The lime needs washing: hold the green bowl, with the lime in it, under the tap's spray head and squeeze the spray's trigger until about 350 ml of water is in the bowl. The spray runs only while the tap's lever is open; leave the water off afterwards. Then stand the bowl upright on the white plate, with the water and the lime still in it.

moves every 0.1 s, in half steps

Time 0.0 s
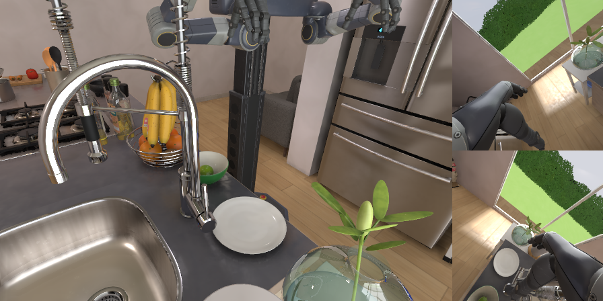C529 R511509407500600500559500419096t515488623i521606624m504606625r487607622l472604602e452510463 L596504442500600500441500581096t515512623i521394624m504394625r487393622l472396602e638490501

R500498504t500501500i500499500m500499500r500499500 L500498504
R503504501499502503500t500509501i500491501m500491500r500491500l500493504
R508514492498504505500t500512501i500487501m500488500r500488500l500491505
R514530483496506511500t500515501i500487501m500488500r500488500l501491504 L502500504
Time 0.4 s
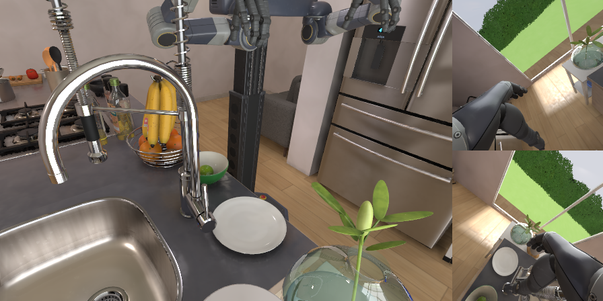C529 R512511405497600499557501418082t515498624i521594625m504596625r487596622l472597606e452510463 L596504442500600500441500581096t515512623i521394624m504394625r487393622l472396602e638490501

R519548474495510518500t500513500i500488500m500488500r500488500l501490504
R522562464492512523500t500512500i500489500m500488500r500488500l500492502
R522572456490514526500t500513500i500490500m500488500r500488500l500487501e516498476
R521578452489516529500t500512500i500489500m500488500r500488500l500488500e520492472
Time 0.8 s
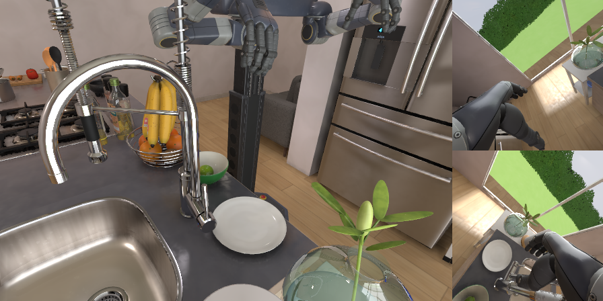C529 R515524397482598496550506413055t515512624i521582626m504583625r488583622l473585609e455510459 L596504442500600500441500581096t515512623i521394624m504394625r487393622l472396602e638490501

R516580452489516529500t500510500i500488500m500488500r500488500l500489500e525492467
R509582450489516529500t500509500i500487500m500488500r500488500l500488500
R502582449489516529500t500509500i500494500m500495500r500495500l500495500
R495582448487514530500t500503500i500496500m500495500r500495500l500495500
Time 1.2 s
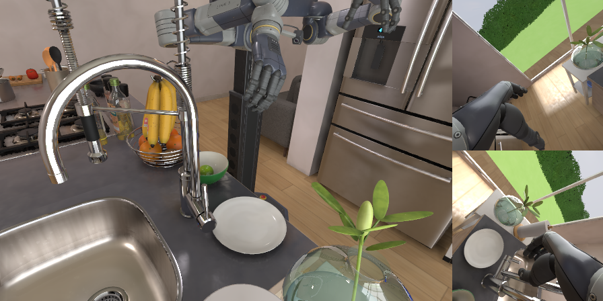C529 R517542385459591492537509407028t515525625i521567626m504569625r488569622l472571609e461510451 L596504442500600500441500581096t515512623i521394624m504394625r487393622l472396602e638490501

R487580449485512531500t500503500m500496500e530510468
R481580451485510531500t501506498i500494498m500497499
R475576452485508531500t500501500i500499500m500499500l500499500
R470576452483506531500t499500500
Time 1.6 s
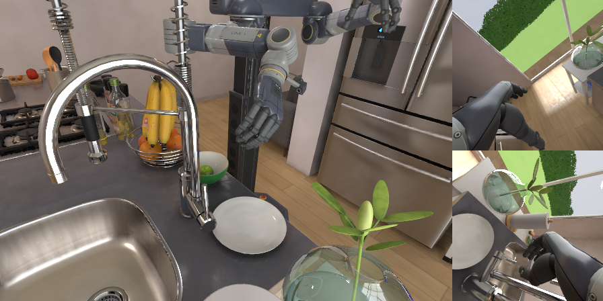C529 R511561372437576487527506404021t515529624i521564625m504566625r488566622l472568609e467514444 L596504442500600500441500581096t515512623i521394624m504394625r487393622l472396602e638490501

R467574453482506529500t499498501e527528477 Le500500500
R463568459482504525500
R458556468487502521500
R463542481492500512500
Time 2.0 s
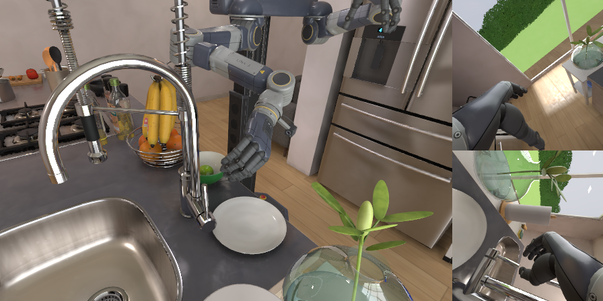C529 R502575363424562481524501403023t515528625i521565626m504566625r488566622l472568609e471520440 L596504442500600500441500581096t515512623i521394624m504394625r487393622l472396602e638490501

R470528491
R480514498498500501500
hold
hold
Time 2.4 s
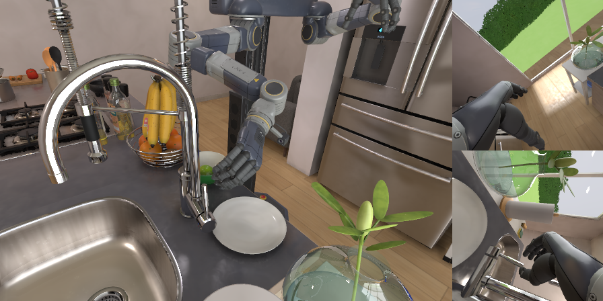C529 R499578362423561480525500403023t515528625i521565626m504566625r488566622l472568609e470523442 L596504442500600500441500581096t515512623i521394624m504394625r487393622l472396602e638490501

hold
hold
hold
R500494504
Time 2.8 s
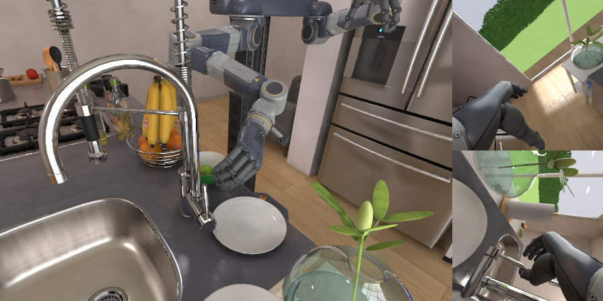C529 R499578362423561480525500403023t515528625i521565626m504566625r488566622l472568609e470523442 L596504442500600500441500581096t515512623i521394624m504394625r487393622l472396602e638490501

R501494506
hold
hold
hold
R494502501
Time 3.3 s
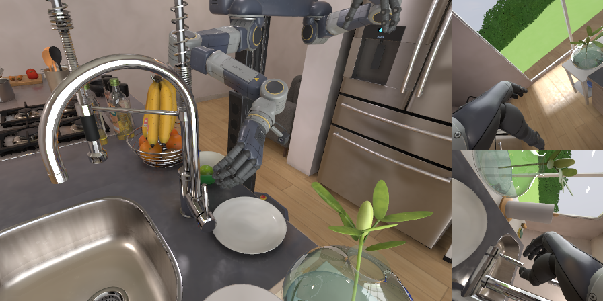C529 R499578362423561480525500403023t515528625i521565626m504566625r488566622l472568609e470522442 L596504442500600500441500581096t515512623i521394624m504394625r487393622l472396602e638490501

R488508498
R481514495
R473516494e495502504
R472518495
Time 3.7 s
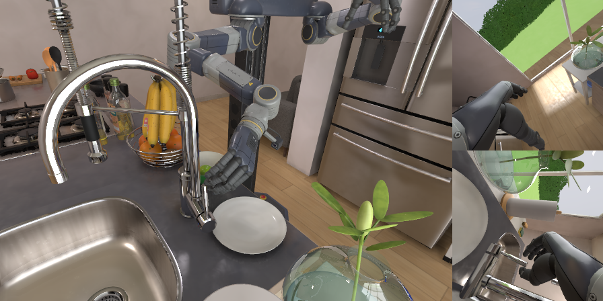C529 R494581361423561481524500403023t515528625i521565626m504566625r488566622l472568609e469523443 L596504442500600500441500581096t515512623i521394624m504394625r487393622l472396602e638490501

R474518496
R479516496
R486510497
R497504497
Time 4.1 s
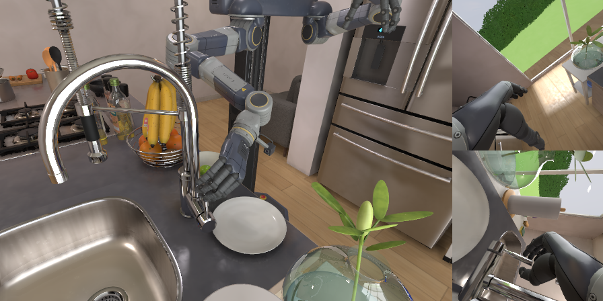C529 R490584359423561481524500403023t515528625i521565626m504566625r488566622l472568609e467525444 L596504442500600500441500581096t515512623i521394624m504394625r487393622l472396602e638490501

R503500492
R511498484
R515500478
R515502474
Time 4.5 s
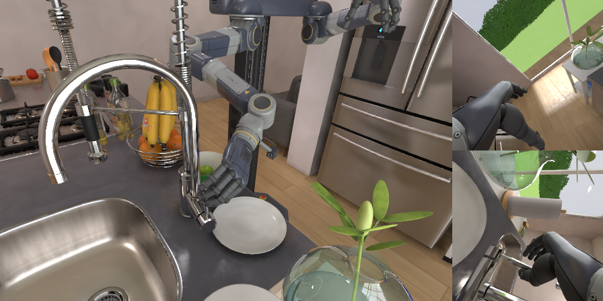C529 R492585355423561481524500403026t514524625i521565626m504566625r488566622l472568609e470526442 L596504442500600500441500581096t515512623i521394624m504394625r487393622l472396602e638490501

R518502471t501504499
R517504473t502505499
R516504476t502506499e527502482
R512504482t503506499e525502483
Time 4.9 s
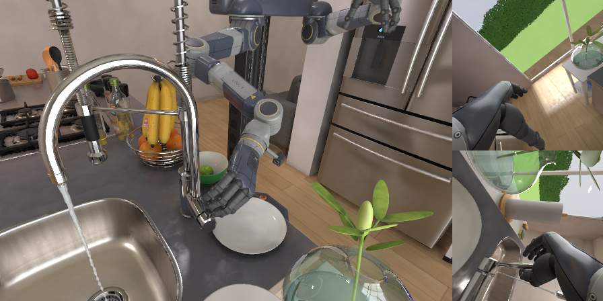C529 R495586349423561481524500403025t514525625i521565626m504566625r488566622l472568609e476527438 L596504442500600500441500581096t515512623i521394624m504394625r487393622l472396602e638490501

R508502488t503507499e519502488
R505500496 L500498504
Rt503506499
hold
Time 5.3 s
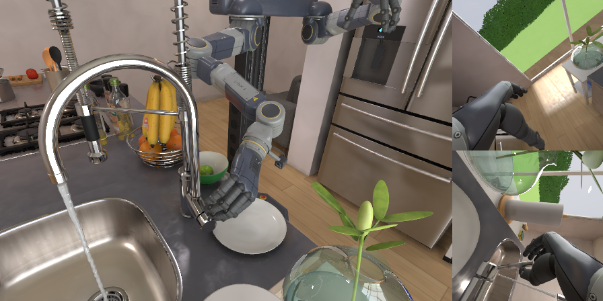C529 R496586348423561481525500403022t515528624i521565626m504566625r488566622l472568609e478527437 L596504442500600500441500581096t515512623i521394624m504394625r487393622l472396602e638490501

hold
Rt502505499
hold
hold
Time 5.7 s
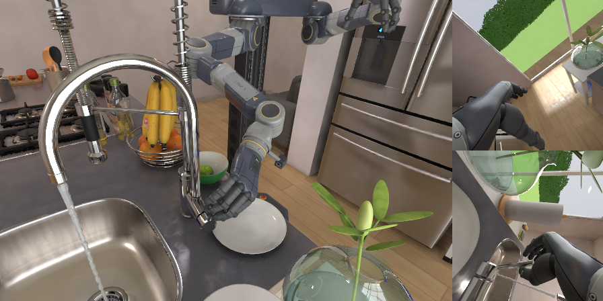C529 R496586347423561480525500403022t515529624i521565626m504566625r488566622l472568609e478527437 L596504442500600500441500581096t515512623i521394624m504394625r487393622l472396602e638490501

hold
hold
hold
hold
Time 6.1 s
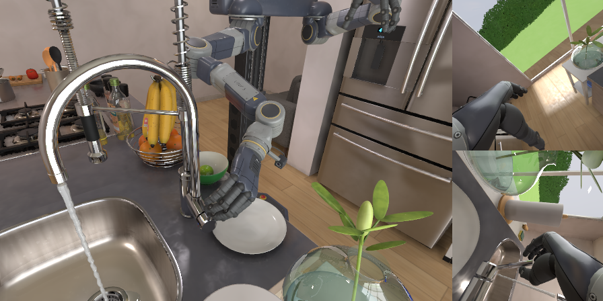C529 R496586348423561480525500403022t515529624i521565626m504566625r488566622l472568609e478527437 L596504442500600500441500581096t515512623i521394624m504394625r487393622l472396602e638490501

Rt502504499
hold
hold
hold
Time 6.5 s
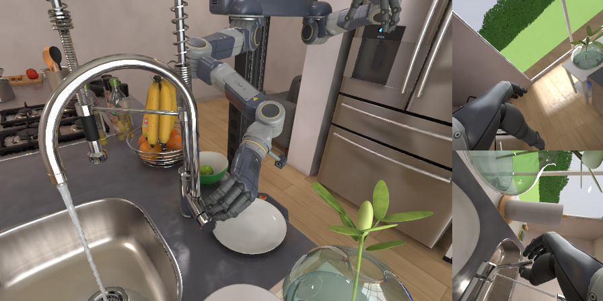C529 R496586348423561480525500403021t515529624i521565626m504566625r488566622l472568609e478527437 L596504442500600500441500581096t515512623i521394624m504394625r487393622l472396602e638490501

hold
Rt501503500
hold
hold
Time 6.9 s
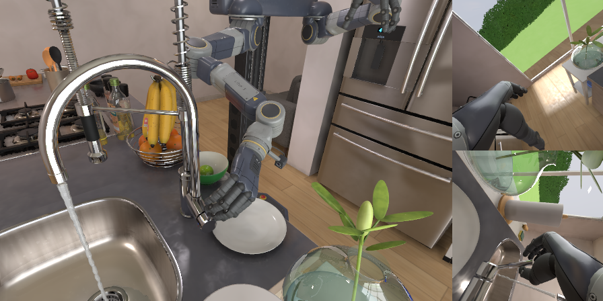C529 R496586348423561480525500403021t515529625i521565626m504566625r488566622l472568609e478527437 L596504442500600500441500581096t515512623i521394624m504394625r487393622l472396602e638490501

Rt501502499
hold
hold
hold
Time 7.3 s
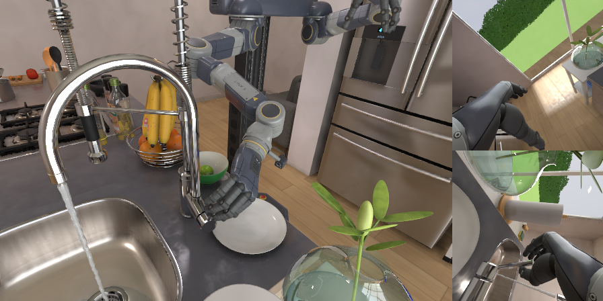C529 R496586347423561480525500403022t515529624i521565626m504566625r488566622l472568609e478527437 L596504442500600500441500581096t515512623i521394624m504394625r487393622l472396602e638490501

hold
hold
hold
hold
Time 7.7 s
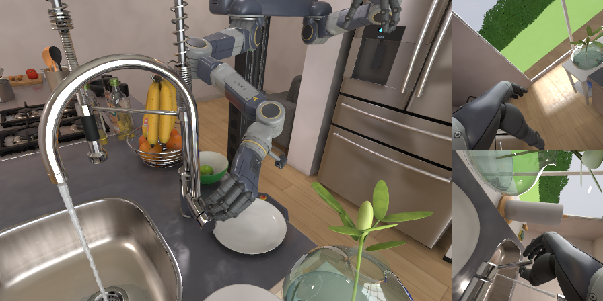C529 R496586347423561480525500403022t515529624i521565626m504566625r488566622l472568609e478527437 L596504442500600500441500581096t515512623i521394624m504394625r487393622l472396602e638490501

hold
hold
hold
Rt500502500
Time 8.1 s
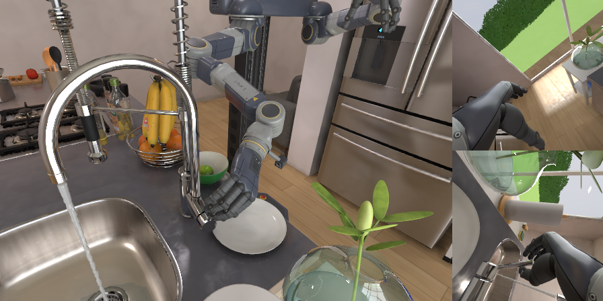C529 R496586347423561480525500403022t515529624i521565626m504566625r488566622l472568609e478527437 L596504442500600500441500581096t515512623i521394624m504394625r487393622l472396602e638490501

hold
hold
Rt501501500
hold
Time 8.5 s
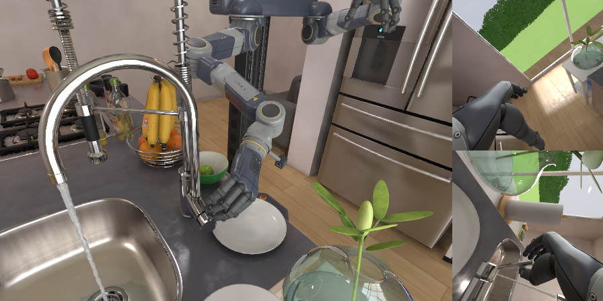C529 R496586347423561480525500403022t515528624i521565626m504566625r488566622l472568609e478527437 L596504442500600500441500581096t515512623i521394624m504394625r487393622l472396602e638490501

hold
hold
hold
hold
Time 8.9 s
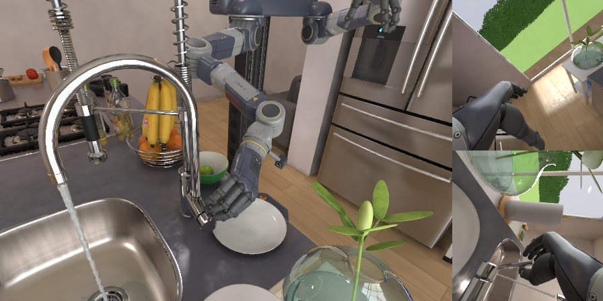C529 R496586347423561480525500403022t515528624i521565626m504566625r488566622l472568609e478527437 L596504442500600500441500581096t515512623i521394624m504394625r487393622l472396602e638490501

hold
hold
hold
hold
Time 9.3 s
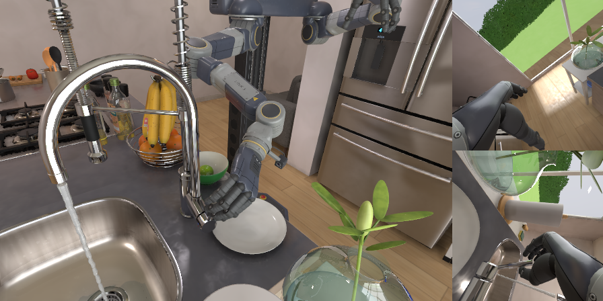C529 R496586347423561480525500403022t515528624i521565626m504566625r488566622l472568609e478527437 L596504442500600500441500581096t515512623i521394624m504394625r487393622l472396602e638490501

hold
Rt500501500
hold
hold
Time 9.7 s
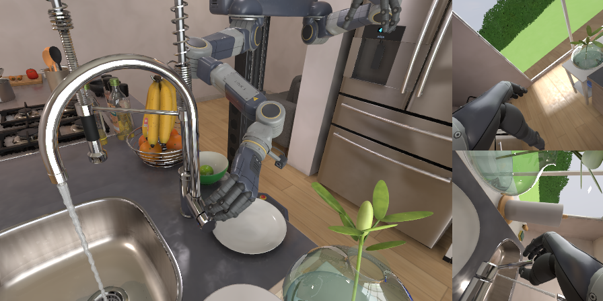C529 R496586347423561480525500403022t515528625i521565626m504566625r488566622l472568609e478527437 L596504442500600500441500581096t515512623i521394624m504394625r487393622l472396602e638490501

Rt500501499
hold
hold
hold
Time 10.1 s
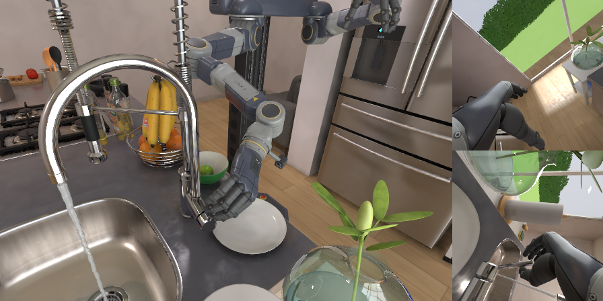C529 R496586347423561481525500403022t515528624i521565626m504566625r488566622l472568609e478527437 L596504442500600500441500581096t515512623i521394624m504394625r487393622l472396602e638490501

hold
hold
hold
hold
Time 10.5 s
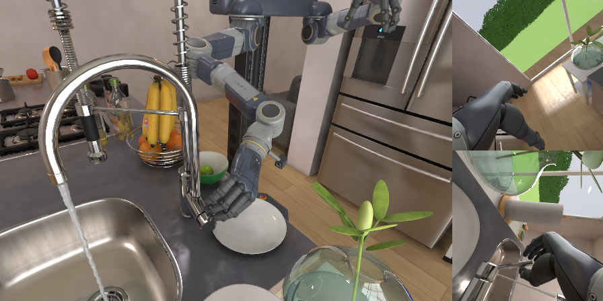C529 R496586347423561480525500403022t515528624i521565626m504566625r488566622l472568609e478527437 L596504442500600500441500581096t515512623i521394624m504394625r487393622l472396602e638490501

hold
Rt500501501
hold
hold
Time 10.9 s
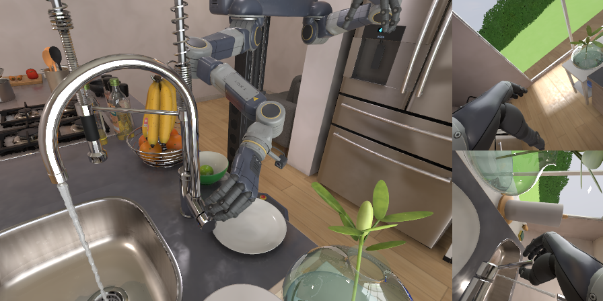C529 R496586347423561480525500403022t515528625i521565626m504566625r488566622l472568609e478527437 L596504442500600500441500581096t515512623i521394624m504394625r487393622l472396602e638490501

hold
hold
hold
Rt501501499
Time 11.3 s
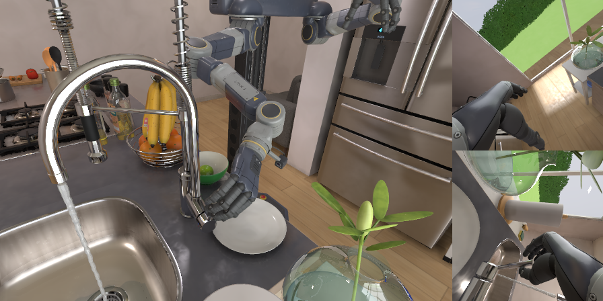C529 R496586347423561480525500403022t515528625i521565626m504566625r488566622l472568609e478527437 L596504442500600500441500581096t515512623i521394624m504394625r487393622l472396602e638490501

hold
hold
hold
hold
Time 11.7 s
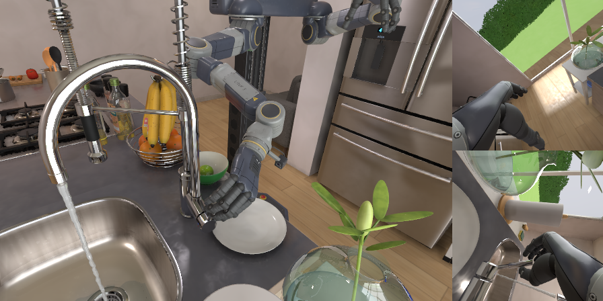C529 R496586347423561481525500403022t515528624i521565626m504566625r488566622l472568609e478527437 L596504442500600500441500581096t515512623i521394624m504394625r487393622l472396602e638490501

hold
hold
hold
hold
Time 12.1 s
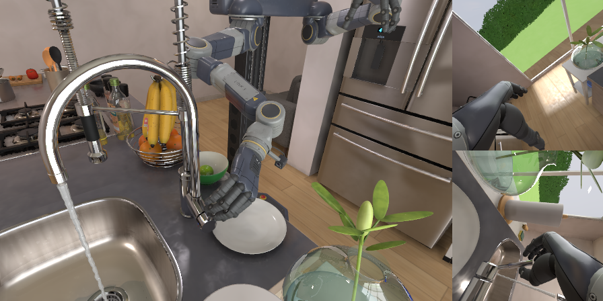C529 R496586347423561480525500403022t515528624i521565626m504566625r488566622l472568609e478527437 L596504442500600500441500581096t515512623i521394624m504394625r487393622l472396602e638490501

hold
hold
hold
hold
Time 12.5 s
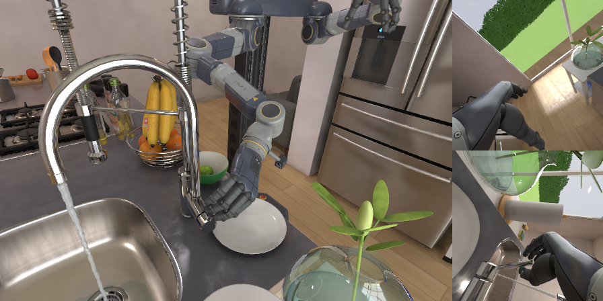C529 R496586347423561480525500403022t515528624i521565626m504566625r488566622l472568609e478527437 L596504442500600500441500581096t515512623i521394624m504394625r487393622l472396602e638490501

hold
hold
Re503516501
Re499530507
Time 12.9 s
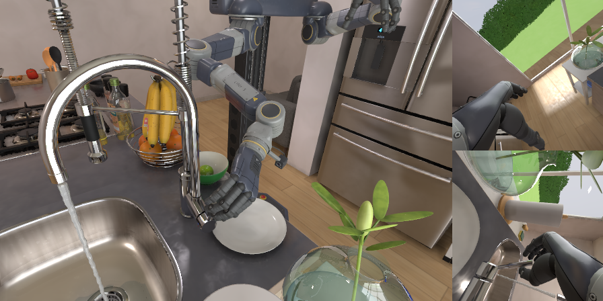C529 R496586347423561481525500403022t515528624i521565626m504566625r488566622l472568609e477528437 L596504442500600500441500581096t515512623i521394624m504394625r487393622l472396602e638490501

Rt500500501i500502500m500501500r500501500l500501500e501532506
R509492507t500491501i500509500m500509500r500509500l500509500e504530505
R519482509t500489500e507520501
R533472505497498497500t500492500e507504497
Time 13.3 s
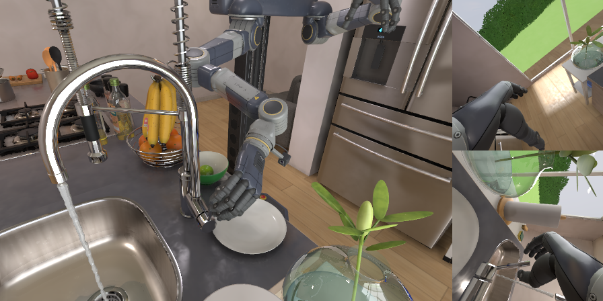C529 R499584348424561480525500403039t515520625i521573626m504574626r488574622l472576609e477534439 L596504442500600500441500581096t515512623i521394624m504394625r487393622l472396602e638490501

R546466500493492490500t500498500e508494492
R543474484490486482500e503496497
R530488463486482478500
R517502453484480474500
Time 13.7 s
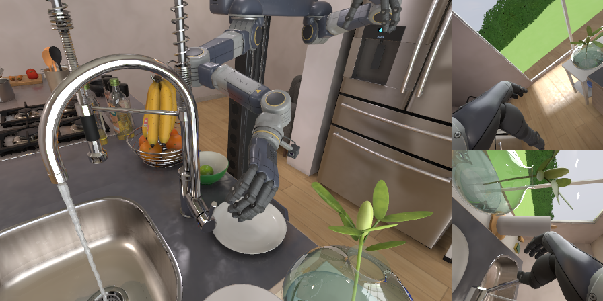C529 R507581342436569467534488407040t515519625i521574626m504575626r488575622l472577609e477533439 L596504442500600500441500581096t515512623i521394624m504394625r487393622l472396602e638490501

R512508451484478472500
R508510453482480473500
R507512456482480473500
R507514460482480473500
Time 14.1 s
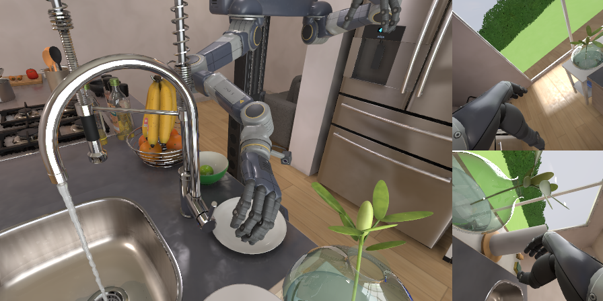C529 R510584330457575450543468416040t515519625i521574626m504575626r488575622l472577609e476539442 L596504442500600500441500581096t515512623i521394624m504394625r487393622l472396602e638490501

R506514463479482472500
R505516472479484472500
R505518482479484472500
R507518501477490471500
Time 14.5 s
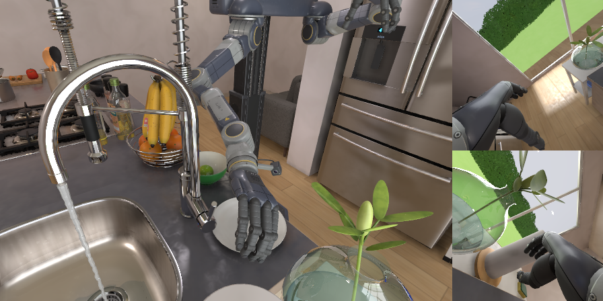C529 R512587323480573434544447428040t515519625i521574626m504575626r488575622l472577609e478550446 L596504442500600500441500581096t515512623i521394624m504394625r487393622l472396602e638490501

R508518523477496471500
R505518548478504475500
R504514570479512476500
R502510580481518482500e600604601
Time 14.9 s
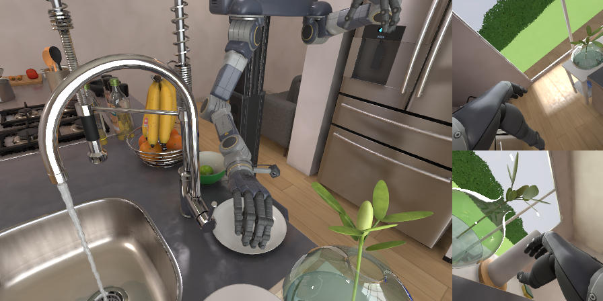C529 R515591334490564424528429436040t515519625i521574626m504575626r488575622l472577609e491576463 L596504442500600500441500581096t515512623i521394624m504394625r487393622l472396602e638490501

R499508583486522487500e597576593
R498504581490522487500e595554588
R499504588493524488500e591538589
R498506601494528492500e566526598
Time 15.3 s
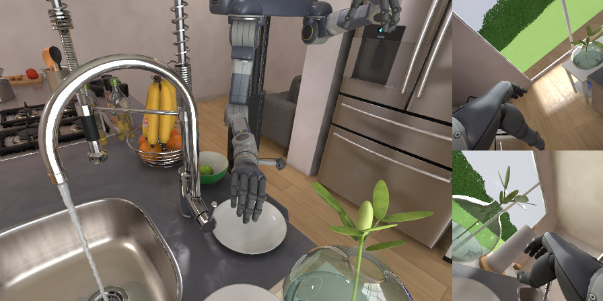C529 R515594352482560422511423438040t515519625i521574626m504575626r488575622l472577609e512589483 L596504442500600500441500581096t515512623i521394624m504394625r487393622l472396602e638490501

R495502609494532492500
R495496609494534492500
R499494607499534492500
R500496607500536491500
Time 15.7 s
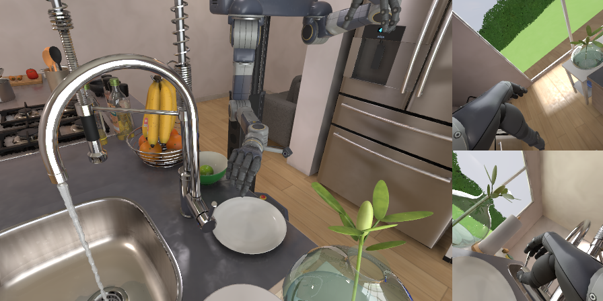C529 R513594373469560426493421439040t515519625i521574626m504575626r488575622l472577609e516591504 L596504443500600500441500581096t515512623i521394624m504394625r487393622l472396602e638490501

R498498606505538491500
R498498606508538492500
R496496606508536492500
R493496605508534492500
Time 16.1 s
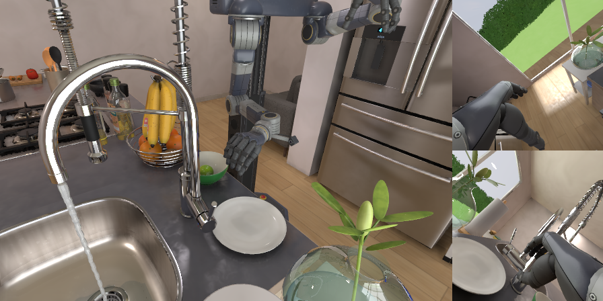C529 R512594396454565439472425441040t515519625i521574626m504575626r488575622l472577609e514589518 L596504442500600500441500581096t515512623i521394624m504394625r487393622l472396602e638490501

R490496607508532492500
R487496606506530493500
R482496606503524492500e493476564
R479496607500516489500e492462582
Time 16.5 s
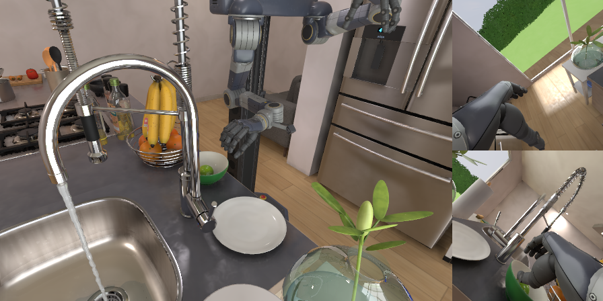C529 R508594422447570452455429446040t515519625i521574626m504575626r488575622l472577609e512585530 L596504442500600500441500581096t515512623i521394624m504394625r487393622l472396602e638490501

R478500601495510489500e485452587
R475508589492506492500
R478518560493504494500
R484526524
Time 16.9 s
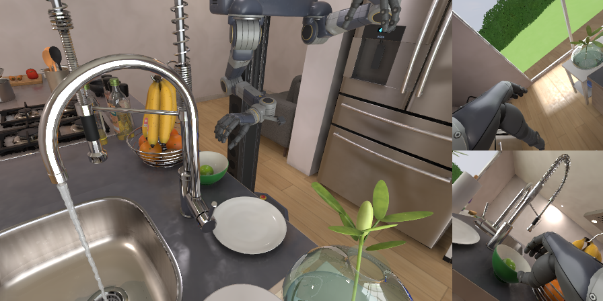C529 R503595438449570451449429451040t515519625i521574626m504575626r488575622l472577609e508574547 L596504443500600500441500581096t515512623i521394624m504394625r487393622l472396602e638490501

R492522501
R497510499
hold
hold
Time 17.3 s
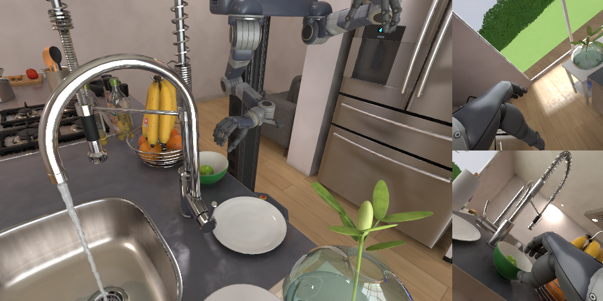C529 R502599438449571451449429451040t515519625i521574626m504575626r488575622l472577609e508574547 L596504442500600500441500581096t515512623i521394624m504394625r487393622l472396602e638490501

hold
hold
hold
R500500500
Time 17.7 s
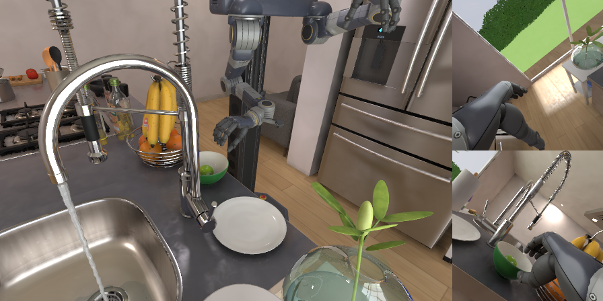C529 R502598438449571451449429451040t515519625i521574626m504575626r488575622l472577609e508574547 L596504443500600500441500581096t515512623i521394624m504394625r487393622l472396602e638490501

hold
hold
hold
hold
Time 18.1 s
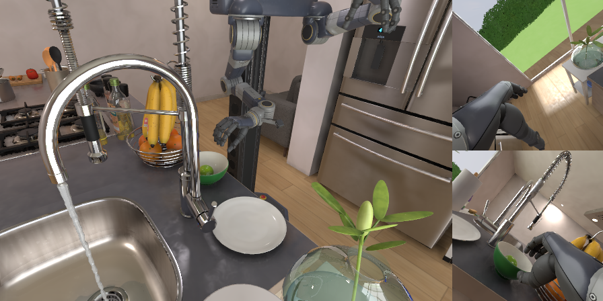C529 R502599438449571451449429451040t515519625i521574626m504575626r488575622l472577609e508574547 L596504442500600500441500581096t515512623i521394624m504394625r487393622l472396602e638490501

hold
hold
hold
hold
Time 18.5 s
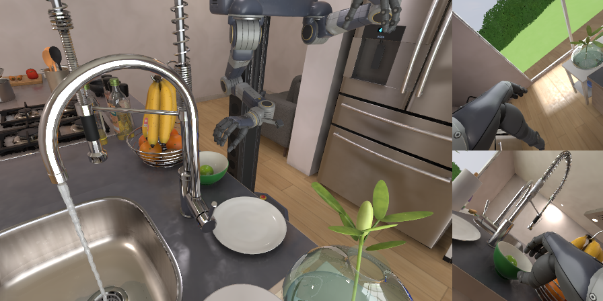C529 R502599438449571451449429451040t515519625i521574626m504575626r488575622l472577609e508574547 L596504442500600500441500581096t515512623i521394624m504394625r487393622l472396602e638490501

hold
hold
hold
hold
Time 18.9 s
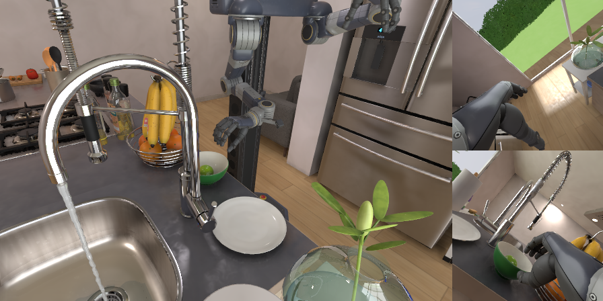C529 R502599438449571451449429451040t515519625i521574626m504575626r488575622l472577609e508574547 L596504442500600500441500581096t515512623i521394624m504394625r487393622l472396602e638490501

hold
hold
hold
hold
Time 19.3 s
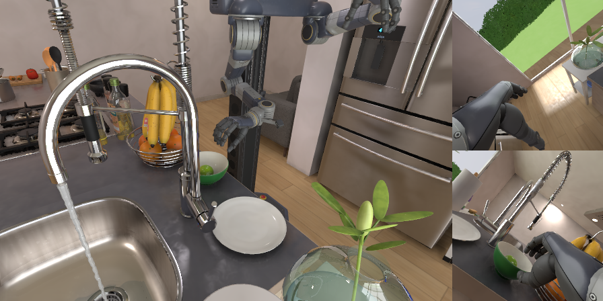C529 R502599438449571451449429451040t515519625i521574626m504575626r488575622l472577609e508574547 L596504442500600500441500581096t515512623i521394624m504394625r487393622l472396602e638490501

hold
hold
hold
hold
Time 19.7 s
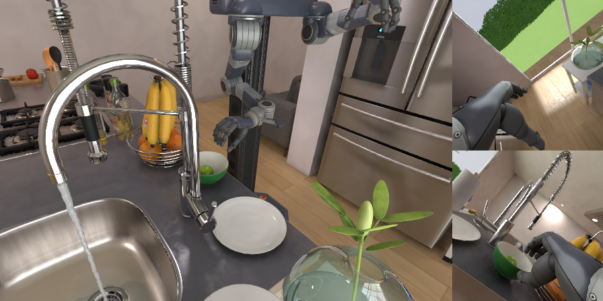C529 R502599438449571451449429451040t515519625i521574626m504575626r488575622l472577609e508574547 L596504442500600500441500581096t515512623i521394624m504394625r487393622l472396602e638490501

hold
hold
hold
hold
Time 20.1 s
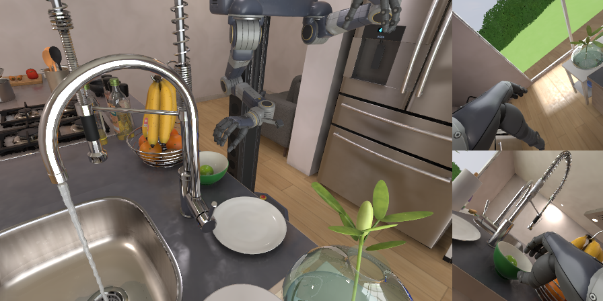C529 R502599438449571451449429451040t515519625i521574626m504575626r488575622l472577609e508574547 L596504442500600500441500581096t515512623i521394624m504394625r487393622l472396602e638490501

hold
hold
hold
hold
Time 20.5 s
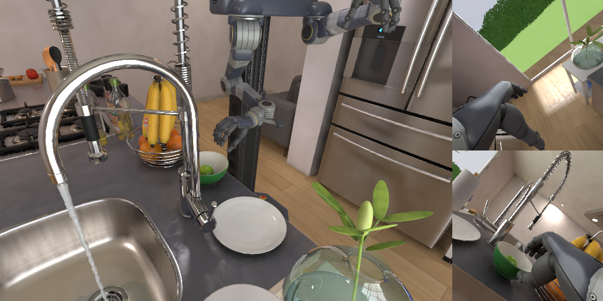C529 R502599438449571451449429451040t515519625i521574626m504575626r488575622l472577609e508574547 L596504442500600500441500581096t515512623i521394624m504394625r487393622l472396602e638490501

hold
hold
hold
hold
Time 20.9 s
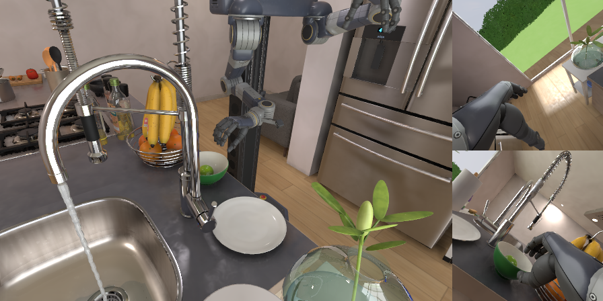C529 R502599438449571451449429451040t515519625i521574626m504575626r488575622l472577609e508574547 L596504442500600500441500581096t515512623i521394624m504394625r487393622l472396602e638490501

hold
hold
hold
hold
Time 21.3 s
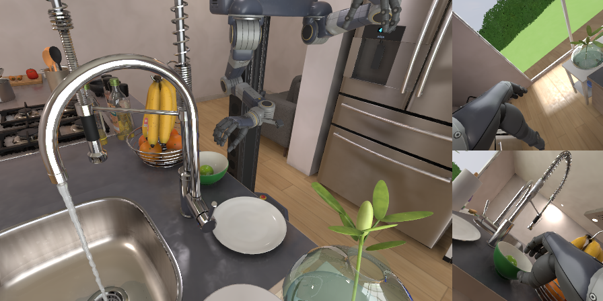C529 R502599438449571451449429451040t515519625i521574626m504575626r488575622l472577609e508574547 L596504442500600500441500581096t515512623i521394624m504394625r487393622l472396602e638490501

hold
hold
hold
hold
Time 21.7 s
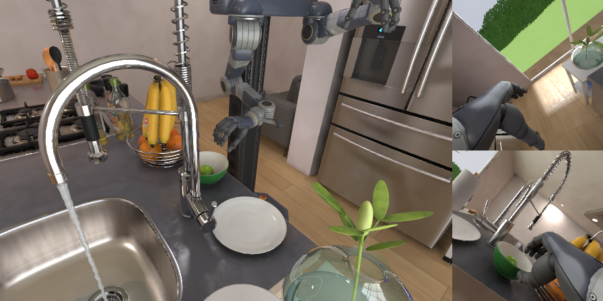C529 R502599438449571451449429451040t515519625i521574626m504575626r488575622l472577609e508574547 L596504442500600500441500581096t515512623i521394624m504394625r487393622l472396602e638490501

hold
hold
hold
hold
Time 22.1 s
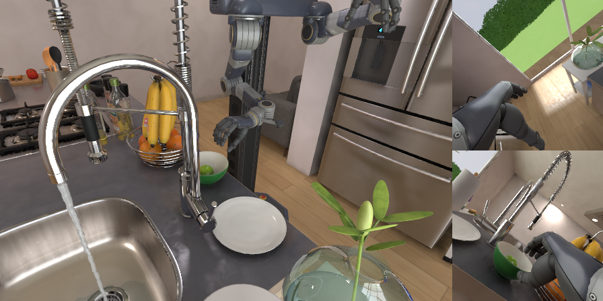C529 R502599438449571451449429451040t515519625i521574626m504575626r488575622l472577609e508574547 L596504442500600500441500581096t515512623i521394624m504394625r487393622l472396602e638490501

hold
hold
hold
hold
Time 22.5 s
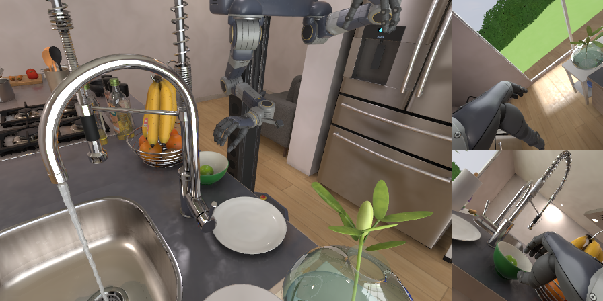C529 R502599438449571451449429451040t515519625i521574626m504575626r488575622l472577609e508574547 L596504442500600500441500581096t515512623i521394624m504394625r487393622l472396602e638490501

hold
hold
hold
hold
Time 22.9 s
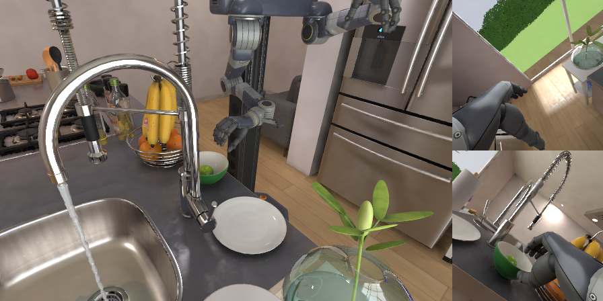C529 R502599438449571451449429451040t515519625i521574626m504575626r488575622l472577609e508574547 L596504442500600500441500581096t515512623i521394624m504394625r487393622l472396602e638490501

hold
hold
hold
hold
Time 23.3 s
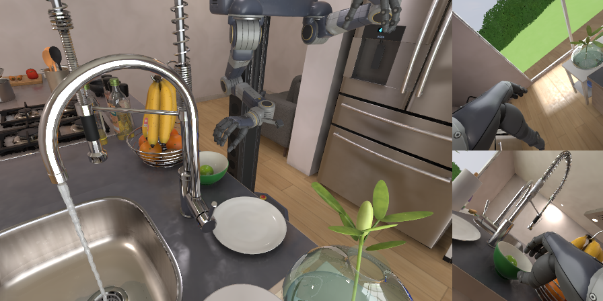C529 R502599438449571451449429451040t515519625i521574626m504575626r488575622l472577609e508574547 L596504442500600500441500581096t515512623i521394624m504394625r487393622l472396602e638490501

hold
hold
hold
hold
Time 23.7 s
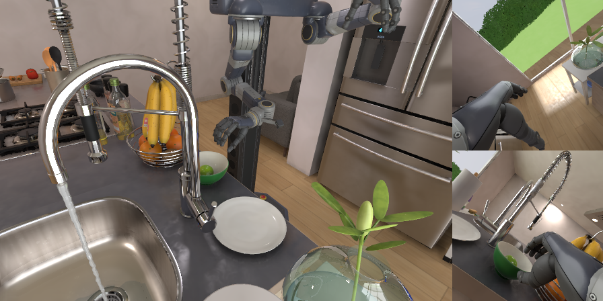C529 R502599438449571451449429451040t515519625i521574626m504575626r488575622l472577609e508574547 L596504442500600500441500581096t515512623i521394624m504394625r487393622l472396602e638490501

hold
hold
hold
hold
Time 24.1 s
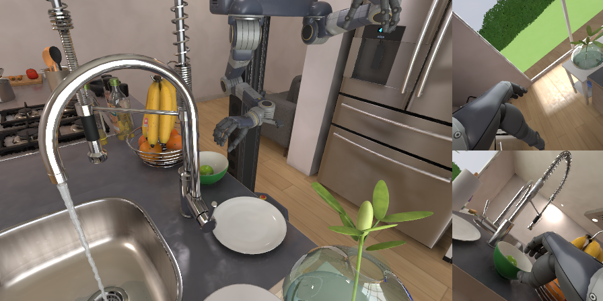C529 R502599438449571451449429451040t515519625i521574626m504575626r488575622l472577609e508574547 L596504442500600500441500581096t515512623i521394624m504394625r487393622l472396602e638490501

hold
hold
hold
hold
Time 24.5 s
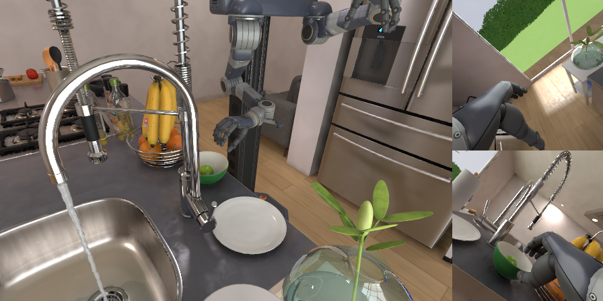C529 R502599438449571451449429451040t515519625i521574626m504575626r488575622l472577609e508574547 L596504442500600500441500581096t515512623i521394624m504394625r487393622l472396602e638490501

hold
hold
hold
hold
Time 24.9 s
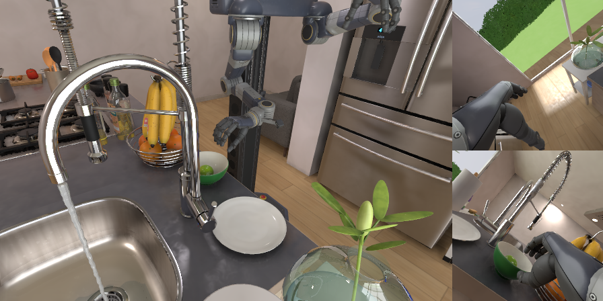C529 R502599438449571451449429451040t515519625i521574626m504575626r488575622l472577609e508574547 L596504442500600500441500581096t515512623i521394624m504394625r487393622l472396602e638490501

hold
hold
hold
hold
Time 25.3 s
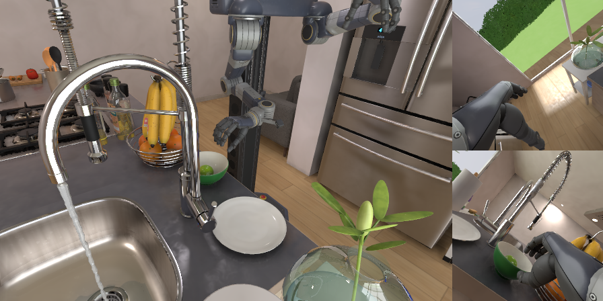C529 R502599438449571451449429451040t515519625i521574626m504575626r488575622l472577609e508574547 L596504442500600500441500581096t515512623i521394624m504394625r487393622l472396602e638490501

hold
hold
hold
hold
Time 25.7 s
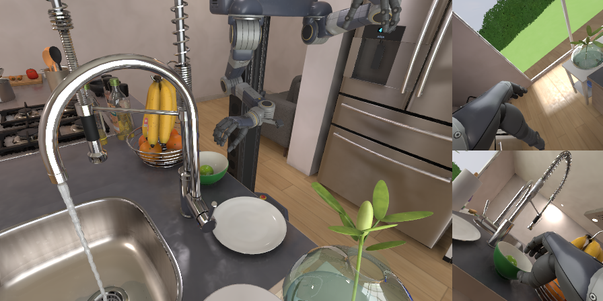C529 R502599438449571451449429451040t515519625i521574626m504575626r488575622l472577609e508574547 L596504442500600500441500581096t515512623i521394624m504394625r487393622l472396602e638490501

hold
hold
hold
hold
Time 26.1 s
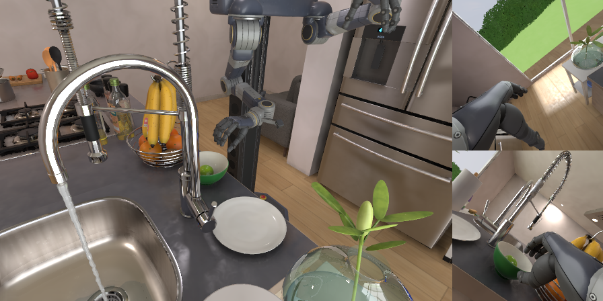C529 R502599438449571451449429451040t515519625i521574626m504575626r488575622l472577609e508574547 L596504442500600500441500581096t515512623i521394624m504394625r487393622l472396602e638490501

hold
hold
hold
hold
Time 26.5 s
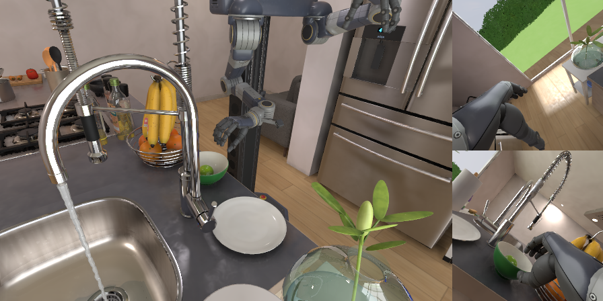C529 R502599438449571451449429451040t515519625i521574626m504575626r488575622l472577609e508574547 L596504442500600500441500581096t515512623i521394624m504394625r487393622l472396602e638490501

hold
hold
hold
hold
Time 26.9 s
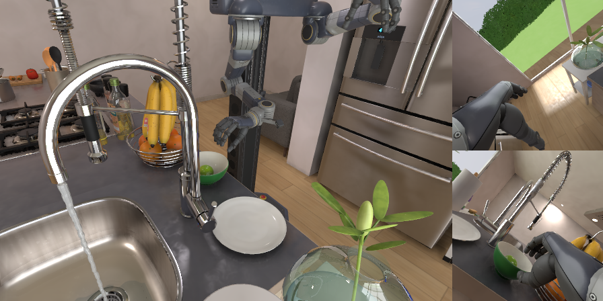C529 R502599438449571451449429451040t515519625i521574626m504575626r488575622l472577609e508574547 L596504442500600500441500581096t515512623i521394624m504394625r487393622l472396602e638490501

hold
hold
hold
hold
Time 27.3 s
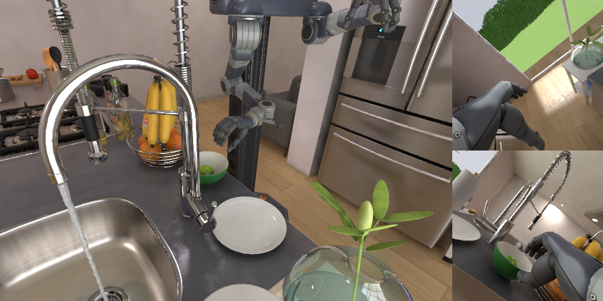C529 R502599438449571451449429451040t515519625i521574626m504575626r488575622l472577609e508574547 L596504442500600500441500581096t515512623i521394624m504394625r487393622l472396602e638490501

hold
hold
R498506501503496503500
R495516498505492507500
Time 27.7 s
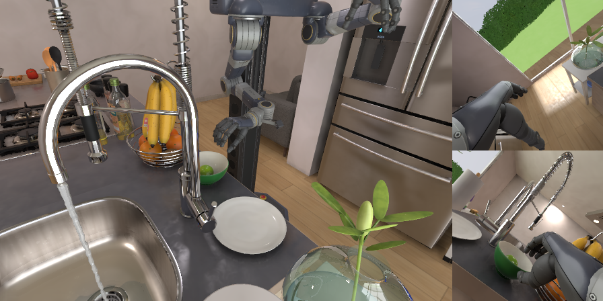C529 R502599438449571451450429450040t515519625i521574626m504575626r488575622l472577609e508574547 L596504442500600500441500581096t515512623i521394624m504394625r487393622l472396602e638490501

R492526492508488508500
R489534490508486508500
R490538491508488508500
R490536491507492506500
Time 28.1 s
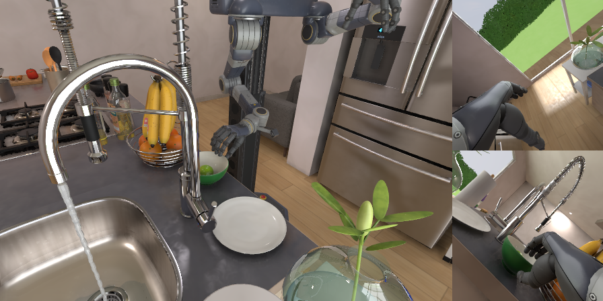C529 R500606435449571451459430441040t515519625i521574626m504575626r488575622l472577609e506573548 L596504442500600500441500581096t515512623i521394624m504394625r487393622l472396602e638490501

R492528492503496503500
R494518496501498502500
R496508500
hold
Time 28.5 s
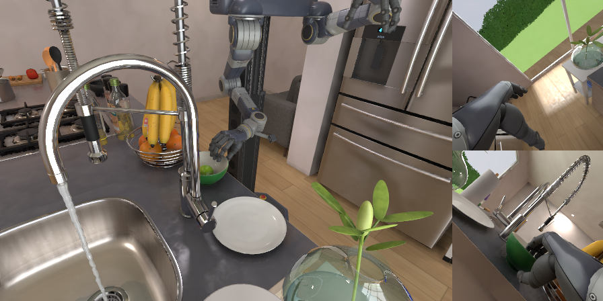C529 R499611434448570451462430439040t515519625i521574626m504575626r488575622l472577609e506574546 L596504442500600500441500581096t515512623i521394624m504394625r487393622l472396602e638490501

hold
hold
R501500502
hold
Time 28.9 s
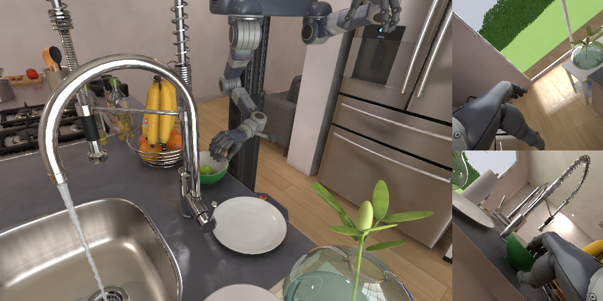C529 R499611434449571451462430439040t515519625i521574626m504575626r488575622l472577609e506574546 L596504442500600500441500581096t515512623i521394624m504394625r487393622l472396602e638490501

hold
hold
Rt500505500i500496500m500497500r500497500l500498500
Rt500508500i500494500m500494500r500495500l500495500
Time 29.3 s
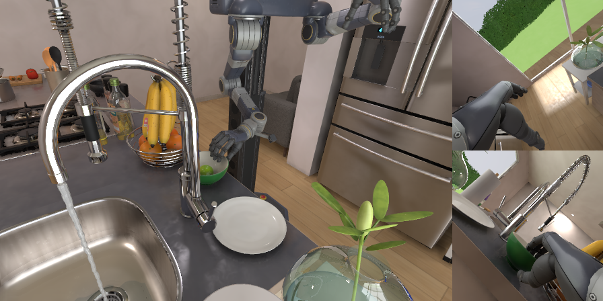C529 R499611434449570451462430440036t515522625i521572626m504573626r488573622l472576609e506574546 L596504442500600500441500581096t515512623i521394624m504394625r487393622l472396602e638490501

Ri500493500r500495500
Rt500507500i500493500m500494500r500495500l500495500
Rt500506500i500493500m500494500r500495500l500495500
Rt500506500i500493500m500494500r500494500l500495500
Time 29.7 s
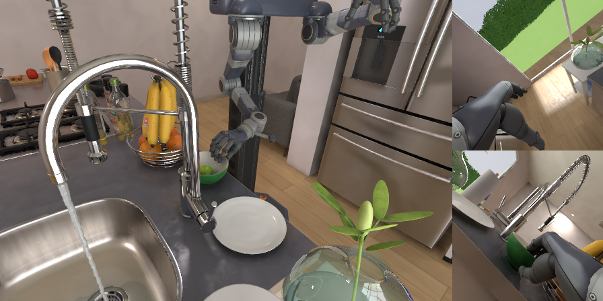C529 R499611434449571451462430440018t515531625i521563626m504565626r488567622l472569609e506574546 L596504442500600500441500581096t515512623i521394624m504394625r487393622l472396602e638490501

Rt500506499i500493499m500494499r500494500l500495500
Rt500506499i500493499m500494499r500494500l500494500
Rt500506500i500499500m500495500r500494500l501494500
Rt500499500m500496501r500494500l501499500
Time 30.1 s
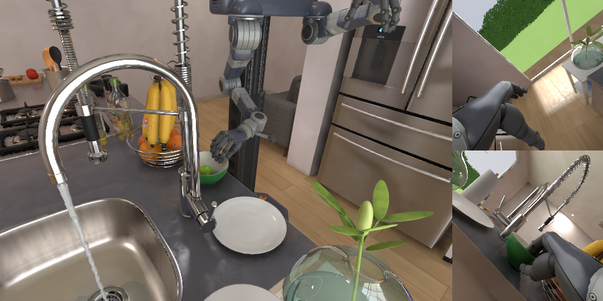C529 R499611434448570451462430440009t515535625i521559626m504558625r487559622l472564610e506574546 L596504442500600500441500581096t515512623i521394624m504394625r487393622l472396602e638490501

Rm500496500r500494500
Rm500495500r500499499
Rm500494500
Rt500506498i500496499m500499499r500498499l500499500
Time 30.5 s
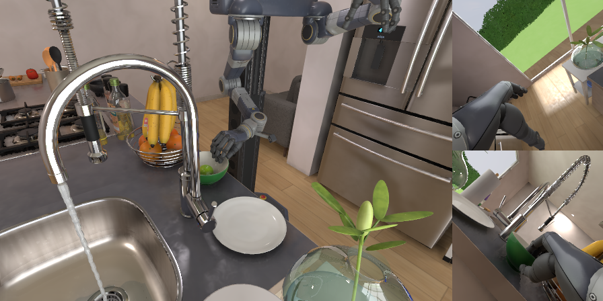C529 R499611434449570451462430439008t515533625i521559626m504554626r487558622l473564609e506574546 L596504442500600500441500581096t515512623i521394624m504394625r487393622l472396602e638490501

Rt501519494i499490496m500497497
Rt503529487i499484493m501494495r501496498l500498499
Rt504532485i499484493m501491495r501494498l501497499
hold
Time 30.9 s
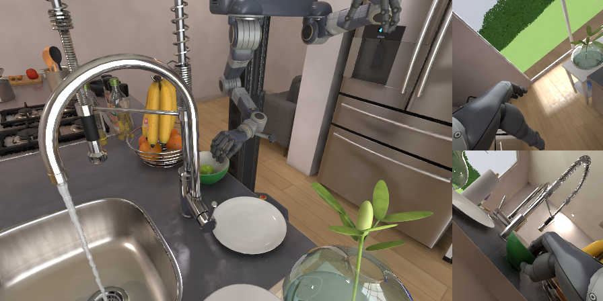C529 R499611434448570451462430439001t517538623i520555624m505553624r488556621l472564609e506574546 L596504442500600500441500581096t515512623i521394624m504394625r487393622l472396602e638490501

Rt502529486m500493496r500495498
R499498503m500493497
Rr501495498
hold
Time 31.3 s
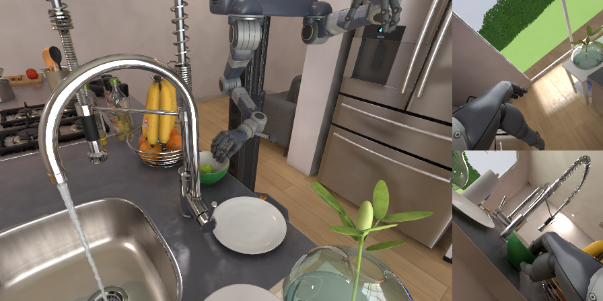C529 R499611434449570451462430439001t517538623i520555624m505553624r488556621l472563609e506574546 L596504442500600500441500581096t515512623i521394624m504394625r487393622l472396602e638490501

hold
hold
hold
R498500501
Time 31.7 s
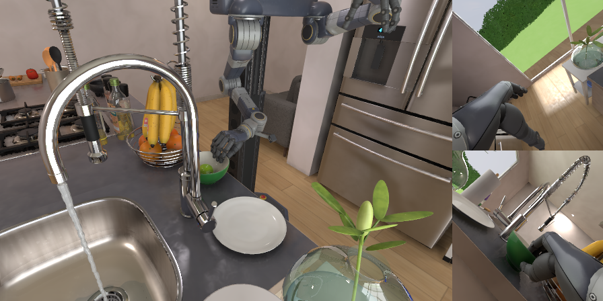C529 R499611434448570451462430439001t517538623i520555624m505553624r488556621l472563609e506574546 L596504442500600500441500581096t515512623i521394624m504394625r487393622l472396602e638490501

hold
hold
hold
R499500503
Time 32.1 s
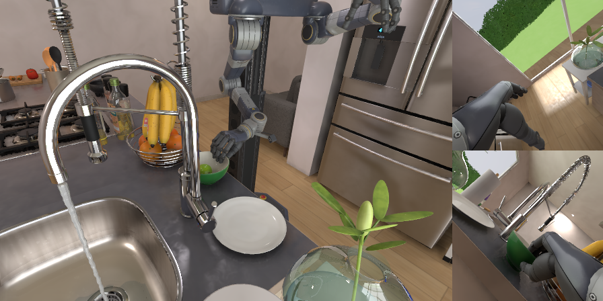C529 R499611434448570451462430439001t517538623i520555624m505553624r488556621l472563609e506574546 L596504442500600500441500581096t515512623i521394624m504394625r487393622l472396602e638490501

hold
Rt500529486i500486494m500494497l502498500
hold
hold
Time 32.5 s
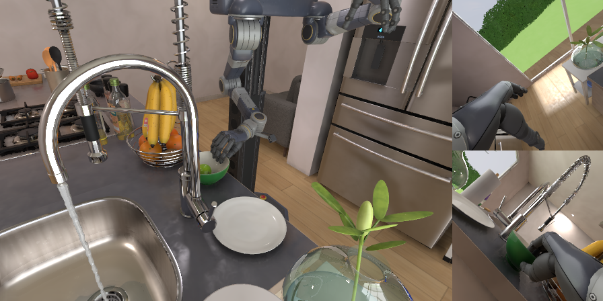C529 R499611434448570451462430439001t517538623i522555624m504553624r488556621l473564609e506574546 L596504442500600500441500581096t515512623i521394624m504394625r487393622l472396602e638490501

hold
Ri498487495r500494497
hold
hold
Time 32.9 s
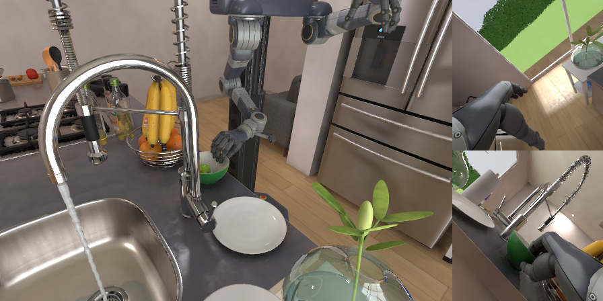C529 R499611434448570451462430439001t517538623i520555624m504553624r488556621l473564609e506574546 L596504442500600500441500581096t515512623i521394624m504394625r487393622l472396602e638490501

hold
hold
hold
hold
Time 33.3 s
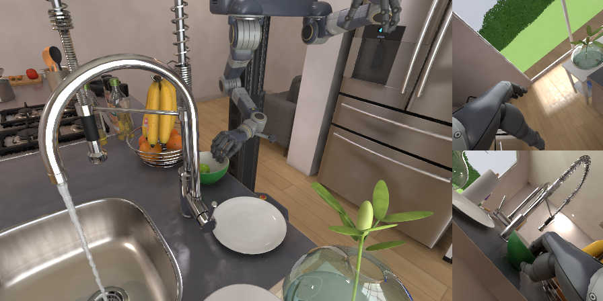C529 R499611434449571451462430439001t517538623i520555624m504553624r487556621l473563609e506574546 L596504442500600500441500581096t515512623i521394624m504394625r487393622l472396602e638490501

hold
Rt499528487m500495498r501495498
hold
hold
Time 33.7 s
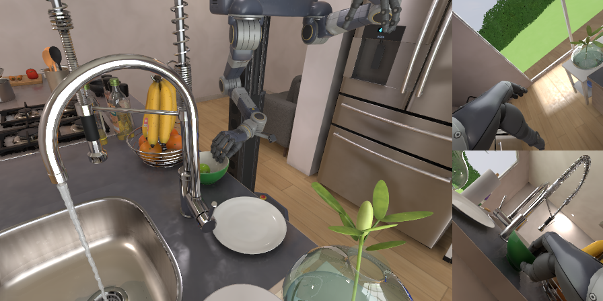C529 R499611434449571451462430439001t516538623i520555624m504553625r488556621l473563609e506574546 L596504442500600500441500581096t515512623i521394624m504394625r487393622l472396602e638490501

hold
R499498503
hold
hold
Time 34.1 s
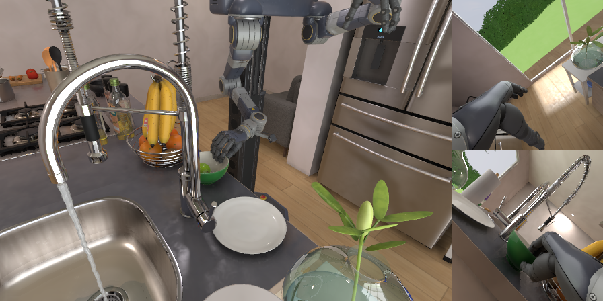C529 R499611434449571451462430439001t516538623i520555624m504553625r488556621l473563609e506574546 L596504442500600500441500581096t515512623i521394624m504394625r487393622l472396602e638490501

hold
Rl500497499
hold
hold
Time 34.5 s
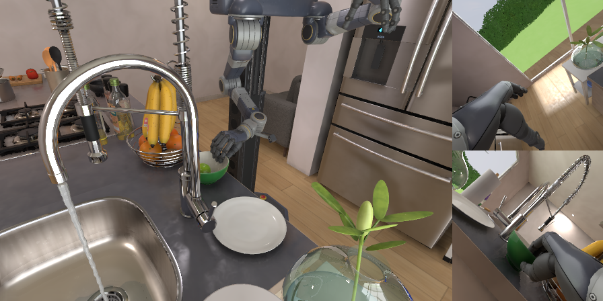C529 R499611434449571451462430439001t516538623i520555624m504553625r488556621l472563609e506574546 L596504442500600500441500581096t515512623i521394624m504394625r487393622l472396602e638490501

hold
hold
Rt498528486m501496498l502497500
hold
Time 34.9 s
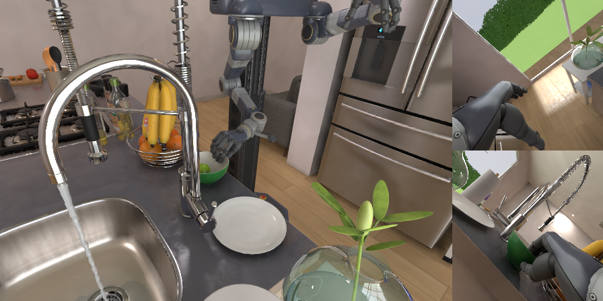C529 R499611434449571451462430439001t516538623i520555624m504553625r488556621l472563609e506574546 L596504442500600500441500581096t515512623i521394624m504394625r487393622l472396602e638490501

hold
hold
hold
hold
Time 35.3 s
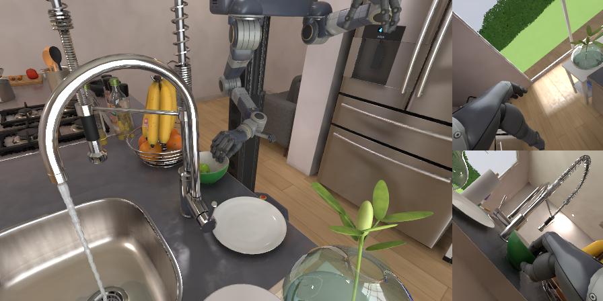C529 R499611434449571451462430439001t516538623i520555624m505553625r488556621l473563609e506574546 L596504442500600500441500581096t515512623i521394624m504394625r487393622l472396602e638490501

hold
hold
hold
hold
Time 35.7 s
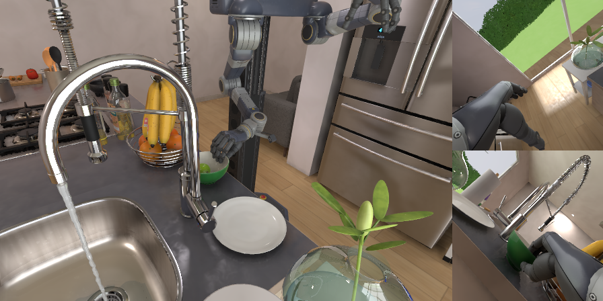C529 R499611434449571451462430439001t516538623i520555624m505553625r488556621l473563609e506574546 L596504442500600500441500581096t515512623i521394624m504394625r487393622l472396602e638490501

hold
hold
Rt497527487m500496499r500494497l501496499
hold
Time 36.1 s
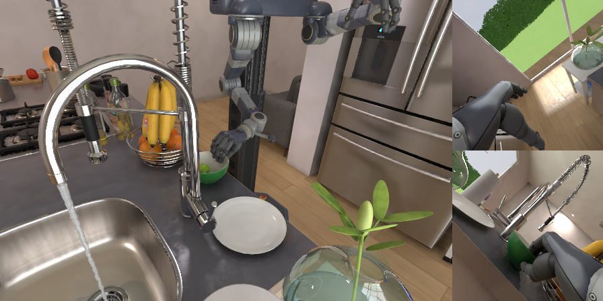C529 R499611434449571451462430439001t516538623i520555624m505553625r487556621l472563609e506574546 L596504442500600500441500581096t515512623i521394624m504394625r487393622l472396602e638490501

hold
hold
hold
hold
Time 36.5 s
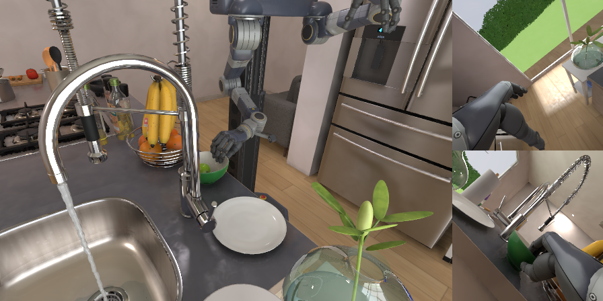C529 R499611434449571451462430439001t516538623i520555624m504553625r487555621l472562609e506574546 L596504442500600500441500581096t515512623i521394624m504394625r487393622l472396602e638490501

hold
hold
hold
hold
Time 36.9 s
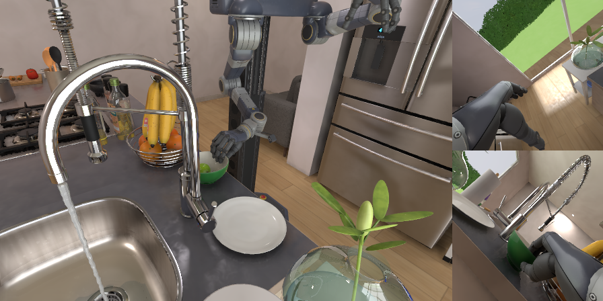C529 R499611434449571451462430439001t516538623i520555624m504553625r487555621l472562609e506574546 L596504442500600500441500581096t515512623i521394624m504394625r487393622l472396602e638490501

hold
hold
hold
hold
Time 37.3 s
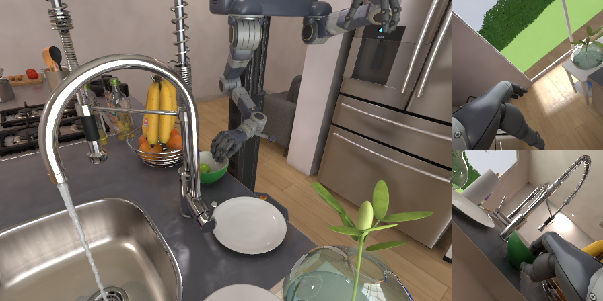C529 R499611434449571451462430439001t516538623i520555624m504553625r487555621l472562609e506574546 L596504442500600500441500581096t515512623i521394624m504394625r487393622l472396602e638490501

hold
hold
hold
R499490503
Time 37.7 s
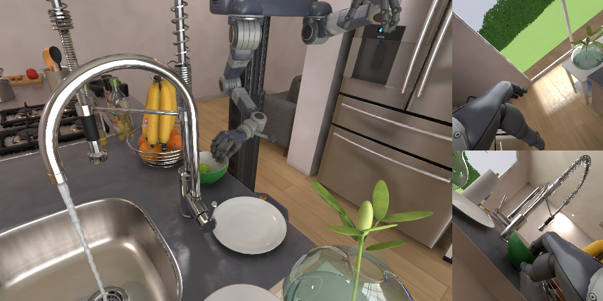C529 R499611434449571451462430439001t516538623i520555624m504553625r487555621l472562609e506574546 L596504442500600500441500581096t515512623i521394624m504394625r487393622l472396602e638490501

R499480503t496527487i501487495m500497498l502496499
R498466501500498500500
R496456500498494501500
R487446499498488501500i499490496m500498499l502497499e495478524
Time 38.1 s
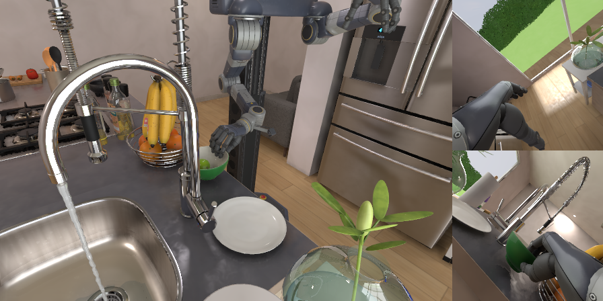C529 R498606433450571451462431438001t516538623i522555624m504553625r487555621l473562609e505573548 L596504442500600500441500581096t515512623i521394624m504394625r487393622l472396602e638490501

R476438495498480501500
R460438487498476501500
R446442482496478502500
R436452478e486494502
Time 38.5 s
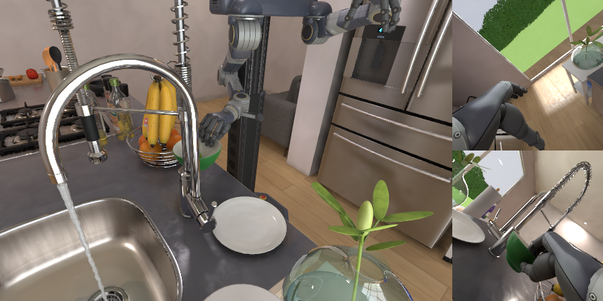C529 R488592430459571443473431433001t516538623i521556624m504553625r487556621l473563609e502566554 L596504443500600500441500581096t515512623i521394624m504394625r487393622l472396602e638490501

R428466474498502501500e489516481
R427484468498514501500e502540460
R430500463499524503500e516556441
R436516453499530503500
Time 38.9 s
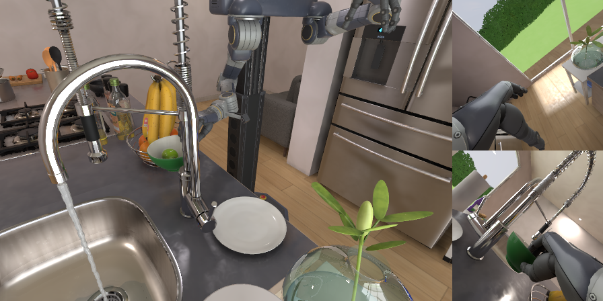C529 R472590422453571448466431436001t516538623i521556624m504553625r487555621l473563609e502573546 L596504442500600500441500581096t515512623i521394624m504394625r487393622l472396602e638490501

R444526446498530501500
R451532443498530501500
R452534444499532503500
R445528449499532503500
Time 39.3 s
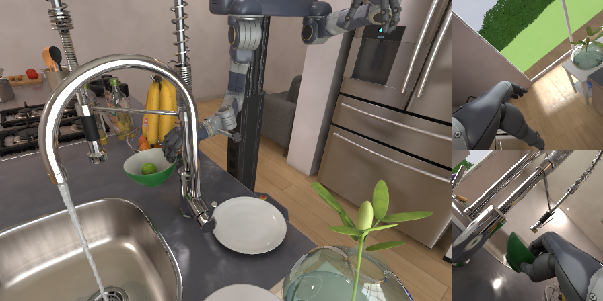C529 R460598409442571461452431446001t516538623i521556624m504553625r487555621l473563609e510586526 L596504442500600500441500581096t515512623i521394624m504394625r487393622l472396602e638490501

R441522454498530501500
R439516465496526502500
R444512476499522503500
R457514486499516503500
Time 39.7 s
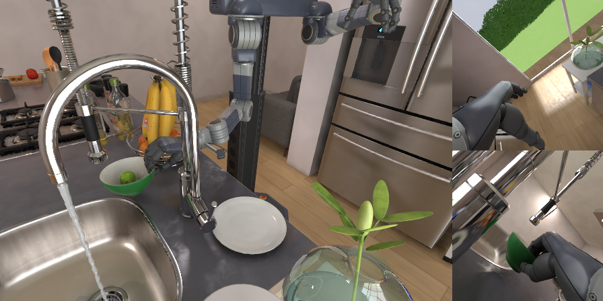C529 R447602402436571472443431455001t516538623i521556624m504553625r487555621l473563609e518591506 L596504442500600500441500581096t515512623i521394624m504394625r487393622l472396602e638490501

R473520492499510503500
R488522498t496528487i499489496l501498499
R499516503
R502506504
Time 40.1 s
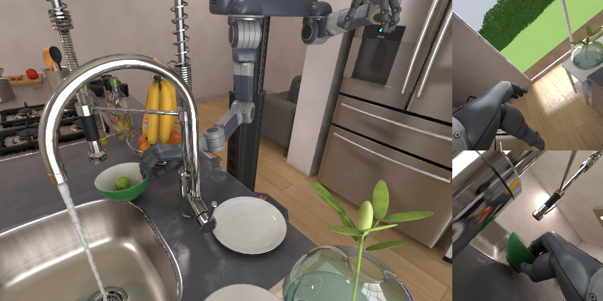C529 R444607402435571473442431457001t515538623i520556625m504553625r487556621l473563608e520591501 L596504442500600500441500581096t515512623i521394624m504394625r487393622l472396602e638490501

hold
Ri500487495
hold
hold
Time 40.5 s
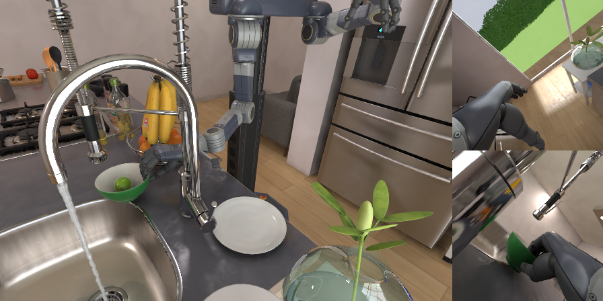C529 R444608402435571473442431457001t515538624i521555625m504553625r487556621l473563608e520591501 L596504442500600500441500581096t515512623i521394624m504394625r487393622l472396602e638490501

Ri499489496m500498499l501498500
R502494504
R502494504499500503500
R502494504
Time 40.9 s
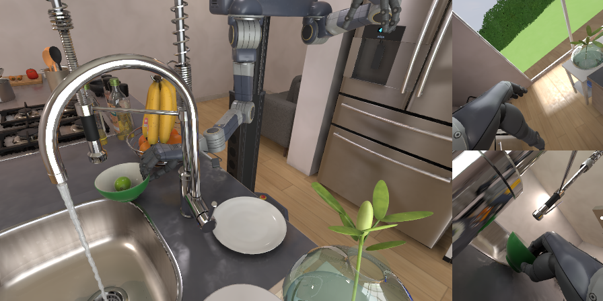C529 R444607402435571473442431457002t515538623i520556625m504553625r487556621l473564609e520591501 L596504442500600500441500581096t515512623i521394624m504394625r487393622l472396602e638490501

hold
hold
hold
hold
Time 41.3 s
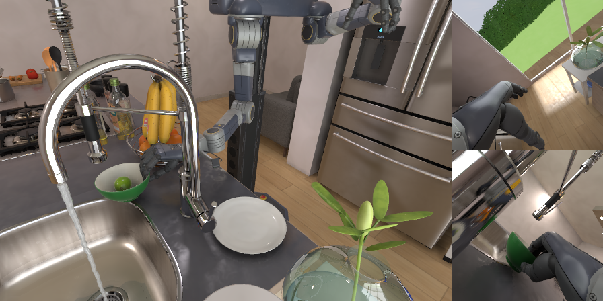C529 R444607402435571473442431457002t515538623i520556625m504553625r487556621l473564609e520591502 L596504442500600500441500581096t515512623i521394624m504394625r487393622l472396602e638490501

hold
hold
hold
hold
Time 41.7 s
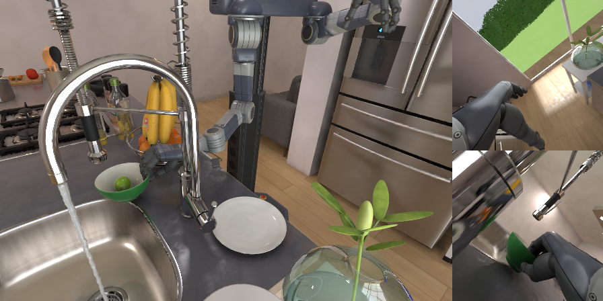C529 R444607402435571473442431457002t515538623i520556625m504553625r487556621l473564609e520591502 L596504442500600500441500581096t515512623i521394624m504394625r487393622l472396602e638490501

hold
hold
hold
hold
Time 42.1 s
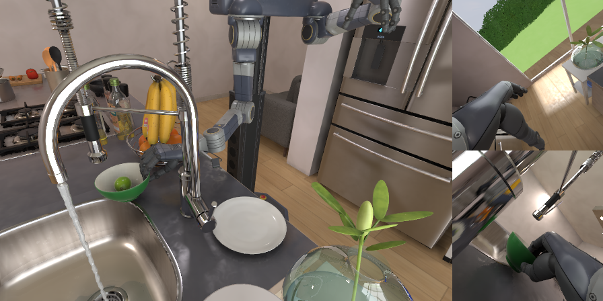C529 R444607402435571473442431457002t515538623i520556625m504553625r487556621l473564609e520591502 L596504442500600500441500581096t515512623i521394624m504394625r487393622l472396602e638490501

hold
hold
hold
hold
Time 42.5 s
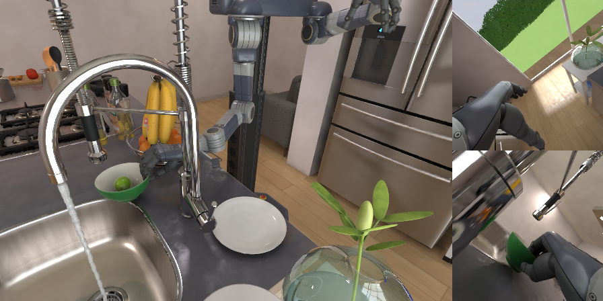C529 R444607402435571473442431457002t515538623i520556625m504553625r487556621l473564609e520591502 L596504442500600500441500581096t515512623i521394624m504394625r487393622l472396602e638490501

hold
hold
Rt497527487i500488495r502493497l500497499
hold
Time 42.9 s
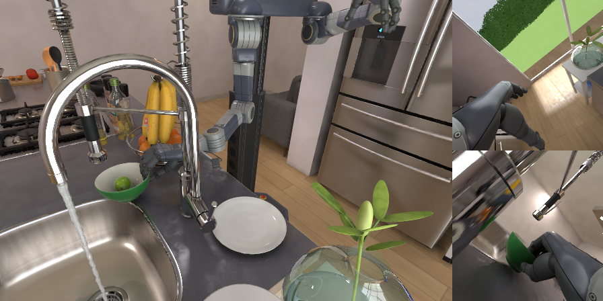C529 R444607402435571473442431457002t515538623i521556625m504553625r487556621l472563609e520591502 L596504442500600500441500581096t515512623i521394624m504394625r487393622l472396602e638490501

hold
hold
hold
hold
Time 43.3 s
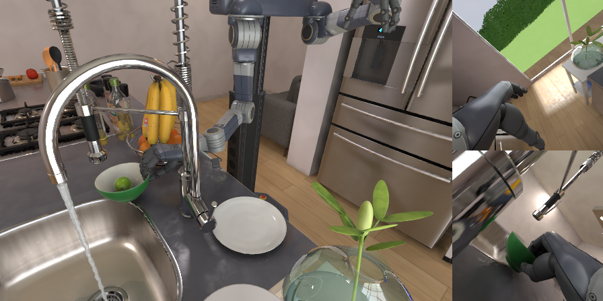C529 R444607402435571473442431457001t515538623i521555624m504553625r488556621l472563608e520591502 L596504442500600500441500581096t515512623i521394624m504394625r487393622l472396602e638490501

Ri499489496m500499500r500494497l501497500
hold
hold
Rt498527487m500498499l502496499
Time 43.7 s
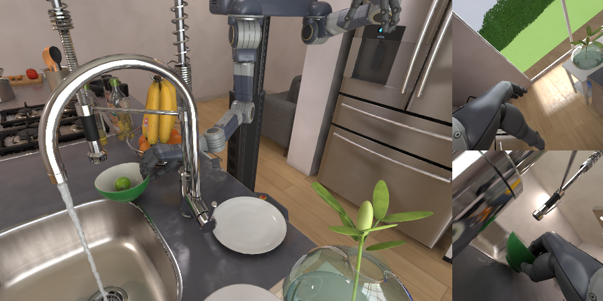C529 R444607402435571473442431457002t515538623i520556625m504554626r487556621l472563609e520591502 L596504442500600500441500581096t515512623i521394624m504394625r487393622l472396602e638490501

hold
hold
hold
hold
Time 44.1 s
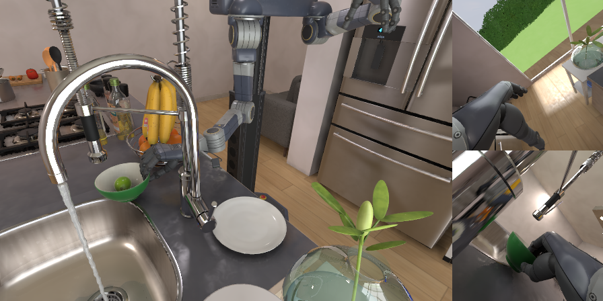C529 R444607402435571473442431457002t515538623i520556625m504553625r487556621l473563609e520591502 L596504442500600500441500581096t515512623i521394624m504394625r487393622l472396602e638490501

hold
hold
hold
hold
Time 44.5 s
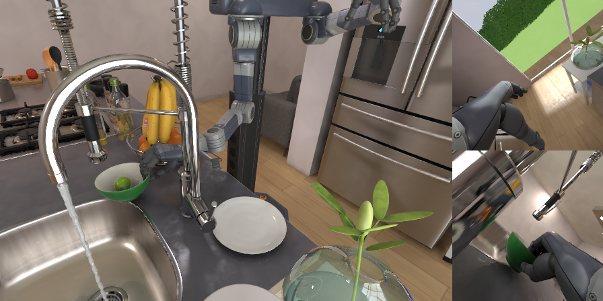C529 R444607402435571473442431457002t515538623i520556625m504553625r487556621l473563609e520591502 L596504442500600500441500581096t515512623i521394624m504394625r487393622l472396602e638490501

hold
hold
hold
hold
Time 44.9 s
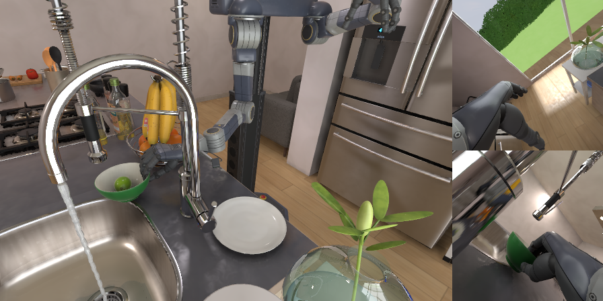C529 R444607402435571473442431457002t515538623i520556625m504553625r487556621l473563609e520591502 L596504442500600500441500581096t515512623i521394624m504394625r487393622l472396602e638490501

hold
hold
hold
hold
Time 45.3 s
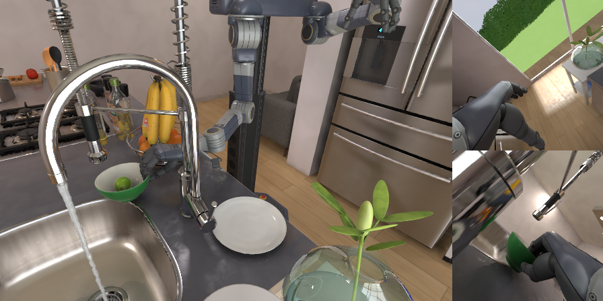C529 R444607402435571473442431457002t515538623i520556625m504553625r487556621l473563609e520591502 L596504442500600500441500581096t515512623i521394624m504394625r487393622l472396602e638490501

hold
hold
hold
hold
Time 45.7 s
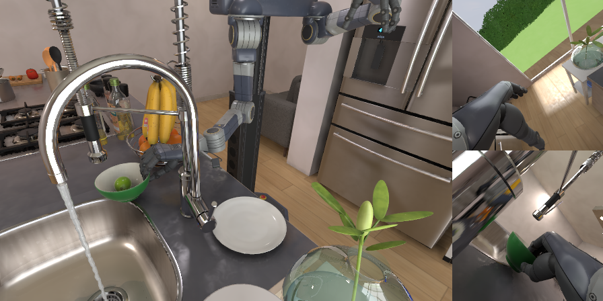C529 R444607402435571473442431457002t515538623i520556625m504553625r487556621l473563609e520591502 L596504442500600500441500581096t515512623i521394624m504394625r487393622l472396602e638490501

hold
hold
hold
hold
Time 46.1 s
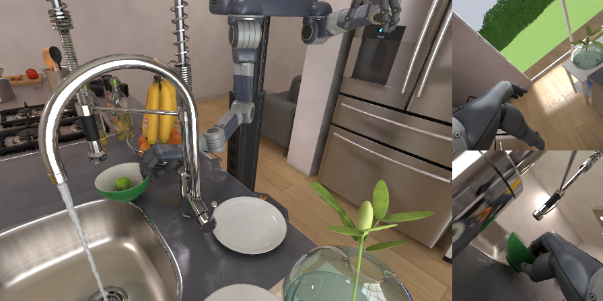C529 R444607402435571473442431457002t515538623i520556625m504553625r487556621l473563609e520591502 L596504442500600500441500581096t515512623i521394624m504394625r487393622l472396602e638490501

hold
hold
hold
hold
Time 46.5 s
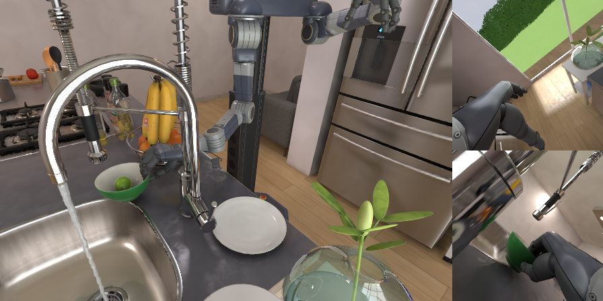C529 R444607402435571473442431457002t515538623i520556625m504553625r487556621l473563609e520591502 L596504442500600500441500581096t515512623i521394624m504394625r487393622l472396602e638490501

hold
hold
hold
hold
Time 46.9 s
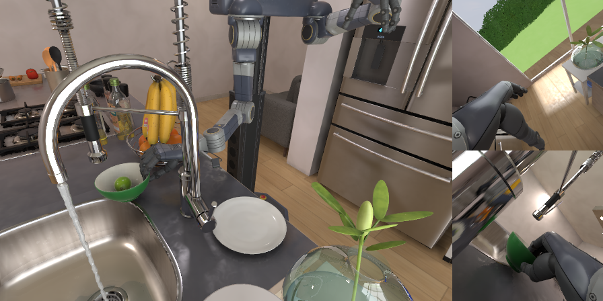C529 R444607402435571473442431457002t515538623i520556625m504553625r487556621l473563609e520591502 L596504442500600500441500581096t515512623i521394624m504394625r487393622l472396602e638490501

hold
hold
hold
hold
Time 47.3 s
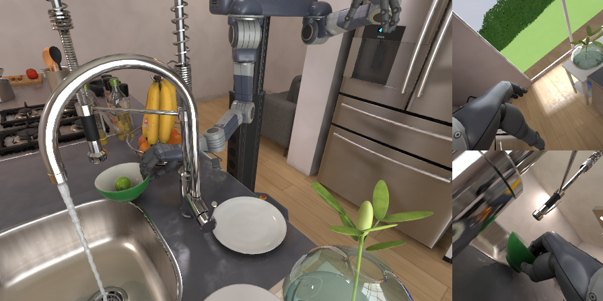C529 R444607402435571473442431457002t515538623i520556625m504553625r487556621l473563609e520591502 L596504442500600500441500581096t515512623i521394624m504394625r487393622l472396602e638490501

hold
hold
hold
hold
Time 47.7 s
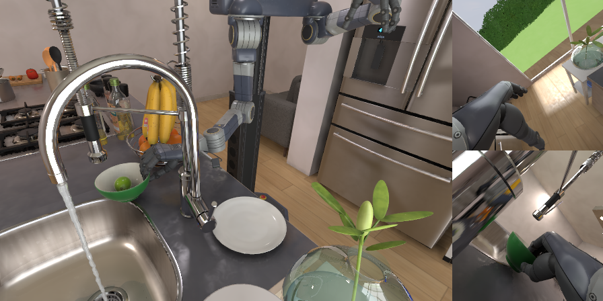C529 R444607402435571473442431457002t515538623i520556625m504553625r487556621l473563609e520591502 L596504442500600500441500581096t515512623i521394624m504394625r487393622l472396602e638490501

hold
hold
R502496504
R502498504497500503500
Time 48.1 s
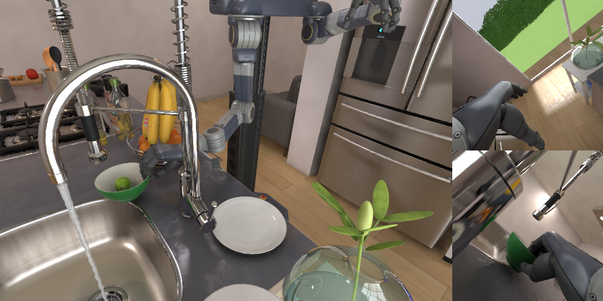C529 R444607402435571473442430457002t515538623i520556625m504553625r487556621l473563609e520591502 L596504442500600500441500581096t515512623i521394624m504394625r487393622l472396602e638490501

R502502504499500507500
R503506503500500509500i500488495l500497499
R503508503499500507500
R501510502499500507500
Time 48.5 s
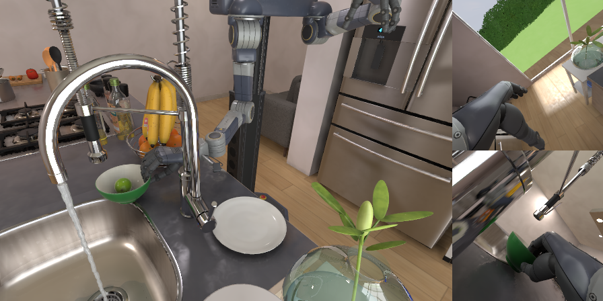C529 R444610401432568473446428457001t515538623i521556624m504553625r487556621l472563608e520591502 L596504442500600500441500581096t515512623i521394624m504394625r487393622l472396602e638490501

R499510503499500507500
R502508504
R502504504
R502500504t499527487i499489496l501497500
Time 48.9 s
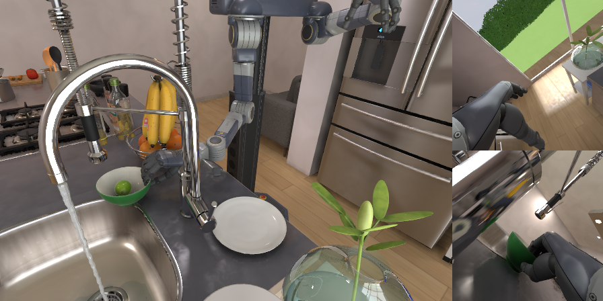C529 R444612401430566473447427457001t515538623i521556624m504553625r487556621l472563608e520591502 L596504442500600500441500581096t515512623i521394624m504394625r487393622l472396602e638490501

hold
hold
Rl502496499
hold
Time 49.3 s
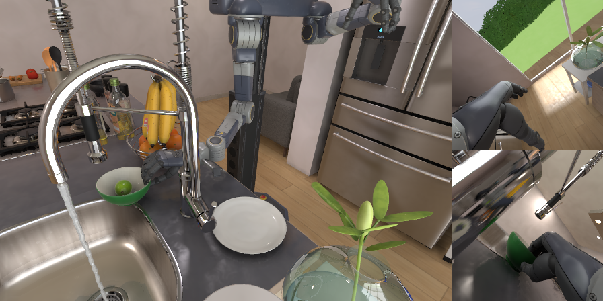C529 R444612401430566473447427457001t515538623i521556625m504553625r487556621l472563609e520591502 L596504442500600500441500581096t515512623i521394624m504394625r487393622l472396602e638490501

R500498504
hold
hold
hold
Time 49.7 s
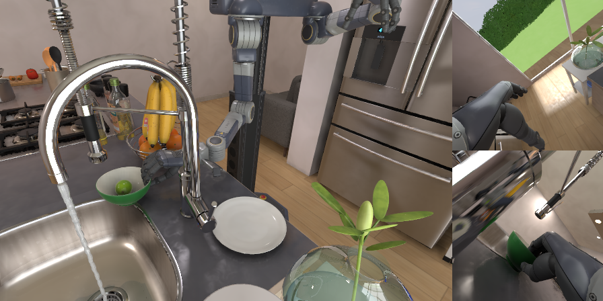C529 R444612401430566473447427457001t515538623i521556625m504553625r487556621l473563608e520591502 L596504442500600500441500581096t515512623i521394624m504394625r487393622l472396602e638490501

hold
hold
hold
hold
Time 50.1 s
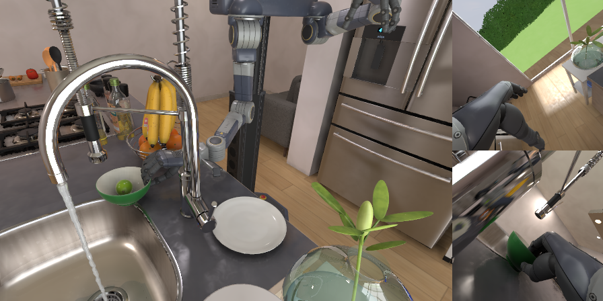C529 R444612401430566473447427457001t515538623i521556625m504553625r487556621l473563608e520591502 L596504442500600500441500581096t515512623i521394624m504394625r487393622l472396602e638490501

hold
hold
hold
hold
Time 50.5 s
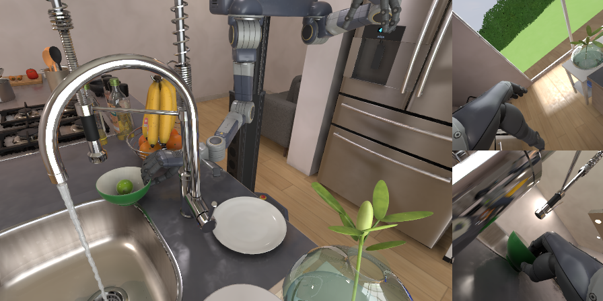C529 R444612401430566473447427457001t515538623i521556625m504553625r487556621l473563608e520591502 L596504442500600500441500581096t515512623i521394624m504394625r487393622l472396602e638490501

hold
hold
hold
hold
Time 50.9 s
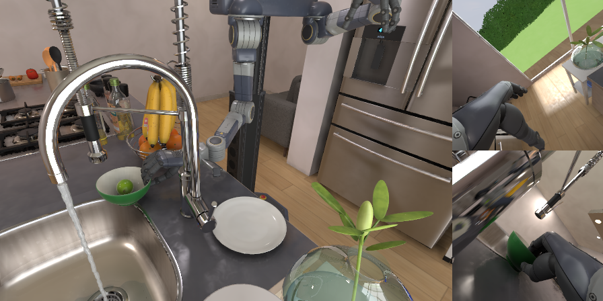C529 R444612401430566473447427457001t515538623i521556625m504553625r487556621l473563608e520591502 L596504442500600500441500581096t515512623i521394624m504394625r487393622l472396602e638490501

hold
hold
hold
hold
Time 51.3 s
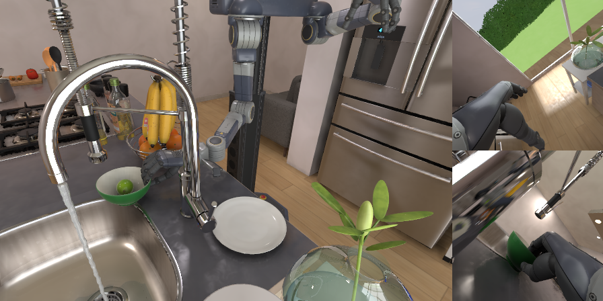C529 R444612401430566473447427457001t515538623i521556625m504553625r487556621l473563608e520591502 L596504442500600500441500581096t515512623i521394624m504394625r487393622l472396602e638490501

hold
hold
hold
hold
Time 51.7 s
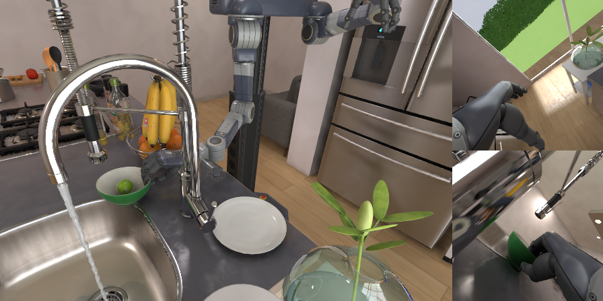C529 R444612401430566473447427457001t515538623i521556625m504553625r487556621l473563608e520591502 L596504442500600500441500581096t515512623i521394624m504394625r487393622l472396602e638490501

hold
hold
hold
hold
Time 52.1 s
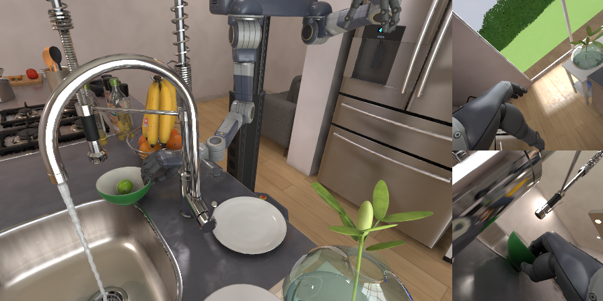C529 R444612401430566473447427457001t515538623i521556625m504553625r487556621l473563608e520591502 L596504442500600500441500581096t515512623i521394624m504394625r487393622l472396602e638490501

hold
hold
hold
hold
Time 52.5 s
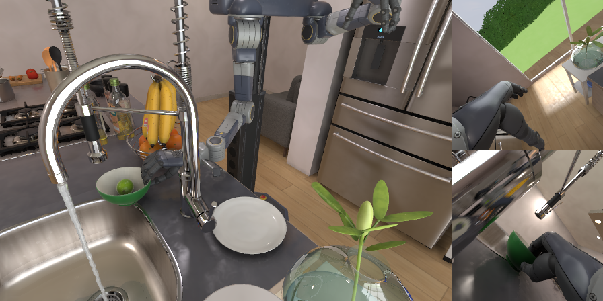C529 R444612401430566473447427457001t515538623i521556625m504553625r487556621l473563608e520591502 L596504442500600500441500581096t515512623i521394624m504394625r487393622l472396602e638490501

R501498502500500500500t499515494i500493497r500497499l501498500
Rt500501500i500499500m500499500r500499500l500499500
Rt500499500i500501500m500502500r500501500l500501500
Rt500498500i500503500m500503500r500503500l500503500
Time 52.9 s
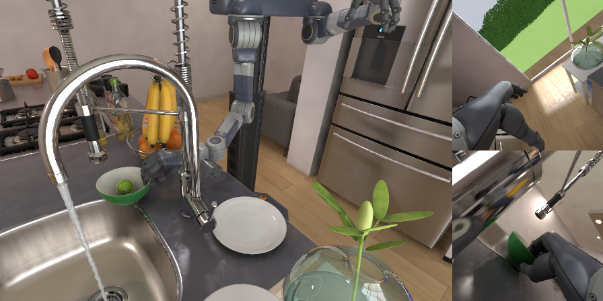C529 R444612401430566473447427457005t516536624i521557625m504555626r487557621l472564609e520591501 L596504442500600500441500581096t515512623i521394624m504394625r487393622l472396602e638490501

Rt499497500i500504500m500504500r500504500l500504500
Rt499493500i500507500m500510500r500507500l500505500
Rt499493500i500508500m500510500r500508500l500508500
Ri500505501r500505500l500505500
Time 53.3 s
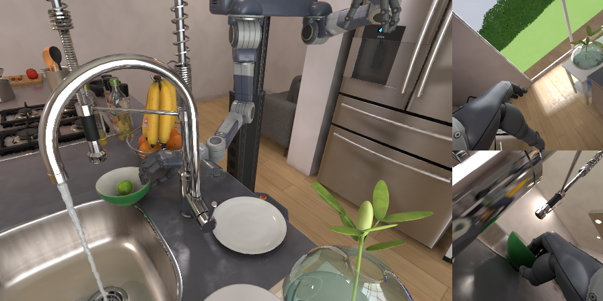C529 R444612401430566473447427457021t515529624i521566625m504565625r487566621l472572609e520591501 L596504442500600500441500581096t515512623i521394624m504394625r487393622l472396602e638490501

Rl500501500
Rt500499501l500496500
Rt500499501
hold
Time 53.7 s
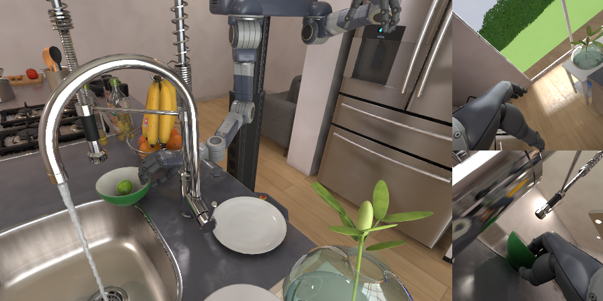C529 R444612401430566473447427457024t515528624i521567626m504566626r487566621l472569609e520591501 L596504442500600500441500581096t515512623i521394624m504394625r487393622l472396602e638490501

hold
hold
Rr500501501
hold
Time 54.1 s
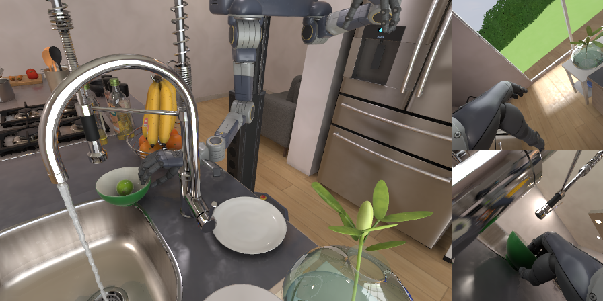C529 R444612401430566473447427457024t515527625i521566626m504566626r487567622l472569609e520591501 L596504442500600500441500581096t515512623i521394624m504394625r487393622l472396602e638490501

hold
hold
hold
hold
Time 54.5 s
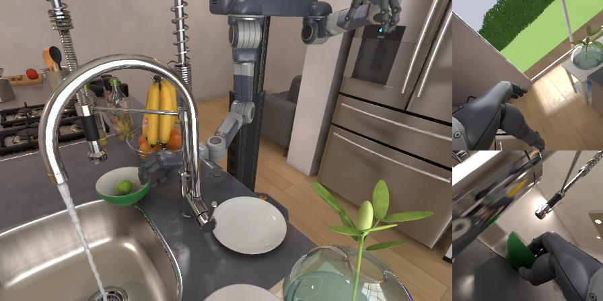C529 R444612401430566473447427457024t515527625i521566626m504566626r487567622l472569609e520591501 L596504442500600500441500581096t515512623i521394624m504394625r487393622l472396602e638490501

hold
hold
hold
hold
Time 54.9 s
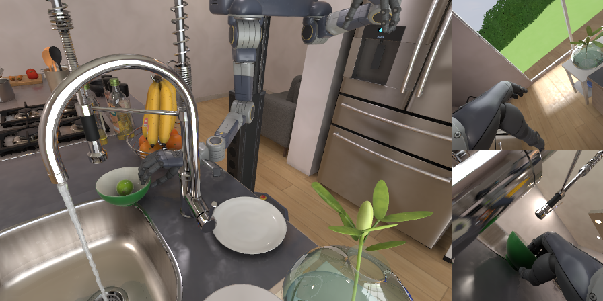C529 R444612401430566473447427457024t515527625i521566626m504566626r487567622l472569609e520591501 L596504442500600500441500581096t515512623i521394624m504394625r487393622l472396602e638490501

hold
hold
hold
hold
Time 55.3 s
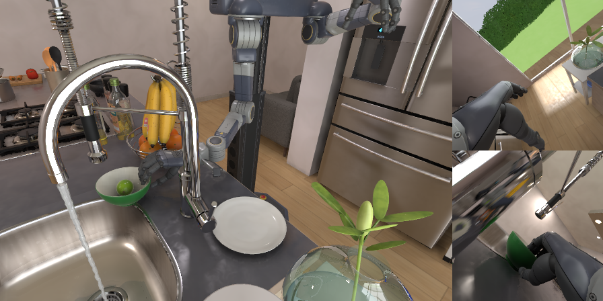C529 R444612401430566473447427457024t515527625i521566626m504566626r487567622l472569609e520591501 L596504442500600500441500581096t515512623i521394624m504394625r487393622l472396602e638490501

hold
hold
hold
hold
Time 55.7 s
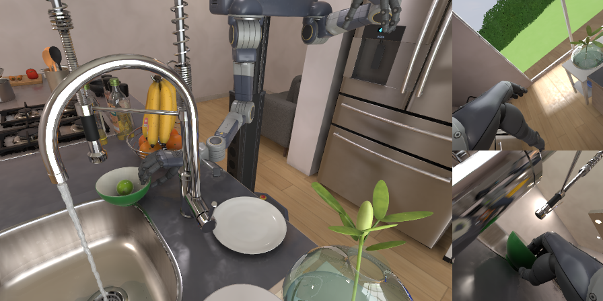C529 R444612401430566473447427457024t515527625i521566626m504566626r487567622l472569609e520591501 L596504442500600500441500581096t515512623i521394624m504394625r487393622l472396602e638490501

hold
hold
hold
hold
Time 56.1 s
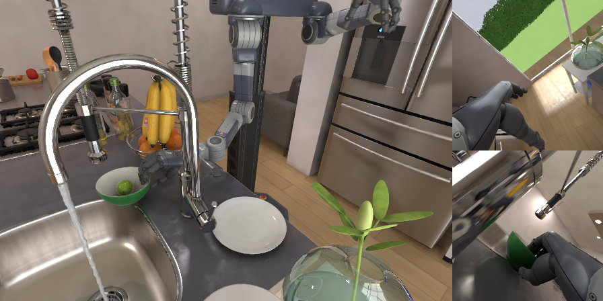C529 R444612401430566473447427457024t515527625i521566626m504566626r487567622l472569609e520591501 L596504442500600500441500581096t515512623i521394624m504394625r487393622l472396602e638490501

hold
hold
hold
hold
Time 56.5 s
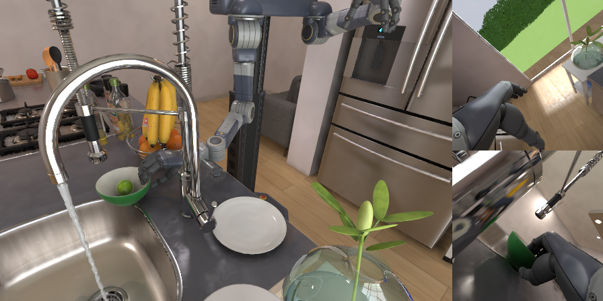C529 R444612401430566473447427457024t515527625i521566626m504566626r487567622l472569609e520591501 L596504442500600500441500581096t515512623i521394624m504394625r487393622l472396602e638490501

hold
hold
hold
hold
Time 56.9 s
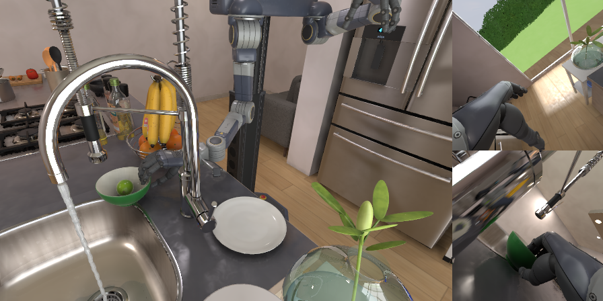C529 R444612401430566473447427457024t515527625i521566626m504566626r487567622l472569609e520591501 L596504442500600500441500581096t515512623i521394624m504394625r487393622l472396602e638490501

hold
hold
hold
hold
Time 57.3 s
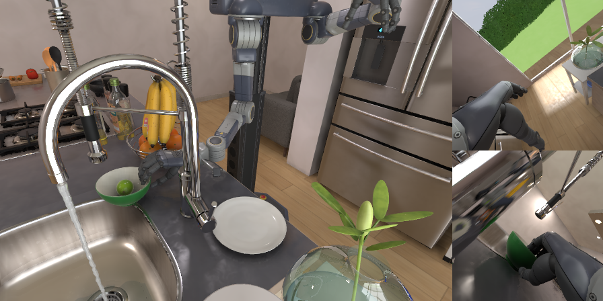C529 R444612401430566473447427457024t515527625i521566626m504566626r487567622l472569609e520591501 L596504442500600500441500581096t515512623i521394624m504394625r487393622l472396602e638490501

hold
hold
hold
hold
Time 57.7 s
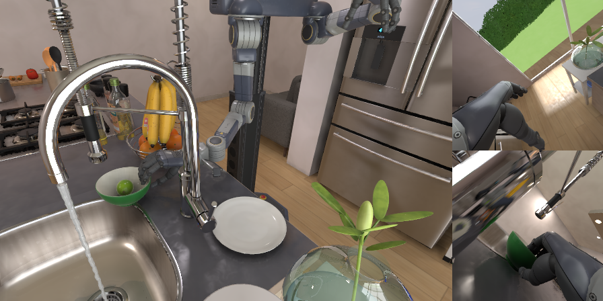C529 R444612401430566473447427457024t515527625i521566626m504566626r487567622l472569609e520591501 L596504442500600500441500581096t515512623i521394624m504394625r487393622l472396602e638490501

hold
hold
hold
hold
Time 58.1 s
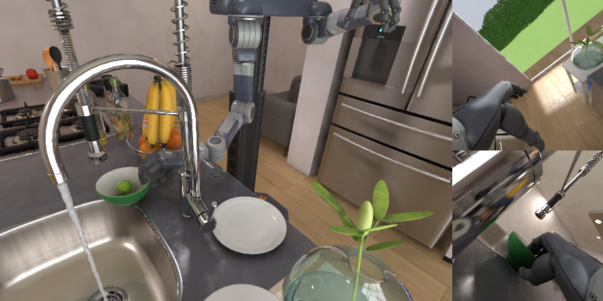C529 R444612401430566473447427457024t515527625i521566626m504566626r487567622l472569609e520591501 L596504442500600500441500581096t515512623i521394624m504394625r487393622l472396602e638490501

hold
hold
hold
hold
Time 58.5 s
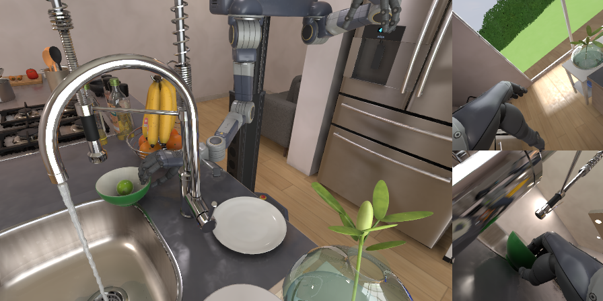C529 R444612401430566473447427457024t515527625i521566626m504566626r487567622l472569609e520591501 L596504442500600500441500581096t515512623i521394624m504394625r487393622l472396602e638490501

hold
hold
hold
hold
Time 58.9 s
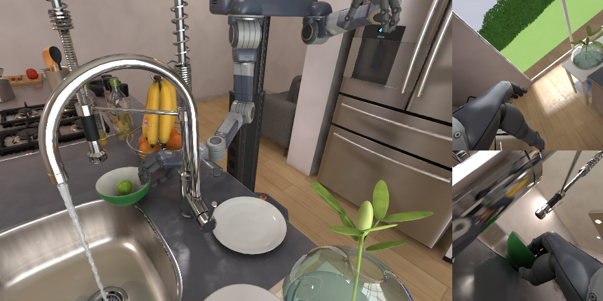C529 R444612401430566473447427457024t515527625i521566626m504566626r487567622l472569609e520591501 L596504442500600500441500581096t515512623i521394624m504394625r487393622l472396602e638490501

hold
hold
hold
hold
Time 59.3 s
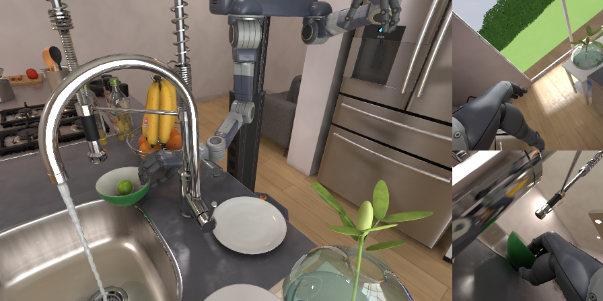C529 R444612401430566473447427457024t515527625i521566626m504566626r487567622l472569609e520591501 L596504442500600500441500581096t515512623i521394624m504394625r487393622l472396602e638490501

hold
hold
hold
hold
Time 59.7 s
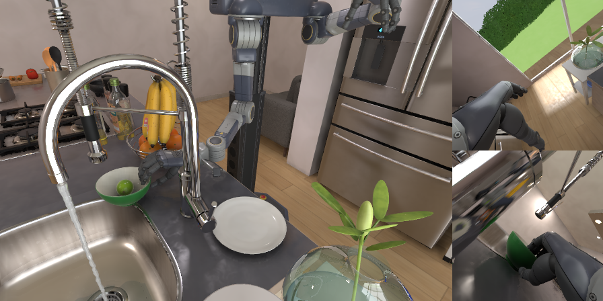C529 R444612401430566473447427457024t515527625i521566626m504566626r487567622l472569609e520591501 L596504442500600500441500581096t515512623i521394624m504394625r487393622l472396602e638490501

hold
hold
hold
hold
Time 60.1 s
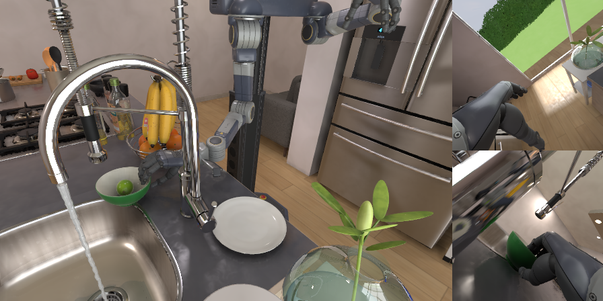C529 R444612401430566473447427457024t515527625i521566626m504566626r487567622l472569609e520591501 L596504442500600500441500581096t515512623i521394624m504394625r487393622l472396602e638490501

hold
hold
hold
hold
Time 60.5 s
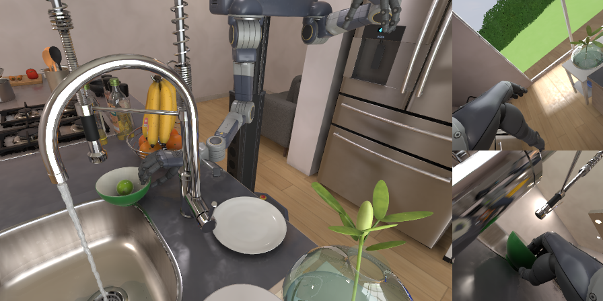C529 R444612401430566473447427457024t515527625i521566626m504566626r487567622l472569609e520591501 L596504442500600500441500581096t515512623i521394624m504394625r487393622l472396602e638490501

hold
hold
hold
hold
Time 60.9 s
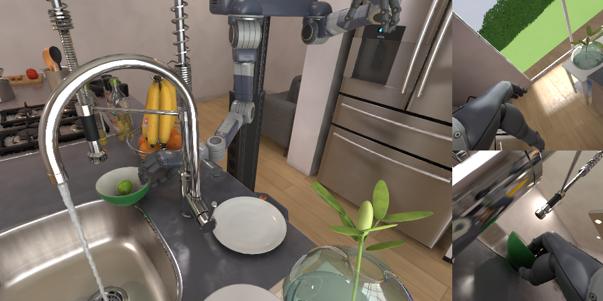C529 R444612401430566473447427457024t515527625i521566626m504566626r487567622l472569609e520591501 L596504442500600500441500581096t515512623i521394624m504394625r487393622l472396602e638490501

hold
hold
hold
hold
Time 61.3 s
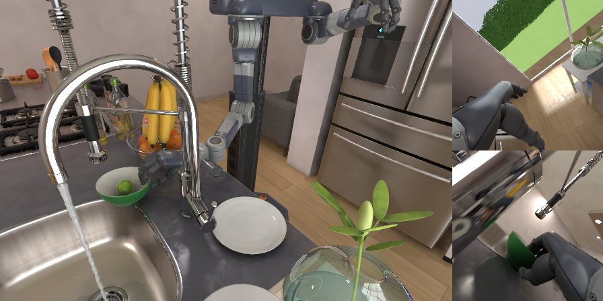C529 R444612401430566473447427457024t515527625i521566626m504566626r487567622l472569609e520591501 L596504442500600500441500581096t515512623i521394624m504394625r487393622l472396602e638490501

hold
hold
hold
hold
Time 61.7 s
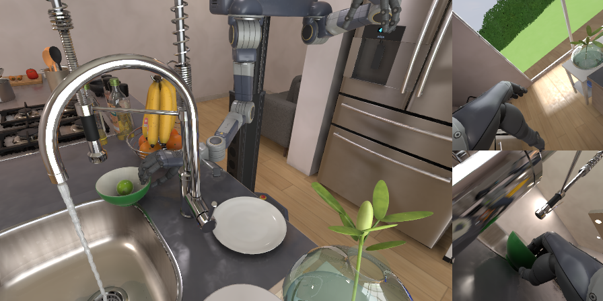C529 R444612401430566473447427457024t515527625i521566626m504566626r487567622l472569609e520591501 L596504442500600500441500581096t515512623i521394624m504394625r487393622l472396602e638490501

hold
hold
hold
hold
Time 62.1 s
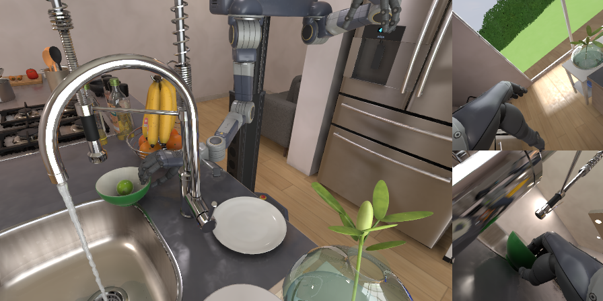C529 R444612401430566473447427457024t515527625i521566626m504566626r487567622l472569609e520591501 L596504442500600500441500581096t515512623i521394624m504394625r487393622l472396602e638490501

hold
hold
hold
hold
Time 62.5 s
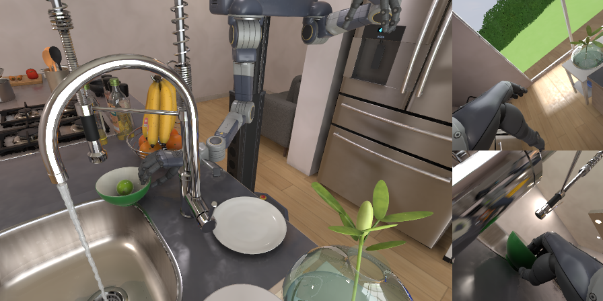C529 R444612401430566473447427457024t515527625i521566626m504566626r487567622l472569609e520591501 L596504442500600500441500581096t515512623i521394624m504394625r487393622l472396602e638490501

hold
hold
hold
hold
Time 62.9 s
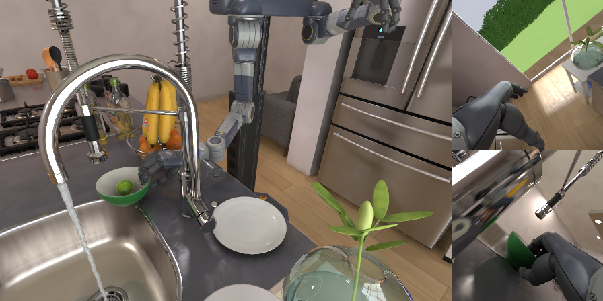C529 R444612401430566473447427457024t515527625i521566626m504566626r487567622l472569609e520591501 L596504442500600500441500581096t515512623i521394624m504394625r487393622l472396602e638490501

hold
hold
hold
hold
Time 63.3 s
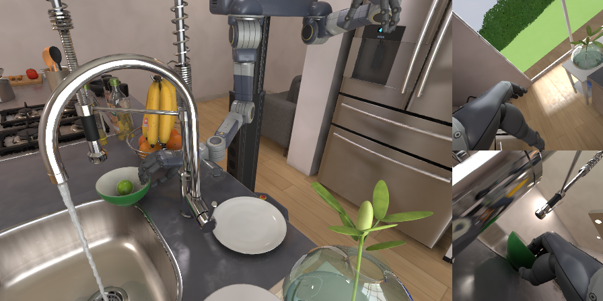C529 R444612401430566473447427457024t515527625i521566626m504566626r487567622l472569609e520591501 L596504442500600500441500581096t515512623i521394624m504394625r487393622l472396602e638490501

hold
hold
hold
hold
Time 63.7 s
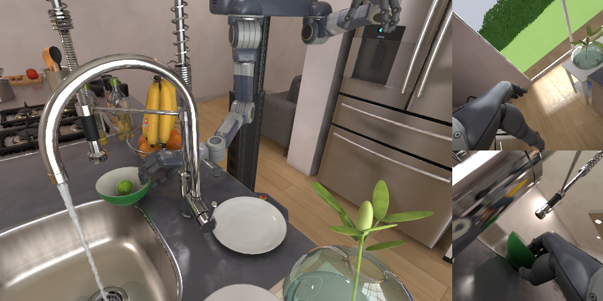C529 R444612401430566473447427457024t515527625i521566626m504566626r487567622l472569609e520591501 L596504442500600500441500581096t515512623i521394624m504394625r487393622l472396602e638490501

hold
hold
hold
hold
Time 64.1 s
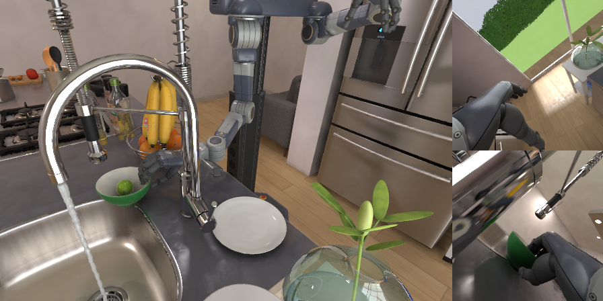C529 R444612401430566473447427457024t515527625i521566626m504566626r487567622l472569609e520591501 L596504442500600500441500581096t515512623i521394624m504394625r487393622l472396602e638490501

Rt500499500m500501500l500501500
Rt500492500i500508500m500508500r500508500l500508500
hold
hold
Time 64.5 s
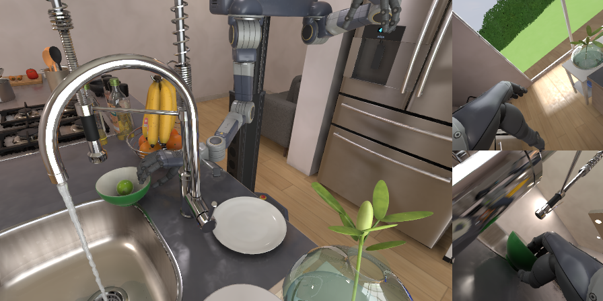C529 R444612401430566473447427457038t515521625i521573626m504573626r487574622l472576609e520591501 L596504442500600500441500581096t515512623i521394624m504394625r487393622l472396602e638490501

hold
hold
hold
hold
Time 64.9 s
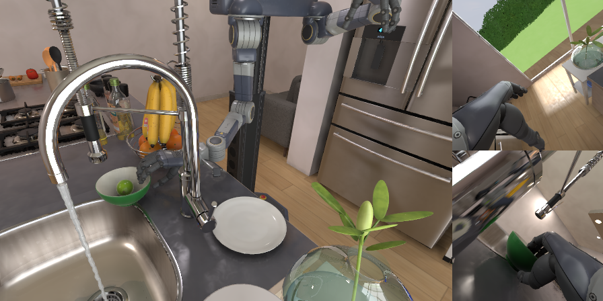C529 R444612401430566473447427457040t514520625i521574626m504574626r487575622l472577609e520591501 L596504442500600500441500581096t515512623i521394624m504394625r487393622l472396602e638490501

hold
hold
hold
hold
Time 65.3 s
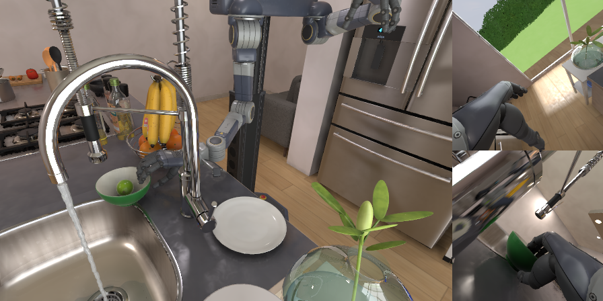C529 R444612401430566473447427457040t514520625i521574626m504574626r487575622l472577609e520591501 L596504442500600500441500581096t515512623i521394624m504394625r487393622l472396602e638490501

hold
hold
hold
hold
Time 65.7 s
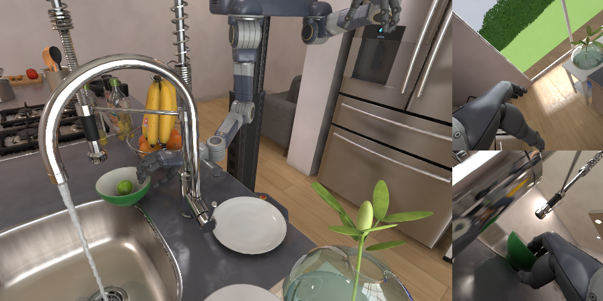C529 R444612401430566473447427457040t514520625i521574626m504574626r487575622l472577609e520591501 L596504442500600500441500581096t515512623i521394624m504394625r487393622l472396602e638490501

hold
hold
hold
hold
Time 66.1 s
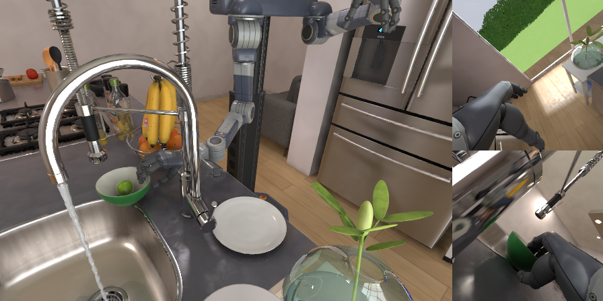C529 R444612401430566473447427457040t514520625i521574626m504574626r487575622l472577609e520591501 L596504442500600500441500581096t515512623i521394624m504394625r487393622l472396602e638490501

hold
R504488505t501496500i500504500m500504500r500504500l501504500
R509476507t501489500i500511500m500511500r500511500l501510501
R512468508
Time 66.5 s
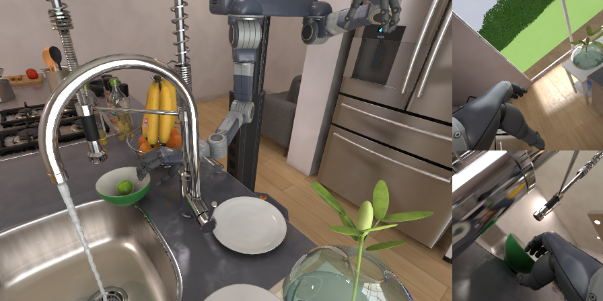C529 R446609402430566473447427457054t515513625i521582626m504582626r487583622l473585610e519591502 L596504442500600500441500581096t515512623i521394624m504394625r487393622l472396602e638490501

R510466509l500505500
R512460508503500501500l500502500
R514452507504498500500
R517434508509494500500
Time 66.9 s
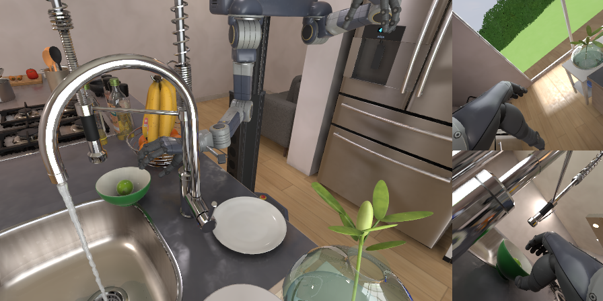C529 R448600403430567474448428455061t515509625i521585626m504585626r487586622l472588609e519591505 L596504442500600500441500581096t515512623i521394624m504394625r487393622l472396602e638490501

R515420509515492504500
R509418505522488506500
R500420500529484507500
R495424498532482508500
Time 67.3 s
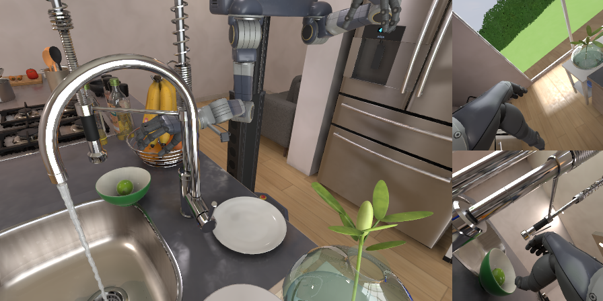C529 R450582403430568479456436437061t515509625i521585626m504585626r487586622l473588610e519591502 L596504442500600500441500581096t515512623i521394624m504394625r487393622l472396602e638490501

R494424496530480509500
R492418497528478510500
R490412498526478510500
R489406496524476511500
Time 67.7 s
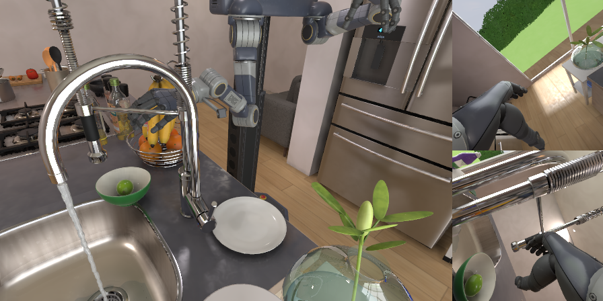C529 R448564402429568482471448419061t515509625i521585626m504585626r487586622l473588610e522590488 L596504442500600500441500581096t515512623i521394624m504394625r487393622l472396602e638490501

R488402492524474511500
R486408488524474511500
R485416485524474511500
R486434482524474511500
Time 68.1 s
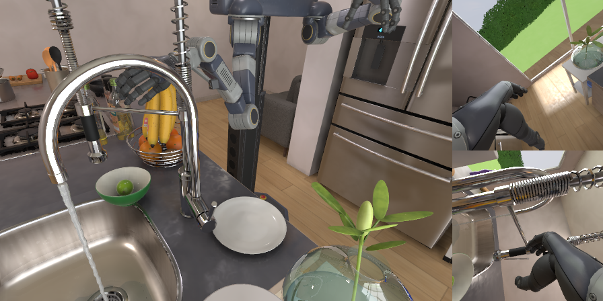C529 R444545398427566480492463408061t515509625i521585626m504585626r487586622l473588610e518582464 L596504442500600500441500581096t515512623i521394624m504394625r487393622l472396602e638490501

R489448479526476509500
R490464476526476509500
R488474472526476509500
R487486471527478506500
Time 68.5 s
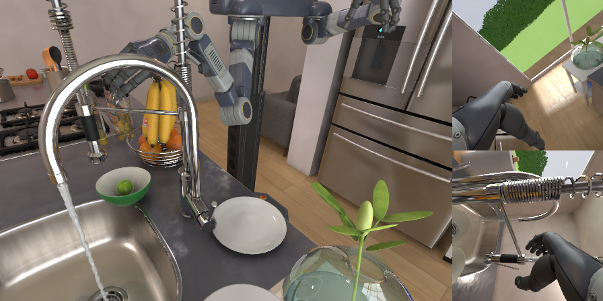C529 R442538393427565480509480402061t515509625i521585626m504585626r487586622l473588610e510572450 L596504442500600500441500581096t515512623i521394624m504394625r487393622l472396602e638490501

R489494470527480506500
R484504472522482506500
R476512475519484505500
R476516484512490502500
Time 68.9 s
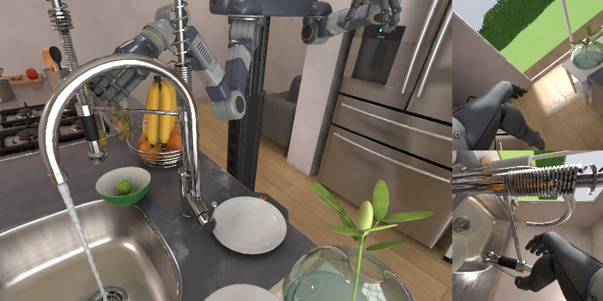C529 R437540385427566482524500403061t515509625i521585626m504585626r487586622l473588610e503565445 L596504442500600500441500581096t515512623i521394624m504394625r487393622l472396602e638490501

R477516492
R487510499
hold
hold
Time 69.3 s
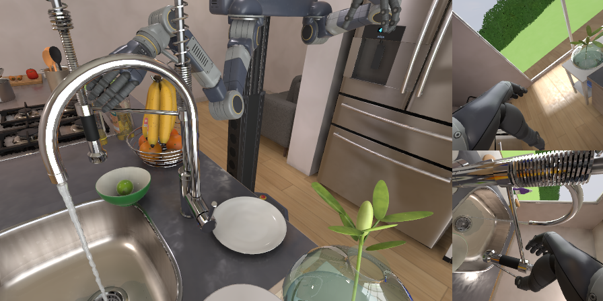C529 R435542385427566482524500403061t515509625i521585626m504585626r487586622l473588610e502565445 L596504442500600500441500581096t515512623i521394624m504394625r487393622l472396602e638490501

hold
hold
hold
hold
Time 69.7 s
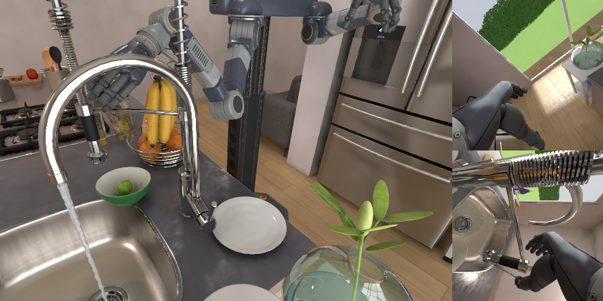C529 R435542385427566482524500403061t515509625i521585626m504585626r487586622l473588610e502565445 L596504442500600500441500581096t515512623i521394624m504394625r487393622l472396602e638490501

hold
hold
hold
hold
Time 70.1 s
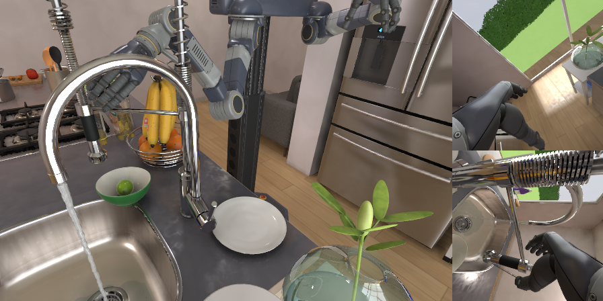C529 R435542385427566482524500403061t515509625i521585626m504585626r487586622l473588610e502565445 L596504442500600500441500581096t515512623i521394624m504394625r487393622l472396602e638490501

hold
hold
hold
hold
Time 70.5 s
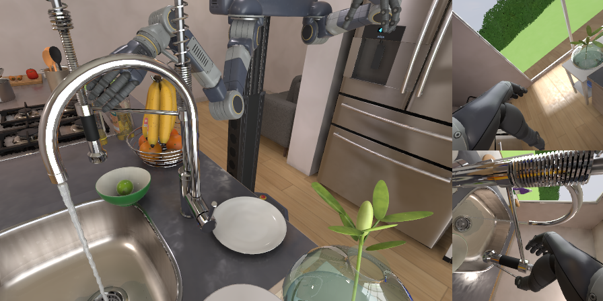C529 R435542385427566482524500403061t515509625i521585626m504585626r487586622l473588610e502565445 L596504442500600500441500581096t515512623i521394624m504394625r487393622l472396602e638490501

hold
hold
hold
hold
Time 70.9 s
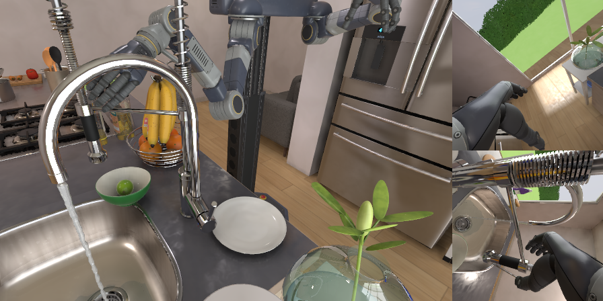C529 R435542385427566482524500403061t515509625i521585626m504585626r487586622l473588610e502565445 L596504442500600500441500581096t515512623i521394624m504394625r487393622l472396602e638490501

hold
hold
hold
hold
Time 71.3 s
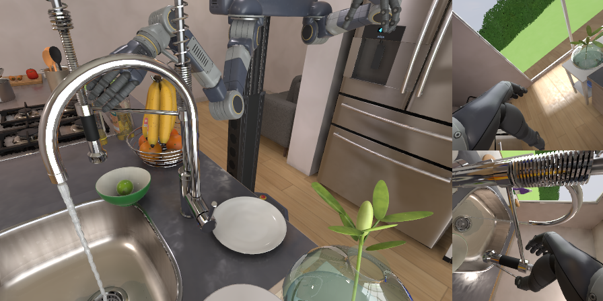C529 R435542385427566482524500403061t515509625i521585626m504585626r487586622l473588610e502565445 L596504442500600500441500581096t515512623i521394624m504394625r487393622l472396602e638490501

hold
hold
hold
hold
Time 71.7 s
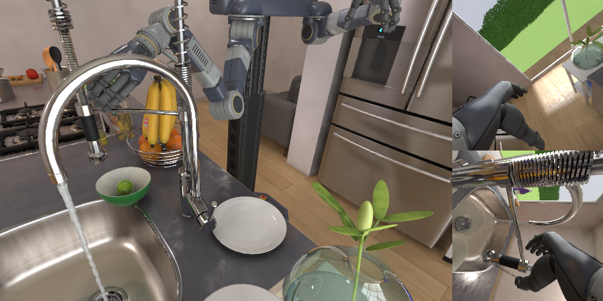C529 R435542385427566482524500403061t515509625i521585626m504585626r487586622l473588610e502565445 L596504442500600500441500581096t515512623i521394624m504394625r487393622l472396602e638490501

hold
hold
hold
hold
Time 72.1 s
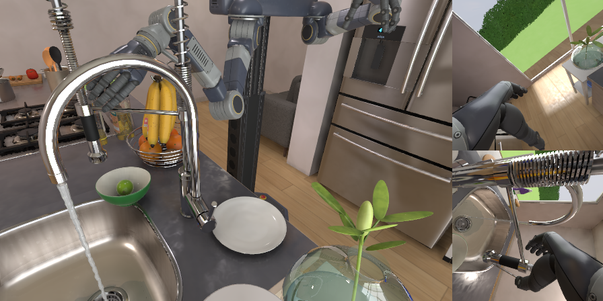C529 R435542385427566482524500403061t515509625i521585626m504585626r487586622l473588610e502565445 L596504442500600500441500581096t515512623i521394624m504394625r487393622l472396602e638490501

hold
hold
hold
hold
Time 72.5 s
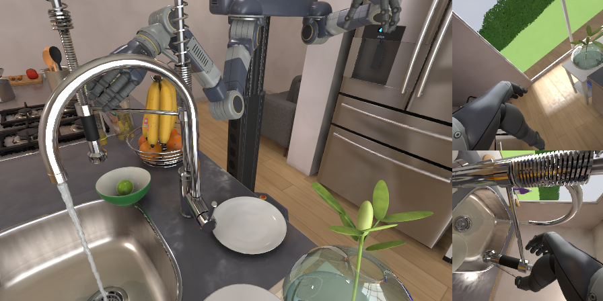C529 R435542385427566482524500403061t515509625i521585626m504585626r487586622l473588610e502565445 L596504442500600500441500581096t515512623i521394624m504394625r487393622l472396602e638490501

hold
hold
hold
hold
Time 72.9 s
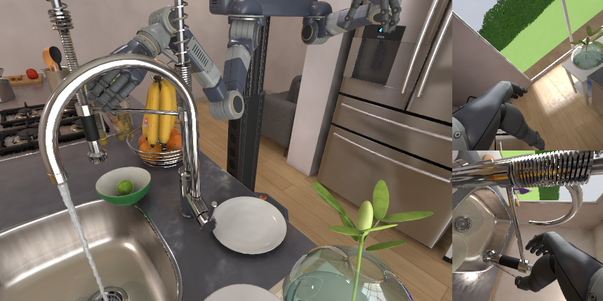C529 R435542385427566482524500403061t515509625i521585626m504585626r487586622l473588610e502565445 L596504442500600500441500581096t515512623i521394624m504394625r487393622l472396602e638490501

hold
hold
R496502502t500503500i500497500m500497500r500497500l500498500
R489506500t500508500l500497500
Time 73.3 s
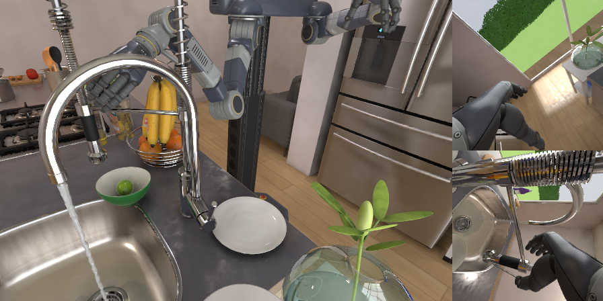C529 R434542384427566482524500403058t515510625i521584626m504584626r487585622l473586610e502565445 L596504442500600500441500581096t515512623i521394624m504394625r487393622l472396602e638490501

R482514499t500502500i500499500l500500499
R475518498t500507499i500496499m500497499l500499499
R471522497t499498500i500499500m500500499
R470524496m500501500l500499500
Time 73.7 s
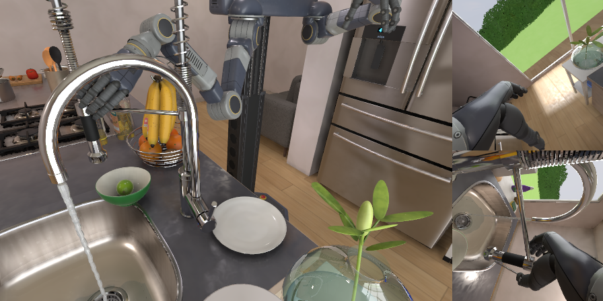C529 R428547383427566482524500403052t515514624i521581626m504581625r487583622l473585609e500566446 L596504442500600500441500581096t515512623i521394624m504394625r487393622l472396602e638490501

R472522495
R474520496t500498500
R480514500
R487508501
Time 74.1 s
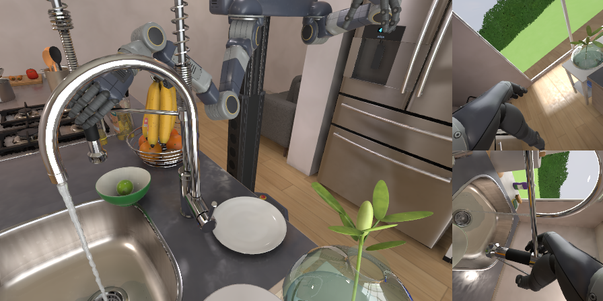C529 R423551382427566482524500403056t515511625i521582626m504583625r487583622l473585609e498566447 L596504442500600500441500581096t515512623i521394624m504394625r487393622l472396602e638490501

R494502502
R499500503
hold
hold
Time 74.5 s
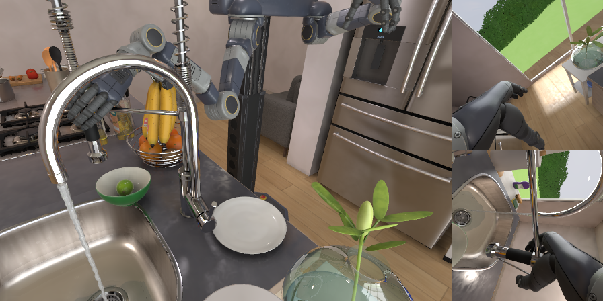C529 R423552382427566482524500403056t515511625i521582626m504583625r487583622l473585609e498566447 L596504442500600500441500581096t515512623i521394624m504394625r487393622l472396602e638490501

hold
hold
hold
hold
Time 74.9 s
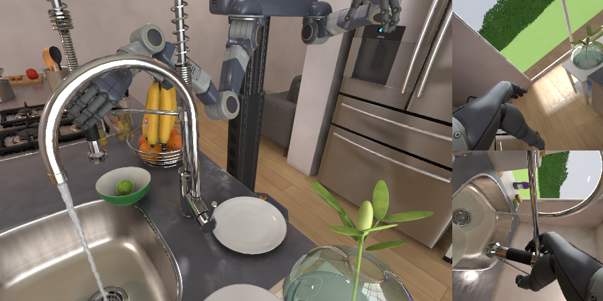C529 R423552382427566482524500403056t515511625i521582626m504583625r487583622l473585609e498566447 L596504442500600500441500581096t515512623i521394624m504394625r487393622l472396602e638490501

Rt500503500i500497500m500497500r500497500l500496500
Rt500511500i500489500m500488500r500488500l500488500
Rt500512500i500488500m500488500r500488500l500488500
Rt500511500m500488500r500488499l500490500
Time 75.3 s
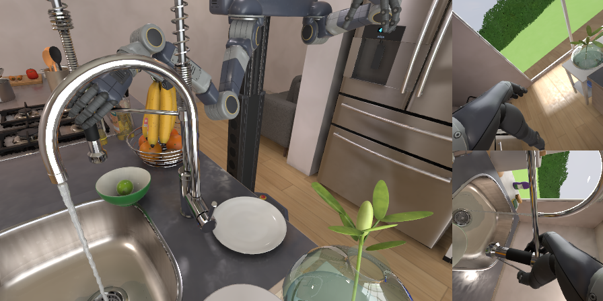C529 R423552381427566482524500403040t515519625i521575626m504573625r487573622l473574609e498566447 L596504442500600500441500581096t515512623i521394624m504394625r487393622l472396602e638490501

Rt500498500i500500499m500495500
Rt500505499i500494499m500499500r500495500l500496500
Rt501519495i500487497m500497498
Rt503531491i500481496m500494497
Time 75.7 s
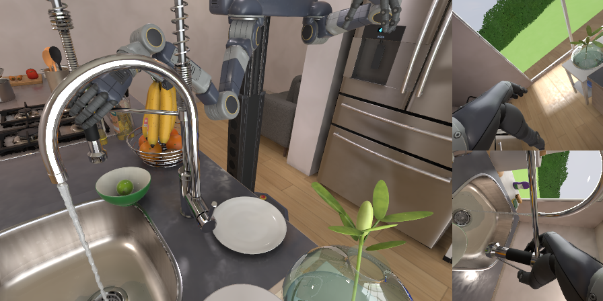C529 R423552381427566482524500403034t515522624i521574626m504570625r487566622l472568609e498566447 L596504442500600500441500581096t515512623i521394624m504394625r487393622l472396602e638490501

Rt503534489i500478495m501492497
Ri499476493m501489496r500499500l500499500
Rt501524491i499474492m501488496r500497500l500497500
hold
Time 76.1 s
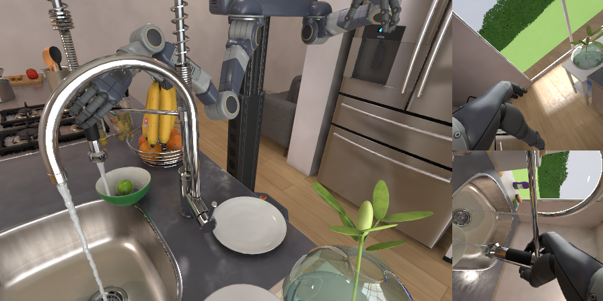C529 R423552381427566482524500403026t516529623i521572626m504567625r487564622l472567609e498566447 L596504442500600500441500581096t515512623i521394624m504394625r487393622l472396602e638490501

Rt501519494i499479494m500492497
Rt501517495i499482496m500494498
Rt502518494
Rt501511497i500487497m500496499
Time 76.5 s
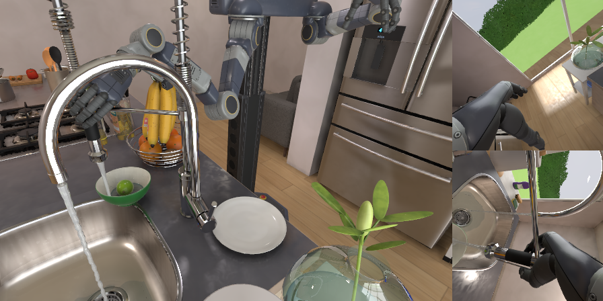C529 R423552381427566482524500403026t515527623i521571626m504566625r487562622l472565609e498566447 L596504442500600500441500581096t515512623i521394624m504394625r487393622l472396602e638490501

Rt501511497i500488497
Rt501513497i499487497m500497499
Rt502517496i499486497
R502498504501500502500t502519495i499485496m500496498
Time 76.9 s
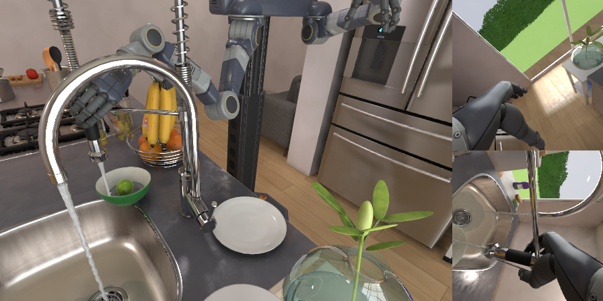C529 R423552381427566482524500403029t515524624i521571626m504566625r487562622l472565609e498566447 L596504442500600500441500581096t515512623i521394624m504394625r487393622l472396602e638490502

Rt502513497i500488497m500498499
hold
Rt502513497
Rt502516496m501497499
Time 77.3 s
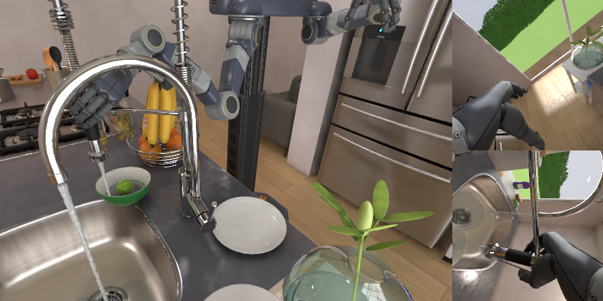C529 R423552381427566482524500403030t515524624i521571626m504566625r487562622l472565609e498566447 L596504442500600500441500581096t515512623i521394624m504394625r487393622l472396602e638490501

Rt502517496i499487497
Ri499486497
Rt502520494i499485496m500495498
Rt502517496i499486497m500496499
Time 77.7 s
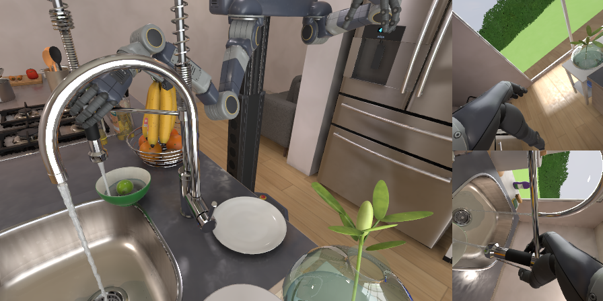C529 R423552381427566482524500403029t515524624i521571626m504566625r487562622l472565609e498566447 L596504442500600500441500581096t515512623i521394624m504394625r487393622l472396602e638490501

Rt502516496
hold
Ri500487497
Rt502515497m500497499
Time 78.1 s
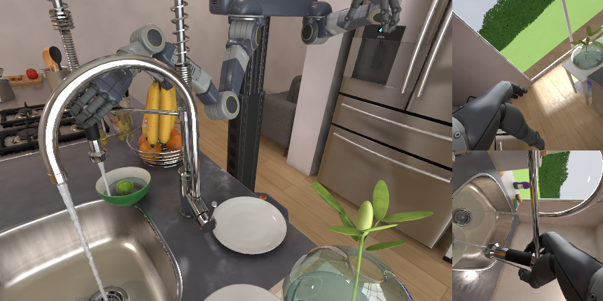C529 R423552381427566482524500403029t515524624i521571626m504566625r487562622l472565609e498566447 L596504442500600500441500581096t515512623i521394624m504394625r487393622l472396602e638490501

Rt502514497
Ri500488497
hold
Rt502514497i499488497
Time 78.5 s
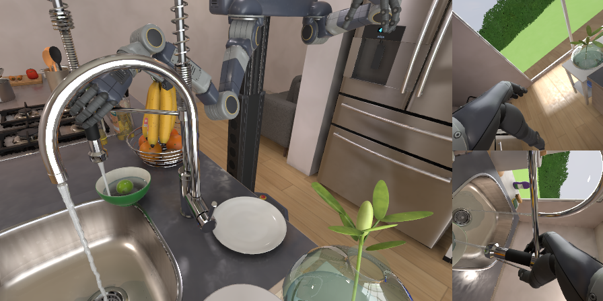C529 R423552381427566482524500403030t515524624i521571626m504566625r487562622l472565609e498566447 L596504442500600500441500581096t515512623i521394624m504394625r487393622l472396602e638490501

Rt502515496
Rt502515497
hold
hold
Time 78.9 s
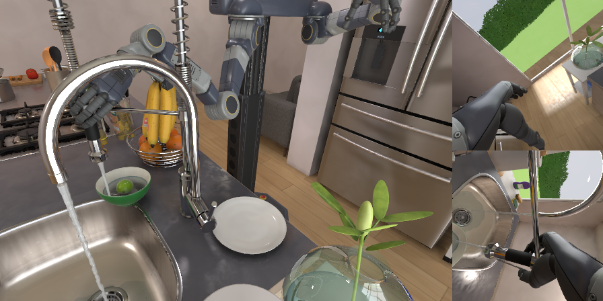C529 R423552381427566482524500403030t515523624i521571626m504566625r487562622l472565609e498566447 L596504442500600500441500581096t515512623i521394624m504394625r487393622l472396602e638490501

hold
Rt501508499i500494499m500499500
Rt500500499i500499500m500499500
Rt500499500i500501500m500501500r500502500l500502500
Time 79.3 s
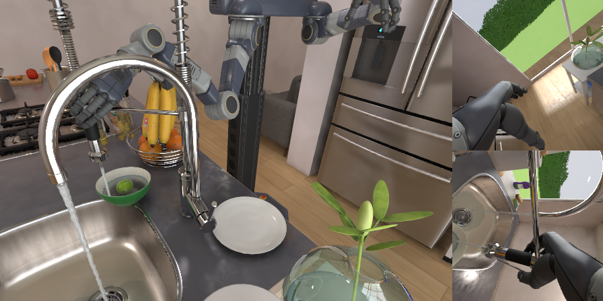C529 R423552382427566482524500403034t514520625i521572626m504567625r487562622l472565609e498566447 L596504442500600500441500581096t515512623i521394624m504394625r487393622l472396602e638490501

Rt500500499i500502500m500503500r500503500l500503500
Rt501501500i500503500m500504500r500505500l500505500
R503496503t501497500i500507500m500509500r500510500l500512500
Rt501494500i500507500m500511500r500516500l500514500
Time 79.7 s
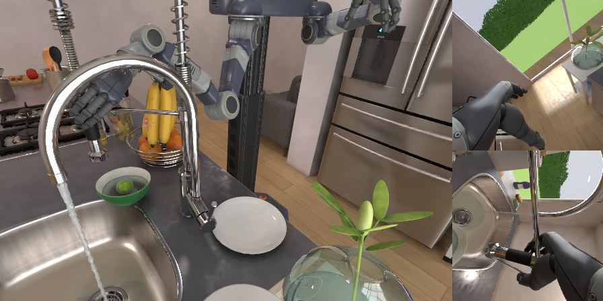C529 R423552382427566482524500403046t515515625i521578626m504574625r487571622l472575609e498566448 L596504442500600500441500581096t515512623i521394624m504394625r487393622l472396602e638490501

Rr500511500l500511500
Rt500498500i500501500r500506500
Rt500501500
hold
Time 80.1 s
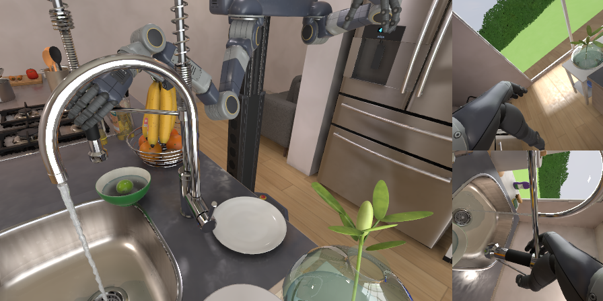C529 R423552381427566482524500403053t515512625i521581626m504580625r487580622l472583609e498566447 L596504442500600500441500581096t515512623i521394624m504394625r487393622l472396602e638490501

hold
hold
hold
hold
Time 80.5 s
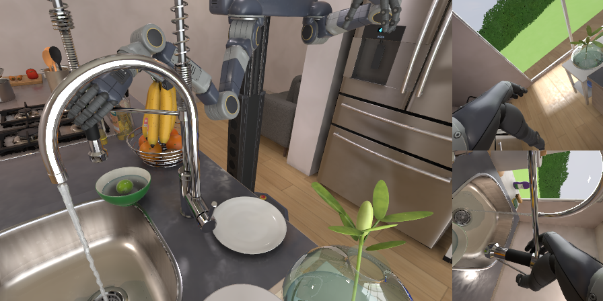C529 R423552381427566482524500403052t515513625i521580626m504580625r487580622l472583609e498566447 L596504442500600500441500581096t515512623i521394624m504394625r487393622l472396602e638490501

hold
hold
hold
hold
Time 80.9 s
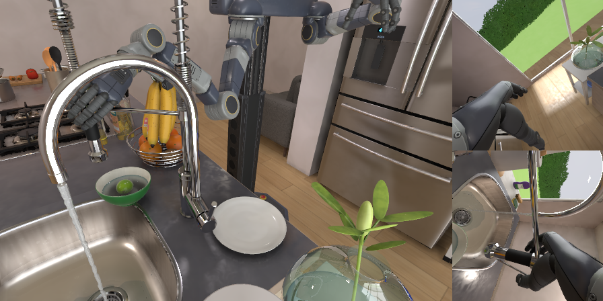C529 R423552382427566482524500403052t515513625i521580626m504580625r487580622l472583609e498566447 L596504442500600500441500581096t515512623i521394624m504394625r487393622l472396602e638490501

hold
hold
hold
hold
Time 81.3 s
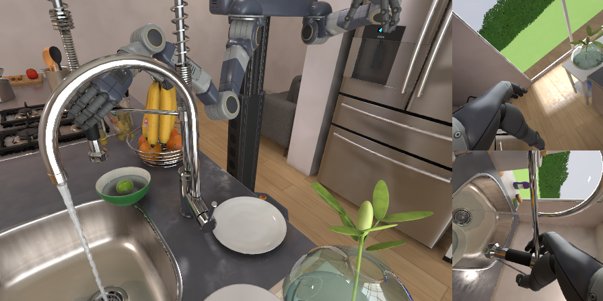C529 R423552382427566482524500403052t515513625i521580626m504580625r487580622l472583609e498566447 L596504442500600500441500581096t515512623i521394624m504394625r487393622l472396602e638490501

hold
hold
hold
hold
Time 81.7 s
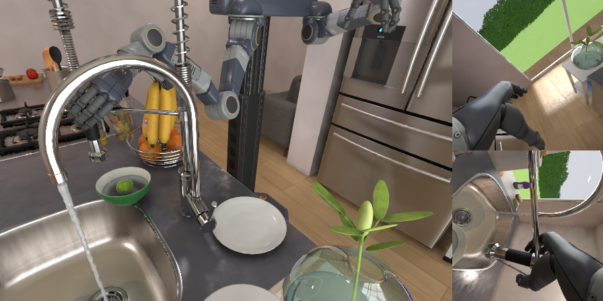C529 R423552382427566482524500403052t515513625i521580626m504580625r487580622l472583609e498566447 L596504442500600500441500581096t515512623i521394624m504394625r487393622l472396602e638490501

hold
hold
hold
hold
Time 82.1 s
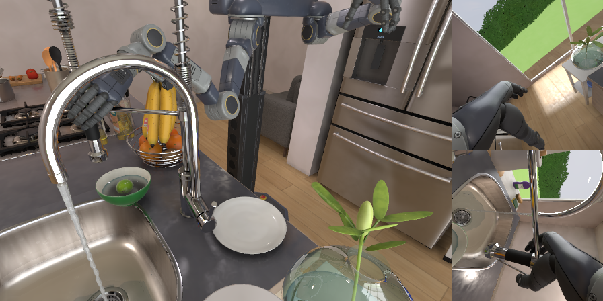C529 R423552382427566482524500403052t515513625i521580626m504580625r487580622l472583609e498566447 L596504442500600500441500581096t515512623i521394624m504394625r487393622l472396602e638490501

hold
hold
hold
hold
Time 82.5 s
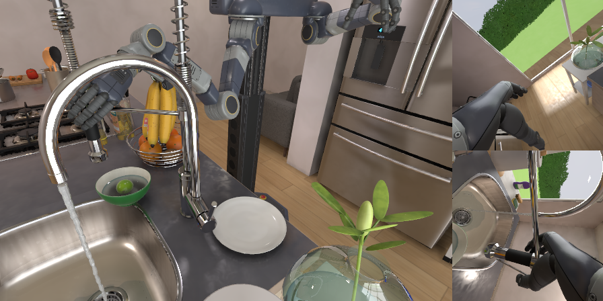C529 R423552382427566482524500403052t515513625i521580626m504580625r487580622l472583609e498566447 L596504442500600500441500581096t515512623i521394624m504394625r487393622l472396602e638490501

hold
hold
hold
hold
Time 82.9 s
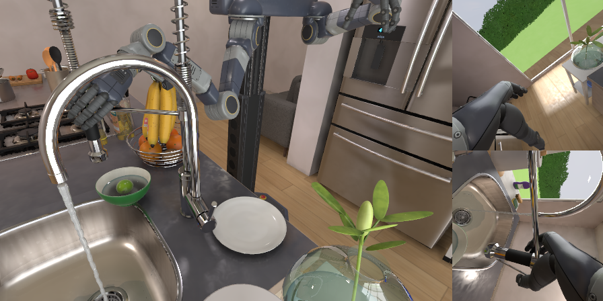C529 R423552382427566482524500403052t515513625i521580626m504580625r487580622l472583609e498566447 L596504442500600500441500581096t515512623i521394624m504394625r487393622l472396602e638490501

hold
hold
hold
hold
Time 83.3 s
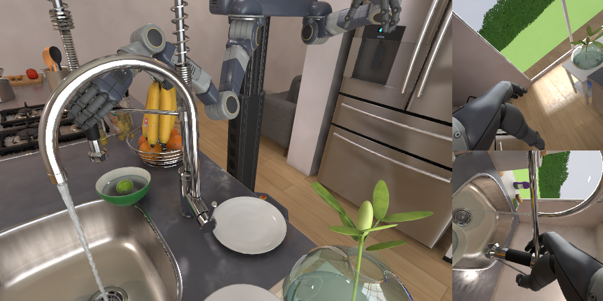C529 R423552382427566482524500403052t515513625i521580626m504580625r487580622l472583609e498566447 L596504442500600500441500581096t515512623i521394624m504394625r487393622l472396602e638490501

hold
hold
hold
hold
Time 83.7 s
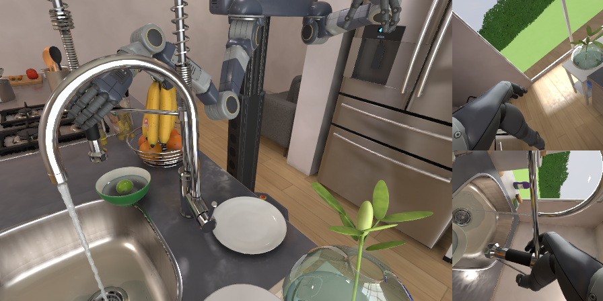C529 R423552382427566482524500403052t515513625i521580626m504580625r487580622l472583609e498566447 L596504442500600500441500581096t515512623i521394624m504394625r487393622l472396602e638490501

hold
hold
hold
hold
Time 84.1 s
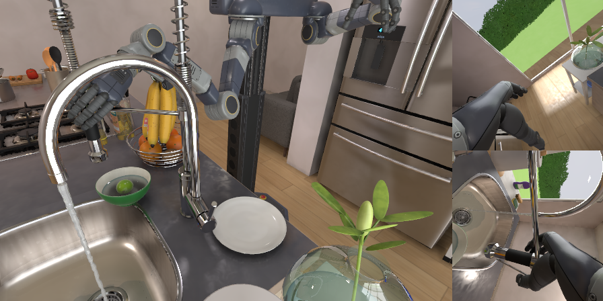C529 R423552382427566482524500403052t515513625i521580626m504580625r487580622l472583609e498566447 L596504442500600500441500581096t515512623i521394624m504394625r487393622l472396602e638490501

hold
Rt500509500i500491500m500491500r500491500l500492500
Rt500512500i500487500m500488500r500488500l500489500
Rt500508500i500491499m500488500r500489499l500489500
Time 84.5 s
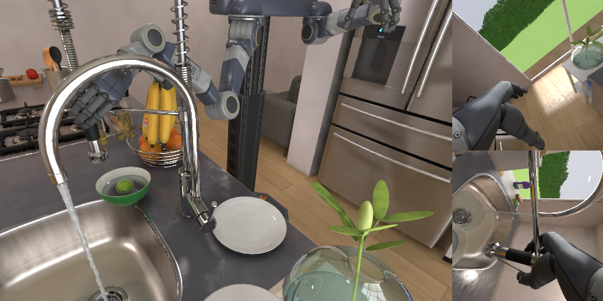C529 R423552382427566482524500403040t515518625i521574626m504573626r487573622l472575609e498566447 L596504442500600500441500581096t515512623i521394624m504394625r487393622l472396602e638490501

Rt501507498i500497498m500502499r500498499l500497500
Rt502520495i500490497m500502498
Rt503532490i499484496m501498498
Ri499483496
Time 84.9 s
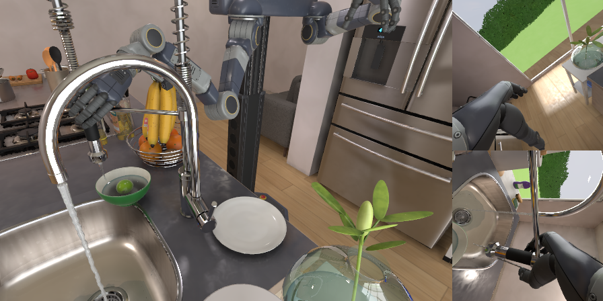C529 R422552382427566482524500403029t516528623i521573625m504570624r487570621l472572609e498566448 L596504442500600500441500581096t515512623i521394624m504394625r487393622l472396602e638490501

Rt502527491i499477494m500492499r500496500l501497500
Ri500475493m500491498r500495500l501495500
Rt502520494i500476494m500492498r500495500l500495500
Rt501517495i500480495m500495498
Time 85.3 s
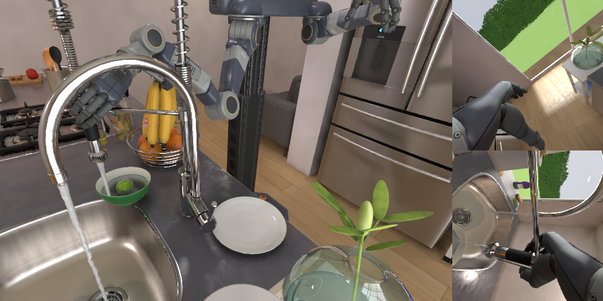C529 R423552381427566482524500403026t515528623i521571625m504567624r487566621l473568609e498566447 L596504442500600500441500581096t515512623i521394624m504394625r487393622l472396602e638490501

Rt502521493i499479494
Rt502524492i499479494m500495498
Rt502526491i499477493m501493498r500498500l500498500
hold
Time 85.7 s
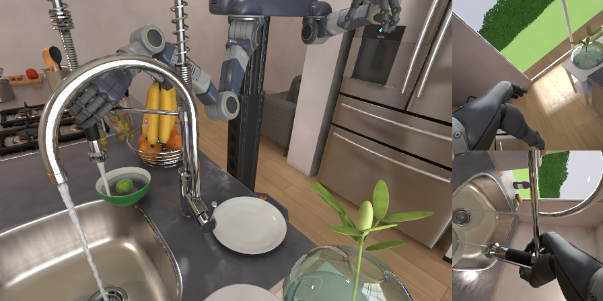C529 R423552381427566482524500403026t515528623i521571626m504567624r487564621l472566609e498566447 L596504442500600500441500581096t515512623i521394624m504394625r487393622l472396602e638490502

Rt502524492
hold
Rt502522493i499481495m500495498
Rt502520494i499483496
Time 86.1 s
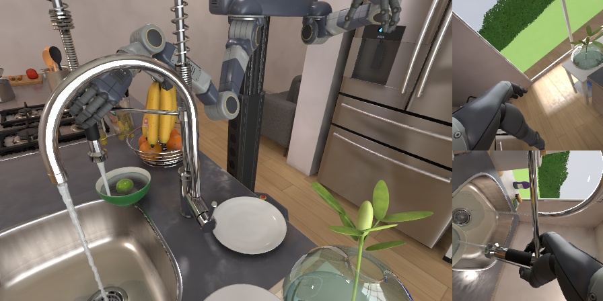C529 R423552381427566482524500403026t515528623i521571626m504566624r487563621l472565609e498566447 L596504442500600500441500581096t515512623i521394624m504394625r487393622l472396602e638490502

Rt502518495
Rt502517496m500496499
Rt501512497i500488497m500497499
Rt500505499i500497500m500499500
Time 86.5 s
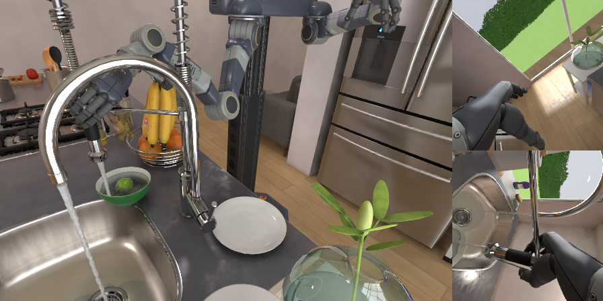C529 R423552381427566482524500403028t515525624i521571626m504567624r487563621l472565609e498566447 L596504442500600500441500581096t515512623i521394624m504394625r487393622l472396602e638490502

Rt500501499i500501500m500501500r500501500l500501500
Rt501501499i500502500m500502500r500503500l500503500
Rt501502499i500502499m500503499r500504500l500504500
Rt501501499i500503499m500504499r500506500l500506500
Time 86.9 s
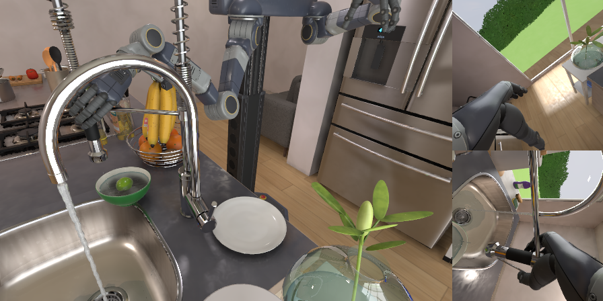C529 R422552382427566482524500403039t514519624i521575626m504570624r487566621l472568609e498566448 L596504442500600500441500581096t515512623i521394624m504394625r487393622l472396602e638490501

Rt501492499i500511499m500513500r500512501l499517500
Rt501490500m500512501r500516500l500514500
Rt501490500i500505500l501509499
Rt500497500l501504499
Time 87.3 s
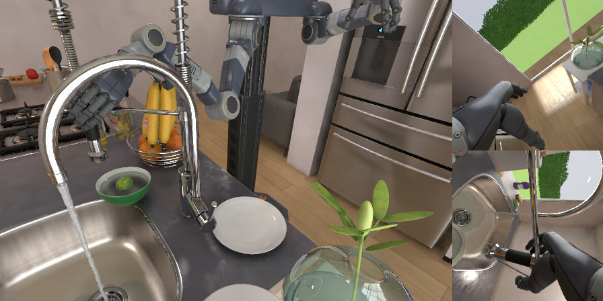C529 R423552381427566482524500403060t515508624i521584625m504582625r487582621l472583609e498566447 L596504442500600500441500581096t515512623i521394624m504394625r487393622l472396602e638490502

Rt500501500
Ri500499500
hold
hold
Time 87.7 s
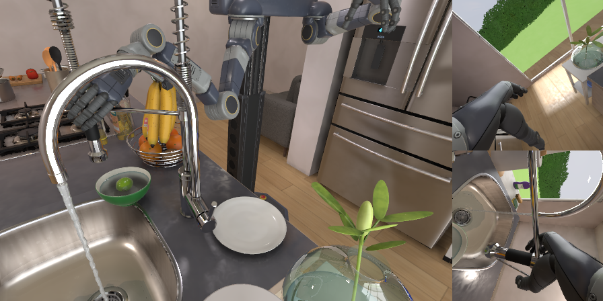C529 R423552382427566482524500403058t515510624i521583625m504583625r487583621l472585609e498566447 L596504442500600500441500581096t515512623i521394624m504394625r487393622l472396602e638490501

hold
hold
Rm500501500
hold
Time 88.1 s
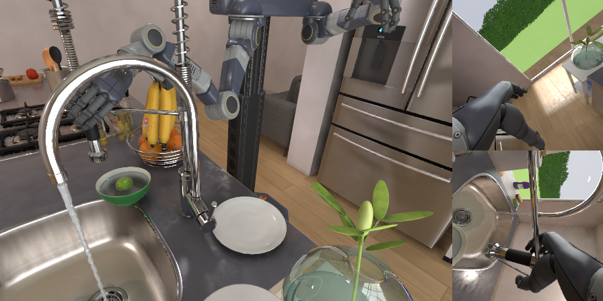C529 R423552381427566482524500403058t515510624i521583625m504583625r487583621l472585609e498566447 L596504442500600500441500581096t515512623i521394624m504394625r487393622l472396602e638490501

hold
hold
hold
hold
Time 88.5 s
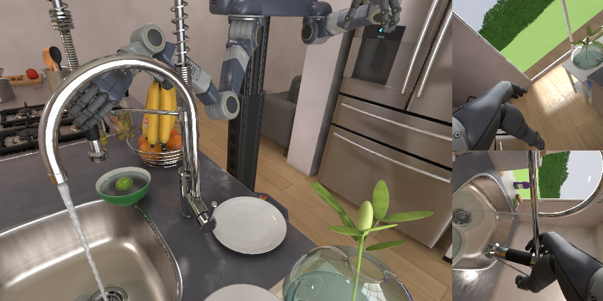C529 R423552382427566482524500403058t515510624i521583625m504583625r487583621l472585609e498566447 L596504442500600500441500581096t515512623i521394624m504394625r487393622l472396602e638490501

hold
hold
hold
hold
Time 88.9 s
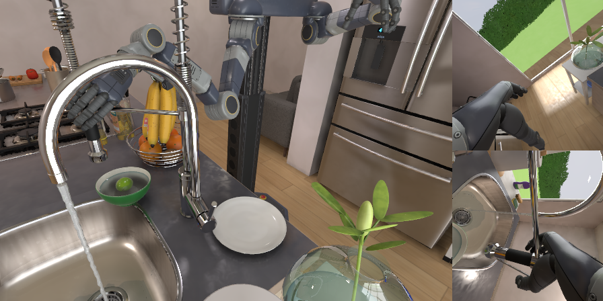C529 R423552382427566482524500403058t515510624i521583625m504584625r487583621l472585609e498566447 L596504442500600500441500581096t515512623i521394624m504394625r487393622l472396602e638490501

hold
hold
hold
hold
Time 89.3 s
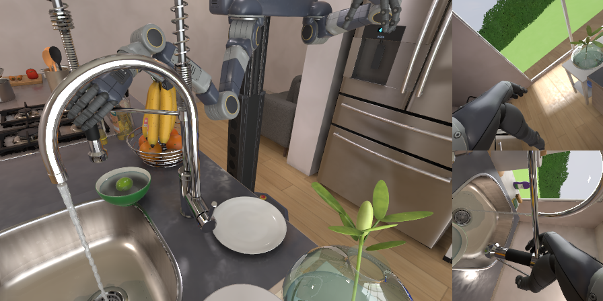C529 R423552382427566482524500403058t515510624i521583625m504584625r487583621l472585609e498566447 L596504442500600500441500581096t515512623i521394624m504394625r487393622l472396602e638490501

hold
hold
hold
hold
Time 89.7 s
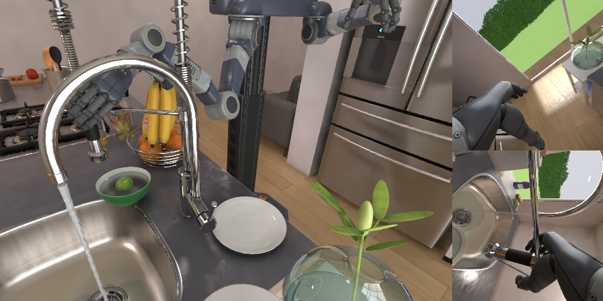C529 R423552382427566482524500403058t515510624i521583625m504584625r487583621l472585609e498566447 L596504442500600500441500581096t515512623i521394624m504394625r487393622l472396602e638490501

hold
hold
hold
hold
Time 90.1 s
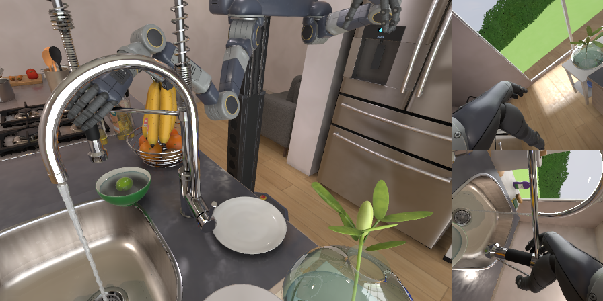C529 R423552382427566482524500403058t515510624i521583625m504584625r487583621l472585609e498566447 L596504442500600500441500581096t515512623i521394624m504394625r487393622l472396602e638490501

hold
hold
hold
hold
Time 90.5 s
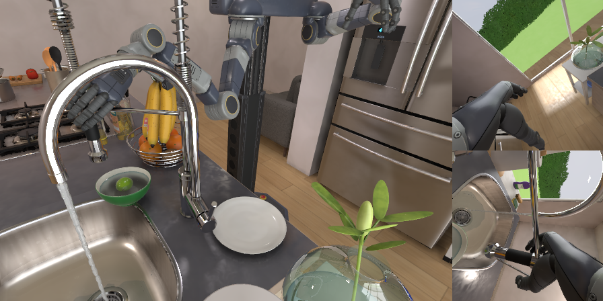C529 R423552382427566482524500403058t515510624i521583625m504584625r487583621l472585609e498566447 L596504442500600500441500581096t515512623i521394624m504394625r487393622l472396602e638490501

hold
hold
hold
hold
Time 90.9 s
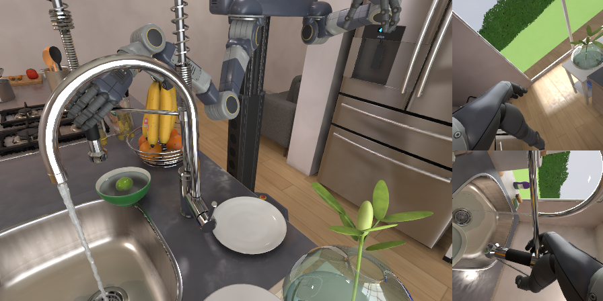C529 R423552382427566482524500403058t515510624i521583625m504584625r487583621l472585609e498566447 L596504442500600500441500581096t515512623i521394624m504394625r487393622l472396602e638490501

hold
hold
hold
R509490505
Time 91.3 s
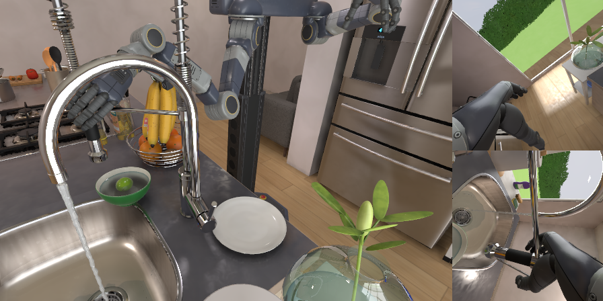C529 R423552382427566482524500403058t515510624i521583625m504584625r487583621l472585609e498566447 L596504442500600500441500581096t515512623i521394624m504394625r487393622l472396602e638490501

R517482508
R524474511
R531470511
R536464513
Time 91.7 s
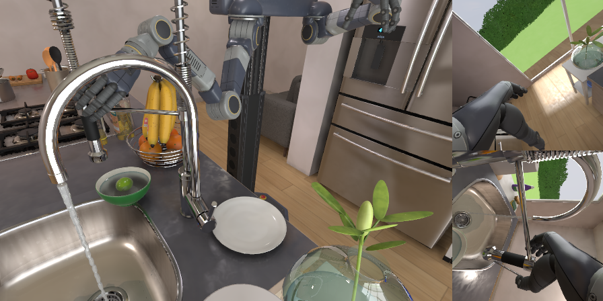C529 R428547383427566482524500403058t515510624i521583625m504584625r487583621l472585609e499566447 L596504442500600500441500581096t515512623i521394624m504394625r487393622l472396602e638490501

R542460517496498500500
R549454529488496498500e524500494
R558456543484494498500
R568480556487494499500
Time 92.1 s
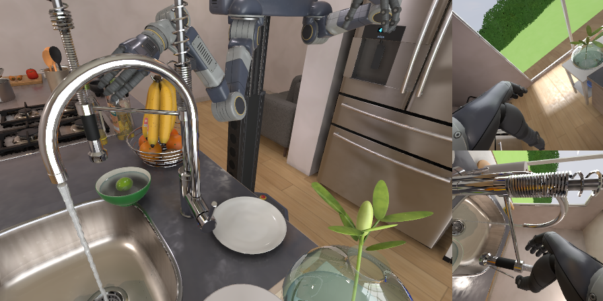C529 R439538388428564475527493404058t515510624i521583625m504584625r487583621l472585609e504566446 L596504442500600500441500581096t515512623i521394624m504394625r487393622l472396602e638490501

R574506566491496500500
R575524568496496500500
R578530564498496501500
R579534557
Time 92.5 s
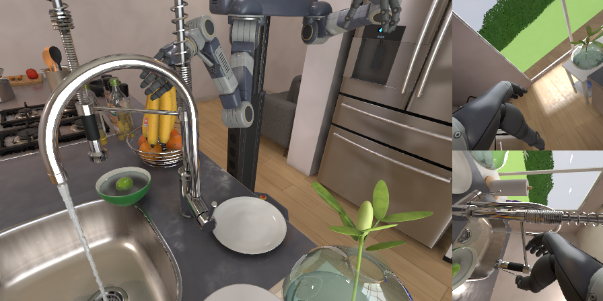C529 R458543403428562469531488406058t515510624i521583625m504584625r487583621l472585609e512577457 L596504442500600500441500581096t515512623i521394624m504394625r487393622l472396602e638490501

R582538549502498499500
R587542539
R589544525503498501500
R587544499503498501500
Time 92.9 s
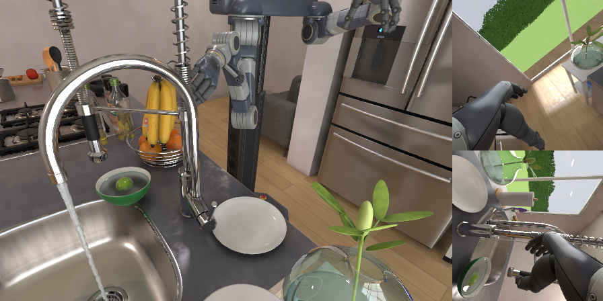C529 R474551409428562469532489406058t515510624i521583625m504584625r487583621l472585609e520587476 L596504442500600500441500581096t515512623i521394624m504394625r487393622l472396602e638490501

R585542474503498501500
R574540450504498498500
R565538433504498498500
R556532423
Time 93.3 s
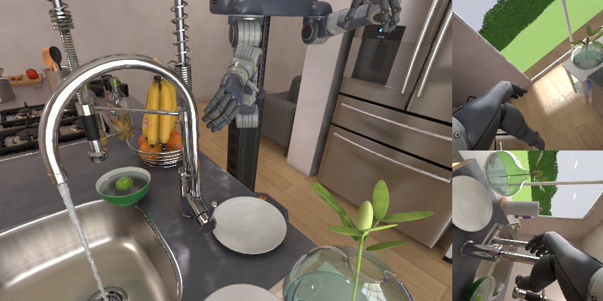C529 R491560398429563470533492406058t515510624i521583625m504584625r487583621l472585609e523589483 L596504442500600500441500581096t515512623i521394624m504394625r487393622l472396602e638490501

R549528418502498499500
R544526416504498498500
R541524413504500498500
R537524410504500498500
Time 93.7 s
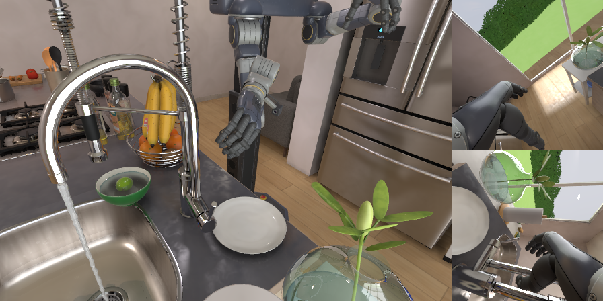C529 R502567376429565472533495406058t515510624i521583625m504584625r487583621l472585609e526585473 L596504442500600500441500581096t515512623i521394624m504394625r487393622l472396602e638490501

R533526410506500498500
R525526413507500497500
R518524420507500497500
R503526437
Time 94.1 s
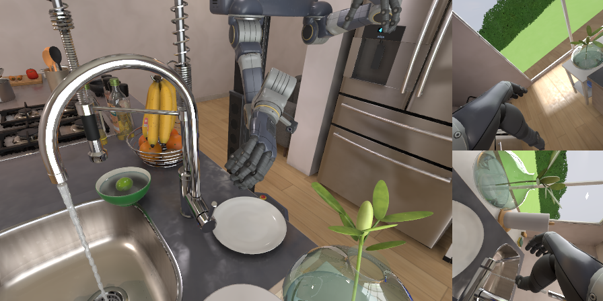C529 R507573358430567476532500405058t515510624i521583625m504584625r487583621l472585609e530578460 L596504442500600500441500581096t515512623i521394624m504394625r487393622l472396602e638490501

R490528456501500497500
R483524477
R481516491
R488508498500500500500
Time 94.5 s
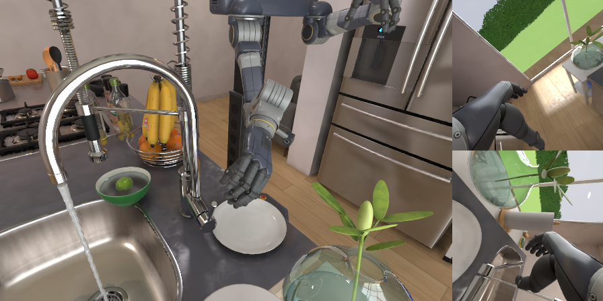C529 R504579352431568477532500405058t515510624i521583625m504584625r487583621l472585609e529577457 L596504442500600500441500581096t515512623i521394624m504394625r487393622l472396602e638490501

hold
hold
R500496504
hold
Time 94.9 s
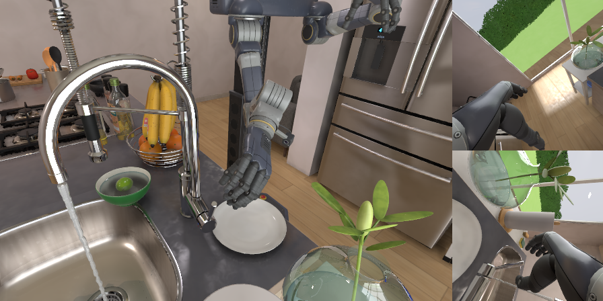C529 R504579352431568477532500405058t515510624i521583625m504584625r487583621l472585609e529576457 L596504442500600500441500581096t515512623i521394624m504394625r487393622l472396602e638490501

hold
hold
hold
hold
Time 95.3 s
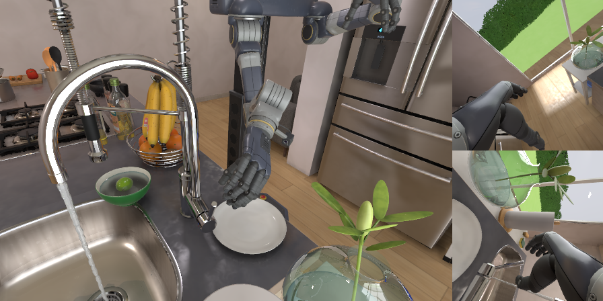C529 R503579352431568477532500405058t515510624i521583625m504584625r487583621l472585609e529577457 L596504442500600500441500581096t515512623i521394624m504394625r487393622l472396602e638490501

hold
hold
hold
hold
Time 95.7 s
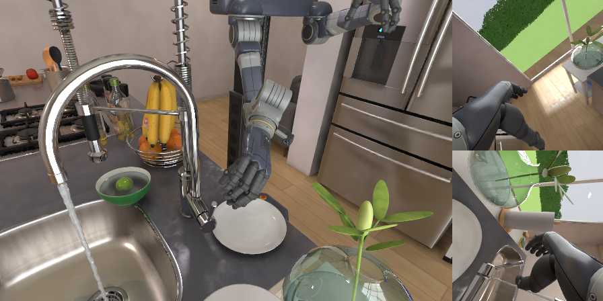C529 R504579352431568477532500405058t515510624i521583625m504584625r487583621l472585609e529577457 L596504442500600500441500581096t515512623i521394624m504394625r487393622l472396602e638490501

hold
hold
hold
hold
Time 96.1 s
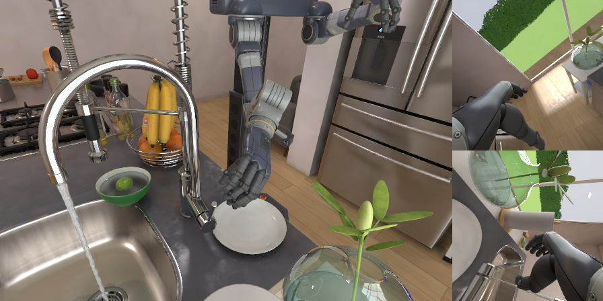C529 R504579352431568477532500405058t515510624i521583625m504584625r487583621l472585609e529577457 L596504442500600500441500581096t515512623i521394624m504394625r487393622l472396602e638490501

hold
hold
hold
hold
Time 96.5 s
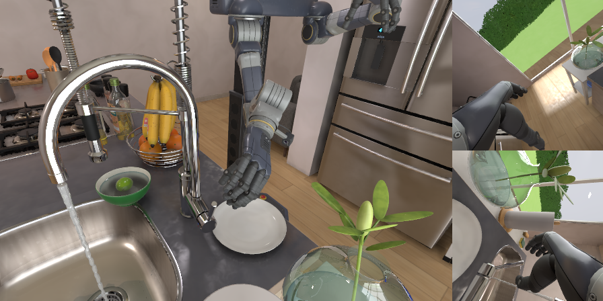C529 R504579352431568477532500405058t515510624i521583625m504584625r487583621l472585609e529577457 L596504442500600500441500581096t515512623i521394624m504394625r487393622l472396602e638490501

hold
hold
hold
hold
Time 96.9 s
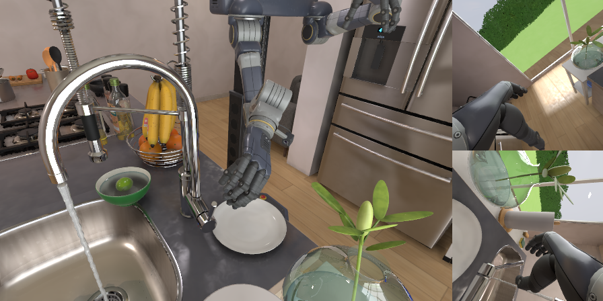C529 R504579352431568477532500405058t515510624i521583625m504584625r487583621l472585609e529577457 L596504442500600500441500581096t515512623i521394624m504394625r487393622l472396602e638490501

hold
hold
hold
hold
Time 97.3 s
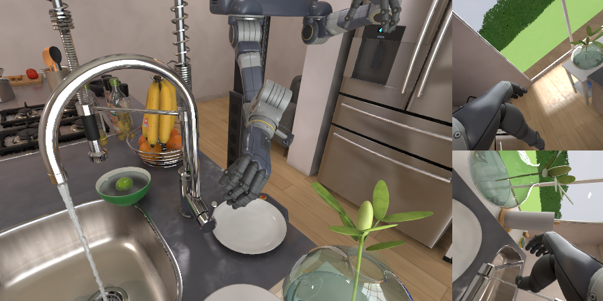C529 R504579352431568477532500405058t515510624i521583625m504584625r487583621l472585609e529577457 L596504442500600500441500581096t515512623i521394624m504394625r487393622l472396602e638490501

hold
hold
hold
hold
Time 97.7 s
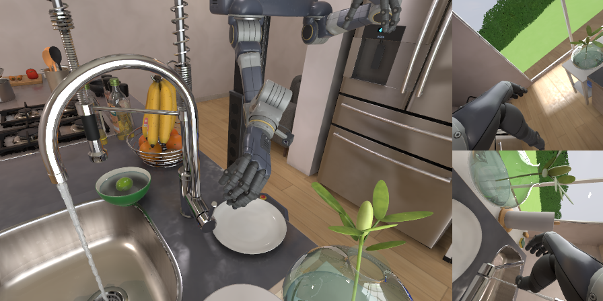C529 R504579352431568477532500405058t515510624i521583625m504584625r487583621l472585609e529577457 L596504442500600500441500581096t515512623i521394624m504394625r487393622l472396602e638490501

hold
hold
hold
hold
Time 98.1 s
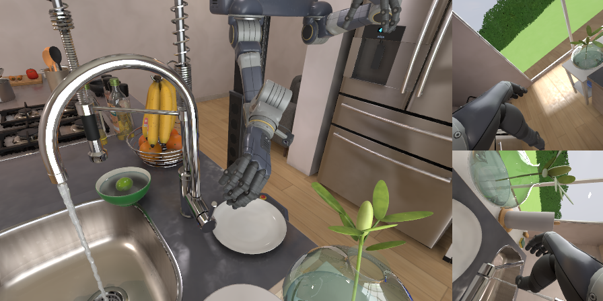C529 R504579352431568477532500405058t515510624i521583625m504584625r487583621l472585609e529577457 L596504442500600500441500581096t515512623i521394624m504394625r487393622l472396602e638490501

hold
hold
R496504502t500504500i500496500m500497500r501496500l500495500
R488510498t500513500i500488500m500489500r501488500l500487500
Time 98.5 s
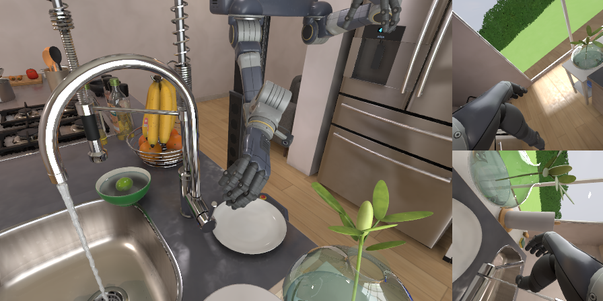C529 R503580352431568477532500405054t515513624i521581625m504582625r488581621l472582609e528577457 L596504442500600500441500581096t515512623i521394624m504394625r487393622l472396602e638490501

R481516497i500488500m500488500r500488500l500487500
R476522495t500511500i500488500m500488500r500488500l500489500
R473526494t500508500i500495500m500495500r500495500
R473524494t500501500i500495500m500495500r500496500
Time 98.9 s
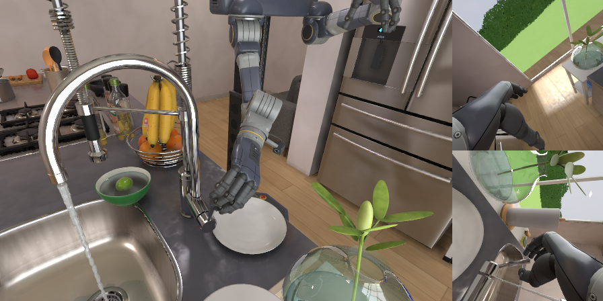C529 R498585350431568477532500405027t515526624i521568625m504570625r488568621l472569609e527577458 L596504442500600500441500581096t515512623i521394624m504394625r487393622l472396602e638490501

R480518498t500502500m500500501
R485510500m500499500
R490502507t501513497i500493498m500497499
R493496514t500502500i499500500m500497500
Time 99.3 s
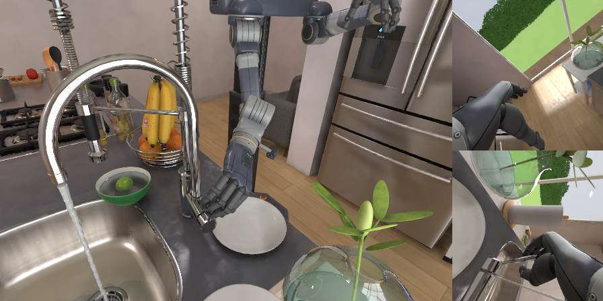C529 R494587350431568477532500405018t516533623i521564625m504566625r488566621l472568609e525578458 L596504442500600500441500581096t515512623i521394624m504394625r487393622l472396602e638490501

R492492523t500505499i500497499m500497499r500494500l500494500
R487490532t499495501i500501500m500499500r500500501l501500500
R483492536t499496501i500498500r500501500
R482494538m500501501l500503500
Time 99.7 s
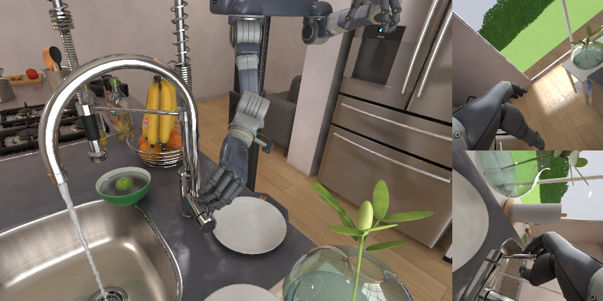C529 R492586356431568476532500405023t515529624i521569626m504565625r488565622l473568609e524580462 L596504442500600500441500581096t515512623i521394624m504394625r487393622l472396602e638490501

R484494538
R486496534i500494499
R488498527i500493498
R491500519i500492498
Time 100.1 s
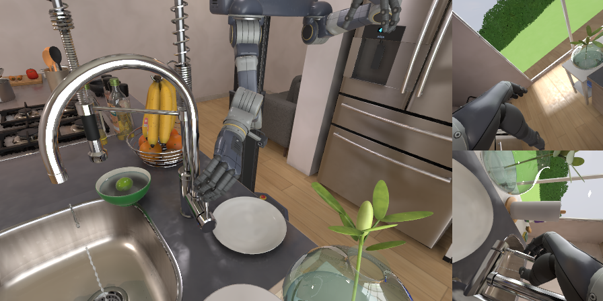C529 R489585361431568476532500405026t515528624i521571626m504566626r487566621l472568609e523583466 L596504442500600500441500581096t515512623i521394624m504394625r487393622l472396602e638490501

R495500513i500491498
Ri500488497
Ri500486497
Ri500485497
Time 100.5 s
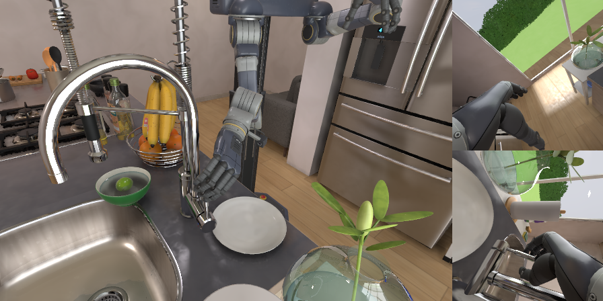C529 R489585362431568476532499405026t515528624i522572626m504566626r487566621l472568609e523583467 L596504442500600501441500581096t515512623i521394624m504394625r487393622l472396602e638490501

R497498508t500495500i499489497m500504499r500505500l500505500
R504494505
R514488503r500504500
R523480503i500489497
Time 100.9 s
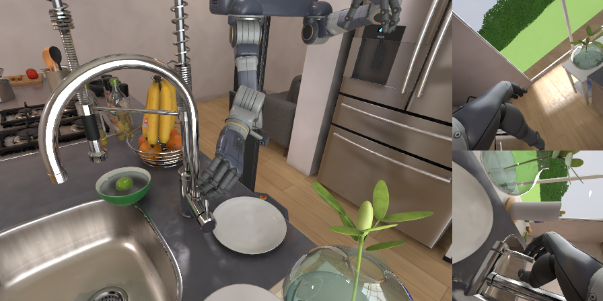C529 R491584362431568477532500405030t515523624i521567625m504570625r487571621l472573609e524582466 L596504442500600500441500581096t515512623i521394624m504394625r487393622l472396602e638490501

R528474505
R532470513496502500500i500498499
R534472522493506499500i500507501
R527482536488512497500i500509502
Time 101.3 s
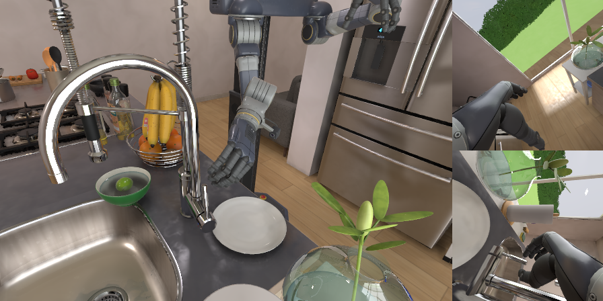C529 R497579364431568476530497405029t515523624i521563623m504570625r487571621l472573609e526582466 L596504442500600500441500581096t515512623i521394624m504394625r487393622l472396602e638490501

R517496549480518493500
R504508559475522493500i500503501
R495514565473524494500
R490518572473524492500
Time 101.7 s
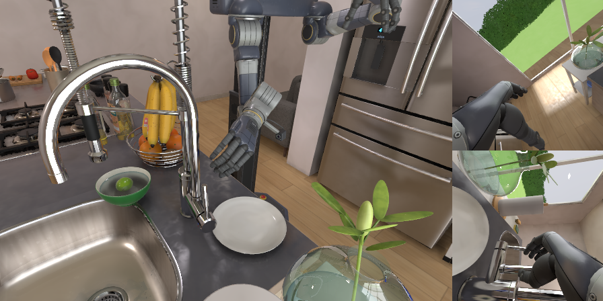C529 R498580376430567475514479403032t515523624i521570625m504570625r487571621l472573609e525588481 L596504442500600500441500581096t515512623i521394624m504394625r487393622l472396602e638490501

R486518578473522492500
R478514586474522491500
R469514590474524491500
R450516581474524490500
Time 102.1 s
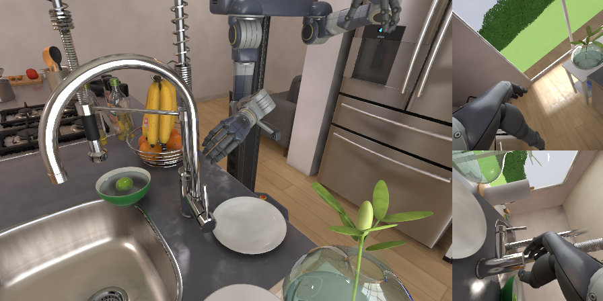C529 R492584396430566473494457410032t515523624i521570625m504570625r487571621l472573609e517591502 L596504442500600500441500581096t515512623i521394624m504394625r487393622l472396602e638490501

R429518568474524490500
R414520548474526491500
R410520528474526491500
R414520513476526489500
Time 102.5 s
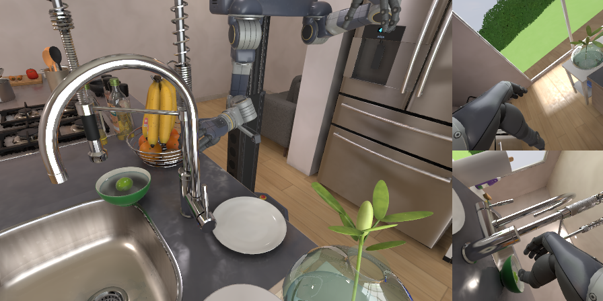C529 R474589405430566474474442423032t515523624i521570625m504570625r487571621l472573609e513589515 L596504443500600500441500581096t515512623i521394624m504394625r487393622l472396602e638490501

R423518507476524489500
R432514503474524490500
R437510501474524490500
R445510498474524491500
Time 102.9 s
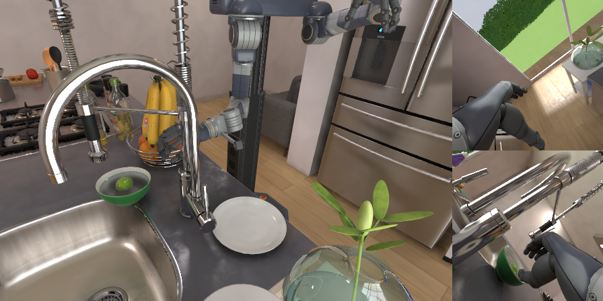C529 R460592405430567474459433439032t515523624i521570625m504570625r487571621l472573609e516590512 L596504442500600500441500581096t515512623i521394624m504394625r487393622l472396602e638490501

R451512497477522492500
R457516497482518493500
R463522496485512496500
R477524497490506498500
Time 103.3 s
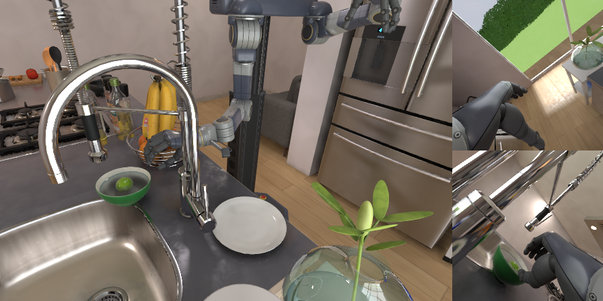C529 R450597403430566473448427456032t515523624i521570625m504570625r487571621l472573609e518591506 L596504442500600500441500581096t515512623i521394624m504394625r487393622l472396602e638490501

R487520499
R496512502
hold
hold
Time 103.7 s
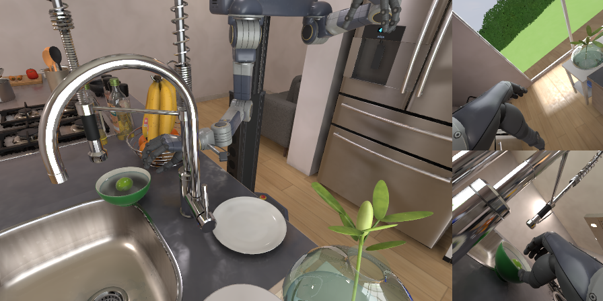C529 R449599403430566473447427457032t515523624i521570625m504570625r487571621l472573609e518591505 L596504442500600500441500581096t515512623i521394624m504394625r487393622l472396602e638490501

hold
R496506502
R494514501
R490526498
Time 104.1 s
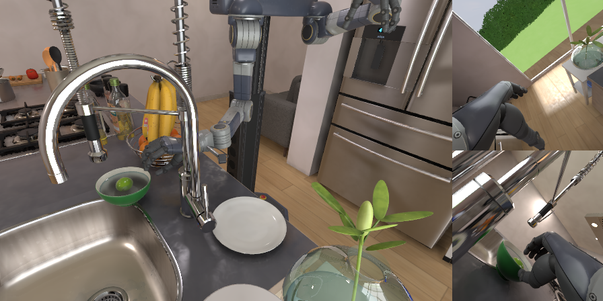C529 R448602403430566473447427457032t515523624i521570625m504570625r487571621l472573609e518591505 L596504442500600500441500581096t515512623i521394624m504394625r487393622l472396602e638490501

R488534497
R486536497
R486534497
R490528498
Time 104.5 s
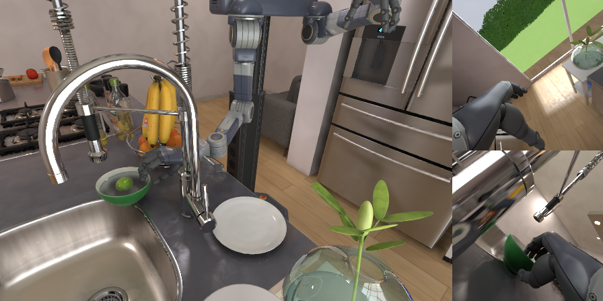C529 R445609401430566473447427457032t515523624i521570625m504570625r487571621l472573609e519591502 L596504442500600500441500581096t515512623i521394624m504394625r487393622l472396602e638490501

R494520501
R496510502
hold
hold
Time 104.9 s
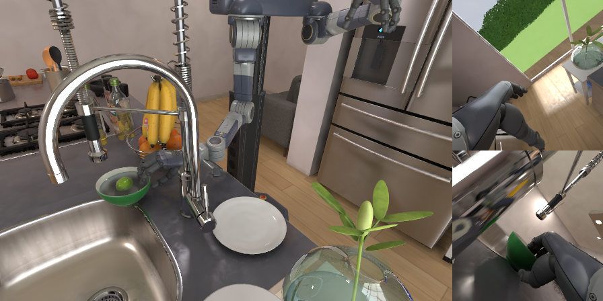C529 R444612401430566473447427457032t515523624i521570625m504570625r487571621l472573609e519591501 L596504442500600500441500581096t515512623i521394624m504394625r487393622l472396602e638490501

hold
Rt500505500i500496500m500496500r500495500l500495500
hold
Rt500505500i500495500m500496500r500495500l500495500
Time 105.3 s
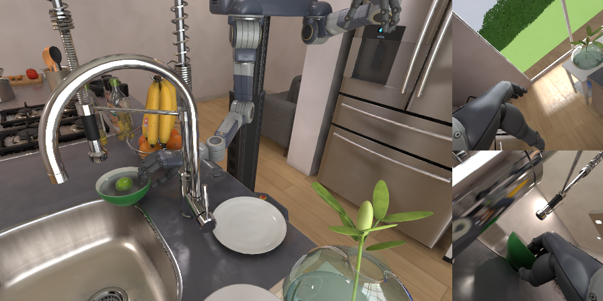C529 R444612401430566473447427457024t515527624i521567625m504567625r487566621l472568609e519591501 L596504442500600500441500581096t515512623i521394624m504394625r487393622l472396602e638490501

Rt500504500i500495500m500496500r500495500l500495500
Rt500504500i500495500m500496500r500495500l500495500
Rt500504500i500495500m500496500r500495500l501495500
Rt500504500i500495500m500496500r500495500l501500500
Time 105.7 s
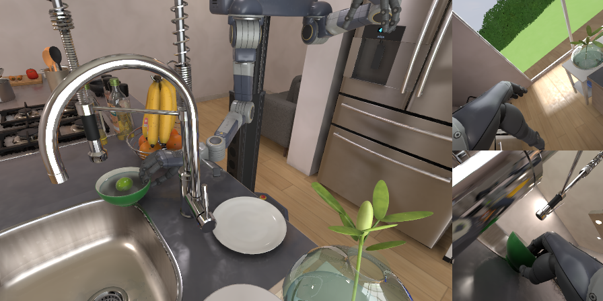C529 R444612401430566473447427457014t515532624i521561625m504562625r487560622l472564609e519591501 L596504442500600500441500581096t515512623i521394624m504394625r487393622l472396602e638490501

Rt500504500i500495500m500496500r500495500
Rt500504500i500495500m500496500r500495500
Rt500504500i500500499m500496500r500495500
Rt500499500i500500499m500496500r500495500
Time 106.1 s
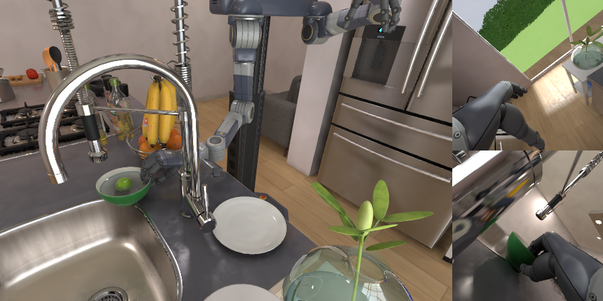C529 R444612401430566473447427457007t515535625i521558625m504557625r487556622l473565609e519591501 L596504442500600500441500581096t515512623i521394624m504394625r487393622l472396602e638490501

Rt500499500m500495500r500500499
Ri500501500m500495500
Rm500495500
Rt500503499m500500499
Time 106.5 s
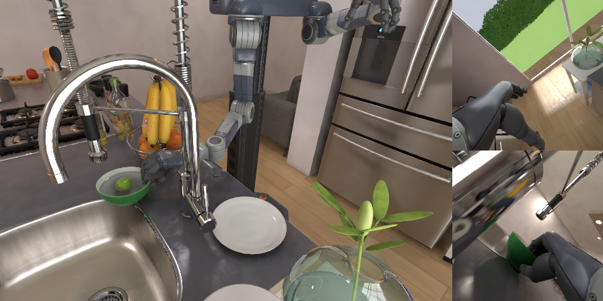C529 R444612401430566473447427457007t515534625i521559625m504552626r487556621l473565609e519591501 L596504442500600500441500581096t515512623i521394624m504394625r487393622l472396602e638490501

Rt501515495i500494498m500497498r500499500
Rt503527489i499487495m501494496r501497499l500499500
Rt504533484i499484493m501491495r501496499l500498500
Rt504531485i499486494
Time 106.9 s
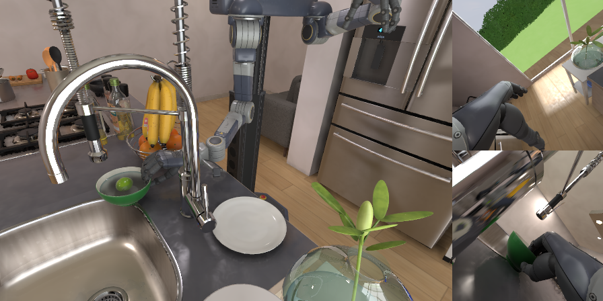C529 R444612401430566473447427457001t515538623i521556624m504552625r488556621l472565609e519591501 L596504442500600500441500581096t515512623i521394624m504394625r487393622l472396602e638490501

hold
Rr500496498l500497499
hold
hold
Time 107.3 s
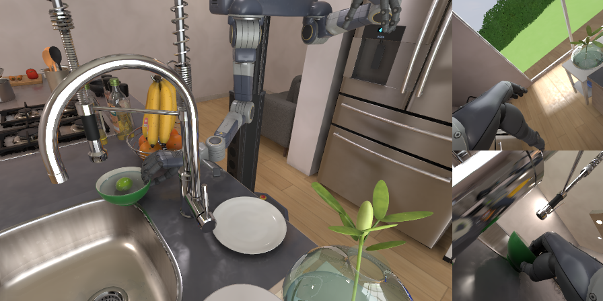C529 R444612401430567473447427456000t516539623i520556624m504552625r487555621l472564609e519591501 L596504442500600500441500581096t515512623i521394624m504394625r487393622l472396602e638490501

hold
R502496504498502501500
R502494504
hold
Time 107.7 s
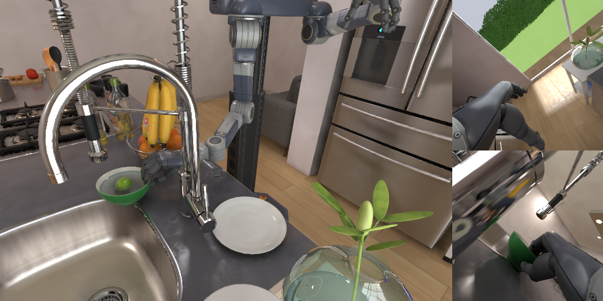C529 R444612401430567474446427457000t516539623i520556624m504552625r487555621l472564609e519591501 L596504442500600500441500581096t515512623i521394624m504394625r487393622l472396602e638490501

hold
R502494504
R502492504
R502490504499500503500
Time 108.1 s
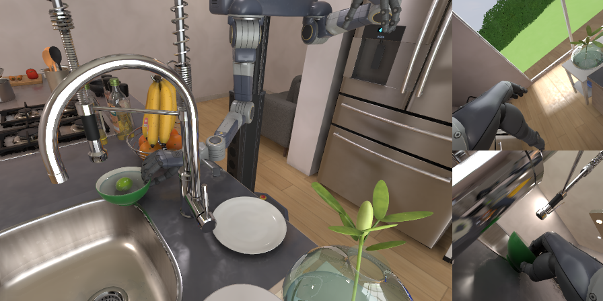C529 R444612401430567474446427457000t516539623i520556624m504552625r487555621l472564609e519591501 L596504442500600500441500581096t515512623i521394624m504394625r487393622l472396602e638490501

R503488503
R504484505
R504482505500500504500
R504484505
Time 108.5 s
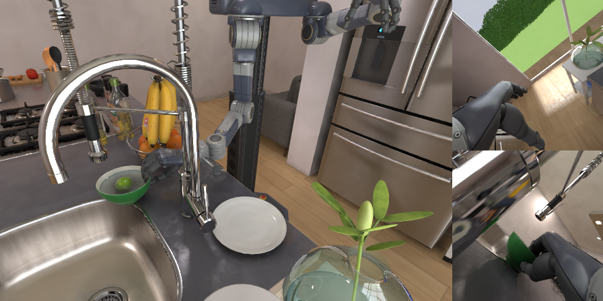C529 R444610401430567474447427456001t516538624i520556624m504552625r487555621l472564609e519591502 L596504442500600500441500581096t515512623i521394624m504394625r487393622l472396602e638490501

R504486505
R503488503
R503490503
R504488505498500505500
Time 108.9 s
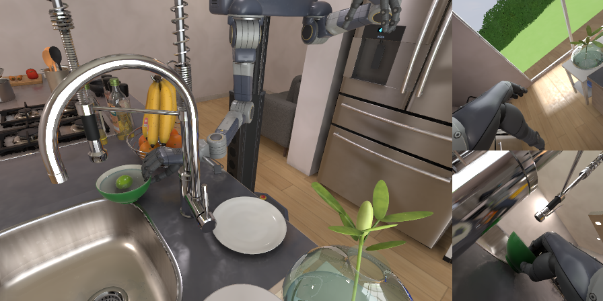C529 R445609401430567474447427456001t516538624i520556624m504552625r487555621l472564609e519591502 L596504442500600500441500581096t515512623i521394624m504394625r487393622l472396602e638490501

hold
R502492504498500505500
hold
hold
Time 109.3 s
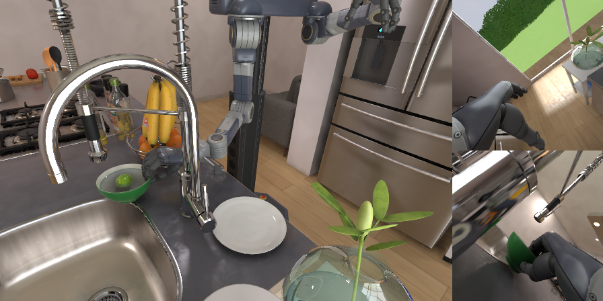C529 R445609401429565474448427456001t516538624i520556624m504552625r487555621l472564609e519591502 L596504442500600500441500581096t515512623i521394624m504394625r487393622l472396602e638490501

hold
R502492506
R502490506
hold
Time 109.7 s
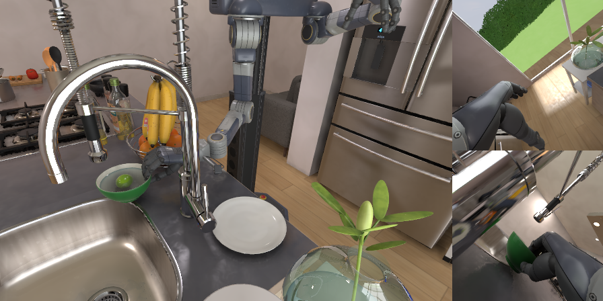C529 R445609401429566474448427456001t516538624i520556624m504552625r487555621l472564609e519591502 L596504442500600500441500581096t515512623i521394624m504394625r487393622l472396602e638490501

R504488505
R505486507
R506482508498500505500
R508482509501500506500
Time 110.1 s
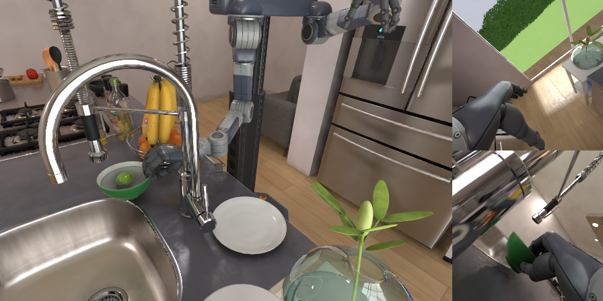C529 R446607402428565474449426456001t516538624i520556624m504552625r487555621l472564609e519591503 L596504442500600500441500581096t515512623i521394624m504394625r487393622l472396602e638490501

R511478510
R514478512502500506500
R519476514
R526476515501500506500
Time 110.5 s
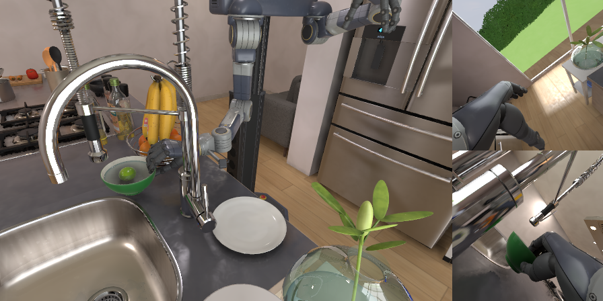C529 R449603404427564476450426455001t516538624i520556624m504552625r487555621l472564609e518591506 L596504442500600500441500581096t515512623i521394624m504394625r487393622l472396602e638490501

R531476515501500506500
R534476518
R539478520
R542476521
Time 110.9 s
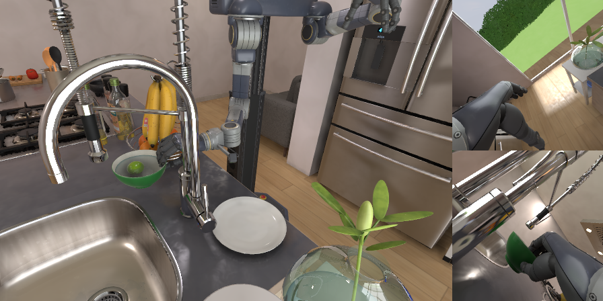C529 R457599407427564476451426454001t516538624i520556624m504552625r487555621l472564609e516590510 L596504442500600500441500581096t515512623i521394624m504394625r487393622l472396602e638490501

R545474524
R547474528
R548474531
R552474534
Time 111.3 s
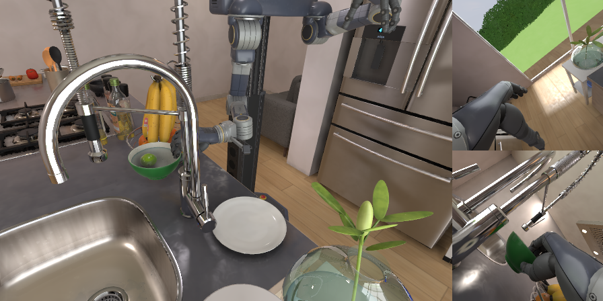C529 R467595413427564476451426454001t516538624i520556624m504552625r487556621l472564609e513589516 L596504442500600500441500581096t515512623i521394624m504394625r487393622l472396602e638490501

R556474534
R559474536
R562476532499498503500
R565478529499494503500
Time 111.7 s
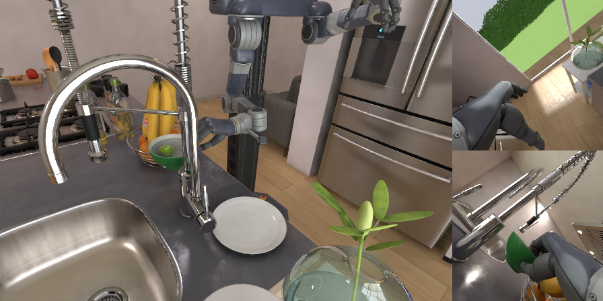C529 R479591418427564475451426454001t516538624i520556624m504552625r487556621l472564609e509588520 L596504442500600500441500581096t515512623i521394624m504394625r487393622l472396602e638490501

R569482524499490503500
R573484518500488504500
R574488509500486504500
R572492501497482503500
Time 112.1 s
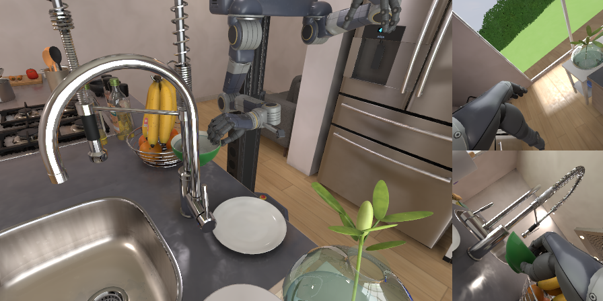C529 R494588422429564469455426449001t516538624i520556624m504552625r487556621l472564609e506587521 L596504442500600500441500581096t515512623i521394624m504394625r487393622l472396602e638490501

R573498492497478503500
R571502487499478503500
R565504479499478503500
R557508471499476503500
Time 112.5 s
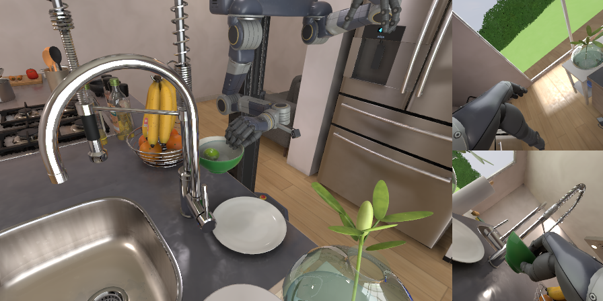C529 R511590416436564457466426442001t516538624i520556624m504552625r487556621l472564609e505588518 L596504442500600500441500581096t515512623i521394624m504394625r487393622l472396602e638490501

R550512463497476503500
R541514458496476502500
R530514454498478501500
R521516454499482503500
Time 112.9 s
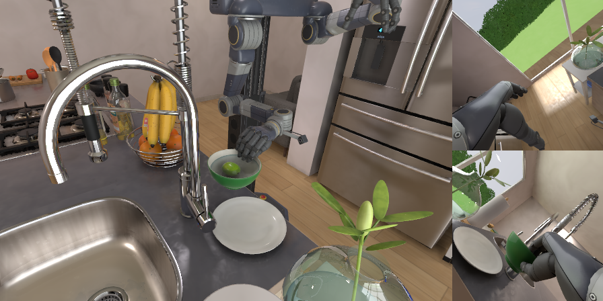C529 R519595406445564447476427436001t516538624i520556624m504552625r487556621l472564609e507589515 L596504442500600500441500581096t515512623i521394624m504394625r487393622l472396602e638490501

R517514453497484503500
R515512454496486502500
R516508456496488502500
R514508461496490502500
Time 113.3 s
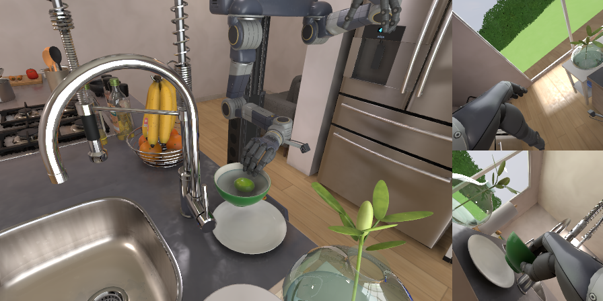C529 R522598396449564442482427434001t516538624i520556624m504552625r487556621l472564609e511590510 L596504442500600500441500581096t515512623i521394624m504394625r487393622l472396602e638490501

R513506464496492502500
R510506467496494502500
R510508474496494502500
R510510478
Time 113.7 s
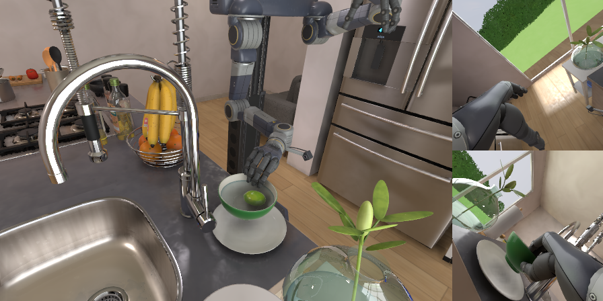C529 R525602387452564439486427434001t516538624i520556624m504552625r487556621l472564609e514591506 L596504442500600500441500581096t515512623i521394624m504394625r487393622l472396602e638490501

R507510486498496501500
R505510491
R502512499
R501508502
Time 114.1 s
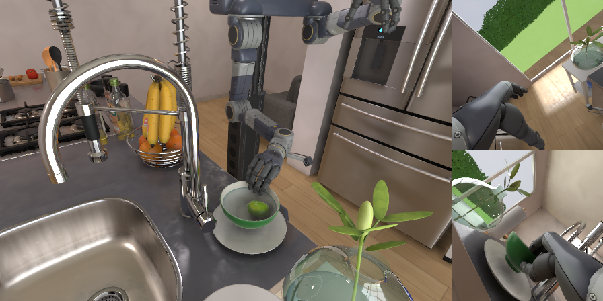C529 R526606384454564439487427433001t516538624i520556624m504552625r487556621l472564609e515591504 L596504442500600500441500581096t515512623i521394624m504394625r487393622l472396602e638490501

R502506504
R502502504494500501500
hold
R502496506
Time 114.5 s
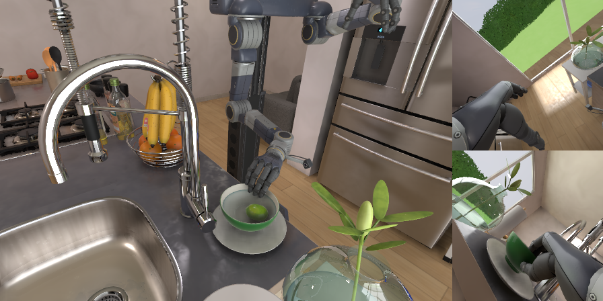C529 R526607384454564438486426434001t516538624i520556624m504552625r487556621l472564609e515591504 L596504442500600500441500581096t515512623i521394624m504394625r487393622l472396602e638490501

R502496506
hold
R500494504
hold
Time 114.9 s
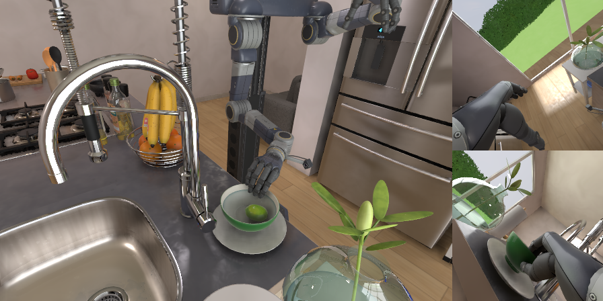C529 R526608384454564438486426434001t516538624i520556624m504552625r487556621l472564609e515591504 L596504442500600500441500581096t515512623i521394624m504394625r487393622l472396602e638490501

hold
hold
R502496504
R502500504
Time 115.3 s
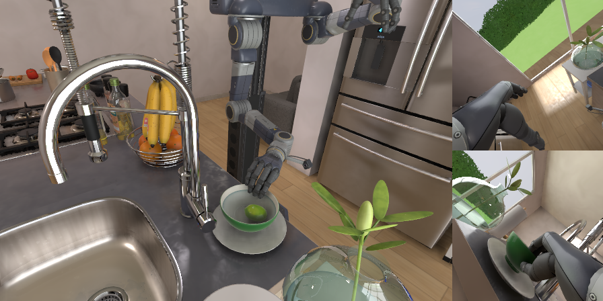C529 R526608384454564438486426434001t516538624i520556624m504552625r487556621l472564609e515591504 L596504442500600500441500581096t515512623i521394624m504394625r487393622l472396602e638490501

R502502504
R502504504
R503506503
R503504503
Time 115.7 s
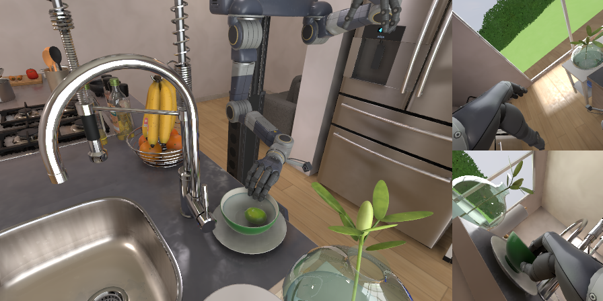C529 R526610384454564438486426434001t516538624i520556624m504552625r487556621l472564609e515591503 L596504442500600500441500581096t515512623i521394624m504394625r487393622l472396602e638490501

R503502503
R502502504
hold
hold
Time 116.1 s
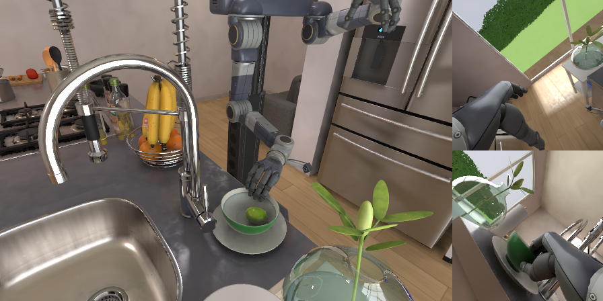C529 R526611384454563438486426434000t516539623i520556624m504552625r487556621l472564609e516591503 L596504443500600500441500581096t515512623i521394624m504394625r487393622l472396602e638490501

hold
R499500503502500499500t503527487i500488495m500493496r501498499l501500500
Rt501511495i500498499m500503499r500504500l500503501
R499498503t499492500i501509501m500509500r500511501l499505501
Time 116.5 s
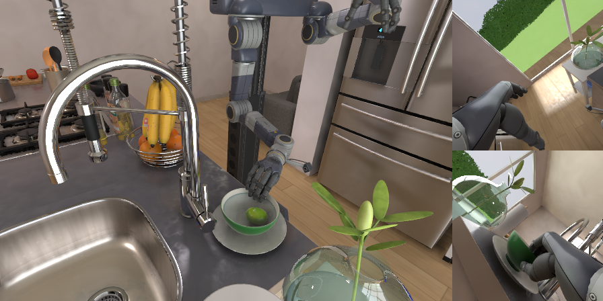C529 R526611384454564439486427434003t516539623i520558624m504555625r487559622l472566609e516591503 L596504442500600500441500581096t515512623i521394624m504394625r487393622l472396602e638490501

R499496503t499485502i501512502m500513501r500509500l500505500
Rt498483501i501511501m500514500r500509500l500504500
Rt499490501i500506501m500509500l501503500
Rt500497500i500501500m500503500
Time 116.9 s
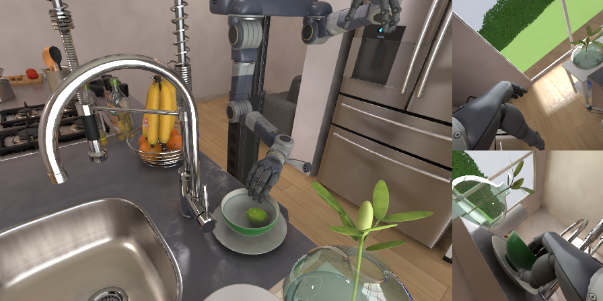C529 R526611384454564439486426434032t515523624i521570626m504570625r487569622l473571609e516591503 L596504442500600500441500581096t515512623i521394624m504394625r487393622l472396602e638490501

R502498504t500501500
R502490506
R504480509
R507470512
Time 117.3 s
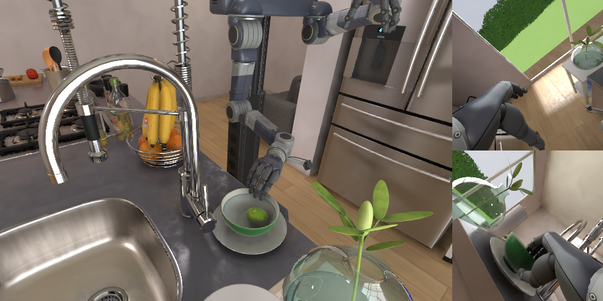C529 R527609384454564439486426434030t515524624i521569626m504569625r487570622l473571609e515591503 L596504442500600500441500581096t515512623i521394624m504394625r487393622l472396602e638490501

R509460516
R513452520
R518444527
R526442539
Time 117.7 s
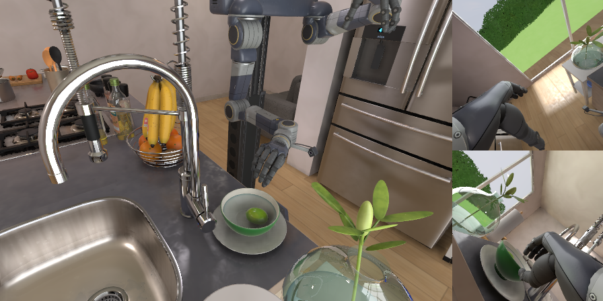C529 R530597389454564438486426434030t515524624i521569626m504569625r487570622l473571609e514591505 L596504442500600500441500581096t515512623i521394624m504394625r487393622l472396602e638490501

R533448547
R535458550
R535470550
R531480546
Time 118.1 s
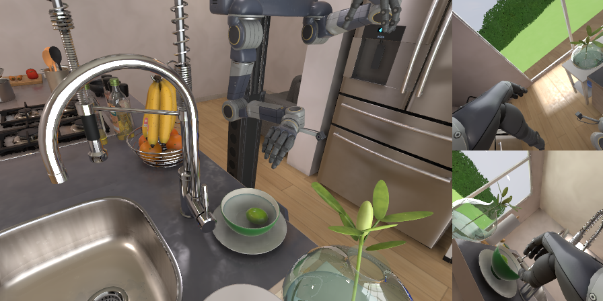C529 R537590399454564438486426434030t515524624i521569626m504569625r487570622l473571609e512591506 L596504442500600500441500581096t515512623i521394624m504394625r487393622l472396602e638490501

R525486537
R518492527
R512496519
R507496512
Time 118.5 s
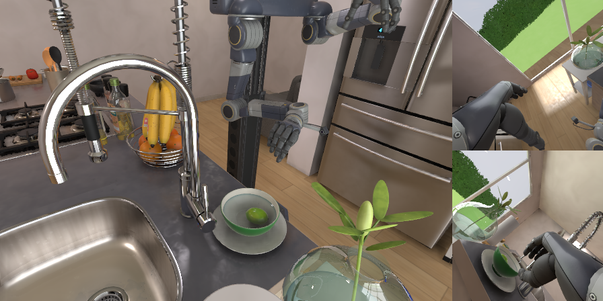C529 R542588405454564438486426434030t515524624i521569626m504569625r487570622l473571609e511591506 L596504442500600500441500581096t515512623i521394624m504394625r487393622l472396602e638490501

R502498506
hold
hold
hold
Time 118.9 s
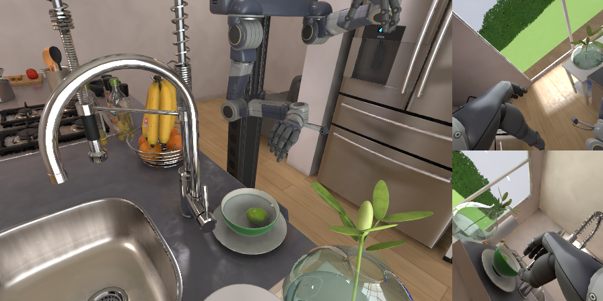C529 R542588405454564438486426434030t515524624i521569626m504569625r487570622l473571609e511591506 L596504442500600500441500581096t515512623i521394624m504394625r487393622l472396602e638490501

hold
hold
R500500500
hold
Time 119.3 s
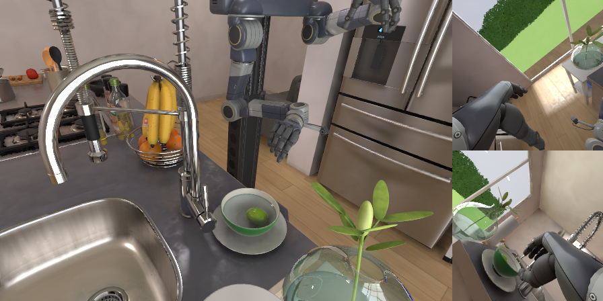C529 R542588405454564438486426434030t515524624i521569626m504569625r487570622l473571609e511591506 L596504442500600500441500581096t515512623i521394624m504394625r487393622l472396602e638490501

hold
hold
hold
hold
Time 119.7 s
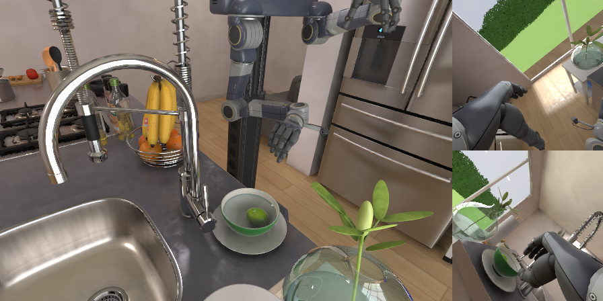C529 R542588405454564439486426434030t515524624i521569626m504569625r487570622l473571609e511591506 L596504442500600500441500581096t515512623i521394624m504394625r487393622l472396602e638490501

hold
hold
hold
hold
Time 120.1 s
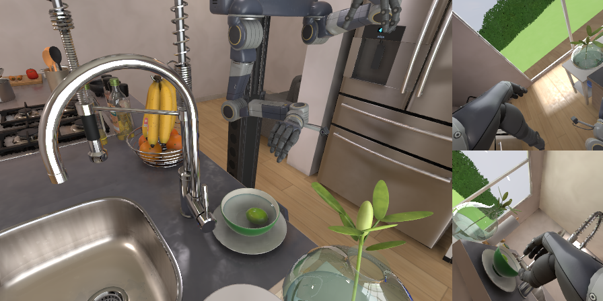C529 R542588405454564439486426434030t515524624i521569626m504569625r487570622l473571609e511591506 L596504442500600500441500581096t515512623i521394624m504394625r487393622l472396602e638490501

hold
hold
hold
hold
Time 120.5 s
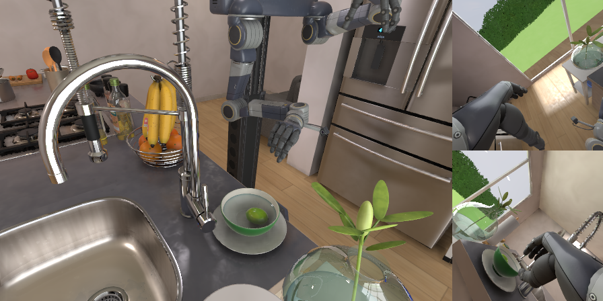C529 R542588405454564439486426434030t515524624i521569626m504569625r487570622l473571609e511591506 L596504442500600500441500581096t515512623i521394624m504394625r487393622l472396602e638490501

hold
hold
hold
hold
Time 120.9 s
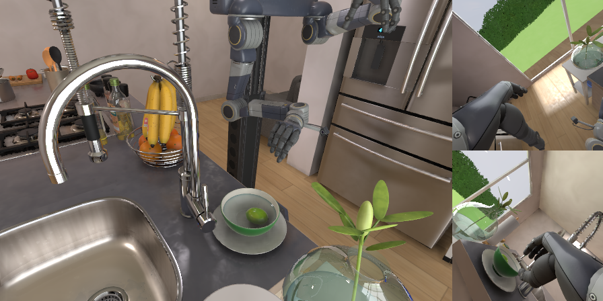C529 R542588405454564439486426434030t515524624i521569626m504569625r487570622l473571609e511591506 L596504442500600500441500581096t515512623i521394624m504394625r487393622l472396602e638490501

done
